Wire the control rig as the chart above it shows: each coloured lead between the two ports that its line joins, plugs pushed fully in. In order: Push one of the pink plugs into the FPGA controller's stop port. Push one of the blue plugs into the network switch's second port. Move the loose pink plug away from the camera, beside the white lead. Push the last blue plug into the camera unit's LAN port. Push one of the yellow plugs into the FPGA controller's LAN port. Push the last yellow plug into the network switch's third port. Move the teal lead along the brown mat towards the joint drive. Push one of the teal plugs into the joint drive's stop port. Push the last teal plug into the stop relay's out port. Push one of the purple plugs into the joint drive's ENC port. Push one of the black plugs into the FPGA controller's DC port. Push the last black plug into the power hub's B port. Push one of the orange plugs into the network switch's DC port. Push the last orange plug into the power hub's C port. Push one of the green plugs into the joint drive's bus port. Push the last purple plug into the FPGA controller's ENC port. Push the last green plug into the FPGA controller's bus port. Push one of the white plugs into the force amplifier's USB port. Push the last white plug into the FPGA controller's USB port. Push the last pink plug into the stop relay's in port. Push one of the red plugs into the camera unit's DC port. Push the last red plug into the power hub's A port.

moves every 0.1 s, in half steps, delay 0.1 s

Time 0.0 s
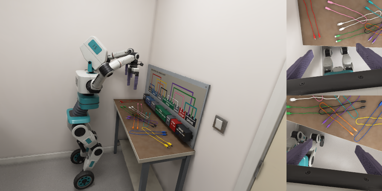C517 R483580563500600500550500413128e438540509 L466573656500600500550500413128e398535667

hold
R500494500 L500494500e500494500
R500482500e500482500 L500482500e500482500
R500466500e500466500 L500466500e502468499
R500454500e499456503 L500452500e505462496
R500446500e500452504 L500446500e506462493
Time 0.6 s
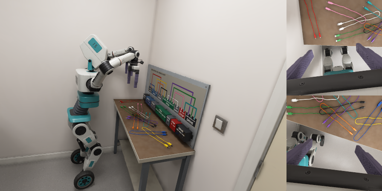C517 R483575563500600500550500413128e438536509 L466567656500600500550500413128e398531667

R500452500e499456503 L500452500e505462496
R500460500e500460500 L500460500e500460500
R500466500e501462497 L500468500e495456504
R500478500e502472495 L500480500e492458508
Le494478507
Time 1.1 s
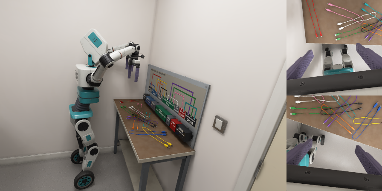C517 R483563563500600500550500413128e438524509 L466556656500600500550500413128e398520666

hold
hold
hold
L500498500
B500500499
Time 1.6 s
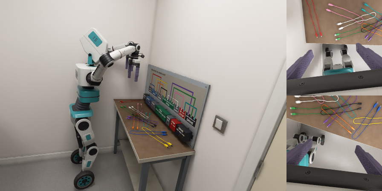C517 R483563563500600500550500413128e439523509 L466556656500600500550500413128e398518667

B500500494
B500500487
B500500481
B500500475
R499500498 B500500468
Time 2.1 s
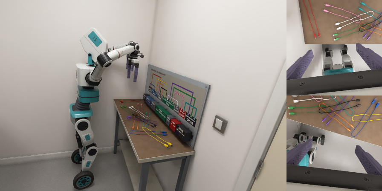C517 R481563557500600500546500411128e435523506 L468556651500600500546500411128e400518666

B500500461
L501500497 B500500456
B500500451
B500500446
R499500498 B500500441
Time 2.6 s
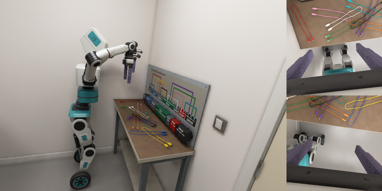C517 R472563538500600500530500405128e419523496 L475556633500600500530500405128e409518659

B500500436
L499500498 B500500432
B500500428
B500500425
B500500422
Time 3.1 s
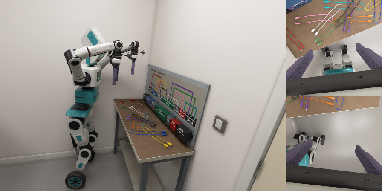C517 R451563512500600500505500400128e391523485 L479556603500600500505500400128e422518645

B500500420
B500500419
R498500501 B500500418
B500500417
B500500416
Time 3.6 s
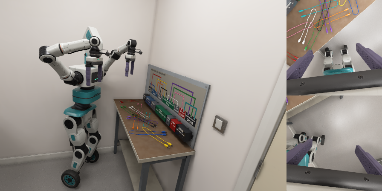C517 R419563489500600500474500403128e354523481 L473556567500600500474500403128e432518625

B500500416
B500500417
B500500419
B500500421
B500500424
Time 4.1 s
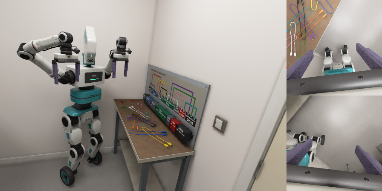C517 R381563477500600500445500416128e316523490 L457556534500600500445500416128e435518602

B500500426
B500500429
B500500433
B500500438
B500500443
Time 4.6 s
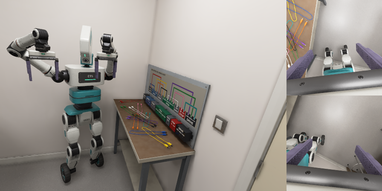C517 R346563477500600500425500434128e287523507 L435556511500600500425500434128e432518582

R502500499 B500500447
B500500452
B500500458
B500500464
B500500470
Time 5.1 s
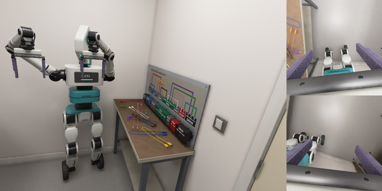C517 R323563482500600500414500449128e270523524 L416556499500600500414500449128e427518569

L503498501 B500500477
R502500499 B500500483
L503500501 B500500489
hold
R502500499 B504500500
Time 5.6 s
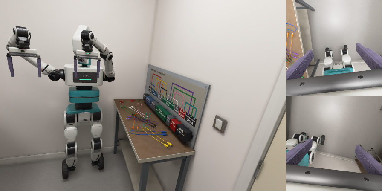C517 R315563485500600500410500455128e264523532 L409556496500600500410500456128e424518564

B512500501
B522500500
B531500500
B538500500
B545500500
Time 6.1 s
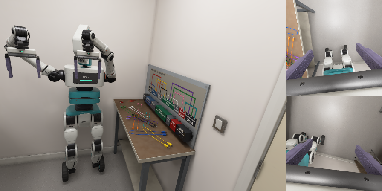C517 R320563475500600500411500455128e268523524 L414555487500600500411500455128e428518556

B551500500
B557500500
B561500500
B565500500
B567500501
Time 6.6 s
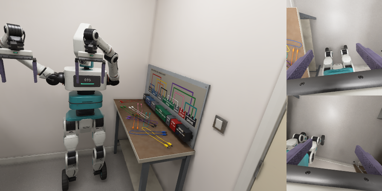C517 R334563448500600500411500455128e281523498 L428555459500600500411500455128e441518530

R500500500 B569500501
B569500500
B568500500
B566500500
B562500500
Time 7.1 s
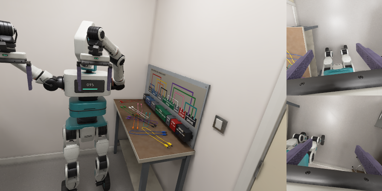C517 R351563414500600500411500455128e298523464 L445556425500600500411500455128e458518496

B558500500
B553500501
B547500501
B540500500
B533500500
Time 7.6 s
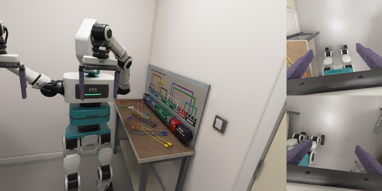C517 R365563387500600500411500455128e312523436 L459556399500600500411500455128e472518469

B524500500
B515500500
B507500500
B502500504
B500500512
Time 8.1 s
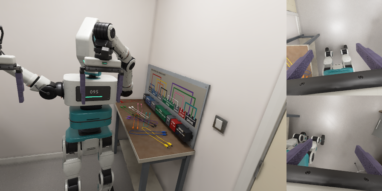C517 R369563379500600500411500455128e317523426 L463556390500600500411500455128e477518458

B500500522
R504500498 B500500533
B500500542
L503500501 B500500550
B500500558
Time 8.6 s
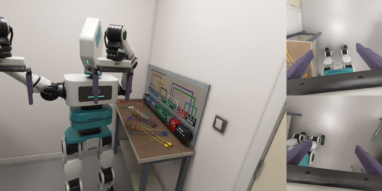C517 R383563374500600500417500445128e325523416 L475556397500600500417500445128e481518465

B500500564
R503500501 L503500501 B500500570
B500500574
B500500577
B500500578
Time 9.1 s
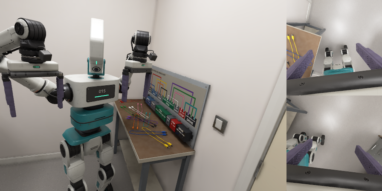C517 R416563370500600500434500425128e348523397 L499556416500600500434500425128e487517482

R500500500 B500500579
B500500578
B500500575
B500500571
B500500566
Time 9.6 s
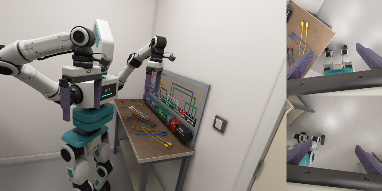C517 R453563376500600500459500409128e380523381 L519556444500600500459500409128e488517504

B500500560
B500500553
B500500545
R499500498 L497500499 B500500536
B500500527
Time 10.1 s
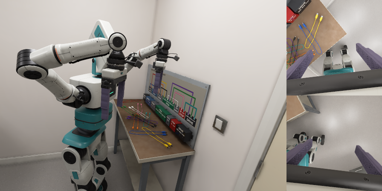C517 R477563387500600500478500402128e407523377 L528556467500600500478500402128e485517520

R497500499 L499500498 B500500517
R497500499 L501500497
L499500498
hold
hold
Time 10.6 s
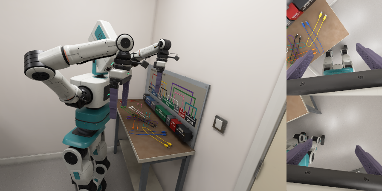C517 R481563389500600500482500402128e413523376 L529556471500600500482500402128e483518524

R500500500
L500500500
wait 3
L501504497498498501500
L501510493495496504500
L503516486492492506500
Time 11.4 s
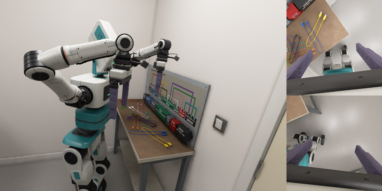C517 R481563389500600500482500402128e413523376 L529556471500600499483499401128e484518524

L504524479489488509500
L502530475486484513500
L501534467480480515500
L500536463478474520500
L495538458478470525500
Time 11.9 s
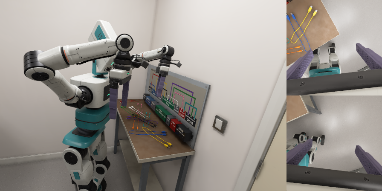C517 R481563389500600500482500402128e413523376 L529564464489598484499484401128e488520527

L495538452475466528500
L493536449475460534500
L491532447474454541500
L487526445475450548500
L490520446476446556500
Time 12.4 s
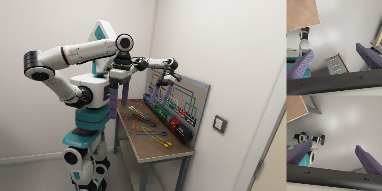C517 R481563389500600500482500402128e413523376 L527574450471584455543470415128e497526535

L493514447477442564500e541546550
L499506451479440572500e541552556
L508500457482438580500e537554556
L516498467486436589500e531554558
L527498476489436596500e528560562
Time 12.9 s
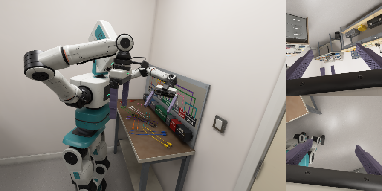C517 R481563389500600500482500402128e413523376 L527576437461548422591506459128e507538548

L538500486492436603500e525566563
L549508499495438611500e517566565
L557520511495440615500e510566565
L561532522496440619500e506566565
L562548534499442620500e499560564
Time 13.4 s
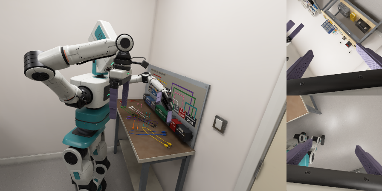C517 R481563389500600500482500402128e413523376 L539579436486512402548588504128e513555565

L560560544499444620500e494556561
L553572549498446618500e490548554
L545578555499446616500e487534547
L536586559501446610500e486528543
L527584563503444603500e486518534
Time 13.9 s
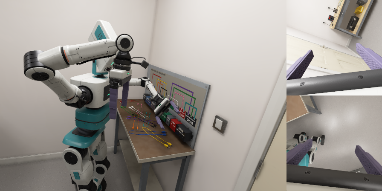C517 R481563389500600500482500402128e413523376 L554597449525518405438579499128e511569581

L515582565504442596500e487504531
L506578569506440591500e489494524
L496572571507440582500e492488517
L485572576508440575500e492486517
L479560578511440567500e494480511
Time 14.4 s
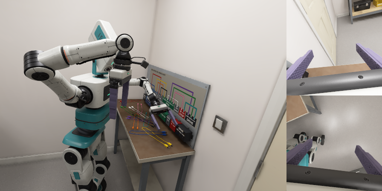C517 R481563389500600500482500402128e413523376 L555619468543552427412507453128e507571589

L472552582512440560500e495480509
L465546582514442553500e495478509
L464538583516442548500e497480503
L460532584515444541500e495480504
L456524582517448534500
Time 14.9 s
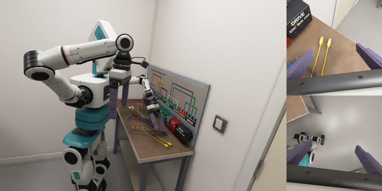C517 R481563389500600500482500402128e413523376 L546632491541582459456478413128e506566592

L456518580519450529500
L458512574516454523500
L462508568517458519500
L466502564517464514500
L468498557516468513500
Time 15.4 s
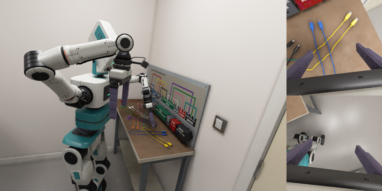C517 R481563389500600500482500402128e413523376 L534636512532594489503487401128e504563593

L471498549513472510500
L476498541511478506500
L483498531509482505500
L487498521508488503500
L491498515505492502500
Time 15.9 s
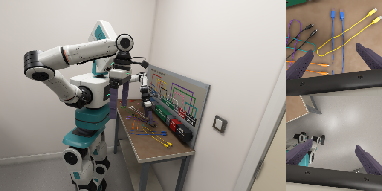C517 R481563389500600500482500402128e413523376 L528635523526596505526498403128e503561594

hold
hold
hold
L499502513501496502500
L497504534501492502491
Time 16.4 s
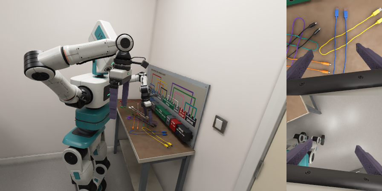C517 R481563389500600500482500402128e413523376 L527635525525597507528500404128e503560594

L494506561498486501500
L492508584496480502481
L491512606497472503500
L490514624499468503471e411522588
L488514631499468503500e398522582
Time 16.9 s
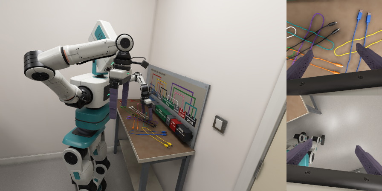C517 R481563389500600500482500402128e413523376 L525638547521597509546499411128e492564610

L488512629496468502465e391524570
L489512628496466502500
L490514630497466503490
L490514630499466503500
L488514631498466501490
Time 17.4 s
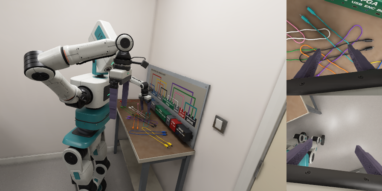C517 R481563389500600500482500402128e413523376 L522641583516598511571497430080e461572628

L488514631498468501500
L489512628498468501490
L489512628497466499500
L489514628497466499490e456518499
L490514630497468499500
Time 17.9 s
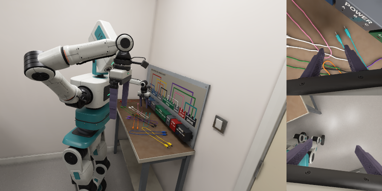C517 R481563389500600500482500402128e413523376 L518645618512599512590495456050e440577632

L492512629497468499491
L489512628497466499500
L491512628497468499490
L491512628497468499500e520502500
L492512625499468498493
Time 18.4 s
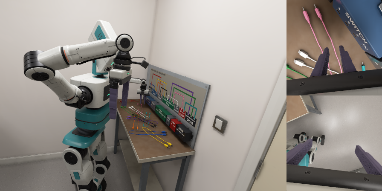C517 R481563389500600500482500402128e413523376 L515649654508599510599493486031e435578632

L495512611499472498500
L497510595499476498500
L500506567501482497500
L501502543502490499500
L502500521502496499500
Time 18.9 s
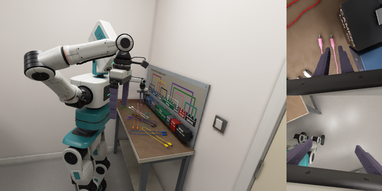C517 R482563389500600500482500402128e413523376 L513652679507599509599492508024e445576631

L504500505502498499497
L502500499
hold
hold
hold
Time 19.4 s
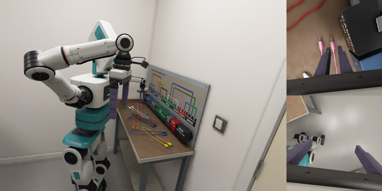C517 R481563389500600500482500402128e413523376 L513652681507599510599492510021e447576631

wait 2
L501510502
L499520503
L499534503
L499542503
L499538503
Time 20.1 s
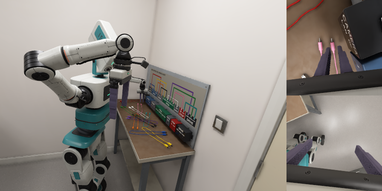C517 R481563389500600500482500402128e413523376 L513656681507599510599492510021e448576631

L499526503
hold
L500502500
hold
hold
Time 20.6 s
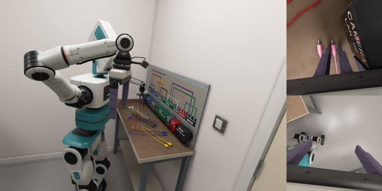C517 R481563389500600500482500402128e413523376 L513662682507599510599492510021e450576631

L500502500
L502504499
L502506499
L500506500
L500506500
L500504500
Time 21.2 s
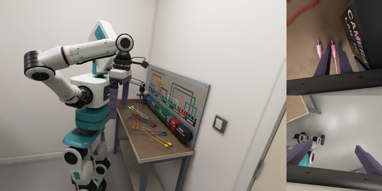C517 R481563389500600500482500402128e413523376 L513663681507599510599492510021e450576631

L500504500
L498506501
L498506501
L500500500
hold
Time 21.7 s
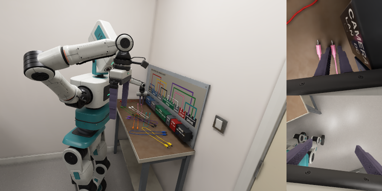C517 R481563389500600500482500402128e413523376 L513664681508599510599491510020e451576631

hold
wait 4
L500498500500500500479
hold
hold
hold
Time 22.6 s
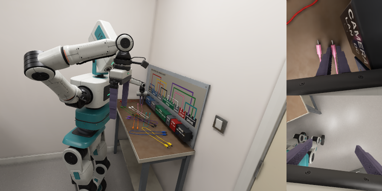C517 R481563389500600500482500402128e413523376 L513664681507599510599492510012e451576631

hold
hold
L496492500
L492480497
L488466488
L488456477500504500500
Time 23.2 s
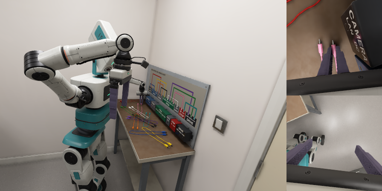C517 R481563389500600500482500402128e413523376 L512661681508599510599492510011e448576631

L495454457498512501500
L504458433499518503500
L515470409499526503500
L525482390499532503500
L533488377499536503500e500504500
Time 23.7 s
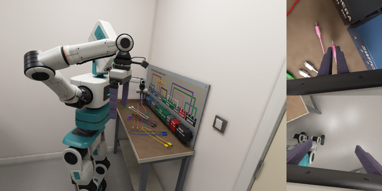C517 R481563389500600500482500402128e413523376 L513650663508599509599492493011e437577632

L535492372499538503500e511504500
L534492370497538503500e520498500
L534492370497538503500e537492500
L536492370499538503500e545492498
L536492370499538503500
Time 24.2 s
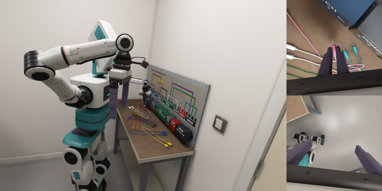C517 R481563389500600500482500402128e413523376 L522647629509599507591495459011e440576632

L535492372499538503500
L535492372499538503500
L535492372501538502500
L535492372501538502500
L533492373501538502500
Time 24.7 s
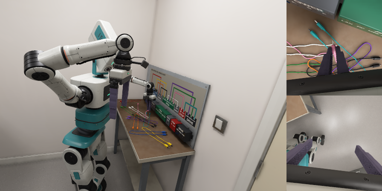C517 R481563389500600500482500402128e413523376 L532645593508599505570498429011e459573629

L534490375500536500500e593478454
L537490378500536500500
L538492384500534500500
L542502404501530502500
L547506432500524500500
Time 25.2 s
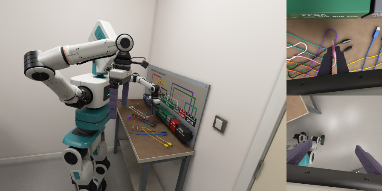C517 R481563389500600500482500402128e413523376 L542643560508600504543500410011e485568616

L548510464499514498500
L545514489499508498500
L538512501
L524508505
L512504503
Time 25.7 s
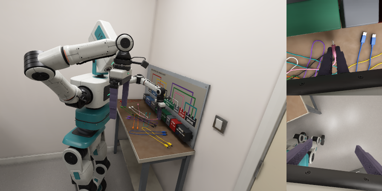C517 R482563389500600500482500402128e413523376 L553646554508600503533500406011e496568606

hold
hold
hold
L506500504
L512500508
L517500508
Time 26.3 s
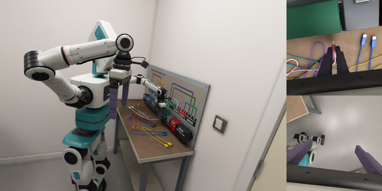C517 R481563389500600500482500402128e413523376 L555646554509600503533500406011e496569605

L519500509
L518500507e504492494
L515500505
L512498502
L508500503
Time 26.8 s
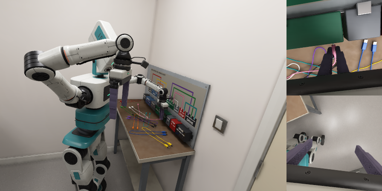C517 R481563389500600500482500402128e413523376 L559646557509600503533500406011e498568604

hold
hold
hold
L508502503
L513502505
L518502506
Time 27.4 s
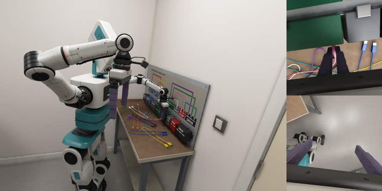C517 R481563389500600500482500402128e413523376 L560646557508600503533500406011e498568603

L520502507
L523502508
L525502509
hold
hold
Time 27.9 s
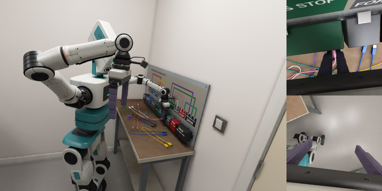C517 R481563389500600500482500402128e413523376 L562646558507600503533501406011e499568601

hold
L508502503
L500502500500500496514
L497502499
hold
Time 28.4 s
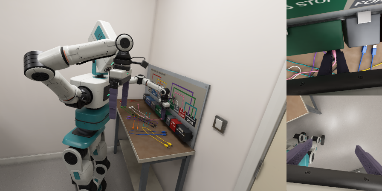C517 R481563389500600500482500402128e413523376 L562646558508600503533500406011e499568602

hold
L500498500
L497492499
L491482495
L487472486499500498500
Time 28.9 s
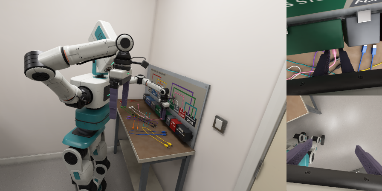C517 R482563389500600500482500402128e413523376 L562646557509600503533500406025e499568603

L486468471501502497500
L491474449502506495500
L499484426503508492503
L507500404504510490500e535488448
L514512390503512486505e544494429
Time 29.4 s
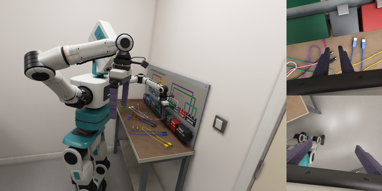C517 R481563389500600500482500402128e413523376 L560639546513599504530500405025e501566599

L516516395503512486500e539500429
L514516411502510488500
L512510436501506491500
L506506458499504494500
L502502480
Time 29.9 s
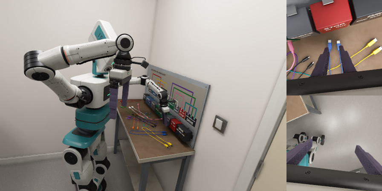C517 R481563389500600500482500402128e413523376 L563642521524597505521500402030e510565582

hold
hold
L501500502
hold
hold
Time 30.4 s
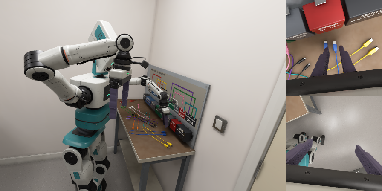C517 R481563389500600500482500402128e413523376 L564643519526597505520500402030e511566581

L500516500
L501534497
L501556497
L501568497502502499500
L500568500e504526490
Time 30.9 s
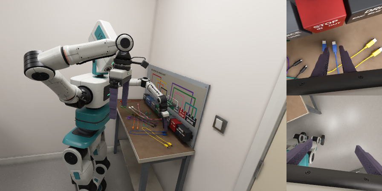C517 R481563389500600500482500402128e413523376 L564652518525597505520500402030e511569580

L500558500e503518492
Re500504500 L500538500e502516495
L499522498
hold
L500504500
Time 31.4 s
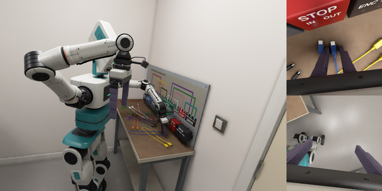C517 R481563389500600500482500402128e413523376 L564663518526597505519500402030e512575577

hold
L501500502500500500470
hold
hold
hold
hold
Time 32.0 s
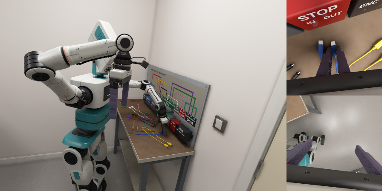C517 R481563389500600500482500402128e413523376 L564663518526596505519500402014e512575577

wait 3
L500490500
L500476500
L500458500
L498442501
L498430505
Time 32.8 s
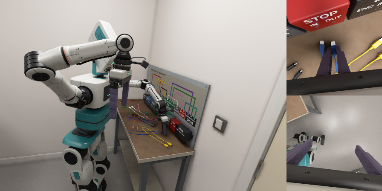C517 R481563389500600500482500402128e413523376 L564658518526596505519500402014e512573578

L495426513e491460519
L485436532500498500500
L477454558
L469474585501498502500
L460490606499496503500
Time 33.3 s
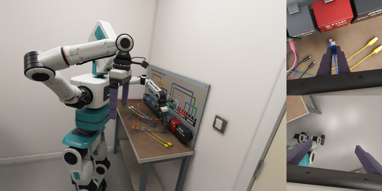C517 R481563389500600500482500402128e413523376 L561641526526596505520500402014e508565588

L455500619e431504599
L452502623501496502500e421504595
L450502623503496501500e411508588
L451504625503496501500
L454502626501496502500
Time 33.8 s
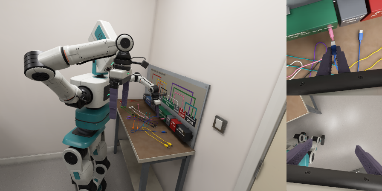C517 R481563389500600500482500402128e413523376 L548640557526596506523499403014e487566614

L451502625501494502500
L451502625
L453502624502496499500
L453504624502496499500
L453504624503496501500
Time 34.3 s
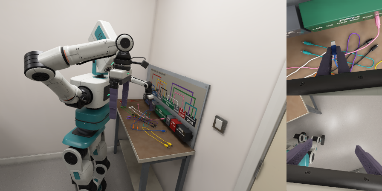C517 R481563389500600500482500402128e413523376 L535640592526596506527499404014e456573630

L451502625501496502500e405526506
L451502625500496500500e417526498
L452502623502496499500e426522495
L453502624503496501500e440518493
L455502624503496501500e453516492
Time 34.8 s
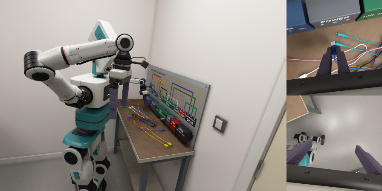C517 R481563389500600500482500402128e413523376 L522641626525596507530499405014e430580631

L459504618503496501500
L477508603502496499500
L497512586
L518516562503498501500
L531516541
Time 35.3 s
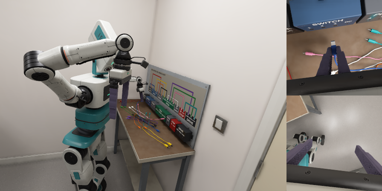C517 R481563389500600500482500402128e413523376 L514643656525596508533499406014e424582630

L529514522
L522510510
L512504503
hold
hold
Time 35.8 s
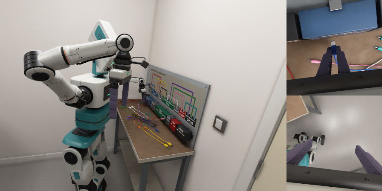C517 R481563389500600500482500402128e413523376 L520646662525597509533500406014e432580631

hold
L506500504
L513500505
L516500506
L518500506
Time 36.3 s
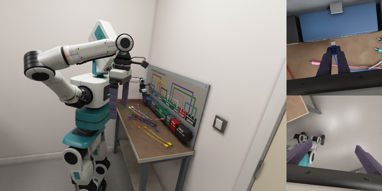C517 R481563389500600500482500402128e413523376 L521646663525597509533500406014e433579631

L516500506
L518500506
L521500508
L521500508
L524502510
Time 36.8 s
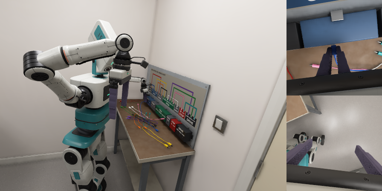C517 R481563389500600500482500402128e413523376 L524646664523597508533500406014e438578632

L529502512
hold
hold
hold
hold
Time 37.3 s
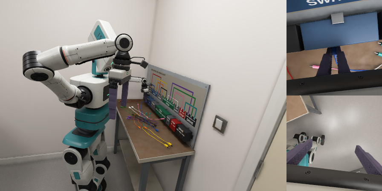C517 R481563389500600500482500402128e413523376 L525646664522597508533500406014e441577632

L510500504
L503500501501500493514
L500500500502500495500
hold
hold
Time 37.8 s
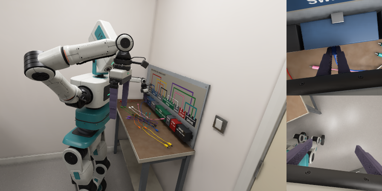C517 R481563389500600500482500402128e413523376 L525646664524597509533500406014e439578632

hold
hold
L498498501
L495492498e496508500
L492484497e491510499
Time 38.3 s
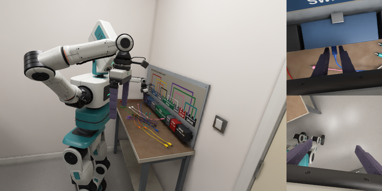C517 R481563389500600500482500402128e413523376 L525646664525596509533500406028e438578632

L486476497500494500500
L478470500498488501500
L473470507498476501500
L469478513500462500500
L466490521500448500500
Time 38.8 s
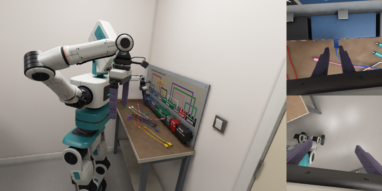C517 R481563389500600500482500402128e413523376 L520639665523596512546500411028e434580631

L466500527500436500500
L466508532501428502500e497504499
L466512532498426501500
L466512532498426501500
L463512531501428502500
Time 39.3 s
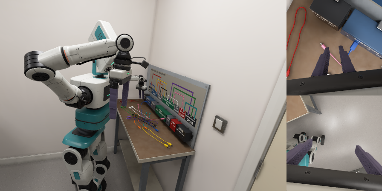C517 R481563389500600500482500402128e413523376 L510640673512597523590499456028e431580631

L468510527500438500500
L474508520500448500500
L482506514500464500500
L489504509500478500500
L493502505500488500500
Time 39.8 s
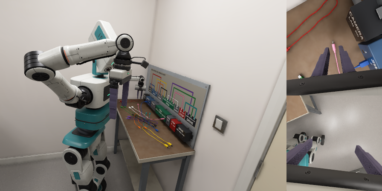C517 R481563389500600500482500402128e413523376 L503642678499597525600500503028e434578632

L498500501
hold
hold
L500516500e502510499
L499536498
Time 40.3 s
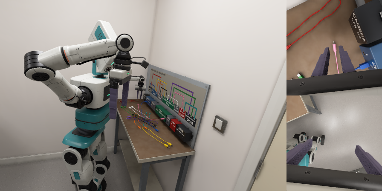C517 R481563389500600500482500402128e413523376 L503643679498597526600500507028e435578632

L501556497500498500500
L499570498
L502568499
L502560499
L500540500
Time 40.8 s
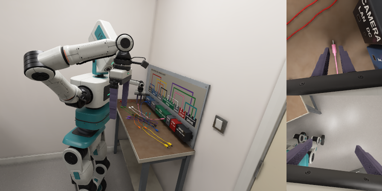C517 R481563389500600500482500402128e413523376 L503659678498597526600500508028e436579632

L500522500
L500508500
hold
hold
L500500500500500500472
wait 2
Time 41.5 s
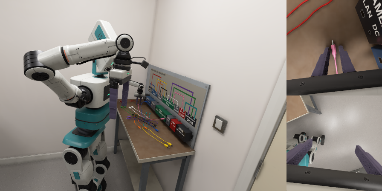C517 R481563389500600500482500402128e413523376 L503663678498597526600500508028e437579632

hold
hold
hold
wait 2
L500492500
L496486500500498500500
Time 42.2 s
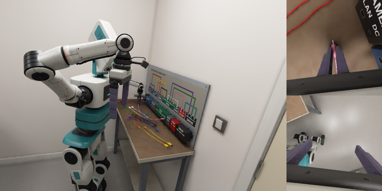C517 R481563389500600500482500402128e413523376 L503663678498597526600500508011e438579632

L480484498500492500500
L461486495500484500500
L443492494500476500500e455516495
L431496492500470500500e449516493
L429500491500468500500
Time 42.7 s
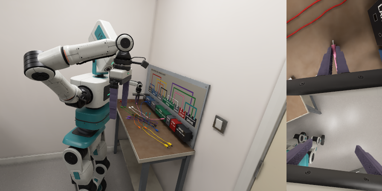C517 R481563389500600500482500402128e413523376 L495660677495597525598500519011e430581631

L431502492501470502500
L447508494498476501500
L468514496498484501500
L486516497
L496514500500498500510
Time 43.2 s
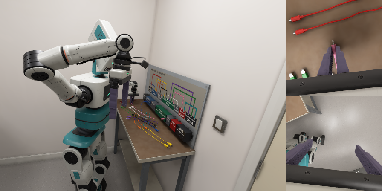C517 R481563389500600500482500402128e413523376 L479661675490597523591500542011e419582629

L498508501500500500508
hold
hold
L502498499
L502488499
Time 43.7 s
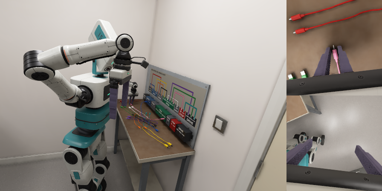C517 R481563389500600500482500402128e413523376 L479663675489597523590500543019e419582629

L500474500
L500458500
L500444500e493500499
L500438500
L500440500
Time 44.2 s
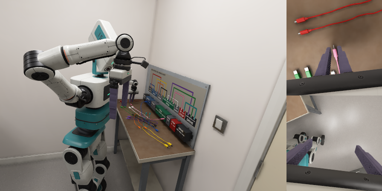C517 R481563389500600500482500402128e413523376 L479654675489597523590500543019e418582629

L500452500
L500468500
L500484500
hold
hold
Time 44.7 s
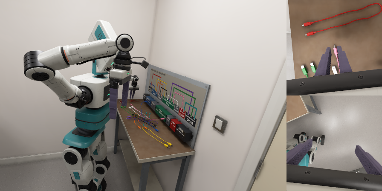C517 R481563389500600500482500402128e413523376 L479643675489597523590500543019e418580629

hold
L508500488500508500500
L516500471500518500500
L526500450503532501500
L537500430503546501503
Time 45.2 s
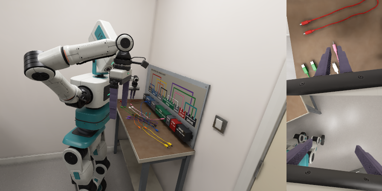C517 R481563389500600500482500402128e413523376 L481643671491597524594500534019e417580629

L550498409500558500500e495504498
L559498392500568500500e497506499
L562500385500572500500e505498502
L563500382500572500500e518496506
L565500381500572500500e525498509
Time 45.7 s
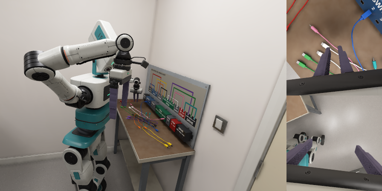C517 R481563389500600500482500402128e413523376 L496643644507596527597500474022e416580628

L563500382499574498500e538498508
L563498382499574498500
L562500380499572498503
L562500380499572498500
L562500380499574498504
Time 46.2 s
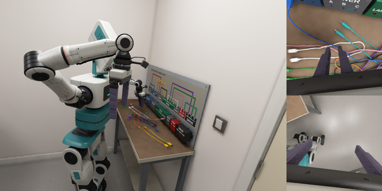C517 R481563389500600500482500402128e413523376 L513643611524595517558500418022e427578631

L561498378499574498500
L559498377499572498505
L557498378498572496500
L557500378498572496500
L558500380498572496500
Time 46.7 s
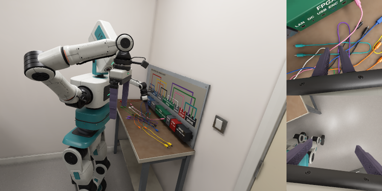C517 R481563389500600500482500402128e413523376 L530642578531595498491500400027e451574631

Re500500500 L555498379498572496500e601484466
L553496380497572497500e599480456
L553496384497570497503
L546500398497562499500
L539500414499552498500
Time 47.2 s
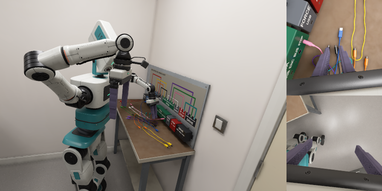C517 R481563389500600500482500402128e413523376 L544642545524594477431500428027e479570620

L528498438498538496500
L517498462497524499500
L508498483497510499500
hold
hold
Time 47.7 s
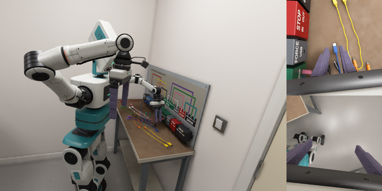C517 R481563389500600500482500402128e413523376 L550642532518594471415500448030e491569611

hold
L500516500500498500500
L498536501500496500500
L496558502500494500500
L498570501500492500500e508516494
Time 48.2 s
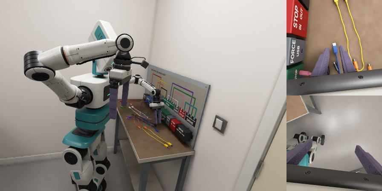C517 R481563389500600500482500402128e413523376 L550647533519594471416500446030e491571611

L497570499
L500558500
L500540500
L500524500
hold
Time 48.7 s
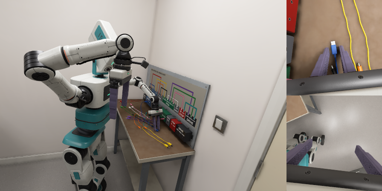C517 R481563389500600500482500402128e413523376 L549662533519594471417500444030e493576609

hold
hold
L500500500500500500470
hold
hold
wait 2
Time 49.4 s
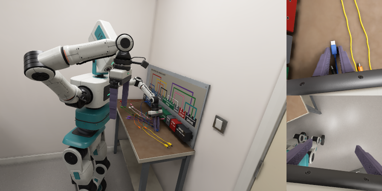C517 R481563389500600500482500402128e413523376 L549663533519594471417500444015e493576609

hold
hold
hold
hold
L500490500
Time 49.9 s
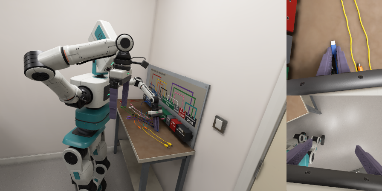C517 R481563389500600500482500402128e413523376 L549663533519594471417500444014e493576609

L500478500
L500458500
L499444503
L498430505
L497426512500498500500
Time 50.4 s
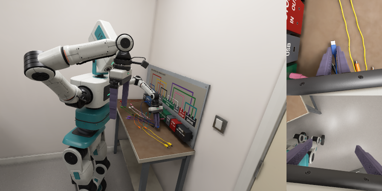C517 R481563389500600500482500402128e413523376 L549653533519594471417500444014e492574610

L489436531500492500500e470478526
L482454555501486502500e455482537
L473474585501480502500
L467488607500474500500
L462498620500470500500
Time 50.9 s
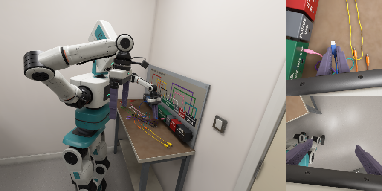C517 R482563389500600500482500402128e413523376 L544640548523594474425500434014e481569619

L459502624501470502500
L460502626501470502500
L461502628501470502500
L459504628501470502500e393520515
L458504626502468499500e403522507
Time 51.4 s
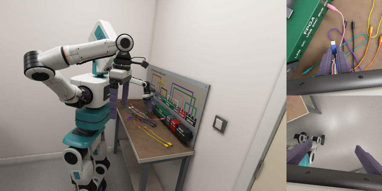C517 R481563389500600500482500402128e413523376 L533640583529594481447499415014e450574631

L460502626502468499500e407518501
L459502628501470502500e420516495
L459502628501470502500e433514491
L459504628503468501500e441510490
L459502628502468499500e450510489
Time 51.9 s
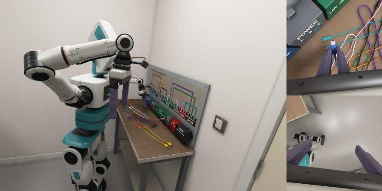C517 R481563389500600500482500402128e413523376 L522640618533594491474499403014e426579631

L458502626500470500500e459510489
L458502626500470500500
L459502628503468501500
L457502629503468501500
L459502628503470501500e500502500
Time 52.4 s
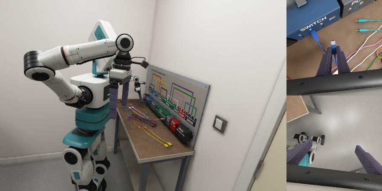C517 R481563389500600500482500402128e413523376 L510641653534594500504499400014e416580628

L461504628503470501500e512504503
L467504621503470501500e522498506
L484506605502476499500e534496507
L503512588502480499500e550496511
L522516562503486501500e559496512
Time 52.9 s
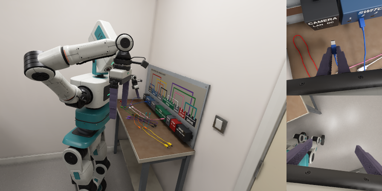C517 R481563389500600500482500402128e413523376 L501643685533594508529498404014e421580630

L534516540
L534512523
L524508511502498499500
L513504505
hold
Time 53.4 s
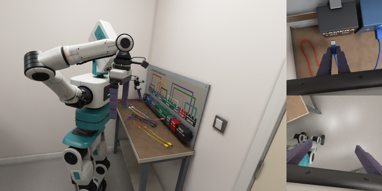C517 R481563389500600500482500402128e413523376 L508646693533594511534499406014e434579632

hold
L507500501
L512498503
L515498505
L517500504
L518500506
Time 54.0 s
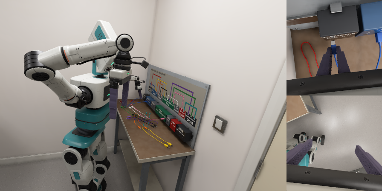C517 R481563389500600500482500402128e413523376 L510646694533594511534500406014e437578632

L518500506
L520502507
L523502508
L523502508
L525502509
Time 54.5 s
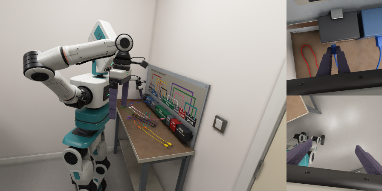C517 R481563389500600500482500402128e413523376 L513646695531594510534499406014e443577632

L523502508
L518500507503500497500
hold
hold
L510502502
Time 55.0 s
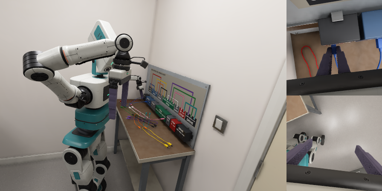C517 R481563389500600500482500402128e413523376 L514646695531595510533499406014e445577631

L502502499503500497514
L499502498
L499502498501500497500
hold
L498498501
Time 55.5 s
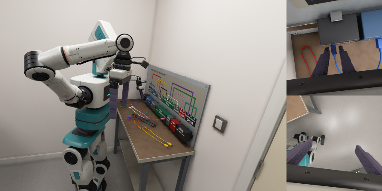C517 R481563389500600500482500402128e413523376 L514646695532594511533500406028e442577632

L496490500
L491482495
L490472482500502500500
L490466467500504500500
L498466444500508500500
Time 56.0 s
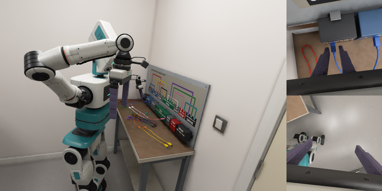C517 R481563389500600500482500402128e413523376 L512642693533594511533500406028e438578632

L509472420498512501500
L523484397499516503500e465510495
L533496379499520503500e477508497
L537502371496520502500e486506497
L538504369496520502500e500502500
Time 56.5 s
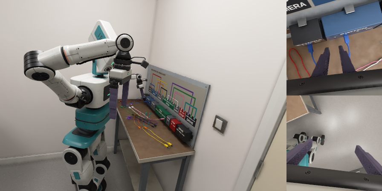C517 R481563389500600500482500402128e413523376 L516636670533594508521501402028e427579631

L540504368498522501500e507498501
L540504368499522503500e519496503
L540502370497522503500
L540502370496522502500
L540504368496522502500
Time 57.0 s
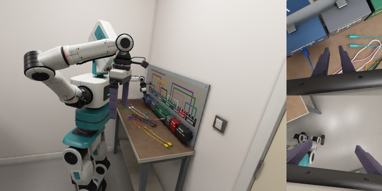C517 R481563389500600500482500402128e413523376 L527637634532595502502501400028e430578631

L538504369498522501500
L538504369499522503500
L538502371499520503500
L538500371498520501500
L537502371498522501500
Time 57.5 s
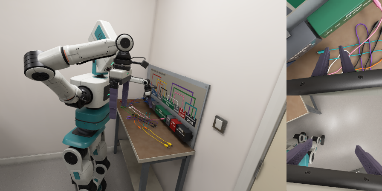C517 R481563389500600500482500402128e413523376 L538638599530595495482501402028e448574631

L537502371498522501500
L538502371501520502500e601480461
L539502372501520502500e603478452
L539500372500522500500e599482443
L537502371498522501500e594484434
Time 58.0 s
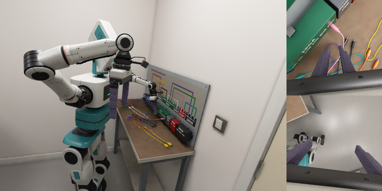C517 R481563389500600500482500402128e413523376 L548638563527596490463501407028e476569622

L537502371498520501500
L537500373500520500500
L537502371500520500500
L539500372500520500500e569494401
L537502373500520500503e561496394
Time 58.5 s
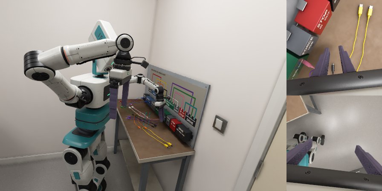C517 R481563389500600500482500402128e413523376 L558639528523596485445500416028e501567599

L538502375500520500500e550504392
L536506380500520500500e540508390
L532516397499518498500
L524528418499514498500
L517540449499508498500
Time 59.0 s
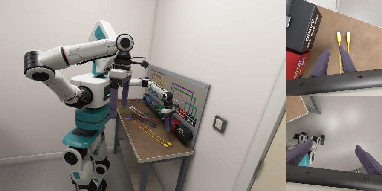C517 R482563389500600500482500402128e413523376 L568641495518597482431500428031e514568569

L512542473499504498500
L507536491
L502526499
L501514502
hold
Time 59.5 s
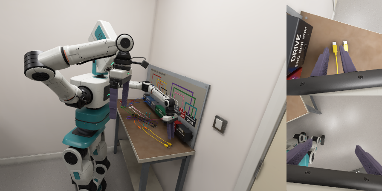C517 R481563389500600500482500402128e413523376 L570650487518597481428500431031e515574560

hold
hold
L498516501
L496534502500502500500
L494548502
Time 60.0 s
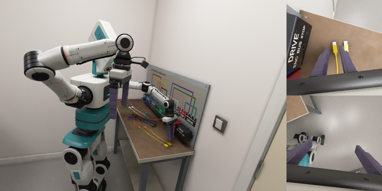C517 R481563389500600500482500402128e413523376 L570653487518596481428500431031e515575560

L496552502e498520496
L497542499
L499524498
L500512500
hold
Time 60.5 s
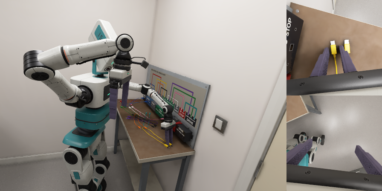C517 R481563389500600500482500402128e413523376 L569663487518597481427500431031e515580559

hold
L500498500500500500469
hold
hold
hold
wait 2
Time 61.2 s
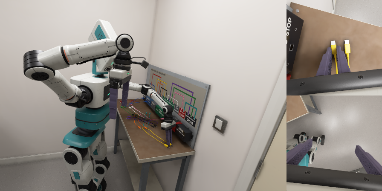C517 R481563389500600500482500402128e413523376 L569663487518597481427500431014e515580559

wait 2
L500490500
L500478500
L500460500
L499448503
L500434504
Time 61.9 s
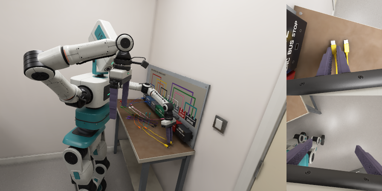C517 R481563389500600500482500402128e413523376 L569657487518596481427500431014e515578560

Re501500502 L496428510501496502500e500458515
L490436528501490502500
L483452551500484500500
L473470579500478500500
L466486599501470502500
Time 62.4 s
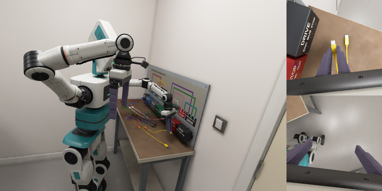C517 R481563389500600500482500402128e413523376 L566641495520596483434500425014e514569569

L461498612501466502500e462484601
L458502620501464502500e455488599
L455504624501462502500e446496599
L457504625501462502500e440500593
L457504625501462502500e433506587
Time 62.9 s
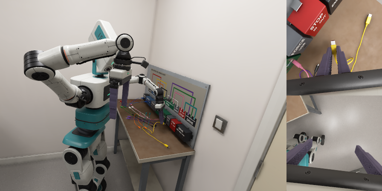C517 R481563389500600500482500402128e413523376 L555640527525596490463500407014e503565596

L457504625501462502500e426506581
L456504625501462502500
L455504624501462502500
L457504623501462502500
L457504623501462502500
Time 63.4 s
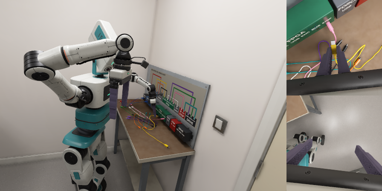C517 R481563389500600500482500402128e413523376 L543641561527596499498499400014e481568619

L460504621501464502500
L466506614503466501500
L482510601503470501500
L502512582502478499500
L520516557500486500500
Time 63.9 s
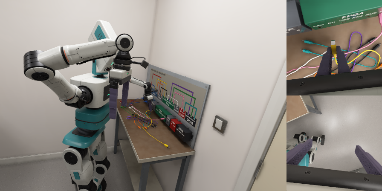C517 R481563389500600500482500402128e413523376 L535643592525597507529500404014e457573629

L528516536500492500500
L526514521
L522508510502500499500
L512504503
hold
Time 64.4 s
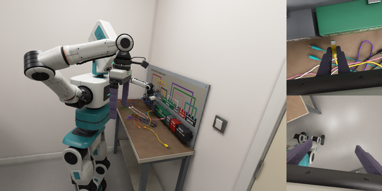C517 R481563389500600500482500402128e413523376 L541646599525597509534500406014e459573629

hold
hold
L505498502
L512498503
L515498505
L515500505
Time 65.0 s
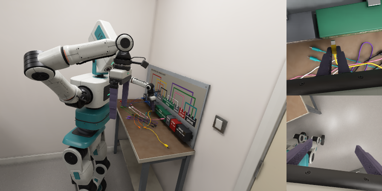C517 R481563389500600500482500402128e413523376 L543646600525596509533500406014e460573629

L515500505
L516500506
L520500507
L521500508
L523500508
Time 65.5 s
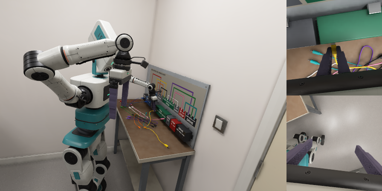C517 R481563389500600500482500402128e413523376 L546646601524597508533500406014e463572628

L525500509
hold
hold
hold
hold
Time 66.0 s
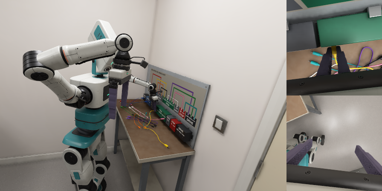C517 R481563389500600500482500402128e413523376 L547646601523597508533500406014e464572627

L508500503
L500500500502500495514
L497500499
L497500499499500498500
hold
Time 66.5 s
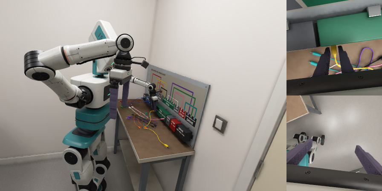C517 R482563389500600500482500402128e413523376 L547646601524597509533500406028e463573628

L500498500
L497492499
L491482495
L487472484500504500500
L487466469500508500500
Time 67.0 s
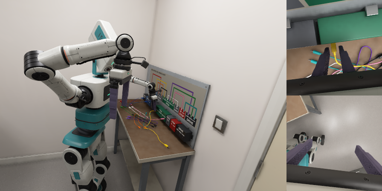C517 R481563389500600500482500402128e413523376 L545643600525597509533500406028e462572628

L493470442500514500500
Re498500501 L502478417500522500500e536486487
L511492393501530502500
L520502378500536500500
L521512370500538500500
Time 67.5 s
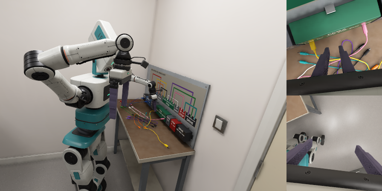C517 R481563389500600500482500402128e413523376 L546638579526597504513500401028e469570625

L522512367500540500500e584484447
L523510366498540501500e584486438
L524510368498538501500e578490434
L522512369497538499500e573494427
L522512367497540499500e569496421
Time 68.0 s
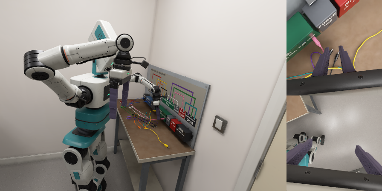C517 R481563389500600500482500402128e413523376 L552641542525597494477500403028e492566610

L522510367499540498500
L521510370500538500500
L522510369498538501500
L522510369497538499500e542508400
L521514376499536498500
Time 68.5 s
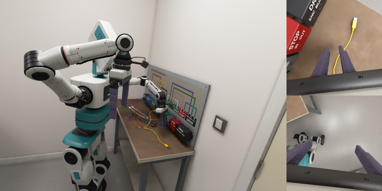C517 R481563389500600500482500402128e413523376 L558644506520597485443500418028e509567585

L518518390499534498500
L513524414499526498500
L512526441499518498500
L509524466499510498500
L505518487
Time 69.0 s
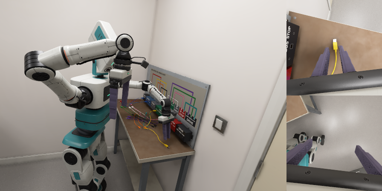C517 R481563389500600500482500402128e413523376 L562650482516597481424500435028e515572561

L503510497
L501504502497500499500
hold
hold
L500514500500502500500
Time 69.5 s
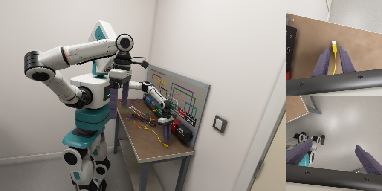C517 R481563389500600500482500402128e413523376 L562652481517597480424500436028e515574559

L500530500
L499542498500502500500e501518491
L499548498500502500500e499518492
L500538500
L501522502
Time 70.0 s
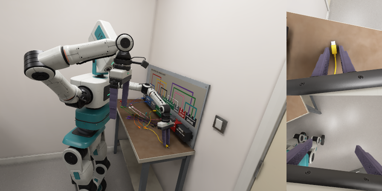C517 R481563389500600500482500402128e413523376 L562662481516597480422500437028e515578558

L500508500
L500502500
hold
L500500500500500500472
hold
hold
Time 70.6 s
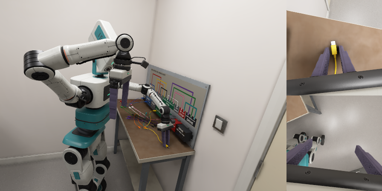C517 R481563389500600500482500402128e413523376 L562663481516597480422500437026e515580558

hold
hold
hold
hold
hold
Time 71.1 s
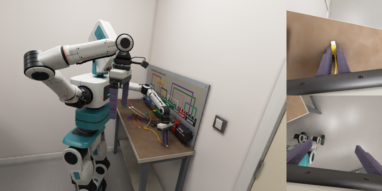C517 R481563389500600500482500402128e413523376 L562663481516597480422500437014e515580558

hold
L500492500
L499482503500504500500
L497472512500512500500
L497464523500520500500
L495458539500534500500
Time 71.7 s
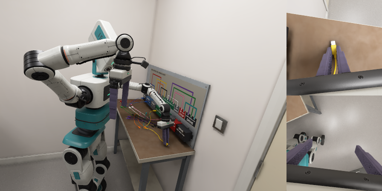C517 R481563389500600500482500402128e413523376 L562659482515596479419500442014e515578560

L490456552500544500500
L485458563500538500500
L481464569501522502500e485478567
L477472573501494502500e480476570
L475478574501468502500e474478572
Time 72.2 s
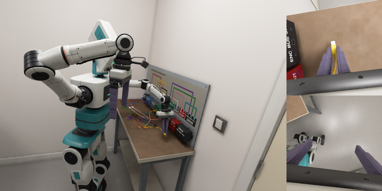C517 R481563389500600500482500402128e413523376 L558648498509596475406501466014e512573576

L469484574501446502500e471480569
L465488576501432502500e468482563
L460488576501436502500e464484563
L452488577501446502500
L444486578501460502500
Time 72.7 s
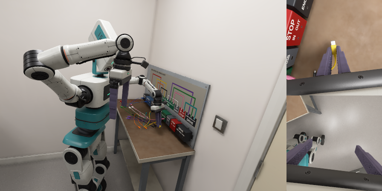C517 R481563389500600500482500402128e413523376 L548643519520596483435500424014e503568596

L435486578501474502500
L431486579501484502500
L429486578501490502500
L427486579501492502500
L428486581501490502500
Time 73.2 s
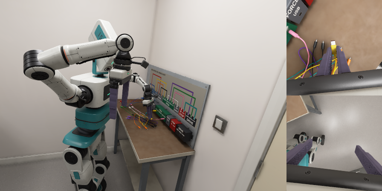C517 R481563389500600500482500402128e413523376 L530640541524596487452500412014e485568615

L435486582501488502500
L442488588501488502500
L455494593501484502500
L465496595501480502500e388528522
L477500588501480502500e403530513
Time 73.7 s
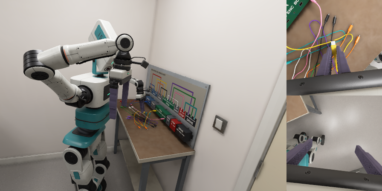C517 R481563389500600500482500402128e413523376 L514636564525596490465500406014e455572630

L487502577503482501500e428526505
L494502557503486501500e453510502
L496502536501492502500e473508498
L497500519501496502500e487502501
Le497500499
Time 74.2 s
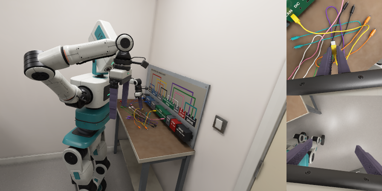C517 R481563389500600500482500402128e413523376 L511636580525597493477499403014e436578632

hold
hold
L500502500
hold
L499500509500498500500
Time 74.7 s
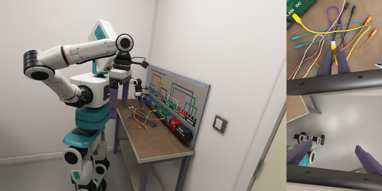C517 R481563389500600500482500402128e413523376 L511637581525597494477500403014e436578632

L501500523500494500500
L502502545500488500500
L500502565500484500500
L500504587502478499500
L501504604502474499500
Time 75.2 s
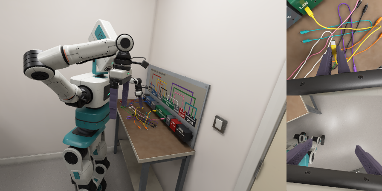C517 R481563389500600500482500402128e413523376 L511637592525597496487499401014e430579631

L501504610502472499500e462514492
L500506613502472499500
L501506615502472499500
L503508614500474500500e490500498
L504510611502474499500e502504499
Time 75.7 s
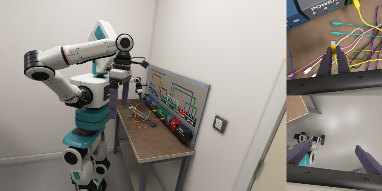C517 R481563389500600500482500402128e413523376 L511639623526597503513499401014e420581629

L507510608502476499500e507502501
L517514595502480499500e519496505
L527520580503484501500e534494507
L536520559503488501500
L540520537502494499500
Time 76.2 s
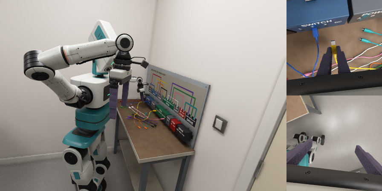C517 R481563389500600500482500402128e413523376 L516643649524597508532499405014e424581630

L535518522
L524512511
L515506505502500499500
hold
hold
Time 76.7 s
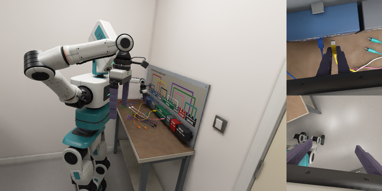C517 R481563389500600500482500402128e413523376 L523646653524597509533500406014e433579631

hold
L505500502
L512500503
L515500505
L515500505
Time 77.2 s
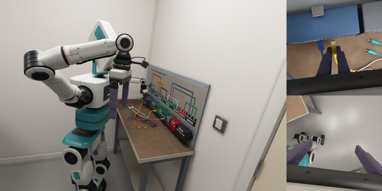C517 R481563389500600500482500402128e413523376 L524646654525597509533500406014e434579632

L516500506
L518500506
L520500507
L520500507
L523502508
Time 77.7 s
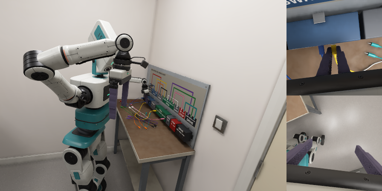C517 R481563389500600500482500402128e413523376 L527646655523597508533500406014e438578632

L525502509
hold
L518502507
hold
hold
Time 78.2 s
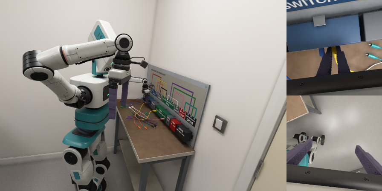C517 R481563389500600500482500402128e413523376 L528646655522597508533500406014e441577632

L510502502
L500502500502500495514
L499500498
hold
hold
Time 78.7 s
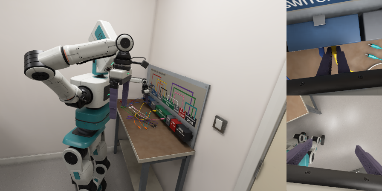C517 R481563389500600500482500402128e413523376 L528646655524597509533500406014e439577632

hold
hold
hold
hold
L498500501
L494492501
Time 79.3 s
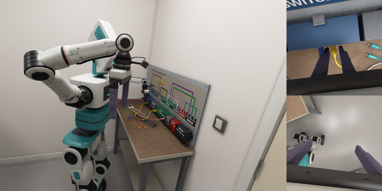C517 R481563389500600500482500402128e413523376 L528646655525597509533500406028e438577632

L490480496
L482470488498508501500
L473464477499518503500
L465468463499536507500e475514498
L458476448499552509497
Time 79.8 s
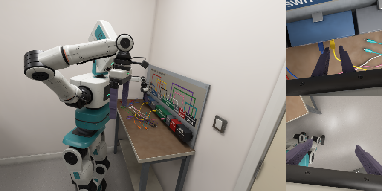C517 R481563389500600500482500402128e413523376 L524640652525597507527500404028e434578632

L456488438498568512500
L453498431500578515500
L452504429503584516500
L452504429506584515500e488504498
L452504429507584512500
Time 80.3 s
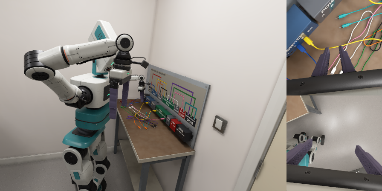C517 R481563389500600500482500402128e413523376 L512637636514599495463501407028e428579631

L454504433507582512500
L458504442507574510496
L466502451508562508500
L476502464506546504500e493504499
L485502476503530503500
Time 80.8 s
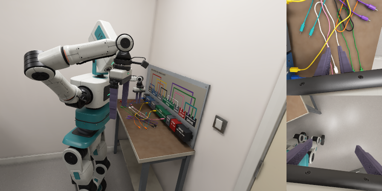C517 R481563389500600500482500402128e413523376 L500638619501600499411501455021e425579631

L493500488501514502500
hold
hold
hold
B500500497
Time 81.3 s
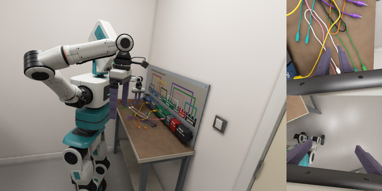C517 R481563389500600500482500402128e413523376 L498638615500600500405500468021e425579630

B500500486
B500500472
R499500498 L502500499 B500500458
B500500446
R497500499 L501500497 B500500437
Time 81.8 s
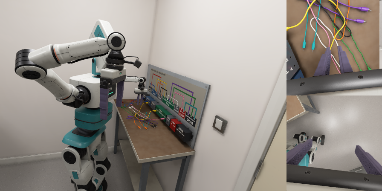C517 R473563384500600500475500403128e403523377 L507638609500600500403500475021e435579629

B500500431
B500500428
L500500500 B500500429
B500500433
R500500500 B500500439
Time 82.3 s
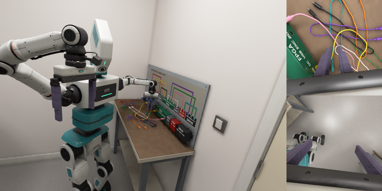C517 R441563373500600500450500413128e372523384 L533638580500600500400500501021e469579619

B500500449
B500500461
L501500502 B500500475
R503500501 L499500503 B500500489
L499500503
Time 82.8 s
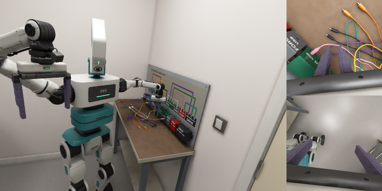C517 R419563370500600500436500423128e353523393 L546638558500600500402500518021e490579608

hold
hold
L500500500
hold
hold
L492504492
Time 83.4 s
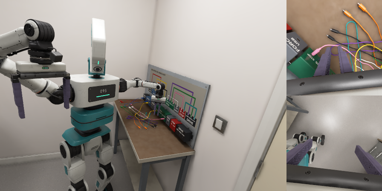C517 R419563370500600500436500423128e353523393 L546638558500600500402500519021e490579608

L480508483500502500500
L466512477
L454514474
L449514472
L450514474e484506504
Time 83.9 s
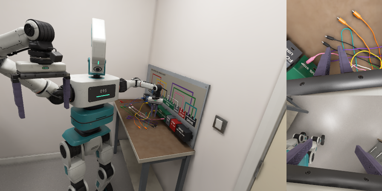C517 R419563370500600500436500423128e353523393 L538641553501600500402501519021e488579609

L461512480e490506502
L472510486e494504501
L486504493
hold
L499500498
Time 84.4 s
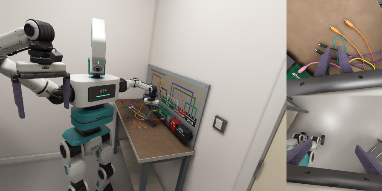C517 R419563370500600500436500423128e353523393 L530643549501600500402500519021e485580609

hold
L500504500
L500516500
L500534500
L498554501
L498568501
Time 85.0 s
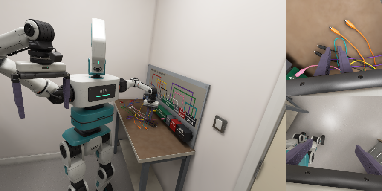C517 R419563370500600500436500423128e353523393 L530649549500600500402500519021e485579609

L500568500e506498499
L500558500e509504496
L500540500
L500522500
L498510501
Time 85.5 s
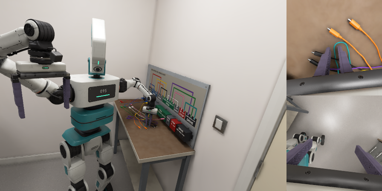C517 R419563370500600500436500423128e353523393 L529664549500600500402500519021e488579609

hold
hold
L500498500500500500479
hold
hold
hold
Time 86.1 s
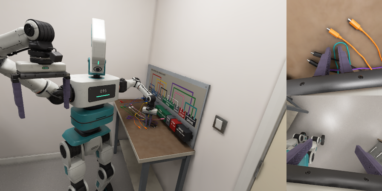C517 R419563370500600500436500423128e353523393 L529664549500600500402500519019e488578609

hold
hold
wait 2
L501490502500502500500
L499478503500504500500
L498462505500508500500
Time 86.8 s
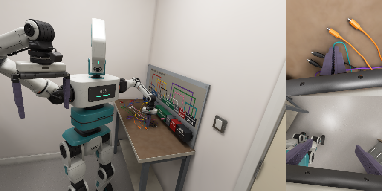C517 R419563370500600500436500423128e353523393 L529663549500600500402500520003e487578609

L498446510500510500500e478506505
L496430510500512500500e475508506
L495418513501514502500e479506507
L495414513501516502500e488506503
L495414513501518502500
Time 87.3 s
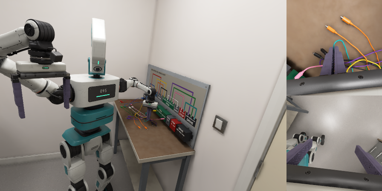C517 R419563370500600500436500423128e353523393 L529647552501600500405501530003e481579611

L495414515501516502500e497482503
L495414515501514502500e498460505
L497414512500514500500e501452502
Re500498500 L497414512500514500500e500448500
L497414514501512502500e497444499
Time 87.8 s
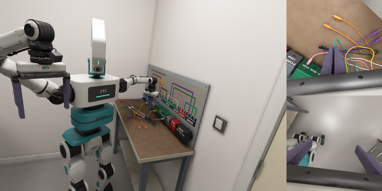C517 R419563370500600500436500423128e353523393 L527623555501600500410501544003e479574611

L497416514501510502500e495444498
L497414512500510500500e493442494
L497414512500512500500e488436492
L497414514500512500500e482430488
L497414514500510500500e476426484
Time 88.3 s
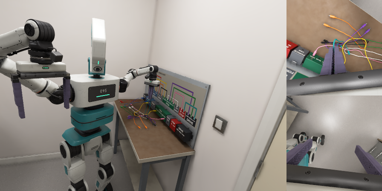C517 R419563370500600500436500423128e353523393 L526599559501600500416500554003e477558610

L497416514500510500500e469420478
L499418513500512500500e467420473
L498424512500510500500e479442476
L498436510500508500500e496470486
L499456507498506501500e503484492
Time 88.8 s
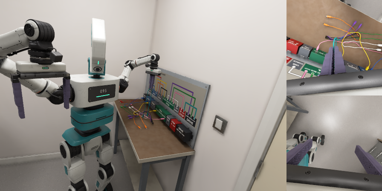C517 R419563370500600500436500423128e353523393 L525576563500600500421500562003e470538605

L500474504500504500500
L499486503
L500496500500500500500
hold
hold
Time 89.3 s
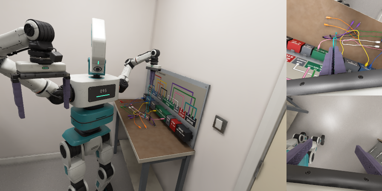C517 R419563370500600500436500423128e353523393 L525569564500600500424500565003e471536603

hold
hold
hold
hold
hold
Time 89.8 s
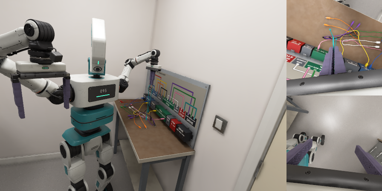C517 R419563370500600500436500423128e353523393 L525570564500600500424500564003e471536603

hold
hold
hold
hold
hold
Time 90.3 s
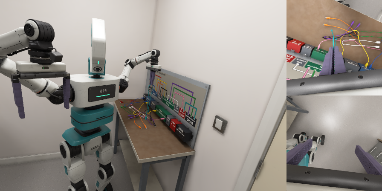C517 R419563370500600500436500423128e353523393 L525570564500600500424500564003e471536603

hold
hold
hold
hold
hold
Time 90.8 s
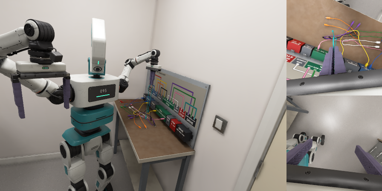C517 R419563370500600500436500423128e353523393 L525570564500600500424500564003e471536603

hold
hold
hold
hold
hold
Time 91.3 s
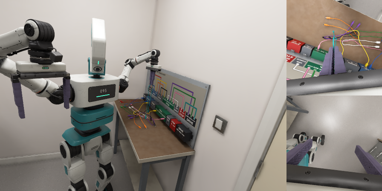C517 R419563370500600500436500423128e353523393 L525570564500600500424500564003e471536603

hold
hold
hold
hold
hold
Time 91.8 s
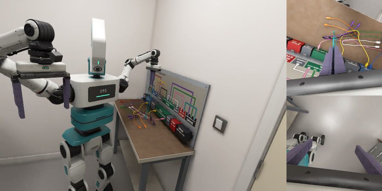C517 R419563370500600500436500423128e353523393 L525570564500600500424500564003e471536603

hold
hold
hold
hold
hold
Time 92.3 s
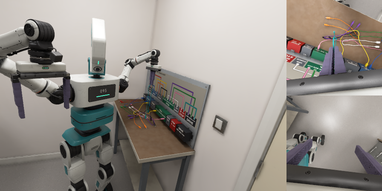C517 R419563370500600500436500423128e353523393 L525570564500600500424500564003e471536603

L499506498497500499500
L497516497496502500500
L496532495491502499500
L495546493486504497500
L492558491481506497500
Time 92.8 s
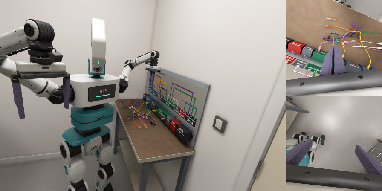C517 R419563370500600500436500423128e353523393 L525573563501600496424503565003e470539605

L490564487480506498500
L490568487480506498500e462554518
L490568487479506496500
L488568488477506497500
L488566488478508499500
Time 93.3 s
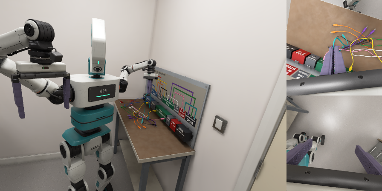C517 R419563370500600500436500423128e353523393 L522591560503597477428518567003e461555611

L491562484480508498500
L493554479481508497500
L496538469486508497500
L500520459491508499500
L506500443494506501500
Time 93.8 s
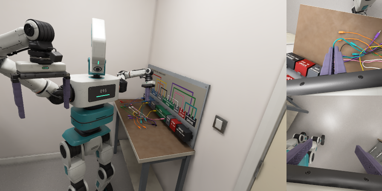C517 R419563370500600500436500423128e353523393 L520607554502591458434533568003e453568612

L512482432496504500500
L514474427500504500500
L515470422500506500500
L515468422
L515468422497504499500
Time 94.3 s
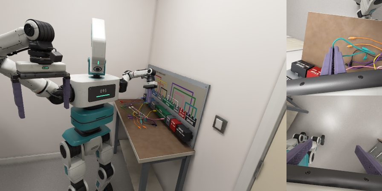C517 R419563370500600500436500423128e353523393 L523602536500590457438534571003e470565612

L515470422497506499500
L515470424498506501500
L513474434
L511478445497502499500
L508484462499502498500
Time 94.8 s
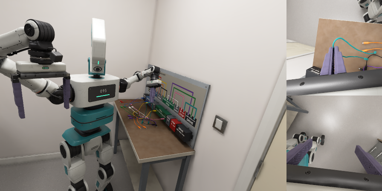C517 R419563370500600500436500423128e353523393 L527594515497590456441534573003e495564605

L505490476500502500500
L502494488
hold
L500500500
hold
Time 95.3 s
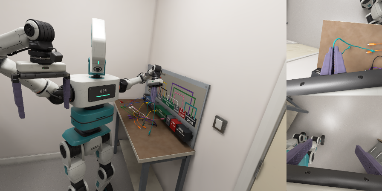C517 R419563370500600500436500423128e353523393 L528592509497590456442534574003e504565601

hold
hold
hold
L502498490497500499500
L508496477
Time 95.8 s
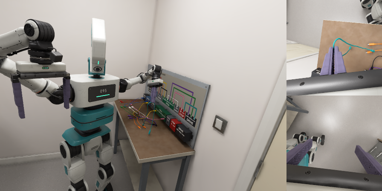C517 R419563370500600500436500423128e353523393 L528592509497590456442534574003e504565601

L513492460495500498500
L520492444492502497500
L523500432491502495500
L527512425
L527534425500500496500
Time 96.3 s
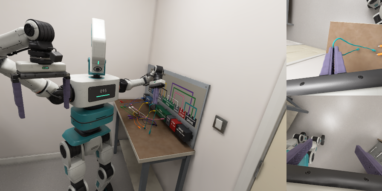C517 R419563370500600500436500423128e353523393 L532591497499587451443539572003e515569593

L524556429507500495500
L520576435511498495500
L520588439514498498500
L521594441516498497500
L521596441518498497500
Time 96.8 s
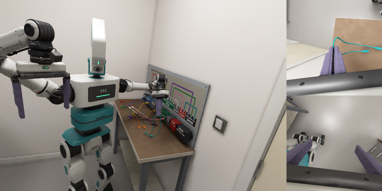C517 R419563370500600500436500423128e353523393 L539607478501591458444535575003e530579574

L520596439518500497500e527534421
L520596439516500497500
L521594441516500496500
L519594442517500495500
L521596441517500495500
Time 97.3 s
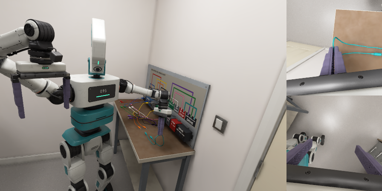C517 R419563370500600500436500423128e353523393 L544633461502596474444523580003e537589551

L521594441516502496500
L517582449514502496500
L515568459514502496500
L513550470509500496500
L509532481506500498517
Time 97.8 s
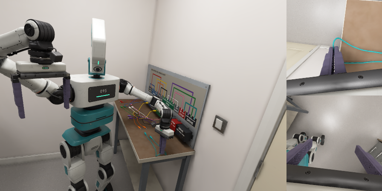C517 R419563370500600500436500423128e353523393 L549657447504599489446512583003e537597528

L506516493
hold
hold
L500496500
L500480500
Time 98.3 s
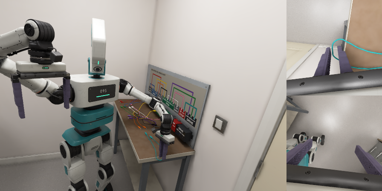C517 R419563370500600500436500423128e353523393 L550661444505600492446510584020e536598524

L500460504
L494438516
L488422529
L487416540e514462533
L486422545
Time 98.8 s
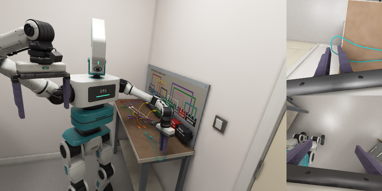C517 R419563370500600500436500423128e353523393 L549648447506599491446511584020e537594527

L488438538
L489456526
L495478513
hold
hold
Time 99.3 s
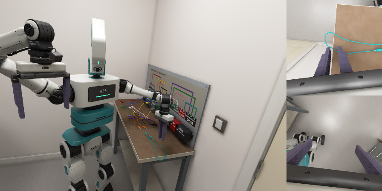C517 R419563370500600500436500423128e353523393 L546633456506599491446511584020e539588534

hold
L498502510501510502500
L494506522500522504500
L490512539499538507500
L486514554499554509503
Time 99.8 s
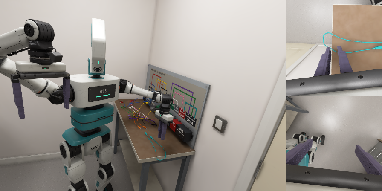C517 R419563370500600500436500423128e353523393 L545634458503600491453509588020e539588536

L481518569501568513500
L482520580504578514504
L480522587506582515500
L480522587508582514500
L483522588511582511500
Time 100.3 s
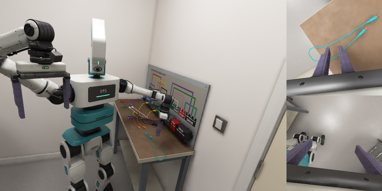C517 R419563370500600500436500423128e353523393 L540639477487599496515506599024e537589552

L485522587511582511500
L488520579512574508500
L490516567510562504503e493490525
L494510548508544503500
L497506529505528502500
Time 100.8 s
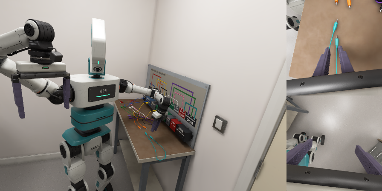C517 R419563370500600500436500423128e353523393 L536645499484597517576501565024e535588562

L497504514
hold
L500500500500500500500
hold
hold
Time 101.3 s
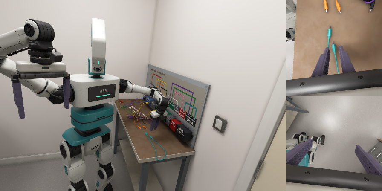C517 R419563370500600500436500423128e353523393 L536645503486597521583500555027e534587563

hold
L499514498
L498530496500498500496
L498548496500496500500
L498560496500496500500
L499560498
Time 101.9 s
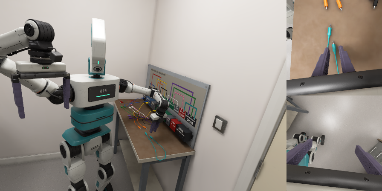C517 R419563370500600500436500423128e353523393 L536652503485597521583500556023e534589563

L500550500
L500534500
L500518500
L500508500
L500502500
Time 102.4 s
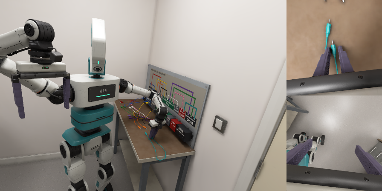C517 R419563370500600500436500423128e353523393 L536663503485597521582500557023e533593563

hold
L500500500500500500477
hold
hold
hold
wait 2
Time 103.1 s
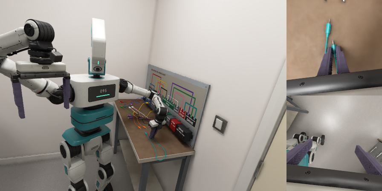C517 R419563370500600500436500423128e353523393 L536664503485597521582500557011e533593563

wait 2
L500488500
L500476500
L500458500500498500500
L499444498500496500500
L503440497500484500500
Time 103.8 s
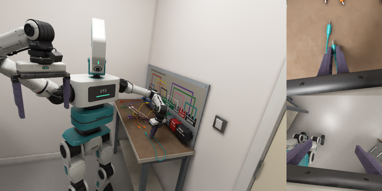C517 R419563370500600500436500423128e353523393 L536658503485597521582500558011e533591563

L507446495503470501500
L511462489501452502500
L513478486500438500500
L517488484500426500500
L517494480500420500500e497488514
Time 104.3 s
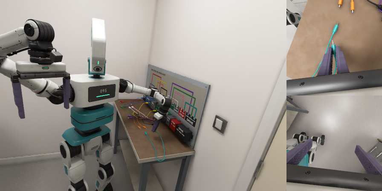C517 R419563370500600500436500423128e353523393 L538646500479597515557500582011e534588563

L517498480500418500500e495492515
L520498481500418500500e493496518
L522498480500418500500e492494521
L524498479499416498500
L523496482499416498500
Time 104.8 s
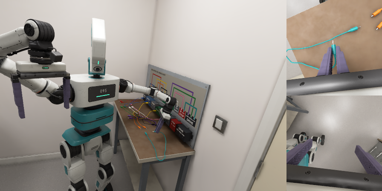C517 R419563370500600500436500423128e353523393 L543645495474597496483500598011e532586567

L523496482500418500500
L524498481500418500500
L527498482500416500500
L528496484500416500500
L526496485500418500500
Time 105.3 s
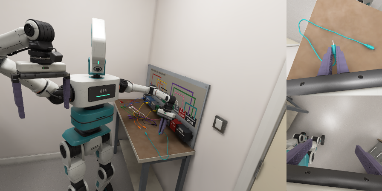C517 R419563370500600500436500423128e353523393 L550644490486597479417500556011e530585573

L526498485500418500500
L526498485498416501500
L527498486498416501500
L527496486500416500500e509500485
L528496488500416500500e512502477
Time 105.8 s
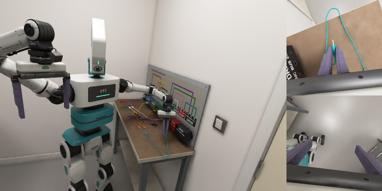C517 R419563370500600500436500423128e353523393 L557644486505596474402500481011e529585574

L528496488500416500500e513510470
L524498490500416500500e516514461
L525498492500416500500e518512455
L525498492500418500500
L525496492500418500500
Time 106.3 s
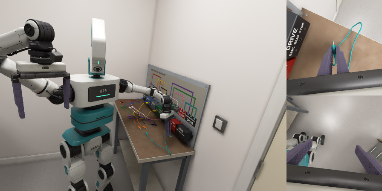C517 R419563370500600500436500423128e353523393 L564643483522597486445500416011e533587565

L523498492500418500500
L524500494500420500500
L530504498500432500500
L538508503499448498500
L545514509499466498500
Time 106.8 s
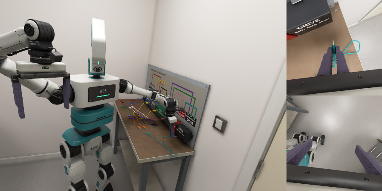C517 R419563370500600500436500423128e353523393 L571643481525597504516500401011e537591550

L542516512500482500500
L535514511500492500500
L525510507499498498500
L512504503
L503500503
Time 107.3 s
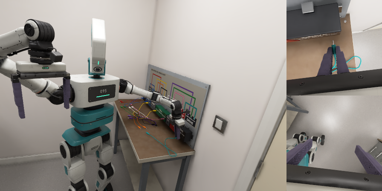C517 R419563370500600500436500423128e353523393 L582646484524597509533500406011e538592547

hold
hold
L505502502
L510502504
L515502505
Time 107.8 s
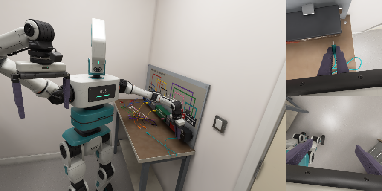C517 R419563370500600500436500423128e353523393 L582646484525597509533500406011e537592547

L515500505
L515498505
L518500507
L523502508e503488501
L523502508e503488501
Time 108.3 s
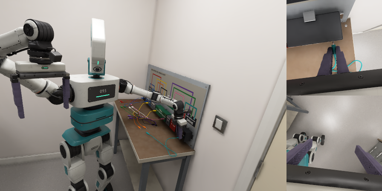C517 R419563370500600500436500423128e353523393 L586646485524597509533500406011e538592547

L522502506e500498500
L523502508
L523504508
hold
hold
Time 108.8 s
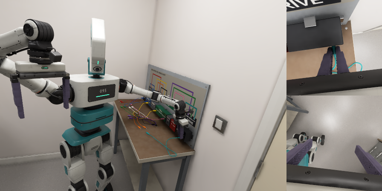C517 R419563370500600500436500423128e353523393 L588646486523597508533500406011e538590547

hold
L507502501
L500502500500498496514
L497502499
hold
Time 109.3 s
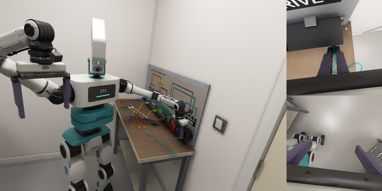C517 R419563370500600500436500423128e353523393 L588646486524597509534500406011e538591547

hold
hold
L495492498
L490482498500502500500
L483470496500508500500
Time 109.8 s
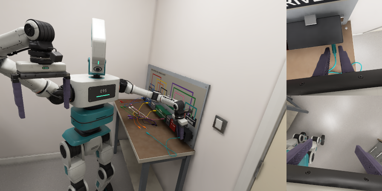C517 R419563370500600500436500423128e353523393 L587645486525597509533500406025e538591547

L477464497500516500500
L471466499500532500500
L469474504501548502500
L467488510501564502500
L466500512500576500500
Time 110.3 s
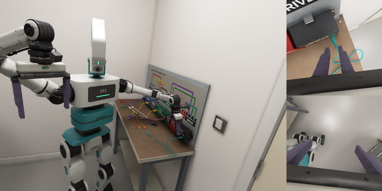C517 R419563370500600500436500423128e353523393 L579637486526597501504500400025e537588553

L465504515500580500500
L464504513501582502500
L462506514501582502500
L463506516501582502500
L464504517500582500500
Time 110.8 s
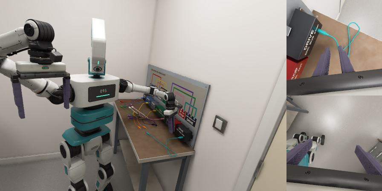C517 R419563370500600500436500423128e353523393 L569638490520597483433500426025e532585570

L461504516500584500500
L461504516501584502500
L462504518501582502500
L463504520500582500500e489484520
L461506521500582500500
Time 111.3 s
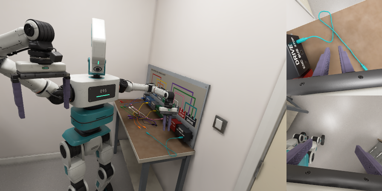C517 R419563370500600500436500423128e353523393 L559639495501597474400500495025e527582579

L461504521500582500500
L460506524500584500500
L463506525500584500500
L463504525500582500500
L463504525500582500500
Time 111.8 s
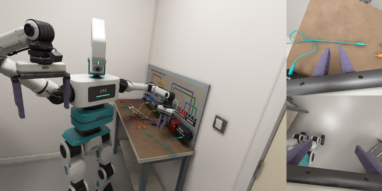C517 R419563370500600500436500423128e353523393 L548641501483597480426501567025e526580581

L463504525500582500500
L464506524500582500500
L465506526502584499500
L466504527502584499500
L468504527500582500500
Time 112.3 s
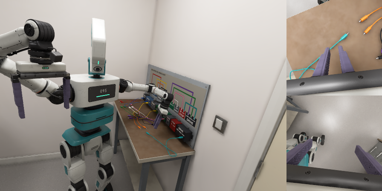C517 R419563370500600500436500423128e353523393 L538642508475597499496500600025e527582578

L468504527501582502500
L470504526501580502503e504500494
L474504522500572500500e503496497
L480504519500560500500
L486502513500542500500
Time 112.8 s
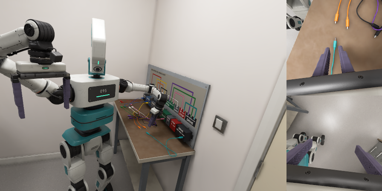C517 R419563370500600500436500423128e353523393 L530643514481597516564500577025e528583577

L491502508500526500500
L495502504500514500500
hold
hold
L500500500
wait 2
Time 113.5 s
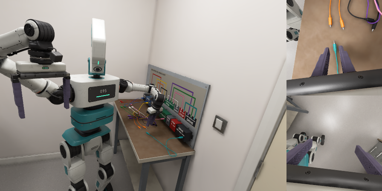C517 R419563370500600500436500423128e353523393 L529644516484597519577500564028e528583577

L500514500
L500532500
L501554502
L502566499
L500564500
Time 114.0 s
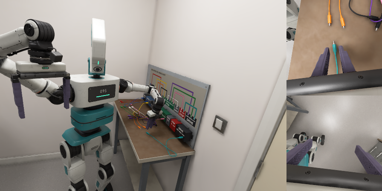C517 R419563370500600500436500423128e353523393 L529652516483597520577500564028e528584577

L500556500
L500538500
L500520500
L502508499500500500500
hold
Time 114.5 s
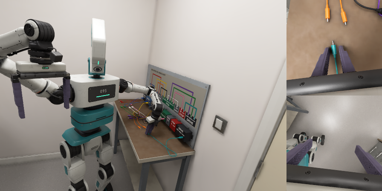C517 R419563370500600500436500423128e353523393 L529663516483597520577500564028e527588577

hold
L500500500500500500472
hold
hold
hold
hold
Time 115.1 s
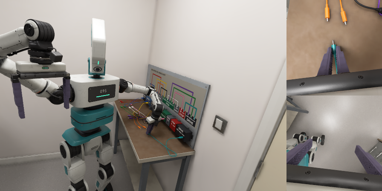C517 R419563370500600500436500423128e353523393 L529663516483597520577500564011e527588576

hold
L500488500
L500476500
L500460500
L500444500
L500432500500498500500
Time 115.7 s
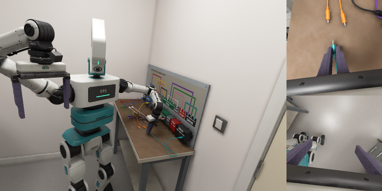C517 R419563370500600500436500423128e353523393 L529658516484597519577500564011e527587577

L500428500500492500500
L502436499501480502500
L506452498503466501500
L509472496503448501500
L513486495500432500500
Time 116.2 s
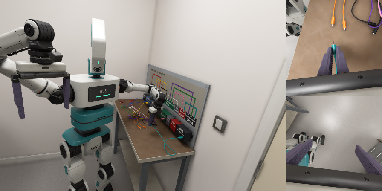C517 R419563370500600500436500423128e353523393 L529641516481597517566500575011e527583578

L514496492498424501500
L516500491500422500500
L518502492500420500500
L518502492500420500500
L518502492499420498500
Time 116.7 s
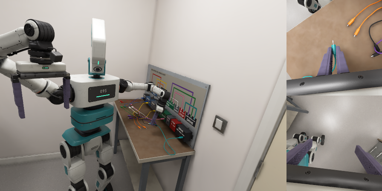C517 R419563370500600500436500423128e353523393 L534640514474597500501500600011e524579583

L520502491499420498500
L520502491500420500500
L521500493500420500500
L522502495500418500500
L524502494500418500500
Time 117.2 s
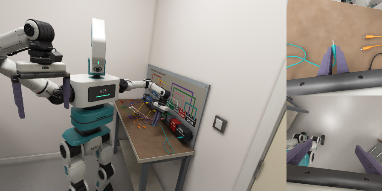C517 R419563370500600500436500423128e353523393 L539640512481597482431500573011e518574591

L524502494500420500500
L522500495500420500500
L523500497500420500500
L525502498500420500500
L525502498498418501500
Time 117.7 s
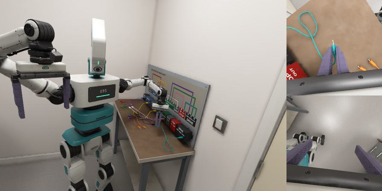C517 R419563370500600500436500423128e353523393 L545641510499597474400500504011e513569595

L523502499498418501500
L522500501500420500500
L522502501500420500500
L522502501500418500500
L522502501500418500500
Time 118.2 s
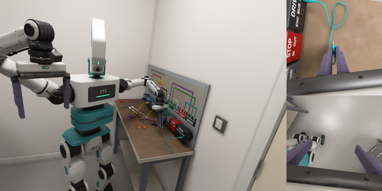C517 R419563370500600500436500423128e353523393 L552641510518596480425500434011e514570594

L521502504500418500500
L519502505500418500500e533528466
L521502504500422500500e533528460
L524502505500426500500e531524461
L528508510500436500500
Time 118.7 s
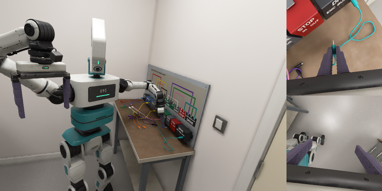C517 R419563370500600500436500423128e353523393 L558641511526596498492500400011e522578586

L536512513500450500500
L540516513500468500500
L540516513500484500500
L533514510499494498500
L524510510
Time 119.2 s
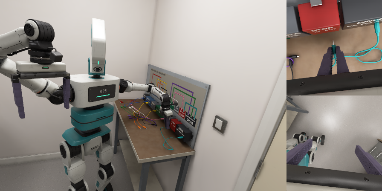C517 R419563370500600500436500423128e353523393 L568645514524597508532500405011e526582580

L513504505
L504502500500500500500
L500500500
hold
hold
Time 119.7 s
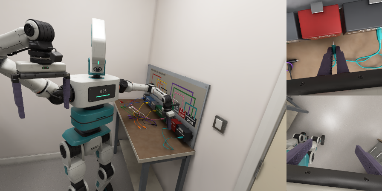C517 R419563370500600500436500423128e353523393 L571646516525597508533500406011e526582580

hold
L505500502
L512502503
L515502505
L515500505
L515498505
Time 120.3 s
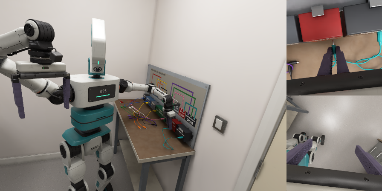C517 R419563370500600500436500423128e353523393 L573647516525597508533500406011e526582580

L518500506
L520502507
L520502507
L520502507
L523502508
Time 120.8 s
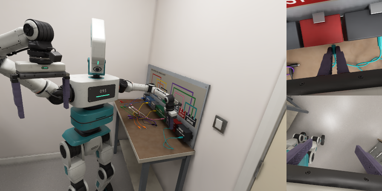C517 R419563370500600500436500423128e353523393 L575646517523597508533500406011e527582579

L523502508
hold
hold
L507502501
L500502500500498496514
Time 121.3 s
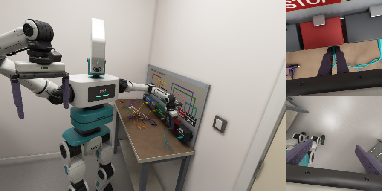C517 R419563370500600500436500423128e353523393 L577646518523597508533500406011e527582579

L497502499
hold
hold
hold
hold
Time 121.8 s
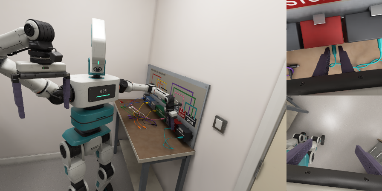C517 R419563370500600500436500423128e353523393 L576646517525597508534500406025e527582579

L500498500
L497492499
L492484497
L481476497
L470470500
L454468504
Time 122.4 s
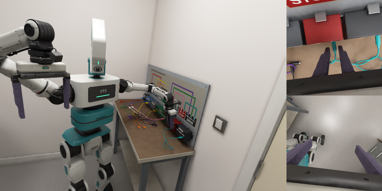C517 R419563370500600500436500423128e353523393 L573642517525596508534499406025e526582580

L439472509
L435484515
L440494517501500502500
L453500513
L467502510
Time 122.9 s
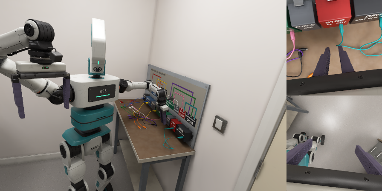C517 R419563370500600500436500423128e353523393 L558637520525596508533499406025e522577586

L482502503
hold
hold
hold
B500500504
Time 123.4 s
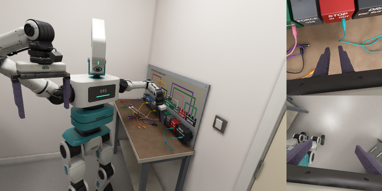C517 R419563370500600500436500423128e353523393 L554638521525597509534500406025e520575588

B500500514
B500500527
R503500501 L500500504 B500500541
B500500553
B500500562
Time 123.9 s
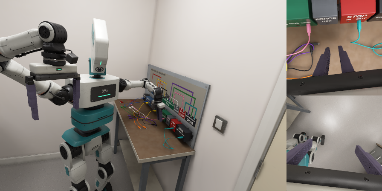C517 R432563371500600500444500417128e361523389 L551638535524597511543500410025e513575596

R503500501 B500500568
B500500572
B500500572
B500500568
B500500561
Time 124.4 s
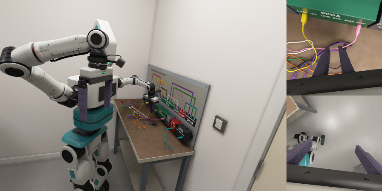C517 R464563380500600500467500406128e391523379 L537638569520597517565500424025e483575618

L500500500 B500500552
R499500498 B500500541
B500500528
R497500499 B500500513
R497500497 L501500497
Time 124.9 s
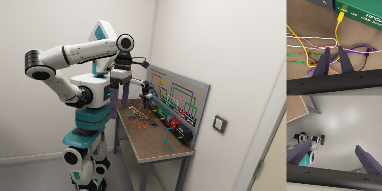C517 R482563390500600500483500401128e413523376 L524638588517597520576500435025e460575629

hold
hold
hold
L498500501500510500500
L494502501500524500500
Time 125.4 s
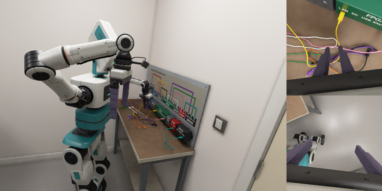C517 R482563389500600500483500402128e413523376 L524638588517597520576500434025e460575629

L490504496500540500500
L486504493500554500500
L482504493500570500500
L478506490500580500500
L477506488498584501500
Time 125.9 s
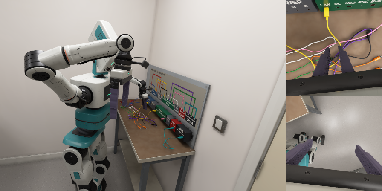C517 R482563389500600500483500402128e413523376 L520639586525597509535500406025e450569631

L476506489498584501500
L476506489500584500500
L473506488500584500500e462484499
L473506488500584500500
L474506489500584500500
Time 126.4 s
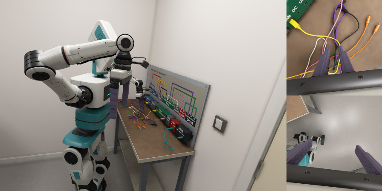C517 R482563389500600500483500402128e413523376 L513641583523597489457500410025e437560631

L472506490500584500500
L470506491500586500500
L468506492500586500500
L468506492500584500500
L469506494500584500500
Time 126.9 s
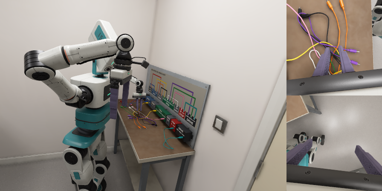C517 R482563389500600500483500402128e413523376 L505642580508596475405500468025e435559631

L470506495500586500500
L470506495500584500500
L470508495500584500500
L471508497500584500500
L471506499500584500500
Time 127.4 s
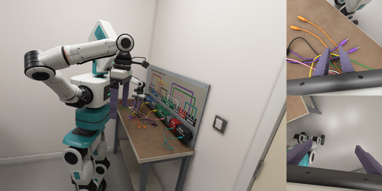C517 R482563389500600500483500402128e413523376 L497644579488596477411500546025e440563631

L471506499499584498500
L471506499499582498500
L474504500500574500500
L480504500502562499500
L487504499500546500500
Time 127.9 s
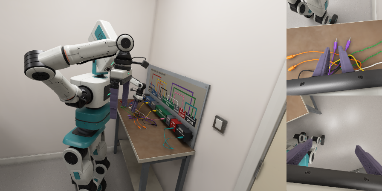C517 R482563389500600500483500402128e413523376 L489645579476597491466500594025e447567631

L492502501500530500500
L496502502500514500500
hold
hold
hold
L500512500500502500500
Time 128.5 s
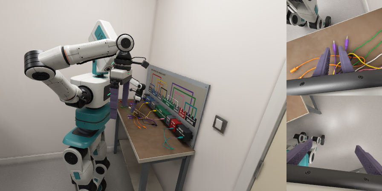C517 R482563389500600500483500402128e413523376 L488646579475597496485500599025e450568631

L499528498500504500500
L499546498500506500500
L500558500500506500500
L500558500
L502548499
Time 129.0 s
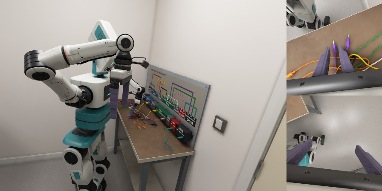C517 R482563389500600500483500402128e413523376 L488655579474596497489500599025e452571631

L500532500
L500518500
hold
L500502500
L500500500500500500475
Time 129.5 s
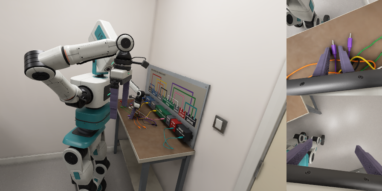C517 R482563389500600500483500402128e413523376 L488663578474597497489500599025e454573630

hold
hold
hold
hold
hold
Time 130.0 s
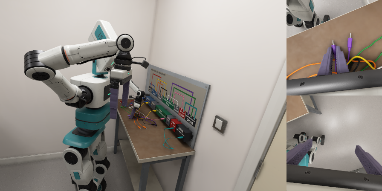C517 R482563389500600500483500402128e413523376 L488663578474597497489500599011e454573630

L500492500
L500484496500498500500
L501474482500490500500
L501468462501482502500
L504464438500470504500
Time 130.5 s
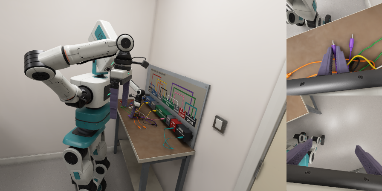C517 R482563389500600500483500402128e413523376 L488659576474597496484500599011e454573630

L505464415498456505500
L504466398497448503500
L505468389497442503500e555530477
L507470384496440506500
L510470385496440506500
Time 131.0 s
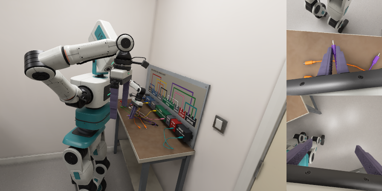C517 R482563389500600500483500402128e413523376 L489650550476596483442500582011e465580627

L507470384495440504500
L507470384494438502500
L510470385494438502500
L512470386494440502500e575522436
L513470388494442502500
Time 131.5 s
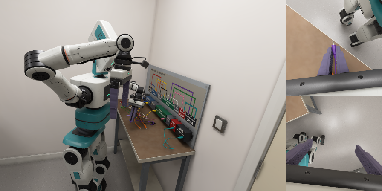C517 R482563389500600500483500402128e413523376 L492641518487594468407500537011e484590614

L513468392494442501500
L519464401492450501500
L528460412489460500500
L539456427487472501500
L545450437487482499500
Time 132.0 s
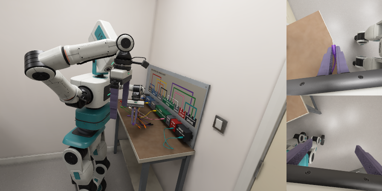C517 R482563389500600500483500402128e413523376 L498632491503591459400500493011e503593592

L550446444486488497500
L552444448486490497500
L552444448486492497500
L552444449486492497500
L552444449486492497500
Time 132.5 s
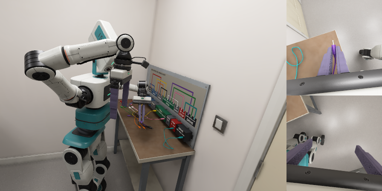C517 R482563389500600500483500402128e413523376 L511617476508586449401500483011e509589581

L554444449485492495500
L552444449485492495500
L552444449485492495500
L552444449485492495500
L554444449487492495500
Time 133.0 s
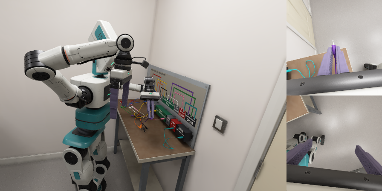C517 R482563389500600500483500402128e413523376 L526601462515578439403500476011e513584571

L555444451487492495500
L553442451485492495500
L553444451485492495500
L552444449487492495500
L552444449487492495500
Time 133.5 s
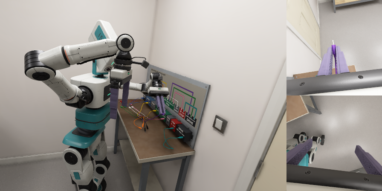C517 R482563389500600500483500402128e413523376 L541586449522570431405499469011e515579560

L553442451487492495500e501470462
L547450458487492495500
L539458464490492496500
L528470475492494497500
L517482484
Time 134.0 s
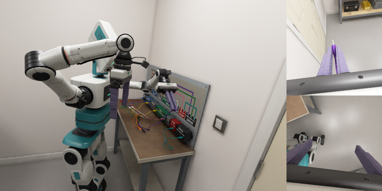C517 R482563389500600500483500402128e413523376 L553573437529561426407499463011e515571548

L508492492497498497500
hold
hold
L501500502
hold
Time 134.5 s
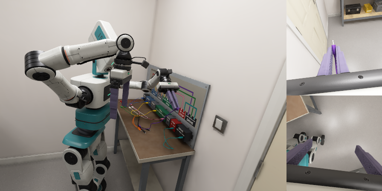C517 R482563389500600500483500402128e413523376 L555571435531559426407500462011e515570547

hold
hold
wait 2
L507494495497500499500
L515484489495500498500
L524472481492500497500
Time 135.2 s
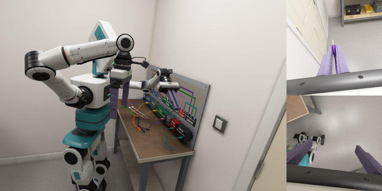C517 R482563389500600500483500402128e413523376 L556570435531559425407500462011e515570546

L535462474490498496500
L544452470487496495500
L551444465484496494500
L551448467483496492500
L548458475488492492500
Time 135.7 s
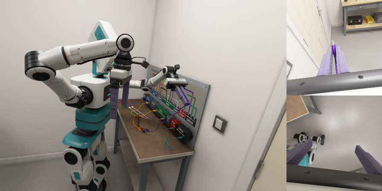C517 R482563389500600500483500402128e413523376 L567558427534549420408499461011e513566538

L540484498494484496500
L528516521503476501500
L519552549511466506500
L507580569518458512500e511512545
L500598581520456517500e510508544
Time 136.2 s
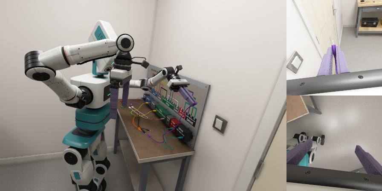C517 R482563389500600500483500402128e413523376 L575562432551550430419500441011e513565538

L495602585520454522500e506510530
L494604587521452524500
L492604588520452526500
L490606589516452528500
L488604590514452529500
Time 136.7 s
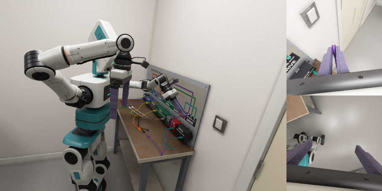C517 R482563389500600500483500402128e413523376 L574589456562571466452500412011e515569546

L487604588511452530500
L487602586508452529500
L484602585506452530500e499534513
L483600583504454531500e498536516
L484598581500454530500e497540523
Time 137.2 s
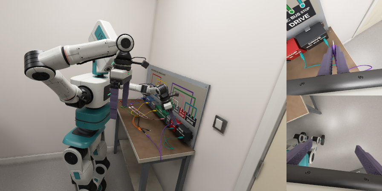C517 R482563389500600500483500402128e413523376 L570618479548588497496499400011e515579549

L487596577498456527500
L500586567497462523500
L513574557497470519500
L527558543497482512500
L534540529498490505500
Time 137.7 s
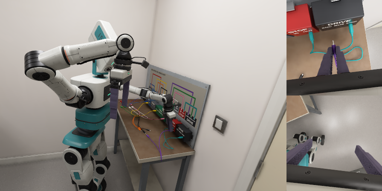C517 R482563389500600500483500402128e413523376 L570641498526596509531500405011e514589555

L531524517
L524512510
L513506505
hold
hold
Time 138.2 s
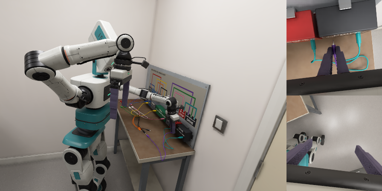C517 R482563389500600500483500402128e413523376 L576646502524597509533500406011e513591554

hold
hold
L504498500
L510498502
L514498503
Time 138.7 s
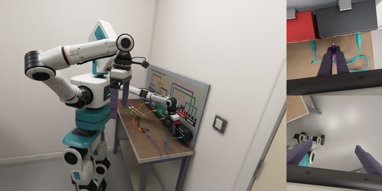C517 R482563389500600500483500402128e413523376 L577646502524597509533500406011e513591554

L515500505
L516500506
L518500507
L522502506
L522502506
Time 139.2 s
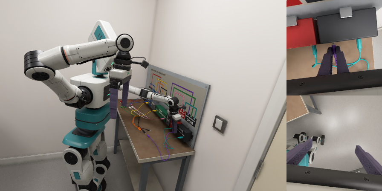C517 R482563389500600500483500402128e413523376 L580646503523597509534500406011e514589552

L522502506
L525502507
L523502508
hold
hold
L507502501
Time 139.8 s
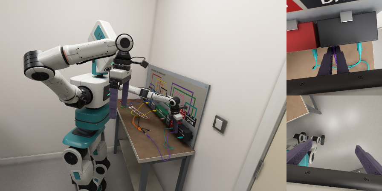C517 R481563389500600500483500402128e413523376 L582646504522597509533501406011e514588550

L500502500499500494514
L497502499
hold
hold
L500500500
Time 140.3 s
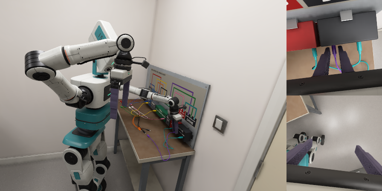C517 R482563389500600500483500402128e413523376 L581646503525596509534500406025e514589552

L497492499
L490482498500502500500
L478470499500508500500e503486523
L463466500500516500500
L445470508501530502500
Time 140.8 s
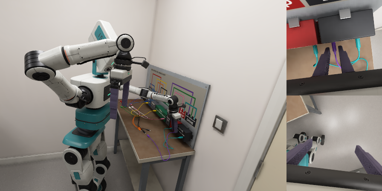C517 R482563389500600500483500402128e413523376 L579642503525596508531500405025e514588555

L426482516501546502500
L411494527501562502500
L401506533499574503500
L394514536499578503500
L392516537501580502500
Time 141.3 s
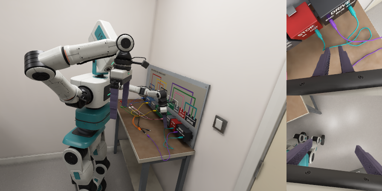C517 R482563389500600500483500402128e413523376 L558638508527596495483500401025e509592578

L391514535501582502500e450502593
L393514535501580502500e449494585
L403514533502572504500e454490570
L419512528502560504500e458494555
L441508521499544503500
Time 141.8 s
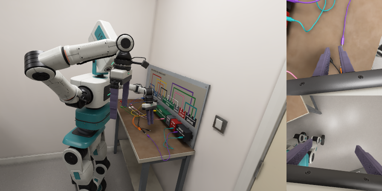C517 R482563389500600500483500402128e413523376 L529642518517596480422501438025e496592602

L462506514499528503500
L483504505501514502500
hold
L500500500
hold
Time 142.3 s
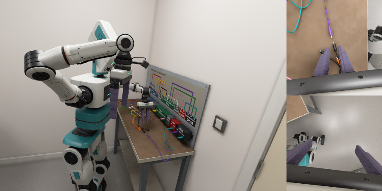C517 R482563389500600500483500402128e413523376 L520643521511597476409500458025e491591608

L500502500
L499516498500492500500
L499532498500486500500
L499552498500484500500
L499566498500484500500
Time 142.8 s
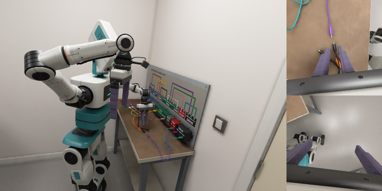C517 R482563389500600500483500402128e413523376 L520648521512597477412500452025e490593608

L499566498500488500500
L500556500
L500538500
L501520502
L500508500
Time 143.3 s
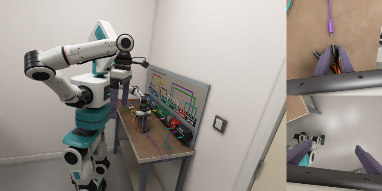C517 R482563389500600500483500402128e413523376 L520663521514597478416500446025e488599607

hold
hold
L500500500500500500475
hold
hold
hold
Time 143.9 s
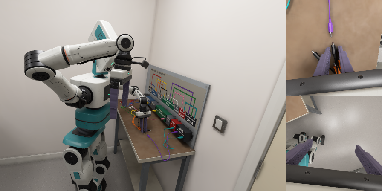C517 R482563389500600500483500402128e413523376 L520663521514597478416500446012e488600607

hold
hold
L500490500
L500476500
L500456500
L501440502
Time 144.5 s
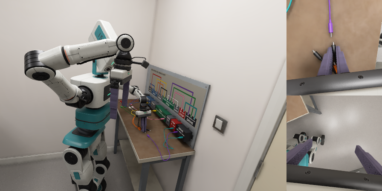C517 R482563389500600500483500402128e413523376 L520661521514597478416500446011e488599607

L503430507500496500500
L505426517500490500500
L511440541497476499500
L516458567497460499500
L524478596497442497500e438458559
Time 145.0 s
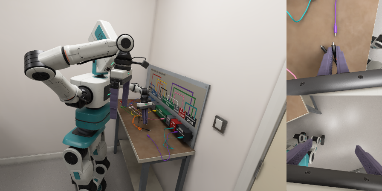C517 R482563389500600500483500402128e413523376 L522643525517596479421500438011e488592610

L529494620498430496500
L533504634498424494500
L533506638498422494500
L533506638499420494500
L533508634502424495500
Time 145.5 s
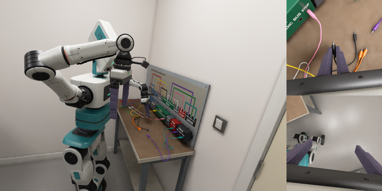C517 R482563389500600500483500402128e413523376 L529641558531595492475499403011e467580626

L538512621502434495500
L545514600502448495500
L548518571501466497500
L546518546502482499500
L534514525502492499500
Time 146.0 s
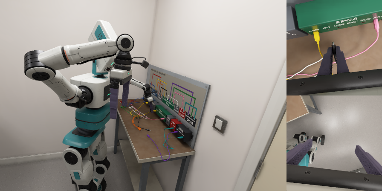C517 R482563389500600500483500402128e413523376 L540644588534594510530499405011e460576629

L524510511
L512504503
hold
hold
L505500502
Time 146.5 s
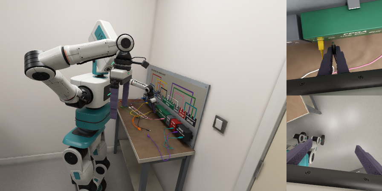C517 R482563389500600500483500402128e413523376 L546647591534593512534500406011e463579628

L512498503
L517498504
L518500506
L518500507
L521500508
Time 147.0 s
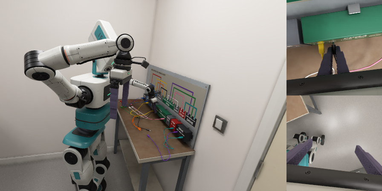C517 R482563389500600500483500402128e413523376 L549647592533594512534500406011e465580627

L524500510
L525502509
L521502508
hold
hold
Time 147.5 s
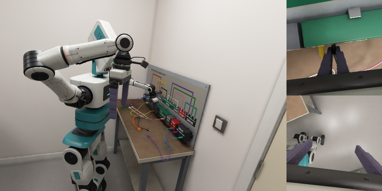C517 R481563389500600500483500402128e413523376 L550646593532594512533500406011e466581626

L508502503
L500502500500500496514
L497500499500500496500
hold
hold
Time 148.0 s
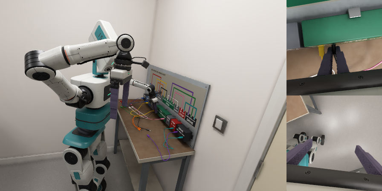C517 R482563389500600500483500402128e413523376 L550647593534593512533500406011e465580627

hold
hold
hold
L497492499
L492484497
L486474488500502500500
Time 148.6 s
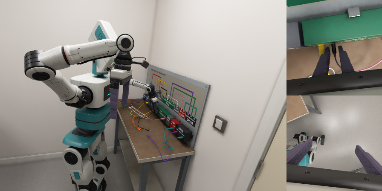C517 R482563389500600500483500402128e413523376 L549645592534593512533500406025e465580627

L479470476500506500500
L474472454499514503500
L471476432500522504500
L470488409500530504500
L468502394499536507500e537516484
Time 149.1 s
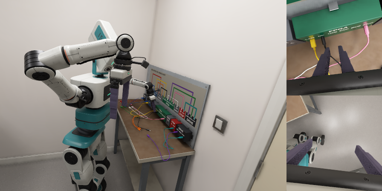C517 R482563389500600500483500402128e413523376 L543638580534594508521500402025e465579627

L468510383499538507500
L469512381499540507500
L467514381501540506500
L469512385501540506500
L472510399501536506500
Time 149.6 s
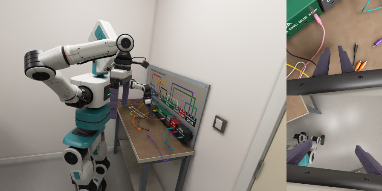C517 R482563389500600500483500402128e413523376 L534641548529596496484500401025e479586619

L477508416500528504500e548518455
L484506442499520503500
L491504463499512503500
L495504483499506503500
L498502494
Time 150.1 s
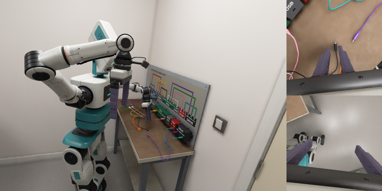C517 R482563389500600500483500402128e413523376 L529643531524597491464500407025e491592608

hold
hold
L502514499
L502534499500502500500
L501554497
L500568500
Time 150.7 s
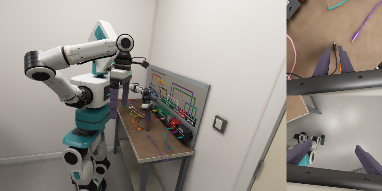C517 R482563389500600500483500402128e413523376 L529646530524597490463500407025e491593607

L500568500
L500558500
L500538500
L500522500
hold
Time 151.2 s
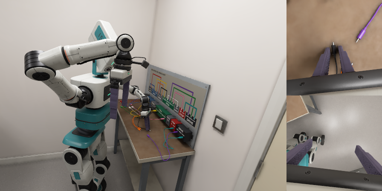C517 R482563389500600500483500402128e413523376 L530662530524597490463500407025e488599607

L500502500
L500500500500500500475
hold
hold
hold
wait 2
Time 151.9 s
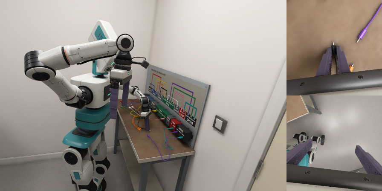C517 R482563389500600500483500402128e413523376 L530663530524597490463500407011e488600607

hold
hold
L500490500
L500476500
L500460500
L500446500
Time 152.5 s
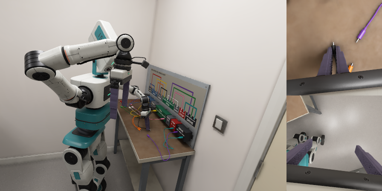C517 R482563389500600500483500402128e413523376 L530661530524597490463500407011e488599607

L500432504
L499428513500498500500
L499438533500492500500
L496454556500486500500e471462539
L495472585500480500500
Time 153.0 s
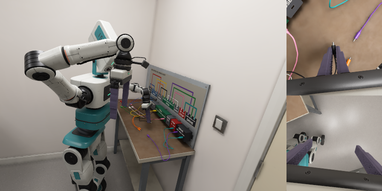C517 R482563389500600500483500402128e413523376 L529644534524597491465500406011e488592610

L494488609501474502500
L492498625501472502500
L492502629500470500500
L493504631500468500500
L493504631503468501500
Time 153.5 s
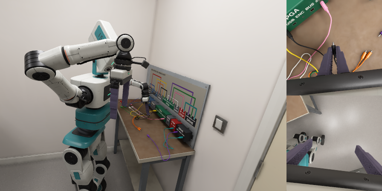C517 R482563389500600500483500402128e413523376 L528640563526597496489499401011e466579626

L491504632503470501500
L491504632503470501500
L495504631500470500500e432458505
L499506624500470500500e452472501
L511510608502476499500e474486500
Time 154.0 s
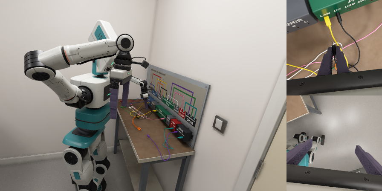C517 R482563389500600500483500402128e413523376 L525641599525597504518500402011e443564631

L522514588502482499500e498502501
L531516563502488499500
L536516539502492499500
L530514520
L522508510
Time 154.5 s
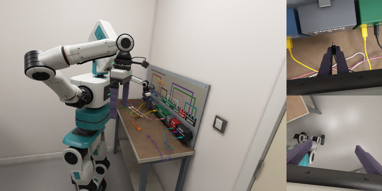C517 R482563389500600500483500402128e413523376 L531645621524597508533499406011e443565631

L512504503
hold
L500500500
hold
L500500500
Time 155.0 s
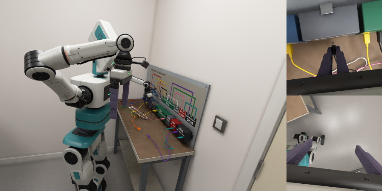C517 R482563389500600500483500402128e413523376 L535646622524597509534500406011e446566631

L505500502
L510498504
L516498506
L518500506
L518500506
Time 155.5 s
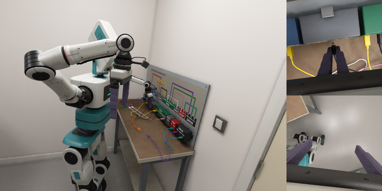C517 R482563389500600500483500402128e413523376 L537646623524597509533500406011e448568631

L518500507
L521500508
L524500510
hold
hold
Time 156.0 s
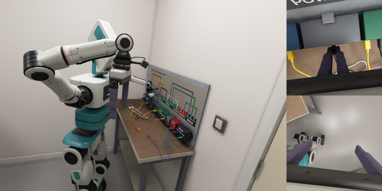C517 R481563389500600500483500402128e413523376 L539646624522597508533500406011e451570631

hold
hold
hold
L506500504
L500502500500500496514
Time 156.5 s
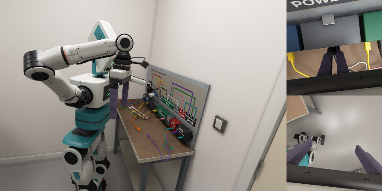C517 R481563389500600500483500402128e413523376 L539646624522597508533500406011e451570631

L498500501
hold
hold
hold
hold
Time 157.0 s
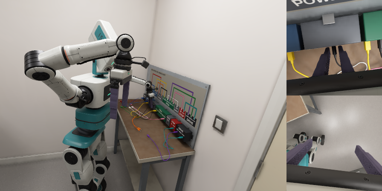C517 R482563389500600500483500402128e413523376 L539646624524597508533500406025e450569631

L499500498
L495492498
L491482495
L485472485500504500500
L477466471501510502500
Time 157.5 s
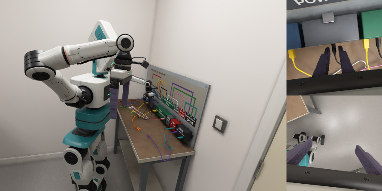C517 R482563389500600500483500402128e413523376 L538644623524597508533500406025e449568631

L470470445500518504500
L466478421498526505500
L467492397498536505500
L467504381499542507500
L466510373499546507500
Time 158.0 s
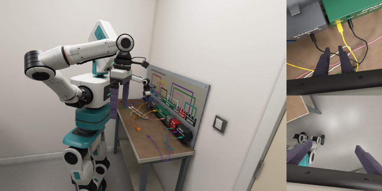C517 R482563389500600500483500402128e413523376 L529638603522597502509500400025e445566631

L465514371499546507500
L465512371499546507500
L465512371501546508500
L465512371501546508500
L465512371501546506500e592556461
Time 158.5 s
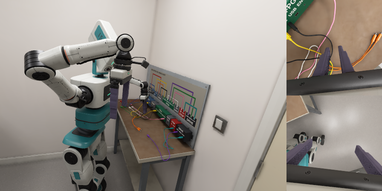C517 R482563389500600500483500402128e413523376 L520641567515599495466501406025e459575629

L466512373502546506500e601552446
L467510377502546506500e603554430
L471508391502540506500
L472508410502534504500
L481506434501524502500
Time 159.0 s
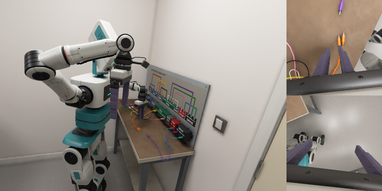C517 R482563389500600500483500402128e413523376 L511644535507600493431500428025e486590613

L489504459501514502500
L496502480501506502500
hold
hold
hold
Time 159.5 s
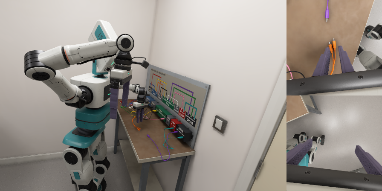C517 R482563389500600500483500402128e413523376 L509645527506600494425500434025e494594604

L506502493498502501500
L514504483498504501500
L521512478500506500500
L525522476500506500500
L516538482499504498500
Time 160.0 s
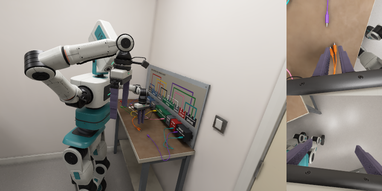C517 R482563389500600500483500402128e413523376 L512647523505600493422500437025e496595601

L506554493
L500562500
L499560503500500500500
L495544509
L489528515
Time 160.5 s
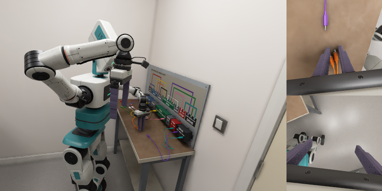C517 R482563389500600500483500402128e413523376 L513661522505600493422500438025e494601600

L483512520
L479508526
L479512526502500504497
L481514521502500504475
L484514518
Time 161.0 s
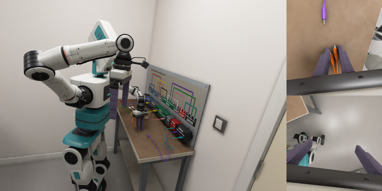C517 R482563389500600500483500402128e413523376 L511662526507599491421500439025e490600605

hold
L489516511505498507500
hold
hold
hold
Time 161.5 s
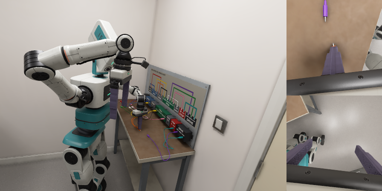C517 R482563389500600500483500402128e413523376 L511661527508599492421501438000e489600606

hold
L501500502500500500500
hold
L502502499
hold
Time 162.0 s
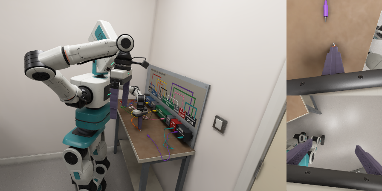C517 R482563389500600500483500402128e413523376 L511661528508599493421502438000e489600606

L500500500500500500500
hold
hold
hold
hold
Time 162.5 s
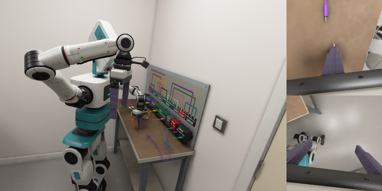C517 R482563389500600500483500402128e413523376 L511661527508599493421502438000e489600606

L500500500500500500527
hold
hold
hold
hold
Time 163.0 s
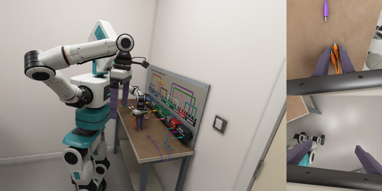C517 R482563389500600500483500402128e413523376 L511661527508599493421502438027e489600606

hold
L497500499501500502500
L489500500500500504500
L488488503500500504500
L494464502
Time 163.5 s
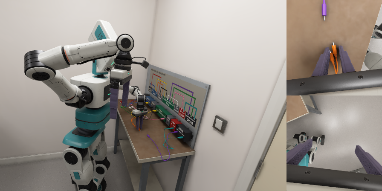C517 R482563389500600500483500402128e413523376 L509661528506600493421500438027e489600606

L500446500
L499440498
L499446498
L500460500
L500476500
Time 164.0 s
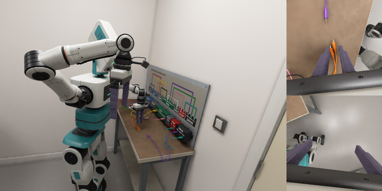C517 R482563389500600500483500402128e413523376 L509647528506600493421500438027e492595605

hold
hold
hold
L506514493500498500500
L512528486500496500496
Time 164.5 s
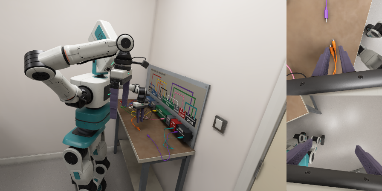C517 R482563389500600500483500402128e413523376 L509645527506600493421500438027e493594605

L515544479500494500500
L516556476500494500500
L513560484500496500500
L506558493
L501544497
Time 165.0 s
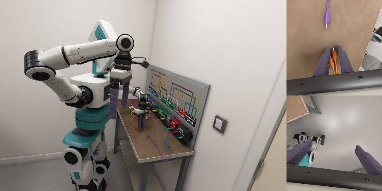C517 R482563389500600500483500402128e413523376 L513659523505600493424500435023e494600600

L502526499
L501512502
hold
L496500506
L493500509
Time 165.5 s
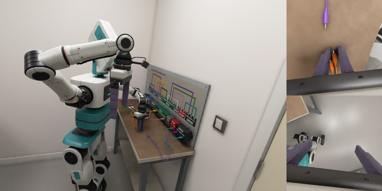C517 R482563389500600500483500402128e413523376 L513664523506600493424500435023e492603600

L490500517
L486500523
L487500521
L491500515
L494500507
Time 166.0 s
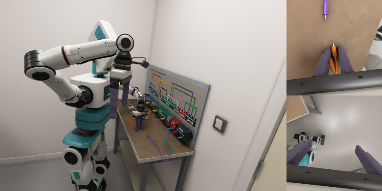C517 R482563389500600500483500402128e413523376 L510664528506600493424500435023e489601605

hold
L500500500
L500500500500500500477
hold
hold
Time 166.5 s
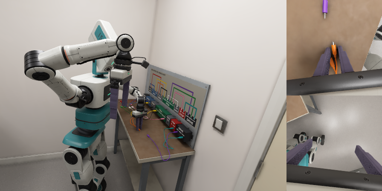C517 R482563389500600500483500402128e413523376 L509664528506600493424500435023e488601606

hold
hold
hold
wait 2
L500490500
L500478500
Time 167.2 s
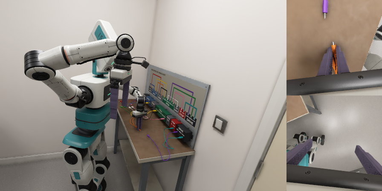C517 R482563389500600500483500402128e413523376 L509664528506600493424500435011e488601606

L500460500
L501446502
L500434504501498502500
L502428510501496502500
L504438529500492500500
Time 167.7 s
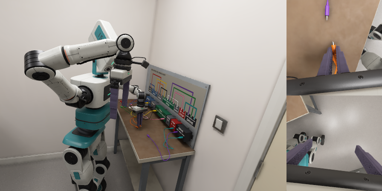C517 R482563389500600500483500402128e413523376 L509652529506600493425500434011e490597606

L502452551500484500500
L506470580500476500500
L506486602500470500500
L506496617501464502500
L508502625503462501500
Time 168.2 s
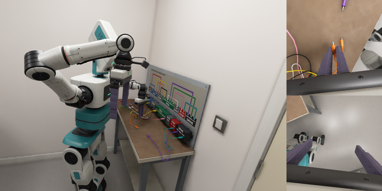C517 R482563389500600500483500402128e413523376 L511641546507600494437500422011e479587619

L509504629502460499500
L507502629500460500500
L507502629500462500500
L509502629502462499500e420448510
L509502629502460499500e436466503
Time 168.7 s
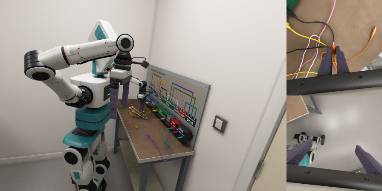C517 R482563389500600500483500402128e413523376 L513641581508600496470499405011e450568631

L507502629502460499500
L507504629502460499500
L506506628503462501500
L509504624503462501500
L514504620502464499500
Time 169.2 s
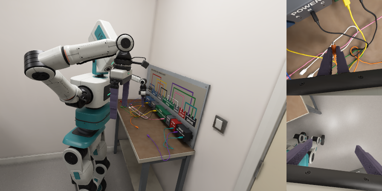C517 R482563389500600500483500402128e413523376 L515642616508600500507499400011e437560631

L522510604502470499500
L531514583502478499500
L538516558502486499500
L539516536502492499500
L532514519
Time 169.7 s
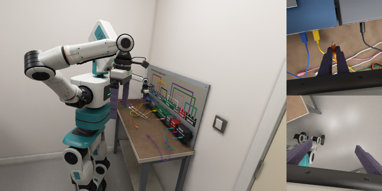C517 R482563389500600500483500402128e413523376 L521645642508600502532499405011e442563631

L524510510
hold
L504502498
hold
L500500500
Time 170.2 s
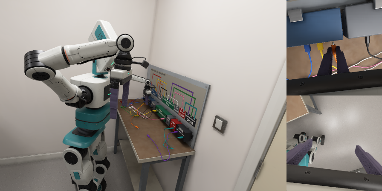C517 R482563389500600500483500402128e413523376 L526647645509600503533500406011e447567631

hold
L506498504
L513498505
L515498505
L518500506
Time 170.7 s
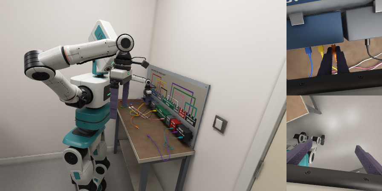C517 R482563389500600500483500402128e413523376 L528647645508600503533500406011e449568631

L518500506
L520500507
L523500508
L525502509
L524502510
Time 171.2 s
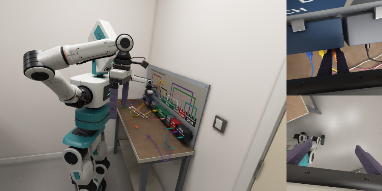C517 R481563389500600500483500401128e413523376 L530647646506600502533500406011e453571630

hold
hold
hold
L508500503
L503500501502500495513
L500500500
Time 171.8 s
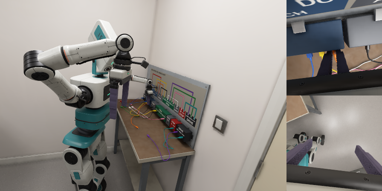C517 R482563389500600500483500402128e413523376 L531647646507600502533500406011e453571630

hold
hold
hold
hold
hold
L496492500
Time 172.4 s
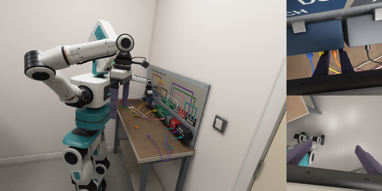C517 R482563389500600500483500402128e413523376 L531647646508600503533500406024e452570631

L491482495
L485472485500504500500
L479466470500508500500
L474468448500514500500
L472476425498520501500
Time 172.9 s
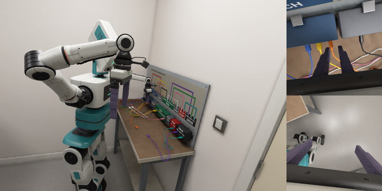C517 R482563389500600500483500402128e413523376 L527640642509600503529500404024e448567631

L473490401498530501500
L475500385500536500500e485494500
L475508376498538501500e494504501
L474510372498538501500
L474510372498540501500
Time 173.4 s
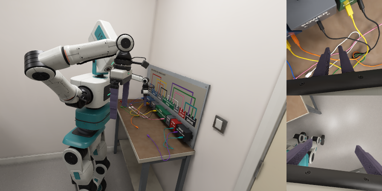C517 R482563389500600500483500402128e413523376 L520639612509600500499500400024e441563631

L476510371498540501500
L476510371499540503500
L476510371499540503503
L474510372498538501500
L474508372498538501500
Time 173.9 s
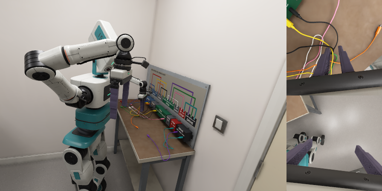C517 R482563389500600500483500402128e413523376 L513642577508600497462501408024e451569631

L475508374498540501500
L476508378498538501500e600560453
L480508391498534501500
L483506409498528501500
L485506435498520501500
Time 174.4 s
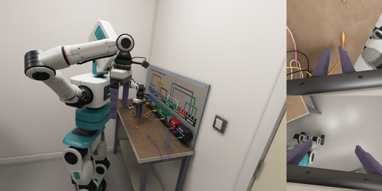C517 R482563389500600500483500402128e413523376 L507644545506600494433500426027e476585621

L491504458500512500500
L496502480500506500500
hold
L500500500
hold
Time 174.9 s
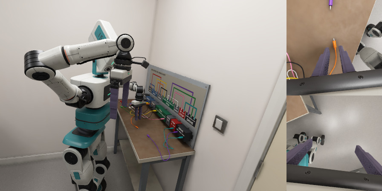C517 R482563389500600500483500402128e413523376 L505644537506600494427500432027e485591613

L500502500
L500514500
L498532501
L497552499
L499564498
L500564500
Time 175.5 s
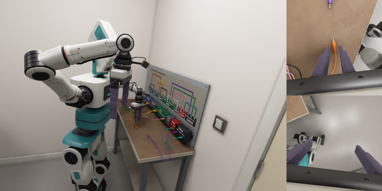C517 R482563389500600500483500402128e413523376 L505651537506600494427500432027e484593613

L500554500
L500536500
L500520500
hold
L500502500
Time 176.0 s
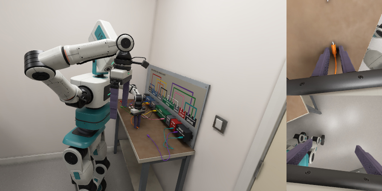C517 R482563389500600500483500402128e413523376 L505664537506600494427500432027e481598613

hold
L500500500500500500473
hold
hold
hold
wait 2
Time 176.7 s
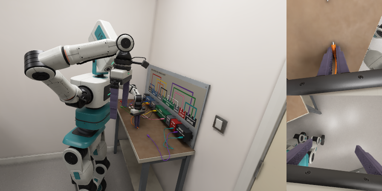C517 R482563389500600500483500402128e413523376 L505664537506600494427500431011e481598614

hold
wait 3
L500490500
L500476500
L500458500
L501444502
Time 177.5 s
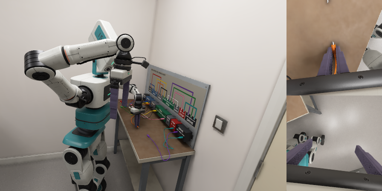C517 R482563389500600500483500402128e413523376 L505660537506600494427500432011e482597614

L502432506500498500500
L504428514500494500500
L510438535501484502500
L518454558501474502500
L528476586500462500500
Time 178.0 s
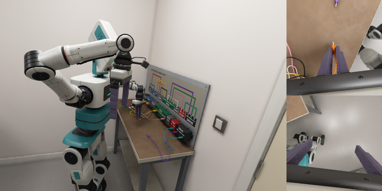C517 R482563389500600500483500402128e413523376 L506643542507600494433500425011e482590616

L533492608500450500500
L536500621500444500500
L539502627502444499500
L541504628502442499500
L541506628502442499500
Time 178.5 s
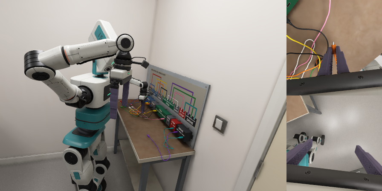C517 R482563389500600500483500402128e413523376 L516641573508600498476500403011e460576629

L539506627502444499500
L541506622502446499500
L545510607502454499500
L550514587502464499500
L552518561502478499500
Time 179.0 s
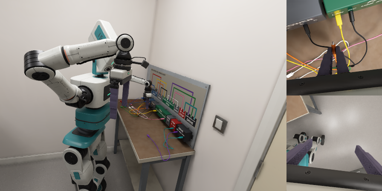C517 R482563389500600500483500402128e413523376 L528643605508600502525499403011e452569631

L547518539502488499500
L536514519
L525510507
L512506503
L504502500
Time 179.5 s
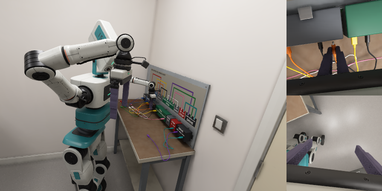C517 R482563389500600500483500402128e413523376 L537647613508600503533500406011e459575629

hold
hold
L505498502
L512498503
L517498504
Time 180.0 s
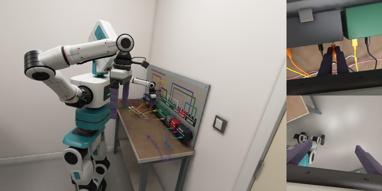C517 R482563389500600500483500402128e413523376 L538647614508600503533500406011e459576629

L518500506
L518500506
L520502507
L523502508
L525502509
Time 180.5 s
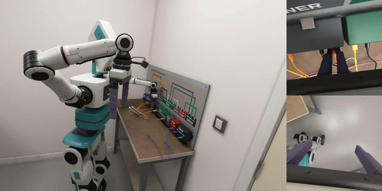C517 R481563389500600500483500402128e413523376 L541647615506600502533500406011e463578628

hold
L518502506
hold
hold
L508502503
L500502500500500496514
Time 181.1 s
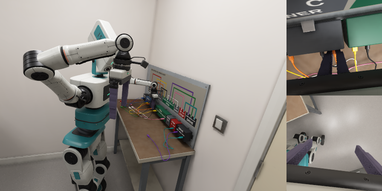C517 R481563389500600500483500402128e413523376 L542647615506600502533500406011e464579627

L499502498
hold
hold
hold
hold
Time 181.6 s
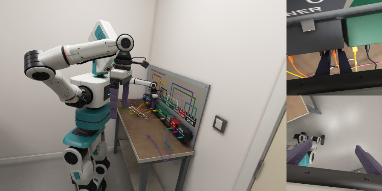C517 R482563389500600500483500402128e413523376 L542647615508600503533500406025e463578628

L498498501
L496490500
L488480498500498500500
L474468500501490497500
L456464504501482497500
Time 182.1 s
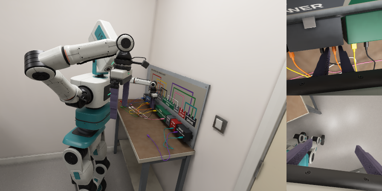C517 R482563389500600500483500402128e413523376 L540644615508600503534500406025e462577628

L432468514501466497500
L412476524501448497500e415446514
L395488534503432497500
L385498540505422496503
L377504544505418496500
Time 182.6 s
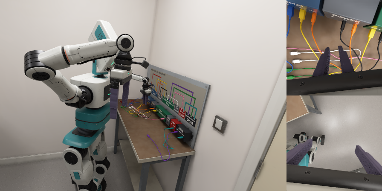C517 R482563389500600500483500402128e413523376 L517638621509599510573500431025e441563631

L377504544506416498500
L377502544506414499500e412454472
L377504544506416499500
L375504544507416501500
L375504542508416503500
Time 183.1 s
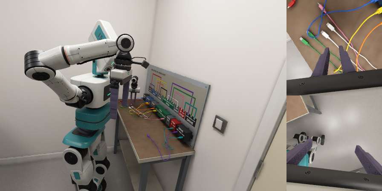C517 R482563389500600500483500402128e413523376 L483639633500598520600500505028e415548624

L387512537506424504500e450478469
L406522529503436503503
L431532523503454503500
L456536514503472503500
L479532507502486504500
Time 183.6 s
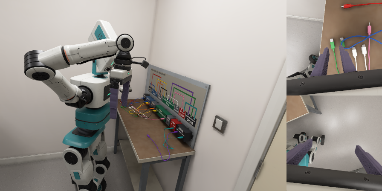C517 R482563389500600500483500402128e413523376 L458644641485597520580500560031e403542617

L494526501501496502500
L500514500
L500504500
hold
L500500500
L500502500
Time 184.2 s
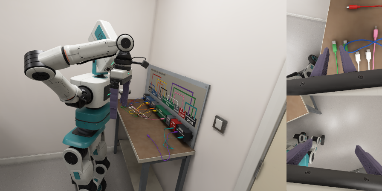C517 R482563389500600500483500402128e413523376 L456649641484597520578500563031e405543618

L502510499
L502522499
L500538500500502500500
L500550500
L501548502e518522516
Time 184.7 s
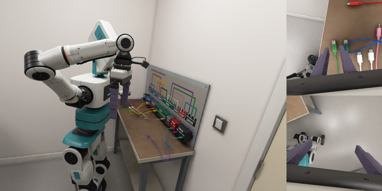C517 R482563389500600500483500402128e413523376 L456655641484597520578500562031e407544620

L502540499
L502526499
L500514500
hold
L500502500
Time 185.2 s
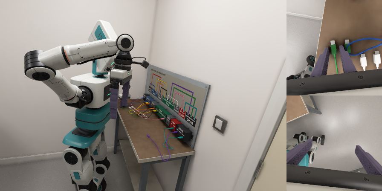C517 R482563389500600500483500402128e413523376 L456663641484597520578500562031e411548623

hold
L500500500500500500469
hold
hold
hold
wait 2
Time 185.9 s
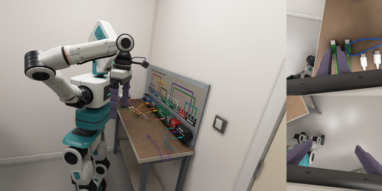C517 R482563389500600500483500402128e413523376 L456663641484597520578500562014e411548623

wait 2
L500492500
L501482497499504498500
L504474490494514496500
L508468477491524493500
L514464461483540492500
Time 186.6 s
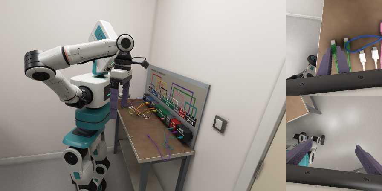C517 R482563389500600500483500402128e413523376 L457659640487597519583500556014e408547621

L517464449476556490500e455490471
L521466441470566491500e455500476
L518470434466572493500e470508485
L516470430466574497500e488516498
L514470431467576503500e508522514
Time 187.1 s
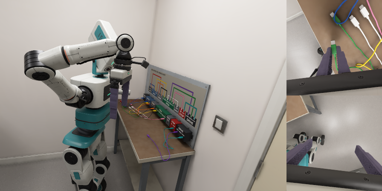C517 R482563389500600500483500402128e413523376 L461650624500600497600500502014e398545615

L514470431466576508500e529522527
L513470429470572511500e547522534
L521470426477566512500e558520539
L529474420485560511500
L543478412493550505500
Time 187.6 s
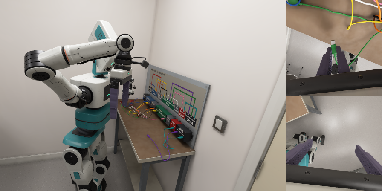C517 R482563389500600500483500402128e413523376 L466641605482596477579500439014e406550622

L553480406498542501500
L561482402501536497500
L566484400504534494500
L565484398503534492500
L565482398501534491500
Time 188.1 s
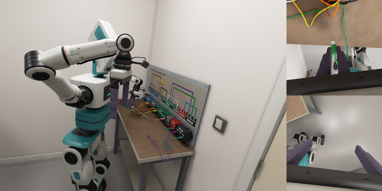C517 R482563389500600500483500402128e413523376 L482636578475596487550501413014e435561631

L565476403502532490500
L564468410503528488500e642568457
L560450420504526483500e623538448
L554432432503522477500e605510440
L548414445505518472500e583474450
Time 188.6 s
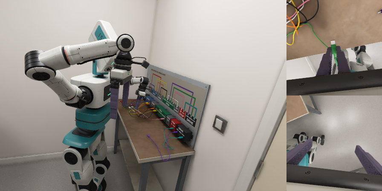C517 R482563389500600500483500402128e413523376 L499625554485599496524500403014e474579623

Re500500500 L544402455505516470500e562436456
L541394459504514468500e544416462
L541392459504512468500e530404463
L543390458503512466500e514396466
L543388458501514467500e497394468
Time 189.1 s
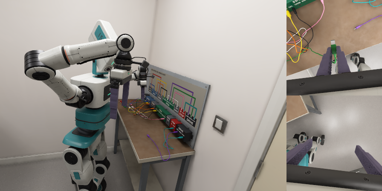C517 R482563389500600500483500402128e413523376 L511598542515599502511500401014e490562610

L542388456501514467500e484396472
L543388458500514465500e473402472
L543386458499514466500e477422471
L542386456499512466500e477432471
L541388454498512464500e479442470
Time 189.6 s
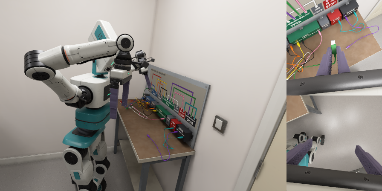C517 R482563389500600500483500402128e413523376 L523566530544590499497500400014e487535602

L541386454496514465500e485454469
L541384454496514465500e491464469
L541384454496514465500e494468470
L541386454494514466500e494472470
L539384453494514466500e493474473
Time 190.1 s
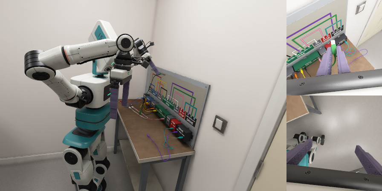C517 R482563389500600500483500402128e413523376 L534535518570571489485500401014e483523592

L537384454491512465500e493476473
L537384454491512465500
L533396460491512469500
L527414467494510475500
L520438476494508481500
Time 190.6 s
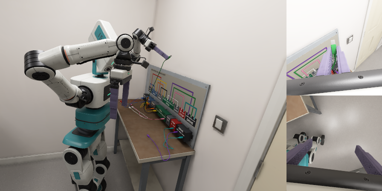C517 R482563389500600500483500402128e413523376 L544505506585547476473500404014e482516584

L513460484495504487500
L505482491498502494500
hold
hold
L500500500
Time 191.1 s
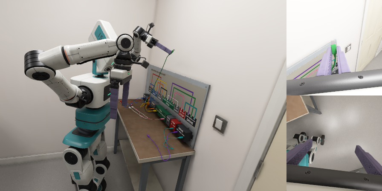C517 R482563389500600500483500402128e413523376 L546498503588540473471500404014e483515581

hold
hold
hold
hold
hold
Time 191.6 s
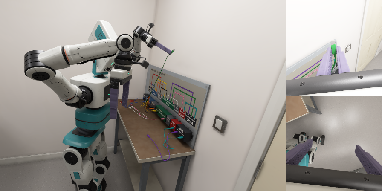C517 R482563389500600500483500402128e413523376 L546498503588540473471500404014e483515581

hold
hold
L503506488500502500500
L506516473500506500500
L510528452500510500500
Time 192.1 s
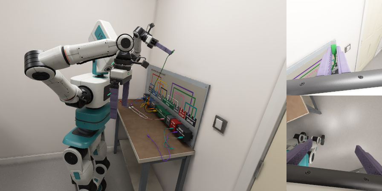C517 R482563389500600500483500402128e413523376 L547499501587540472469500405014e483515581

L514538435501512502500
L517550417502516504500
L518556405501518502500
L519560403501518502500
L518564405502520504500e530518457
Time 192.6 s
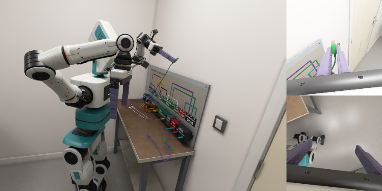C517 R482563389500600500483500402128e413523376 L551511480582542461457500410014e490519573

L516568410502518504500e528520460
L515574418502514504500e530524459
L514584425502512506500e529528461
L514588431503512507500e527530462
L512592436503510507500e527532460
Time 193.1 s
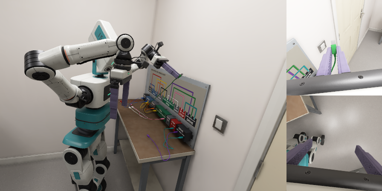C517 R482563389500600500483500402128e413523376 L556532457573548451445500417014e499525562

L512592436503508507500e525534457
L511594434505508507500e524536453
L509592435504510505500e521536452
L509582444504508505500
L508568453502508506500
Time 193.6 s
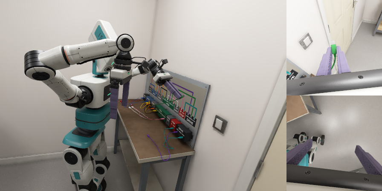C517 R482563389500600500483500402128e413523376 L559558440566554448438500421014e505534550

L505550465502506504500
L503530477
L502514488
hold
hold
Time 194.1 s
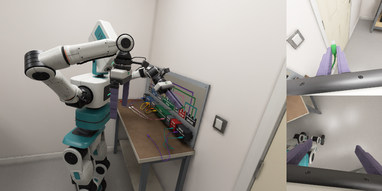C517 R482563389500600500483500402128e413523376 L560568433563557447436500423014e507540543

hold
hold
hold
hold
hold
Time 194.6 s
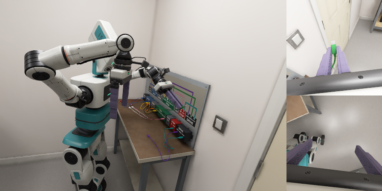C517 R482563389500600500483500402128e413523376 L560568433563557447436500423014e507540543

hold
hold
hold
hold
hold
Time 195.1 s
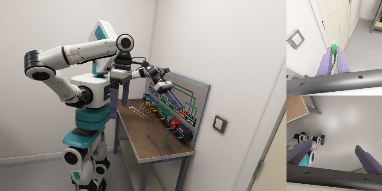C517 R482563389500600500483500402128e413523376 L560568433563557447436500423014e507540543

hold
L500498496
L501496491
L501496487
L501494487
L503494488
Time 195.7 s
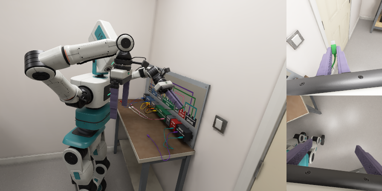C517 R482563389500600500483500402128e413523376 L560567432563557447436500423014e507540541

L503494488
L501494487
L501494487
L501494487
L503494486
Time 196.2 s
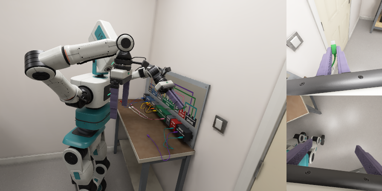C517 R482563389500600500483500402128e413523376 L561566430563557447436500423014e506540538

L502494484
L500494485
L500494485
L502492484
L502494484
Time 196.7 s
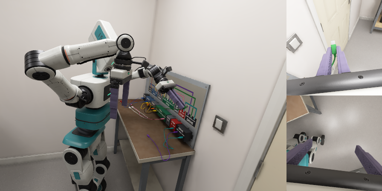C517 R482563389500600500483500402128e413523376 L561565427563557447436500423014e506540535

L498502501
hold
hold
hold
hold
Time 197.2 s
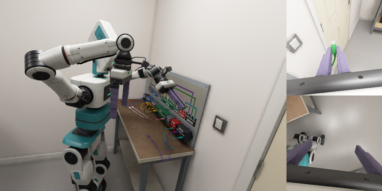C517 R482563390500600500483500402128e413523376 L561565427563557447436500423014e506540535

hold
hold
hold
hold
hold
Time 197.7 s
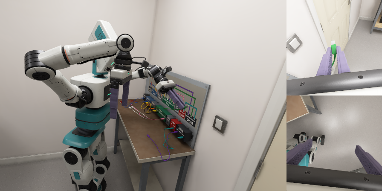C517 R482563389500600500483500402128e413523376 L561565427563557447436500423014e506540535

hold
hold
hold
hold
hold
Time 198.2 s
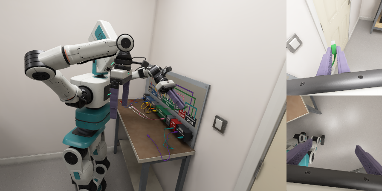C517 R482563389500600500483500402128e413523376 L561565427563557447436500423014e506540535

hold
hold
hold
hold
hold
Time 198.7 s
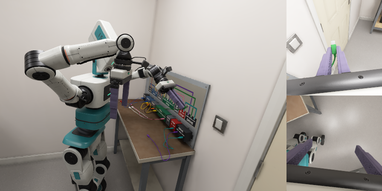C517 R482563389500600500483500402128e413523376 L561565427563557447436500423014e506540535

hold
hold
hold
hold
hold
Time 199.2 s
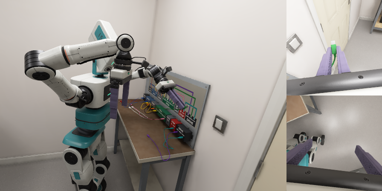C517 R482563389500600500483500402128e413523376 L561565427563557447436500423014e506540535

hold
hold
hold
hold
hold
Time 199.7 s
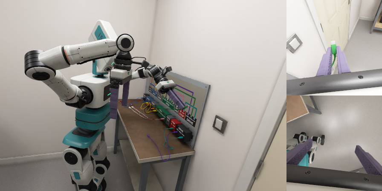C517 R482563389500600500483500402128e413523376 L561565427563557447436500423014e506540535

hold
hold
hold
hold
hold
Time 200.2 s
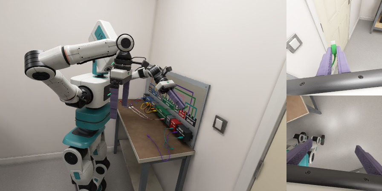C517 R482563389500600500483500402128e413523376 L561565427563557447436500423014e506540535

hold
hold
hold
hold
hold
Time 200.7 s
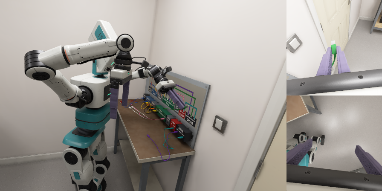C517 R482563389500600500483500402128e413523376 L561565427563557447436500423014e506540535

hold
hold
hold
hold
hold
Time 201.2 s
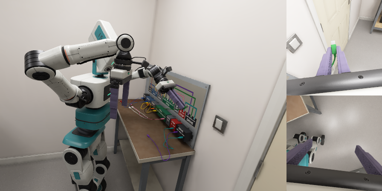C517 R482563389500600500483500402128e413523376 L561565427563557447436500423014e506540535

hold
hold
hold
hold
hold
hold
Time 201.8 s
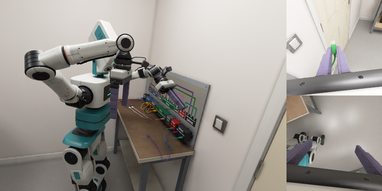C517 R482563389500600500483500402128e413523376 L561565427563557447436500423014e506540535

hold
hold
hold
hold
hold
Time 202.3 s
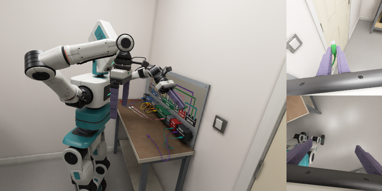C517 R482563389500600500483500402128e413523376 L561565427563557447436500423014e506540535

hold
hold
hold
hold
hold
hold
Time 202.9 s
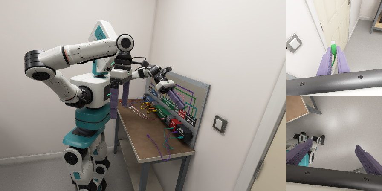C517 R482563389500600500483500402128e413523376 L561565427563557447436500423014e506540535

hold
hold
hold
hold
hold
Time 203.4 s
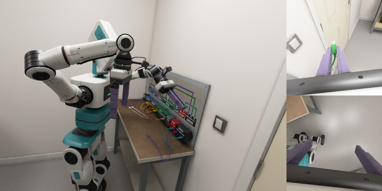C517 R482563389500600500483500402128e413523376 L561565427563557447436500423014e506540535

hold
hold
hold
hold
hold
hold
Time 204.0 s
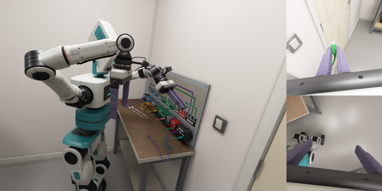C517 R482563389500600500483500402128e413523376 L561565427563557447436500423014e506540535

hold
hold
hold
hold
hold
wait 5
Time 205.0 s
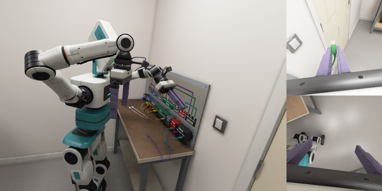C517 R482563389500600500483500402128e413523376 L561565427563557447436500423014e506540535

hold
hold
hold
hold
hold
hold
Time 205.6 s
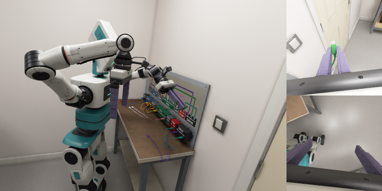C517 R482563389500600500483500402128e413523376 L561565427563557447436500423014e506540535

L500498496500500500500
hold
hold
L499500498
hold
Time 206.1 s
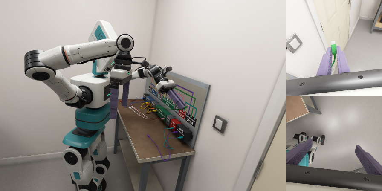C517 R482563389500600500483500402128e413523376 L561565427563557447436500423014e506540535

hold
hold
hold
hold
hold
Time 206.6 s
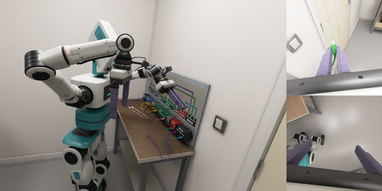C517 R482563389500600500483500402128e413523376 L561565427563557447436500423014e506540535

hold
hold
hold
hold
L492510497501500502500
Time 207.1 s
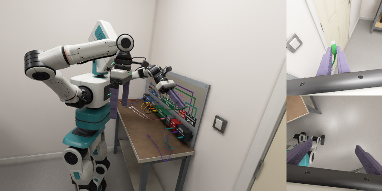C517 R482563389500600500483500402128e413523376 L561565427563557447436500423014e506540535

L484524498502496506500
L474544500507492510500
L463564505511490515500
L453582507514486518500
L445592508516484522500e491508465
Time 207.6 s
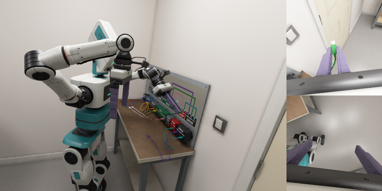C517 R482563389500600500483500402128e413523376 L556574427561564453440499420014e506542533

L441596510516484523500
L443594513515482524500
L454592524513480525500
L468586537512478523500
L481578554511474521500e509522501
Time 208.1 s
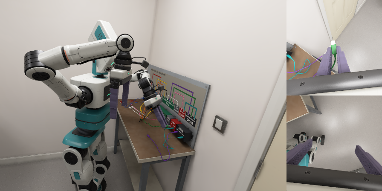C517 R482563389500600500483500402128e413523376 L541599431552581473454499411014e505547525

L497572569509470520500e513518516
L508568581506468519500e520522533
L516564589504468520500e524524540
L517562591504468520500
L519560590503468518500
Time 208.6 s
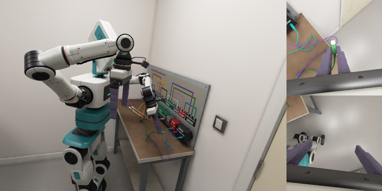C517 R482563389500600500483500402128e413523376 L541619450540591491481499402014e509553531

L524558588503468516500
L533554582502468514500
L547546576500470511500
L560538570501472506500e507518532
L572530563500474504500
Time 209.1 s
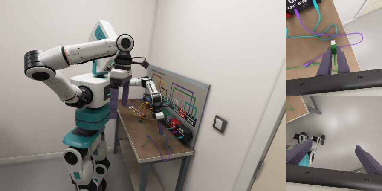C517 R482563389500600500483500402128e413523376 L549634474527596503511500401014e514562545

L578526556501476502500
L580526551500480500500
L579526543501486497500
L566524533501492497500
L552522521499496498500
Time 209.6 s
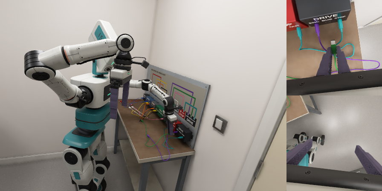C517 R482563389500600500483500402128e413523376 L570642489523597508531500405014e515568547

L536516513
L523510508
L512504503501500497500
hold
L500500500
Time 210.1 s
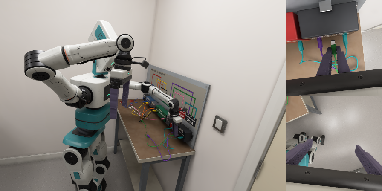C517 R482563389500600500483500402128e413523376 L579646493524597508533500406014e515572544

hold
hold
L503500503
L509500505
L513500505
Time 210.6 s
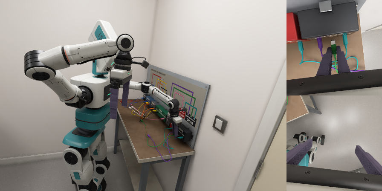C517 R482563389500600500483500402128e413523376 L579646493525597509533500406014e515572544

L516500506
L516500506
L516502506
L520502507
L523502508
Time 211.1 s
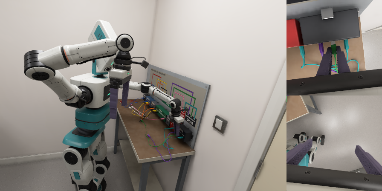C517 R482563389500600500483500402128e413523376 L582646494524597509533500406014e514573542

L525502507
L528504510
hold
hold
hold
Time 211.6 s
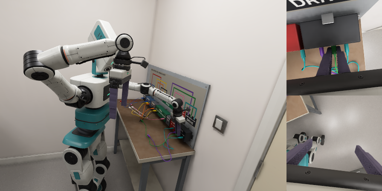C517 R481563389500600500483500402128e413523376 L584646495522597509533501406014e514574538

L510502502
L500502500500500496514
L497502499
hold
hold
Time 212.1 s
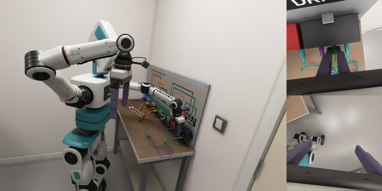C517 R482563389500600500483500402128e413523376 L584646495524597509533500406015e514573541

hold
Re500500500 L495492498e502486504
L490480496
L483468496500508500500
L478464494500518500500
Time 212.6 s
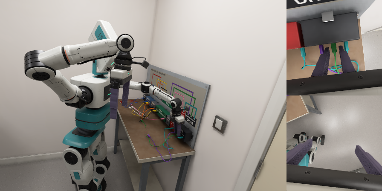C517 R482563389500600500483500402128e413523376 L583644494525597509533500406028e514571542

L472468497500534500500
L471474497499550503500
L470488500499566503500
L470498502500578500500e498494566
L468504503500582500500
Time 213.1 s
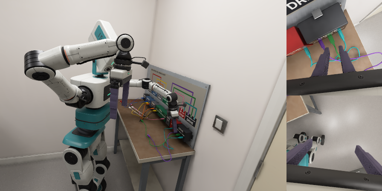C517 R482563389500600500483500402128e413523376 L576637493526597499495500400028e515566556

L468504503499584503500
L467506503499584503500
L467506503500584500500
L465504504500584500500e494510531
L466504506500584500500e496506521
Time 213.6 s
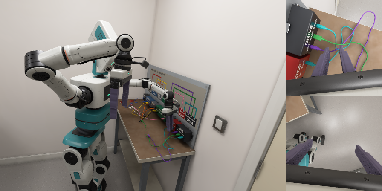C517 R482563389500600500483500402128e413523376 L567638494517597480425500434028e514569570

L466504506500584500500
L464506507500584500500
L465506509501584502500
L465504510500584500500
L465504509500584500500e505506485
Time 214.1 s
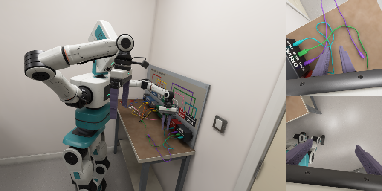C517 R482563389500600500483500402128e413523376 L557639496498597474400500508028e513573573

L465504510500584500500e504498483
L466504512500584500500
L467504514500584500500
L466504512500584500500
L467506514500584500500
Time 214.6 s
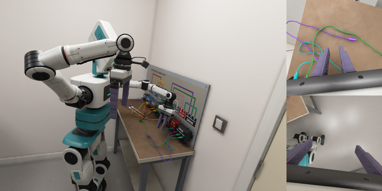C517 R482563389500600500483500402128e413523376 L547640499480596483436500577028e514574569

L469504513500584500500e502498480
L469504515500584500500e503492481
L469504515500584500500e501494487
L471506514500584500500e502496488
L473504514500584500500
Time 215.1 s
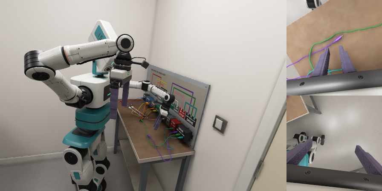C517 R482563389500600500483500402128e413523376 L539642503474597503511500599028e515574564

L474504515500582500500
L479502511500574500500
L482502510500562500500
L485502506501544502500
L492502506501528502500
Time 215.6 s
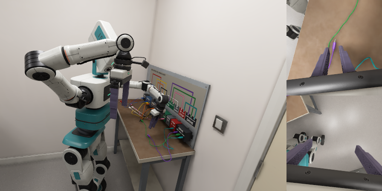C517 R482563389500600500483500402128e413523376 L532643506483597519574500567028e515574563

hold
L500500500500502500500
hold
hold
L500516500498500501497e501498502
L500534500498500501494e499508503
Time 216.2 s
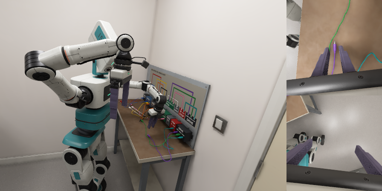C517 R482563389500600500483500402128e413523376 L531643507485596522582500557028e515574563

L498554501500498500500
L500568500
L500570500
L500558500
L500538500
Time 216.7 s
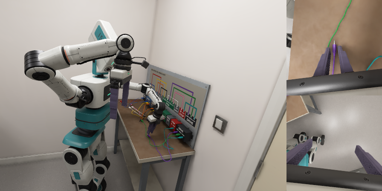C517 R482563389500600500483500402128e413523376 L531657507484596521582500558022e515580562

L501522502
L500510500
hold
L500502500500500500478
hold
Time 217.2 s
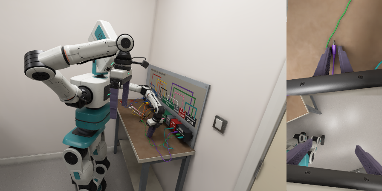C517 R482563389500600500483500402128e413523376 L531663507485597521582500558022e514583561

hold
hold
hold
hold
hold
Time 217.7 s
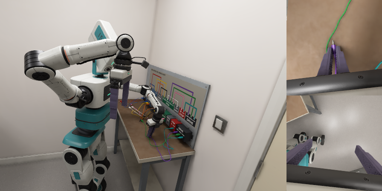C517 R482563389500600500483500402128e413523376 L531663507485596521582500558011e514583561

hold
L500490500
L500476500
L500458500
L501444502
L501430502500496500500e503460503
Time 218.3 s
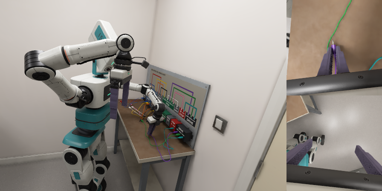C517 R482563389500600500483500402128e413523376 L531657507485597521582500558011e514581562

L500426504500490500500
L499436509500478500500
L498454516501464502500
L500474526501446502500
L502488530501430502500e492496547
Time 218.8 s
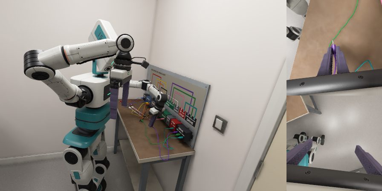C517 R482563389500600500483500402128e413522376 L531641510481597517567500574011e514573566

L501496532501422502500e490500552
L501500534502420499500e484502559
L501502534502420499500e478506566
L504502535500420500500e477500564
L504502535501418502500
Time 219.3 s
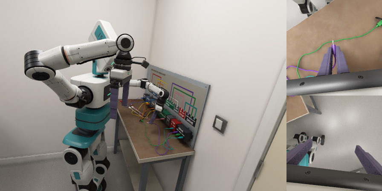C517 R482563389500600500483500402128e413523376 L531640519474597500499500600011e510573581

L506500534500418500500
L506502534500418500500
L507502536500418500500
L507502536501420502500
L509502535501420502500e459494552
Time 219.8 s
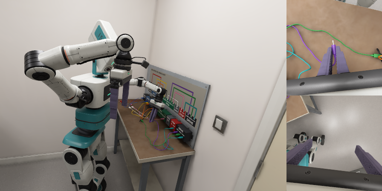C517 R482563389500600500483500402128e413523376 L533640529482597481428500570011e501574600

L509502537501418502500e455490552
L510500539500418500500
L510500539502420499500
L510502539503420501500
L511502541501418502500
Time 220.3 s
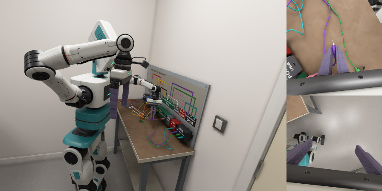C517 R482563389500600500483500402128e413523376 L536641539500597474400500500011e488573613

L509502542500418500500
L508502544500418500500
L510500544500418500500
L508502544500418500500
L506502545501418502500e485494511
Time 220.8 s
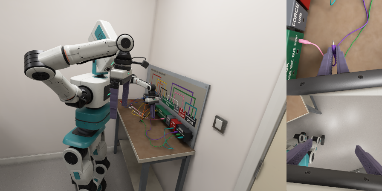C517 R482563389500600500483500402128e413523376 L538641551519596481429500429011e478573621

L507502547501418502500e491494508
L506502545502418499500e494498502
L506502545502420499500e499500498
L508502544500424500500e506498498
L520508542500434500500
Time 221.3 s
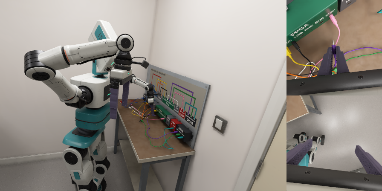C517 R482563389500600500483500402128e413523376 L540642564526597500498500400011e475573622

L529512538500448500500
L537516530500468500500
L538516523500484500500
L532514515502492499500
L522510510
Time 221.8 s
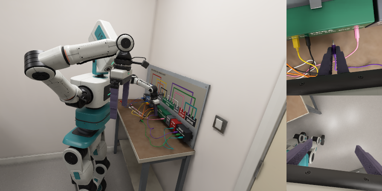C517 R482563389500600500483500402128e413523376 L549645572524597509533500405011e479573620

L511504506
hold
L502500499
hold
hold
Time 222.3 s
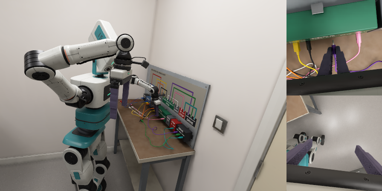C517 R482563389500600500483500402128e413523376 L551646573525596509533501406011e481574619

L504500500
L510500502
L513500505
L516500506
L515500505
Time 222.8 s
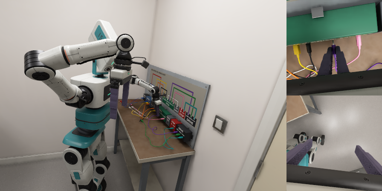C517 R482563389500600500483500402128e413523376 L553646574524597509533501406011e482574618

L520500507499500498500
L525502507
L531502511
L530504509
L523502508
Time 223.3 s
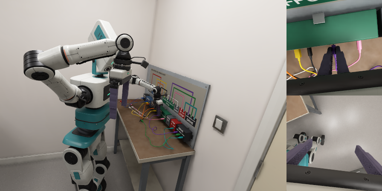C517 R481563389500600500483500402128e413523376 L556646575523597509533501406011e483574617

L518502506
hold
hold
L507502501
L500502500500500496514
L499502498
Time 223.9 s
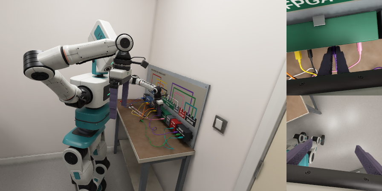C517 R482563389500600500483500402128e413523376 L556646575523597509533501406011e483574617

hold
hold
hold
hold
L498498501
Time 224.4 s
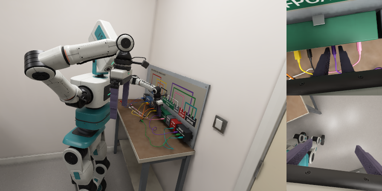C517 R482563389500600500483500402128e413523376 L556646575525596509533500406025e483574618

L496490500
L490482498500498500500
L481472495500494500500
L473468492500486500500
L461470490500470500500
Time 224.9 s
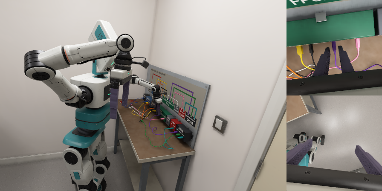C517 R482563389500600500483500402128e413523376 L553642574525596510536500407025e482573618

Re498500501 L450478491500454500503e500488500
L442492492501440502500e507490495
L436504492501428502505e510498493
L434512493499422503500e510502493
L433514491498420501500
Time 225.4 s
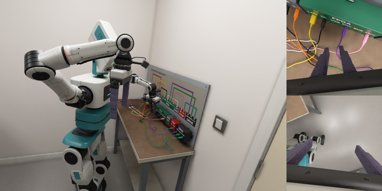C517 R482563389500600500483500402128e413523376 L538639572516596521579500438030e482571618

L433512490500420500500
L434512489501422502500
L443510489501430502500
L451510493500442500503
L465506493498458501500
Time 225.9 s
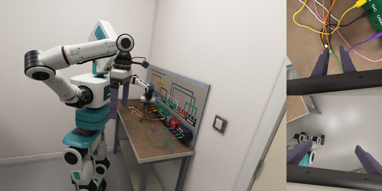C517 R482563389500600500483500402128e413523376 L521642569499596526600500504030e484573616

L477504497498474501500
L490502498500488500500
L497502499
hold
hold
hold
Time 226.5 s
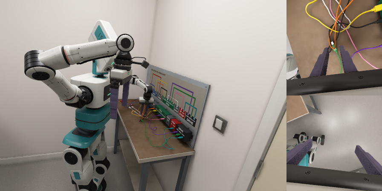C517 R482563389500600500483500402128e413523376 L517643568495597525598500520033e484574617

hold
L503510497498498501500
L505522491496494500497
L507536486493492499500e505504496
L509548481492492497500
L511552480492492497500
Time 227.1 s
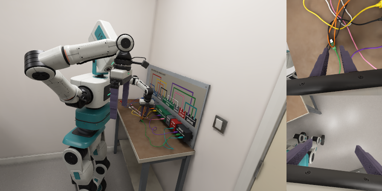C517 R482563389500600500483500402128e413523376 L518649566494597522597500525033e485575616

L508554483492494497497
L504550490495496498500
L502544495497498499500
L501532497
L498518501
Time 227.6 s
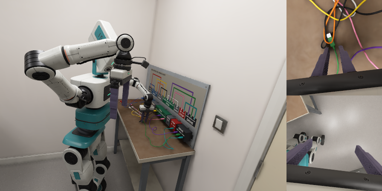C517 R482563389500600500483500402128e413523376 L520662563494598517596500529029e486579615

L496508506
L493502514
L491500519
L489500520
L489500520
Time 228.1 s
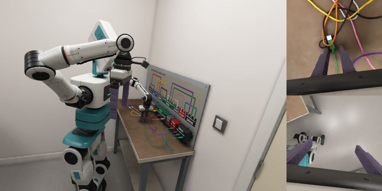C517 R482563389500600500483500402128e413523376 L518664566495598517596500529029e484580616

L492500517
L495500509
hold
hold
L501500502500500500471
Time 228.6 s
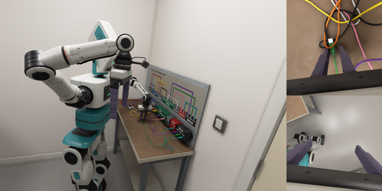C517 R482563389500600500483500402128e413523376 L516664568495598517596500529029e481579619

hold
L500500500
hold
hold
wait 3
L503498492
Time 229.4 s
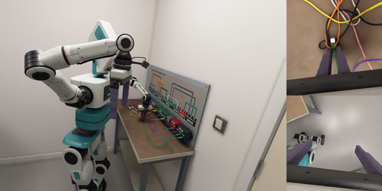C517 R482563389500600500483500402128e413523376 L516664569495598517596500529014e481579619

L506496482500502500500
L510490472500506500500
L515482463500514500500
L519464457500534500500e533486475
L520446459500552500500e529480477
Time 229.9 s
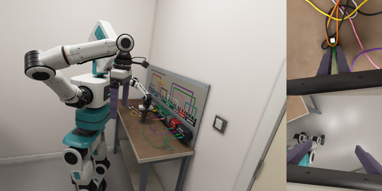C517 R482563389500600500483500402128e413523376 L519661563495598517597500524014e485580615

L525440468500566500500e520476485
L531442480500576500500
L540456496500580500500
L547470508500582500500
L553478512500584500500
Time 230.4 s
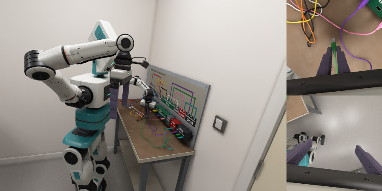C517 R482563389500600500483500402128e413523376 L526647556507598517592500461014e489574612

L555482516500582500500
L557486517500574500500
L558494519500564500500e492494508
L561508520499544498500e503496501
L558518519501524497500e509502492
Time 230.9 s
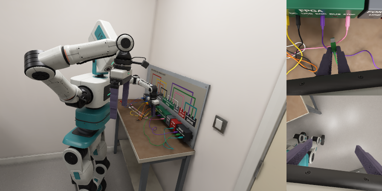C517 R482563389500600500483500402128e413523376 L542643560515599508544500410014e486573615

L546520515502512499500e513504490
L531514511
L515508505
hold
L500500500
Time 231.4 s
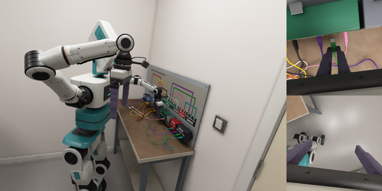C517 R482563389500600500483500402128e413523376 L552647564516598506533501406014e489573613

hold
hold
L503498503499500503500
L509498505498500505500
L513498505
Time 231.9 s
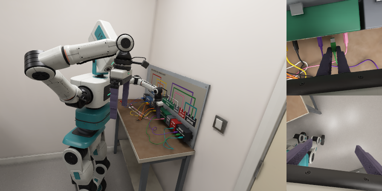C517 R482563389500600500483500402128e413523376 L553646564515599506533500406014e489573613

L516500506
L516500506
L518498506
L520498507
L521498508
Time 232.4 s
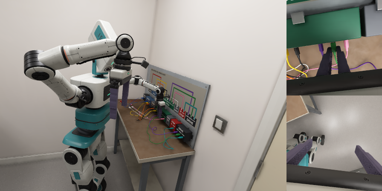C517 R482563389500600500483500402128e413523376 L556646565513599505533501405014e491573611

L524500510
L526500511
hold
hold
hold
L510500504
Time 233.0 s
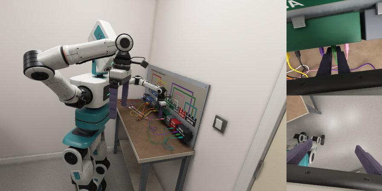C517 R481563389500600500483500402128e413523376 L557646566512599505533501405014e492574610

L501500502502498495514
L498500501500500496500
hold
hold
L499498498
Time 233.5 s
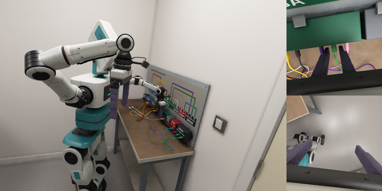C517 R482563389500600500483500402128e413523376 L557646566514599505533500406028e491574611

L497492497
L490482498500498500500
L480472504500494500500
L470468511500490500500
L455470528502478499500
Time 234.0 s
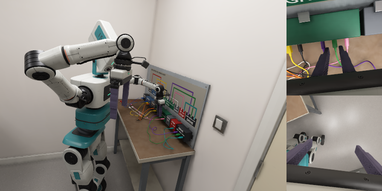C517 R482563389500600500483500402128e413523376 L554642566514599505536500407028e489573612

L442474548501464497500
L429486569501452497500
L419500586502442499500
L416506594502438499500
L415508597502436499500
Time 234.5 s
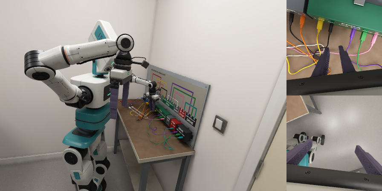C517 R482563389500600500483500402128e413523376 L536638584513598513571500429028e473572623

L415508597504434500500
L413508596504434500500
L413508596504436500500
Re502500499 L413508596504436500500e406508509
L413508596505436502500e410512503
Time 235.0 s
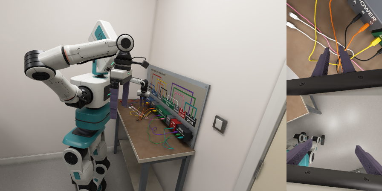C517 R482563389500600500483500402128e413523376 L512640610504598521599500484028e446573632

L414508593503436503500
L414506593503436503500
L415506591505438502500
L425506580505444502500
L439506565503454501500e459506489
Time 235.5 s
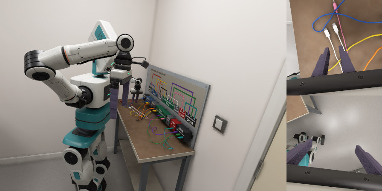C517 R482563389500600500483500402128e413523376 L488642635489597522590500543028e423574631

L457504547503468501500
L471502530503480501500
L487500514503490501500
hold
hold
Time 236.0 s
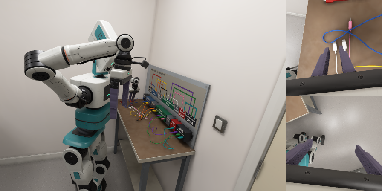C517 R482563389500600500483500402128e413523376 L479643645484597520578500562028e415574629

L500500500
hold
L503502497500500500497
L509506490500502500500
L512518486500502500494
L510534487
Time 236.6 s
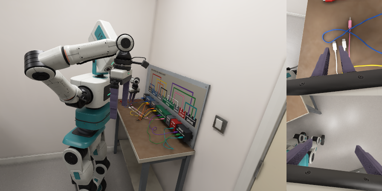C517 R482563389500600500483500402128e413523376 L480643644484597521579500562025e416574629

L505550491500502500500
L503560497
L499560503e509508501
L497554503
L494540507
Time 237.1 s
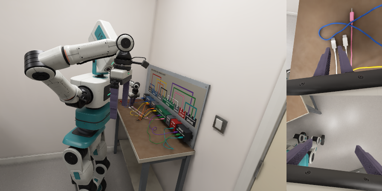C517 R482563389500600500483500402128e413523376 L481657642483596521579500561022e419575630

L488522514
L489510515
L493506509
L497504503
L499502503
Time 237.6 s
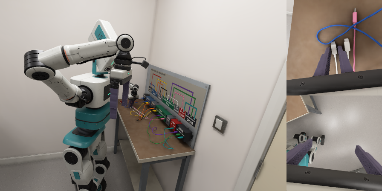C517 R482563389500600500483500402128e413523376 L479663645484596521579500561022e419575630

hold
hold
L500500500500500500478
hold
hold
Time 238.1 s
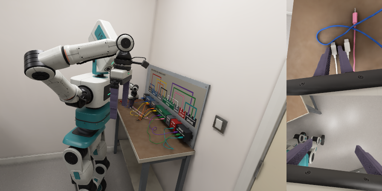C517 R482563389500600500483500402128e413523376 L479663645484596521579500561020e419575630

hold
hold
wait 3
L497496493500508500500
L491492484500520500500
L486488471498536501500
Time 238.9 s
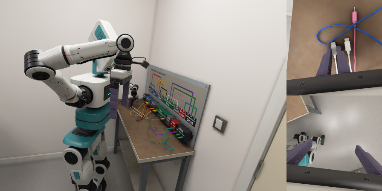C517 R482563389500600500483500402128e413523376 L479663644485596522582500557014e418574629

L483484460496550500500
L483482444493564499500e439492480
L481484430490574498500e436488473
L484486422485578500500e446484475
L484490416482580503500e458482479
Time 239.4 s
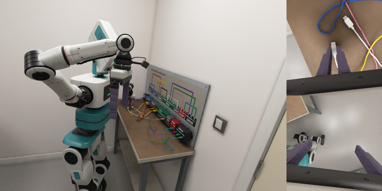C517 R482563389500600500483500402128e413523376 L474658629499598521600500503014e405571625

L485492413478582505500e469482483
L483494414480580509500e483486492
L486494410478576514500e512492508
L489494409474572520500e545494524
L501494406474562526500e585504542
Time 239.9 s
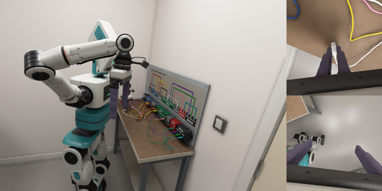C517 R482563389500600500483500402128e413523376 L470656605499600500575501434014e399568622

L513494403477550527500
L530496402482536525500
L545498402488524518500
L557500404495516504500
L562500406501510493500
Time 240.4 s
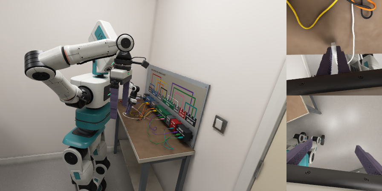C517 R482563389500600500483500402128e413523376 L478655579476597489545501411014e433571632

L564500405503508488500
L564500405503508488500
L566500405503508488500e632512453
L567500406503508486500e623504441
L574496419504508483500e604502438
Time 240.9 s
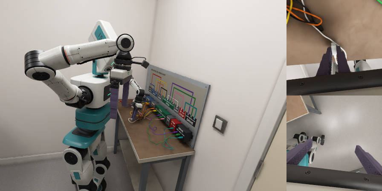C517 R482563389500600500483500402128e413523376 L495655553485599495538501407014e470576625

L580490431504508483500
L590482451506504482500
L601476468507502480500
L610472482506502478500
L613468491507502475500e533482464
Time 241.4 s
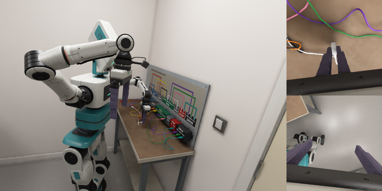C517 R482563389500600500483500402128e413523376 L520651538501600501534501406014e493575609

L614466493507500475500e531480465
L613470495508500477500e527484467
L608480500507500480500
L598492506504500483500
L583504510502500488500
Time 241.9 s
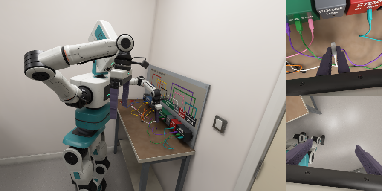C517 R482563389500600500483500402128e413523376 L550644537521598508533500406014e501572599

L565514514501500493500
L543516510
L525512509
L511506506
hold
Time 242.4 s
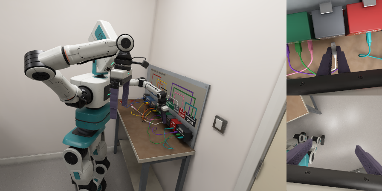C517 R482563389500600500483500402128e413523376 L564647540524597509533500406014e504573595

L500500500
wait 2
L505498502
L510498504
L515498505
L518498506
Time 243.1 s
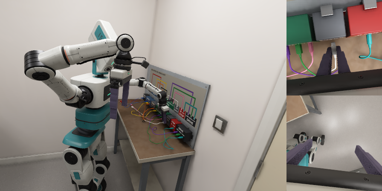C517 R482563389500600500483500402128e413523376 L565646541524597508533500406014e504574595

L518500506
L518500507
L521500508501500497500
L525500509
hold
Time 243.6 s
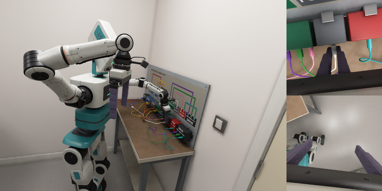C517 R481563389500600500483500402128e413523376 L567646542523597508533500406014e505574594

hold
hold
hold
hold
L507500501e501492502
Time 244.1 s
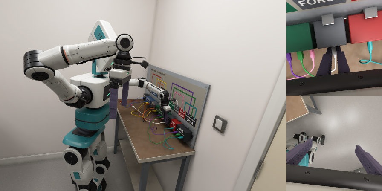C517 R481563389500600500483500402128e413523376 L568646542523597509533501406014e505574593

L500500500500500496514
L497500499
hold
hold
hold
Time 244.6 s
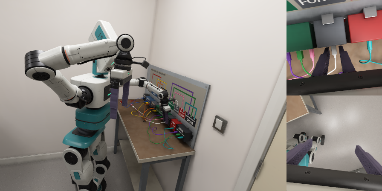C517 R482563389500600500483500402128e413523376 L568646542525597509533500406028e504573594

L496492500
L488482498
L478470505500494500500
L468464518500488500500
L455468543500480500500
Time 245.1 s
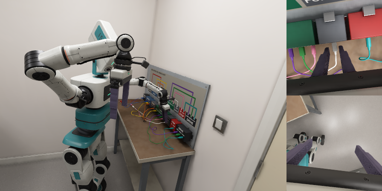C517 R482563389500600500483500402128e413523376 L565642542525596509535500406028e503571596

L441476566501470502500
L432488590501458502500
L428500607500450500500
L426506616501448502500e420500573
L425508619501448502500e415500566
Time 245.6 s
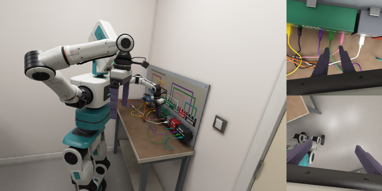C517 R482563389500600500483500402128e413523376 L549637562521596516563499422028e490570611

L424508617501446502500
L422506618501446502500
L423506615501448502500
L423506615501448502500
L423506615501448502500
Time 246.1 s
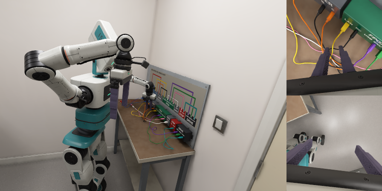C517 R482563389500600500483500402128e413523376 L528639594511597524592499462028e465572627

L423506615501448502500
L422506613501446502500
L424506613501446502500e415508504
L424506613501448502500e419512500
L425506610502450499503e429510496
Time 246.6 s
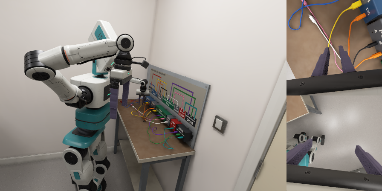C517 R482563389500600500483500402128e413523376 L507641626497597525599500511028e438574632

L433506598502454499500e441502495
L442504583503462501500e463504494
L460502560503472501500
L475502539503482501500
L488502518
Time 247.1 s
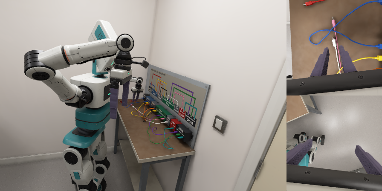C517 R482563389500600500483500402128e413523376 L490642650487597522587500549031e424576631

L496500506500498500500
hold
hold
hold
hold
L503518501494500496495
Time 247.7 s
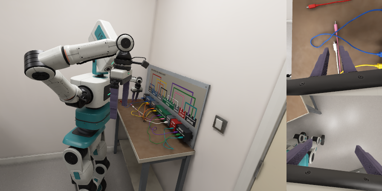C517 R482563389500600500483500402128e413523376 L489642652486597522585500552031e423576630

L505536502485498491490
L506548504482498488500
L506552504479498487486
L506550504479498487500
L506546504481498486500
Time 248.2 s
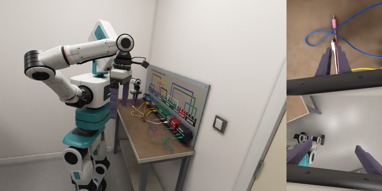C517 R482563389500600500483500402128e413523376 L490652653493599509585501553017e421577630

L503536501490498491500
L500522500e495510498
L500510500
L500504500500500500500
L500500500
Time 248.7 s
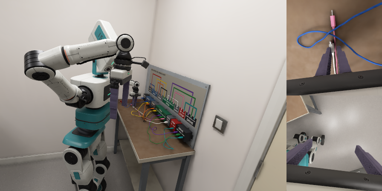C517 R482563389500600500483500402128e413523376 L490660653500600501584500554017e420579630

hold
hold
L500502500
L500504500
L500504500
L497504499
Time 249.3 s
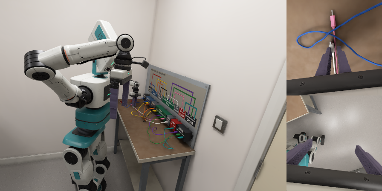C517 R482563389500600500483500402128e413523376 L490661653500600500584500554017e421579630

L497504497
L495504498
L495506498
hold
L497506497
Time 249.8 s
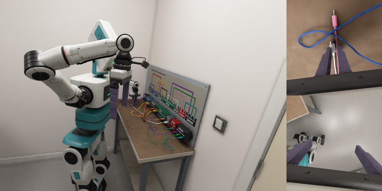C517 R482563389500600500483500402128e413523376 L489661653500600500584500554017e420579630

L497506497
L497508499
L497506499
L497506499
L497506499
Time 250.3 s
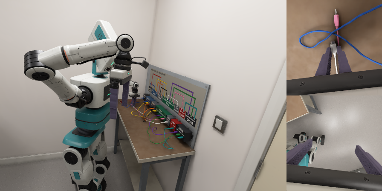C517 R482563389500600500483500402128e413523376 L488662652499600500584500554017e419579629

L497506499
hold
L495506498
L492506497
hold
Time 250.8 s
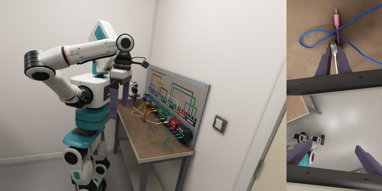C517 R482563389500600500483500402128e413523376 L488662652500600501584499554018e418579629

hold
hold
L500500500500500500500
hold
hold
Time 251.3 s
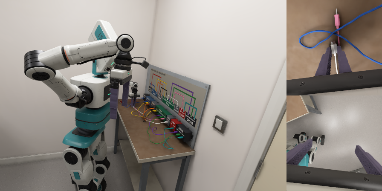C517 R482563389500600500483500402128e413523376 L488662652501600501584499554017e417579629

hold
L500502500500500500510
hold
hold
hold
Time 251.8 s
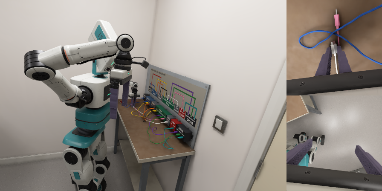C517 R482563389500600500483500402128e413523376 L488662652501600501584498554017e417579629

hold
hold
L500496500
L497486499499500503500
L495474498497500503503
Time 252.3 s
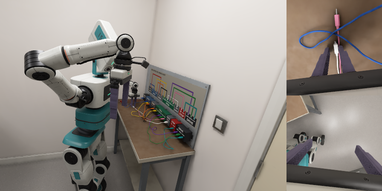C517 R482563389500600500483500402128e413523376 L488662652501600501584499554027e417579629

L497458499
L498446501
L500442500
L500448500500500500504
L500460500e497502499
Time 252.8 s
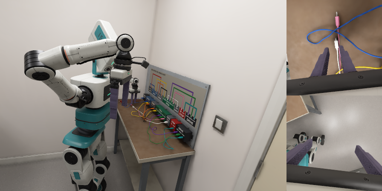C517 R482563389500600500483500402128e413523376 L487649652500600500584500554034e416578629

L500474500
L500488500
hold
hold
L503512503500500500496
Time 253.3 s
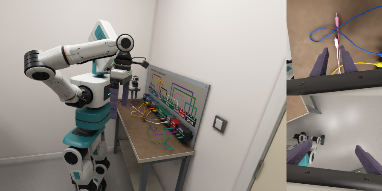C517 R482563389500600500483500402128e413523376 L487644652500600500584500554034e416578629

L506524504500500500491
L509534505
L509538505500500500494
L510538504
L510536504498502501497
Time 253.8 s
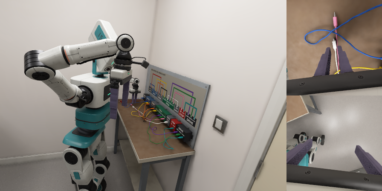C517 R482563389500600500483500402128e413523376 L489652653500600500584500554020e418578629

L509534505
L508532503500500500500
L503524503
L501516502
L500508500
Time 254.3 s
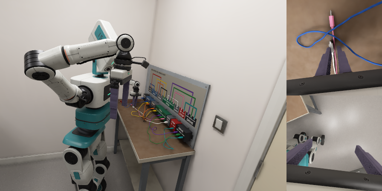C517 R482563389500600500483500402128e413523376 L491660654499600499584501554017e422578630

hold
hold
hold
L500502500e497506499
L500504500e497506499
L497504499e497504499
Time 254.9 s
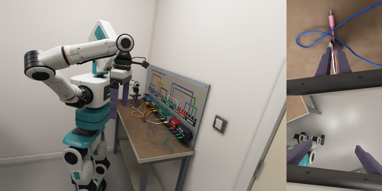C517 R482563389500600500483500402128e413523376 L491661654499600499584501554017e422578630

L497504497
L497504497
L494504496
L494504496
L494504496
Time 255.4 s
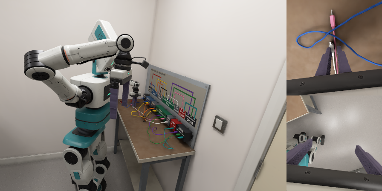C517 R482563389500600500483500402128e413523376 L490661653499600499585501553017e421579630

L494504496
L494504496
L497506497
L497506499
L497506499
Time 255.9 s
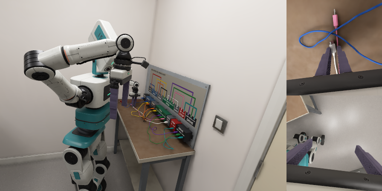C517 R482563389500600500483500402128e413523376 L489661652499600499584501554018e420579630

L497506499
L497506499
L497506499
L497506499
L497506499
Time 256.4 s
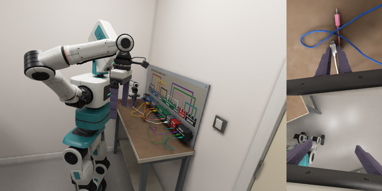C517 R482563389500600500483500402128e413523376 L488662651499600499584501554018e419579629

L497504499
L497504499
L497504497
L497502497
L497502499
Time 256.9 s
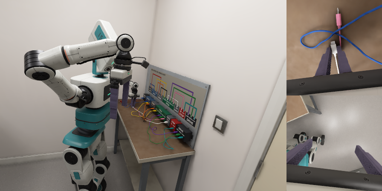C517 R482563389500600500483500402128e413523376 L487663651499600499584501554017e418579629

hold
hold
hold
L500500500500500500497
L500500500500500500496
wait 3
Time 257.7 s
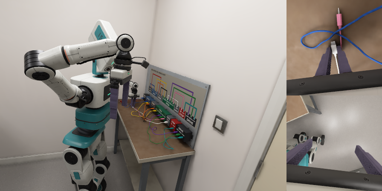C517 R482563389500600500483500402128e413523376 L487663651499600499584501554015e418579629

hold
hold
L500504500
L499506498
L497508499
hold
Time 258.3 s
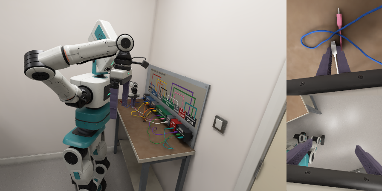C517 R482563389500600500483500402128e413523376 L487663651499600499584501554015e418579629

hold
hold
L499504498500500500493
L499502498500500500493
L499502498498500501493
hold
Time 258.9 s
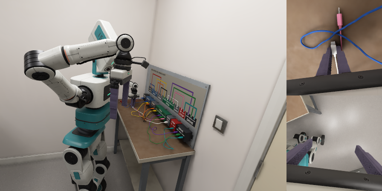C517 R482563389500600500483500402128e413523376 L487664651500600500584500554015e417579629

hold
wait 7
L499494498
L498482496500502500500
L500462489500510500500
L500446478500518500500
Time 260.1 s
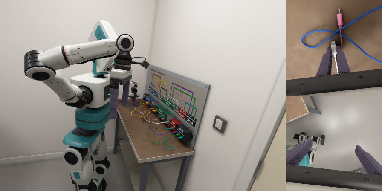C517 R482563389500600500483500402128e413523376 L487662650500600499585501553014e417578629

L500436459497528499500e485500495
L502432438496540500500e485500495
L508434421493550499500e495502498
L511440408491556499500
L517446402489558500500
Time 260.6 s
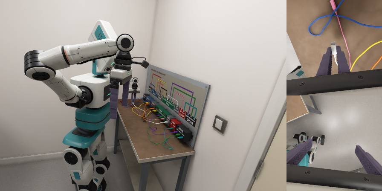C517 R482563389500600500483500402128e413523376 L487645637500600497597500524014e413578628

L522454397489560500500
L529464399490562502500e554500514
L538474401492564501500
L550486403494566501500
L555494405498566501500
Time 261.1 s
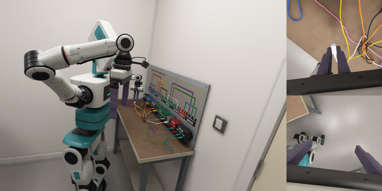C517 R482563389500600500483500402128e413523376 L494633610496599491594501467014e424577631

L561500409498564501500
L566504415499562498500
L573510427500556496500
L583516441501548493500
L593524458501538493500
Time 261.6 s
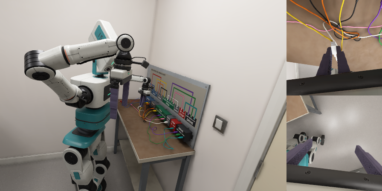C517 R482563389500600500483500402128e413523376 L512634586491599494559501419014e454572630

L600532475502530490500
Re498500501 L599536488503522488500e567496469
L595536499502514490500
L579530508501508493500
L562530513502504495500
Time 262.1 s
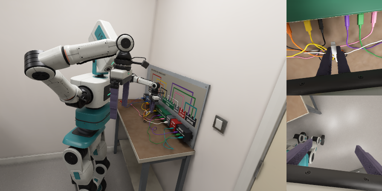C517 R482563389500600500483500402128e413523376 L538642580496600498535500406014e477571621

L542520512
L525512509
L513506505
L503502503
hold
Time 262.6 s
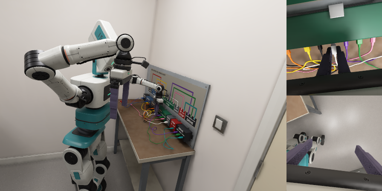C517 R482563389500600500483500402128e413523376 L548647582498600499533500406014e483573617

hold
L506498504
L513498505
L516498506
L516500506
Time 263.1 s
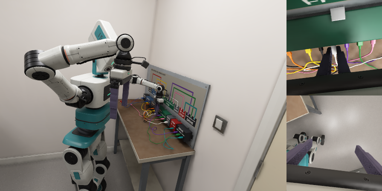C517 R482563389500600500483500402128e413523376 L550647582499600499533500406014e484573617

L516500506
L520502507
L523502508
L524504510500500496500
hold
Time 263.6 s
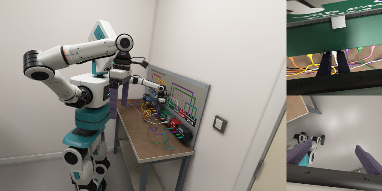C517 R481563389500600500483500402128e413523376 L552646583497600499533500406014e486573615

hold
hold
L508504503
L500502500502500495514
L500502500501500497500
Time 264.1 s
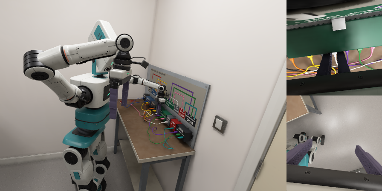C517 R482563389500600500483500402128e413523376 L553647584498600499533500406014e486573615

L500502500
hold
hold
hold
L498498501
L495492498
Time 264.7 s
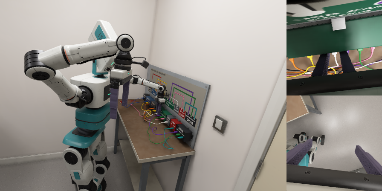C517 R482563389500600500483500402128e413523376 L553647584499600499533500406028e486573615

L490482498
L480472504500494500500
L471466514499488498500
L458468533501480497500
L445476554503468497500
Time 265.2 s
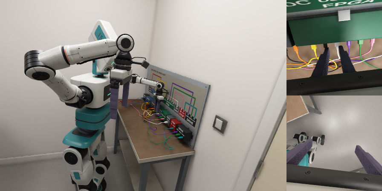C517 R482563389500600500483500402128e413523376 L547640586500600499539499408028e481572619

L434488576505456496500
L429498593504448494500
L426506601507444495500
L423508605507442495500
L424508606507442497500
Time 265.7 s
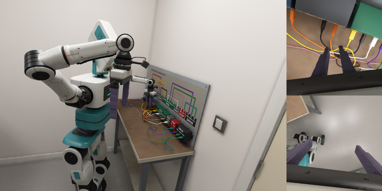C517 R482563389500600500483500402128e413523376 L528639609505600505576500435028e457572630

Re500500500 L424508606508442499500e411512510
L423506605510444498500e416516503
L421506605510444498500
L419508606511442500500
L422508607512442502500
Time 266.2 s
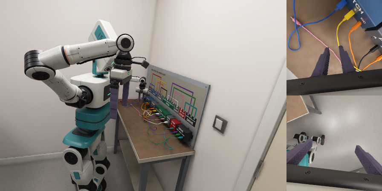C517 R482563389500600500483500402128e413523376 L507641638502599515599500484028e432575632

L421506605510442502500
L422506603510444502500e465504493
L429506589510452502500e476506495
L443504574508460503500e483502496
L460502554505470502500e497500499
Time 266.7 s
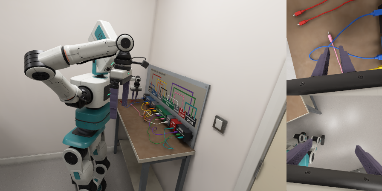C517 R482563389500600500483500402128e413523376 L486642665491597521594501535028e420576630

L475502532505482502500
L487502516503492501500
hold
hold
hold
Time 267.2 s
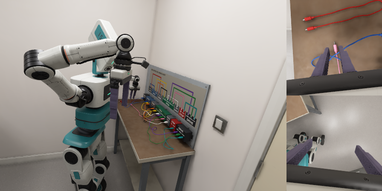C517 R482563389500600500483500402128e413522376 L481643672487597522589501546028e420575630

hold
L495502509500498500496
L491508519500494500494
L488526523500494500500
L490542517500496500500
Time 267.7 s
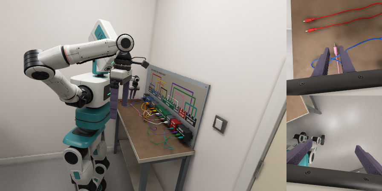C517 R482563389500600500483500402128e413522376 L480644674487597521587501548028e420575630

L495558509
L498566501
L500562496
L503552492
L510532483e507508501
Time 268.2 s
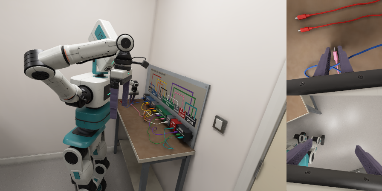C517 R482563389500600500483500402128e413522376 L479660675486597521587502550022e422576630

L513512475e503506501
L512502477e500504500
L509500485
L504502494
L501502497
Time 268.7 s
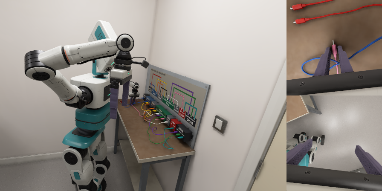C517 R482563389500600500483500402128e413523376 L482663671486597522587501549022e423577631

hold
L500500500500500500490
L500500500500500500490
L500500500500500500490
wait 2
L500500500500500500494
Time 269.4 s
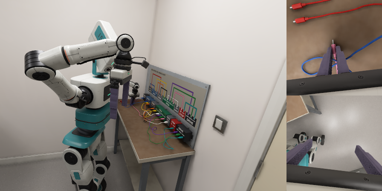C517 R482563389500600500483500402128e413523376 L482663670486597521587501549012e423577631

L500500500500500500494
L500500500500500500494
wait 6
L500492500
L498482496
L488468488497498499500
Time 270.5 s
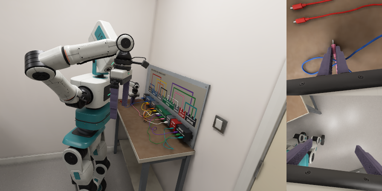C517 R482563389500600500483500402128e413523376 L482662670486597521587501549011e423577630

L479458476
L464450461494496496500
L453446446491496495500
L451450430487500495500e427506472
L454458417482508494500e428508468
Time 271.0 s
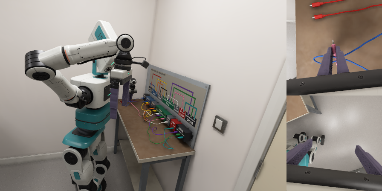C517 R482563389500600500483500402128e413523376 L473649660490598517586500551011e410576627

L464466405479520492500e435512465
L472472394476530490500
L483478388473538492500
L490484385471544493500e469512478
L501486384473548494500e486518488
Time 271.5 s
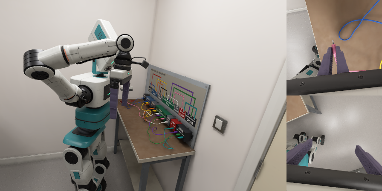C517 R482563389500600500483500402128e413522376 L465641632499600498596501528011e393578618

L510488385477548497500e505512502
L521492387481546502500e528502521
L531498389486546502500e548504532
L537500393489546500500
L542498395489546500500
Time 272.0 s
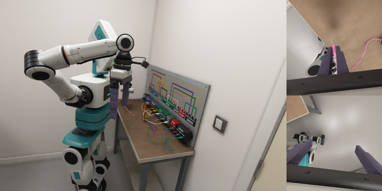C517 R482563389500600500483500402128e413523376 L470639602496598483599501484011e396581620

L542498395490546502500e600494547
L542498395492544501500e619492541
L546498398496542500500e636482533
L549496401497540499500
L555494405499536498500
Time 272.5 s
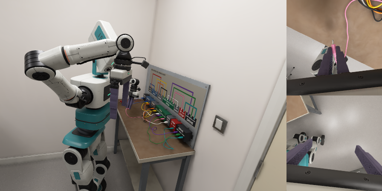C517 R482563389500600500483500402128e413523376 L481638574486597482583501445011e426577631

L560492407500532496500
L564490410504530494500e655470465
L566490411503530492500e646466449
L567490408503530492500
L568490410504530490500
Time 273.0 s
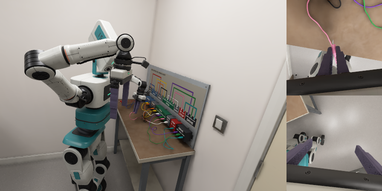C517 R482563389500600500483500402128e413523376 L498636549486598490563501422011e470570625

L571492417504528490500
L580496427503524488500
L590502440506520482500
L600508453507516480500e552484434
L609512465508512477500
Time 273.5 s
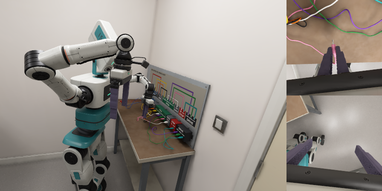C517 R482563389500600500483500402128e413523376 L519635529495600498543500409011e497565604

L615514473509508475500
L615518479509506475500
L616518481507508475500
L610520488506506478500
L601524496506504482500e517504462
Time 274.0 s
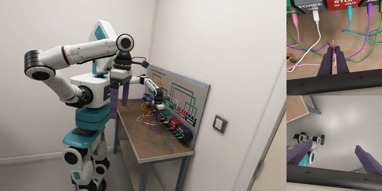C517 R482563389500600500483500402128e413523376 L550639522515599505535500406011e507565588

L582526504503502488500e511506474
L566522511501502493500
L545518514
L529512512
hold
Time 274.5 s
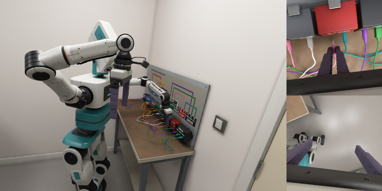C517 R482563389500600500483500402128e413523376 L567645524522597507533500406011e511567580

L503502503501500497500
hold
hold
hold
hold
L505502502
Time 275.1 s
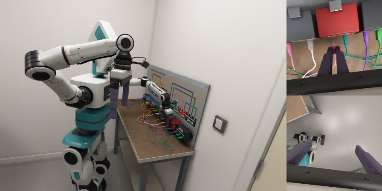C517 R482563389500600500483500402128e413523376 L568646524523597508533500406011e511568580

L510504502
L512502503
L512500503
L510500502
L512502503
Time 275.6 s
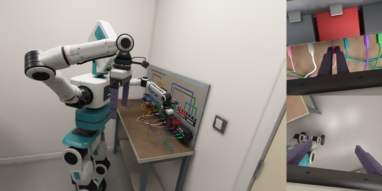C517 R482563389500600500483500402128e413523376 L570646525522597508533500406011e511569580

hold
L510502502499500498500
hold
hold
L510504502
L515504505
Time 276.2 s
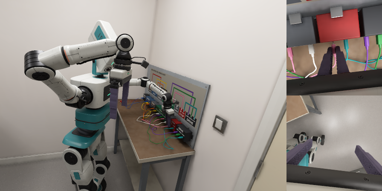C517 R482563389500600500483500402128e413523376 L571646525522597508533500406011e511569579

L518504506
L520504507
L525504507
L527504508
L520504507
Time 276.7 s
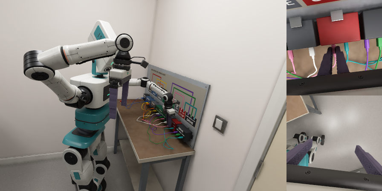C517 R481563389500600500483500402128e413523376 L573646526522597508533500406011e511569578

L520504507
hold
hold
L510504502
L502504499500500496514
L500504500
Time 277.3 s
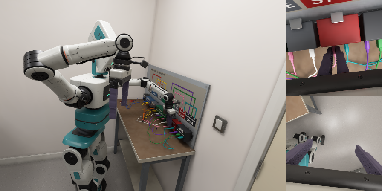C517 R481563389500600500483500402128e413523376 L573646526521597508533500406011e512569578

L500502500
hold
hold
L495492498
L488480498
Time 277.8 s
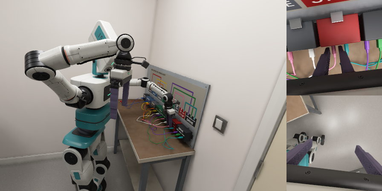C517 R482563389500600500483500402128e413523376 L573646526523597508533500406025e511569579

L479470507500494500500
L468464518500486500500e488472527
L452466540500472500500
L438472563500460500500
L429486589501448502500
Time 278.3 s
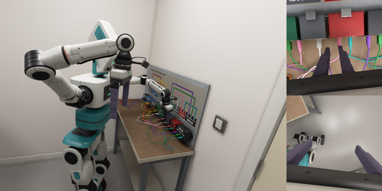C517 R482563389500600500483500402128e413523376 L566638530522597510544499410025e508564585

L424496606501438502500
L418504613502432504500
L418504613502432504500e438502579
L418502613502432504500e432504575
L416502614502432504500e424510571
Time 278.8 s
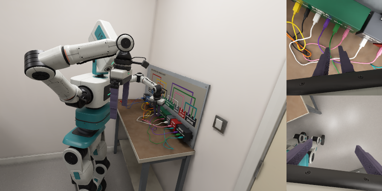C517 R482563389500600500483500402128e413523376 L545637558513597520585499448025e495564607

L416504614503432503500
L415504612503432501500
L415502612501432502500
L417502611502432504500
L416504610502432504500
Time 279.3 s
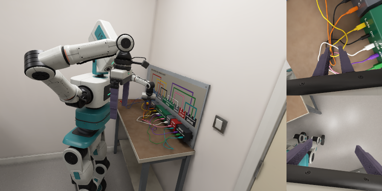C517 R482563389500600500483500402128e413523376 L522637588498597524600500509025e470569625

L416504610502432504500
L416502610503432503500
L418502609503432501500e397532509
L420504608503434501500e403530502
L419504606502434504500e419504498
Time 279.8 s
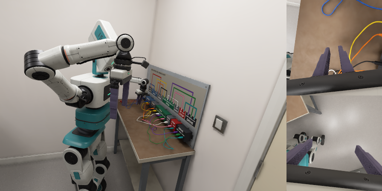C517 R482563389500600500483500402128e413523376 L499638618482597517574501568025e440577632

L417502607502434504500e424474495
L419502606503434501500e434458493
Re500496500 L422500607503434501500e450452491
L424500606503434501500
L425502606503434501500
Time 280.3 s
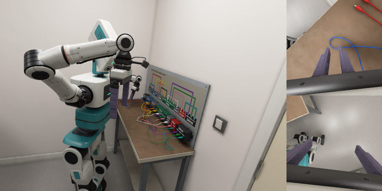C517 R482563389500600500483500402128e413522376 L477639647474596503519502598025e421571630

L425504604503434501500
L429508598503438503500
L436514590503444503503
L450520571503456501500
L465524550503470501500
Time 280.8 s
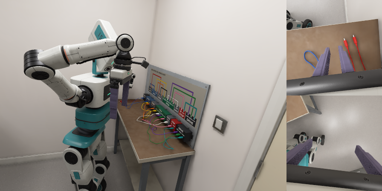C517 R482563389500600500483500402128e413522376 L456641674475596487459502591025e420570630

L481524528503484501500
L497522512
L502512504503500501500
hold
L500500500
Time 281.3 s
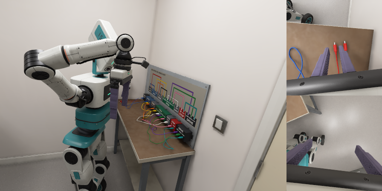C517 R482563389500600500483500402128e413522376 L451646682477596484445501584028e424571631

hold
L501502502
L501514502
L501528502501502497500
L501546502
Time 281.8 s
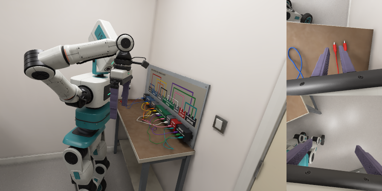C517 R482563389500600500483500402128e413522376 L451647682477596485446500584028e424572631

L502560504501500497500
L503558503
L501548502
L500532500
L500518500
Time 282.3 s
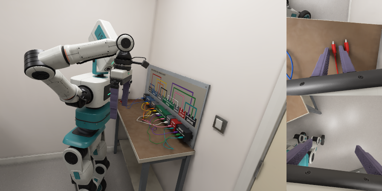C517 R482563389500600500483500402128e413522376 L452661683478597486446500584028e427576631

hold
L500502500
L500500500500502500472
hold
L500500500500500500500
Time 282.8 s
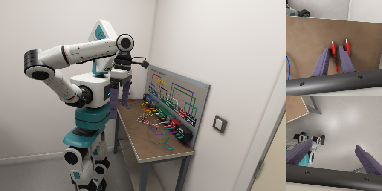C517 R482563389500600500483500402128e413522376 L452664682478597486447500585028e428576631

hold
hold
hold
hold
hold
L500490500
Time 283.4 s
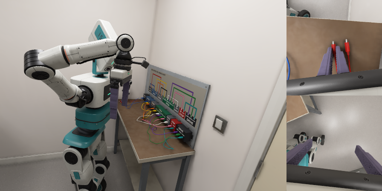C517 R482563389500600500483500402128e413522376 L452664683478597486447500585011e428576631

L500478500
L500460500e483496496
L500446500e481492495
L500432500500502500500e484482498
L502426499500508500500
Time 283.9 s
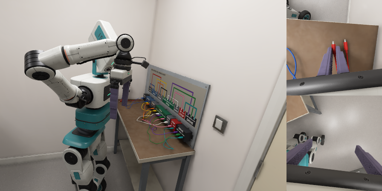C517 R482563389500600500483500402128e413523376 L452654683479597487447500585011e425575631

L508436499498520501500
L513452501499534503500
L524470501501550502500
L530486500500564500500
L534496503500574500500
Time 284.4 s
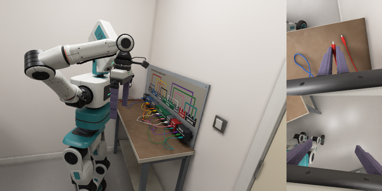C517 R482563389500600500483500402128e413522376 L456640683475597494476500597011e423570630

L536500504500578500500
L538502503500578500500
L540502502499578498500
L540502502499578498500
L540502502500580500500
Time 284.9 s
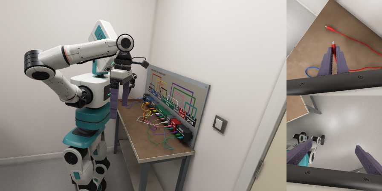C517 R482563389500600500483500402128e413522376 L466640684478597513548500588011e421568630

L542502502500580500500e491506499
L544502501500578500500
L544502501500578500500
L543502499500580500500
L544502496500580500500
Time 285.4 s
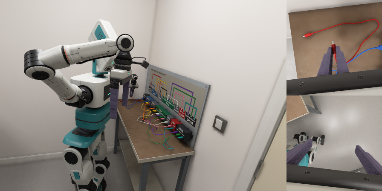C517 R482563389500600500483500402128e413522376 L478641684492597525595500530011e419568630

L544502496500580500500
L544502496500580500500e496512500
L543502495499580498500
L543502495499580498500
L542502495500580500500
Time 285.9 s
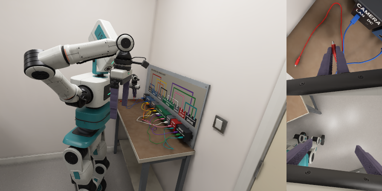C517 R482563389500600500483500402128e413522376 L490641683512597523590499456011e417570629

L543502495503578501500
L546504496502574499500
L549508499500562500500
L552512504502548499500
L550516509503530501500
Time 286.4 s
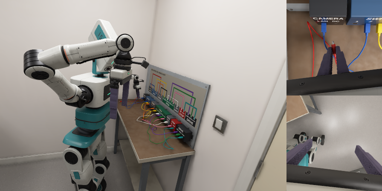C517 R482563389500600500483500402128e413522376 L503643682524597511544499410011e424572631

L545516514502516499500
L535512511
L523508508
L510504504
hold
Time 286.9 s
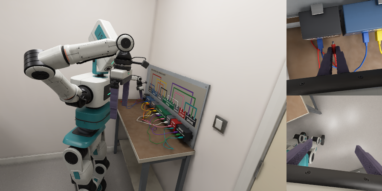C517 R482563389500600500483500402128e413522376 L512646685525596509533500406011e436573632

hold
L505502502
L513504505
L516502506
L516500506
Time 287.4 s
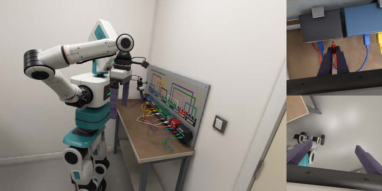C517 R482563389500600500483500402128e413522376 L514647686525596509534500406011e439573632

L518500506
L520500507500500500500
L523500508
L525502509
hold
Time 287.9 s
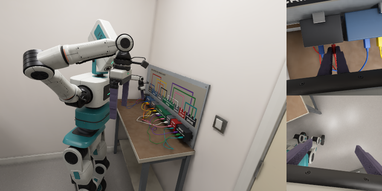C517 R482563389500600500483500401128e413522376 L516646686523597508533499406011e445573632

hold
L508502503
L500502500503500497514
L499500498
L499500498
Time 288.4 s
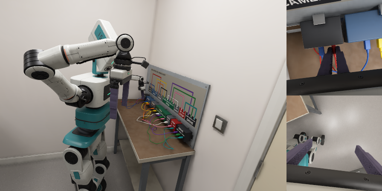C517 R482563389500600500483500402128e413522376 L517646686524597509533500406011e444573632

hold
hold
L496492500e488506498
L490482498e480506500
L481472497500494500500
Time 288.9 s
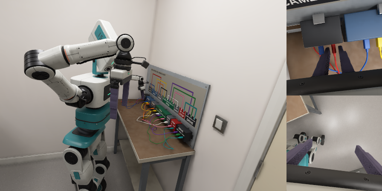C517 R482563389500600500483500402128e413522376 L516645686524597509533500406025e443573632

L472466497500486500500
L462470499498470501500
L454478500498456501500
L449490502498440501500
L446500506498428501500
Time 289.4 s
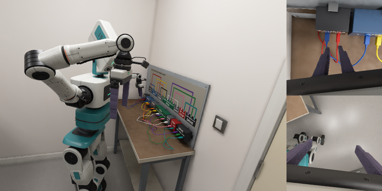C517 R482563389500600500483500402128e413523376 L506638686521597515558500418025e432572632

L445508508496424502500e471502497
L442510507496422502500
L442510507496420502500
L441508505498420501500
L443508505498420501500
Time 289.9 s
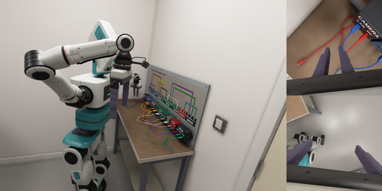C517 R482563389500600500483500402128e413523376 L491640688505597523598500478025e425571631

L442510503496420500500
L442510503497420499500
L442508503497420499500
L442508503497420499500e498506501
L444508500497420499500e498508501
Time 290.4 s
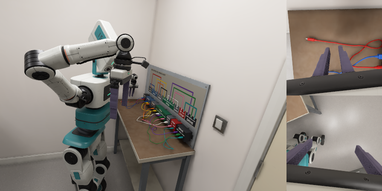C517 R482563389500600500483500402128e413523376 L475642688490598518585499552025e422570630

L445508499497422499500e496508500
L446508501499422498500e496504500
L446510501499420498500
L445510499499420498500
L448508500499422498500
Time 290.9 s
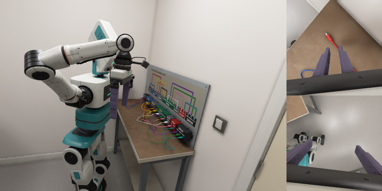C517 R482563389500600500483500402128e413523376 L460645689482598505526500597025e421572630

L451508501499426498500
L459510500500436500500
L468512501502448499500
L478510500502464499500
L485506500500478500500
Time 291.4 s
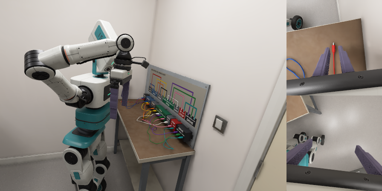C517 R482563389500600500483500402128e413523376 L448647689484599494466500594025e419573630

L494504501
hold
hold
hold
L506496499499510503500
L514496498497522508500
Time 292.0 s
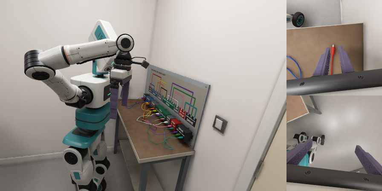C517 R482563389500600500483500402128e413523376 L447648689484598493460500592025e419573630

L521504498496530510500
L521518498498530512500
L513538499499518507500
L504554500499506503500
L501556502500502500500
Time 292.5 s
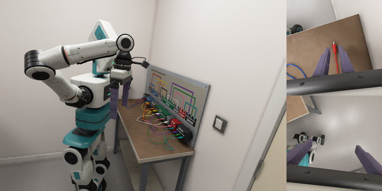C517 R482563389500600500483500402128e413523376 L451652688475597495481500598025e425573631

L500548500
L500532500
L500518500
hold
hold
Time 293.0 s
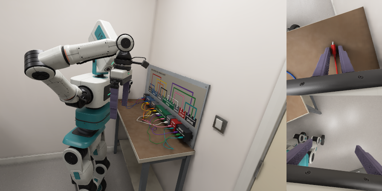C517 R482563389500600500483500402128e413523376 L451663688475597496482500598025e428576631

L500500500500500500475
L500500500
hold
hold
hold
hold
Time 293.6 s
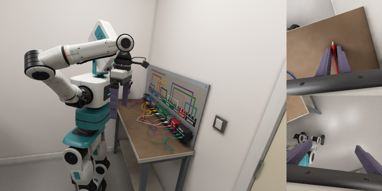C517 R482563389500600500483500402128e413523376 L451663688475597496482500598011e428576631

hold
hold
L500490500
L500476500
L497458499
L499442498
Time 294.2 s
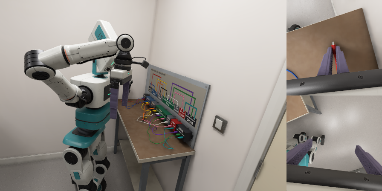C517 R482563389500600500483500402128e413523376 L451660688475597496482500598011e428576631

L503430497500504500500
L508426492500510500500e481486497
L519438483498526501500
L531456471498542501500
L544476462501560502500
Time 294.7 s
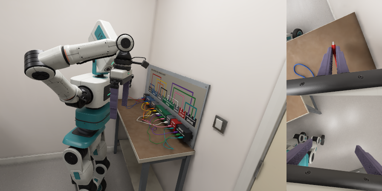C517 R482563389500600500483500402128e413523376 L454642686475597499496500600011e422571630

L556490452500572500500
L564498447498578501500
L566502446498582501500
L567504443498584501500e490504498
L567504443497582499500
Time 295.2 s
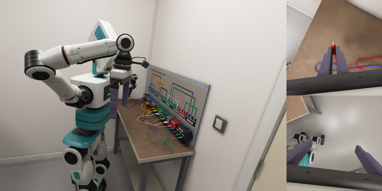C517 R482563389500600500483500402128e413523376 L471640672480596517563499577011e417568629

L569502442497582499500
L569502442498582501500
L570502440500582500500
L570502440499584498500e510504502
L570502440497584499500e512508503
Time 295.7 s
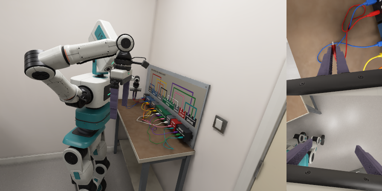C517 R482563389500600500483500402128e413522376 L490641656498596527600500509011e417568629

L569504438497584499500e517506504
L568504436500584500500e519504505
L568502436500582500500e522506506
L569502438500582500500
L568504441500578500500
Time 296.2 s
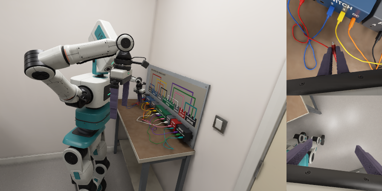C517 R482563389500600500483500402128e413522376 L509641639517597520576500435011e422570630

L568508451498568501500
L568512467500554500500
L564514486499534498500
L554516499499518498500
L539514505500508500500
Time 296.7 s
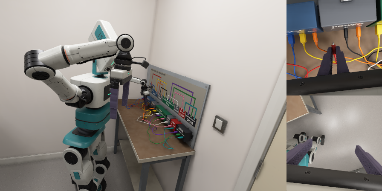C517 R482563389500600500483500402128e413522376 L527644630524597509535500406011e435570632

L525510507
L511504506
hold
L500500500
hold
hold
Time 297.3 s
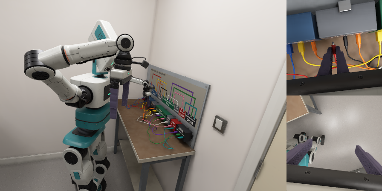C517 R482563389500600500483500402128e413523376 L531646631524597509533500406011e441571632

L505500502
L511500506
L516500506
L518500506
L518500506
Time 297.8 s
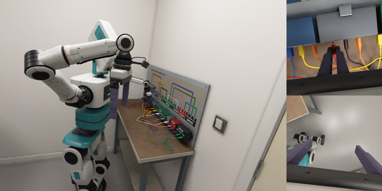C517 R482563389500600500483500402128e413523376 L534646632524597509533500406011e443571632

L520500507501500497500
L523502508
L524502510
hold
L516502506
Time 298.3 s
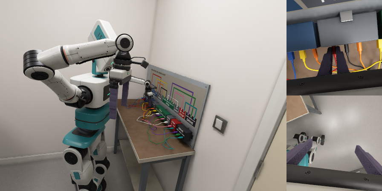C517 R481563389500600500483500402128e413522376 L536646633522597508533500406011e446572631

hold
hold
L508502503
L500502500502500495514
L497502499
hold
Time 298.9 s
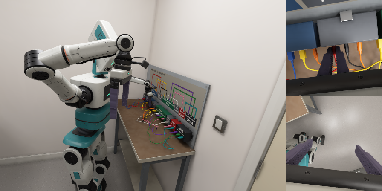C517 R482563389500600500483500402128e413523376 L536646633524597509533500406011e446572632

hold
L500498500
L496492500
L490482498500500500503
L482466494
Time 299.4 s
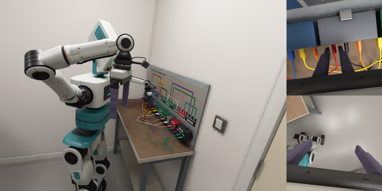C517 R482563389500600500483500402128e413522376 L535645632525597509533500406028e444571632

L474454489498500501513
L459440485e460506504
L448432481500500500516
L445432482
L446442481501500502507
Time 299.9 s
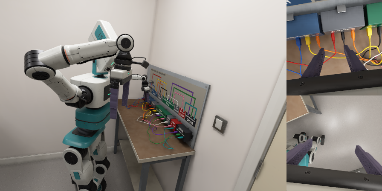C517 R482563389500600500483500402128e413523376 L525630629525596509533500406057e435572632

L459458485
L474472489
L488486497
L496496500498500501500
L500502500
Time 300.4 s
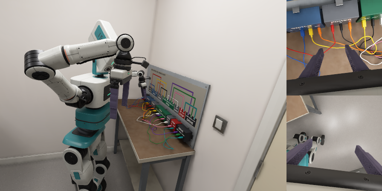C517 R482563389500600500483500402128e413523376 L517621626525596509533500406064e428572631

hold
hold
hold
hold
hold
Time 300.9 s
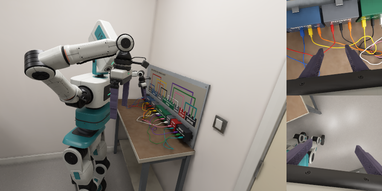C517 R482563389500600500483500402128e413523376 L517621626524597509533500406064e428572631

hold
hold
hold
hold
hold
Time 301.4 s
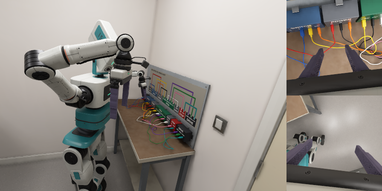C517 R482563389500600500483500402128e413523376 L517621626524597509533500406064e428572631

done
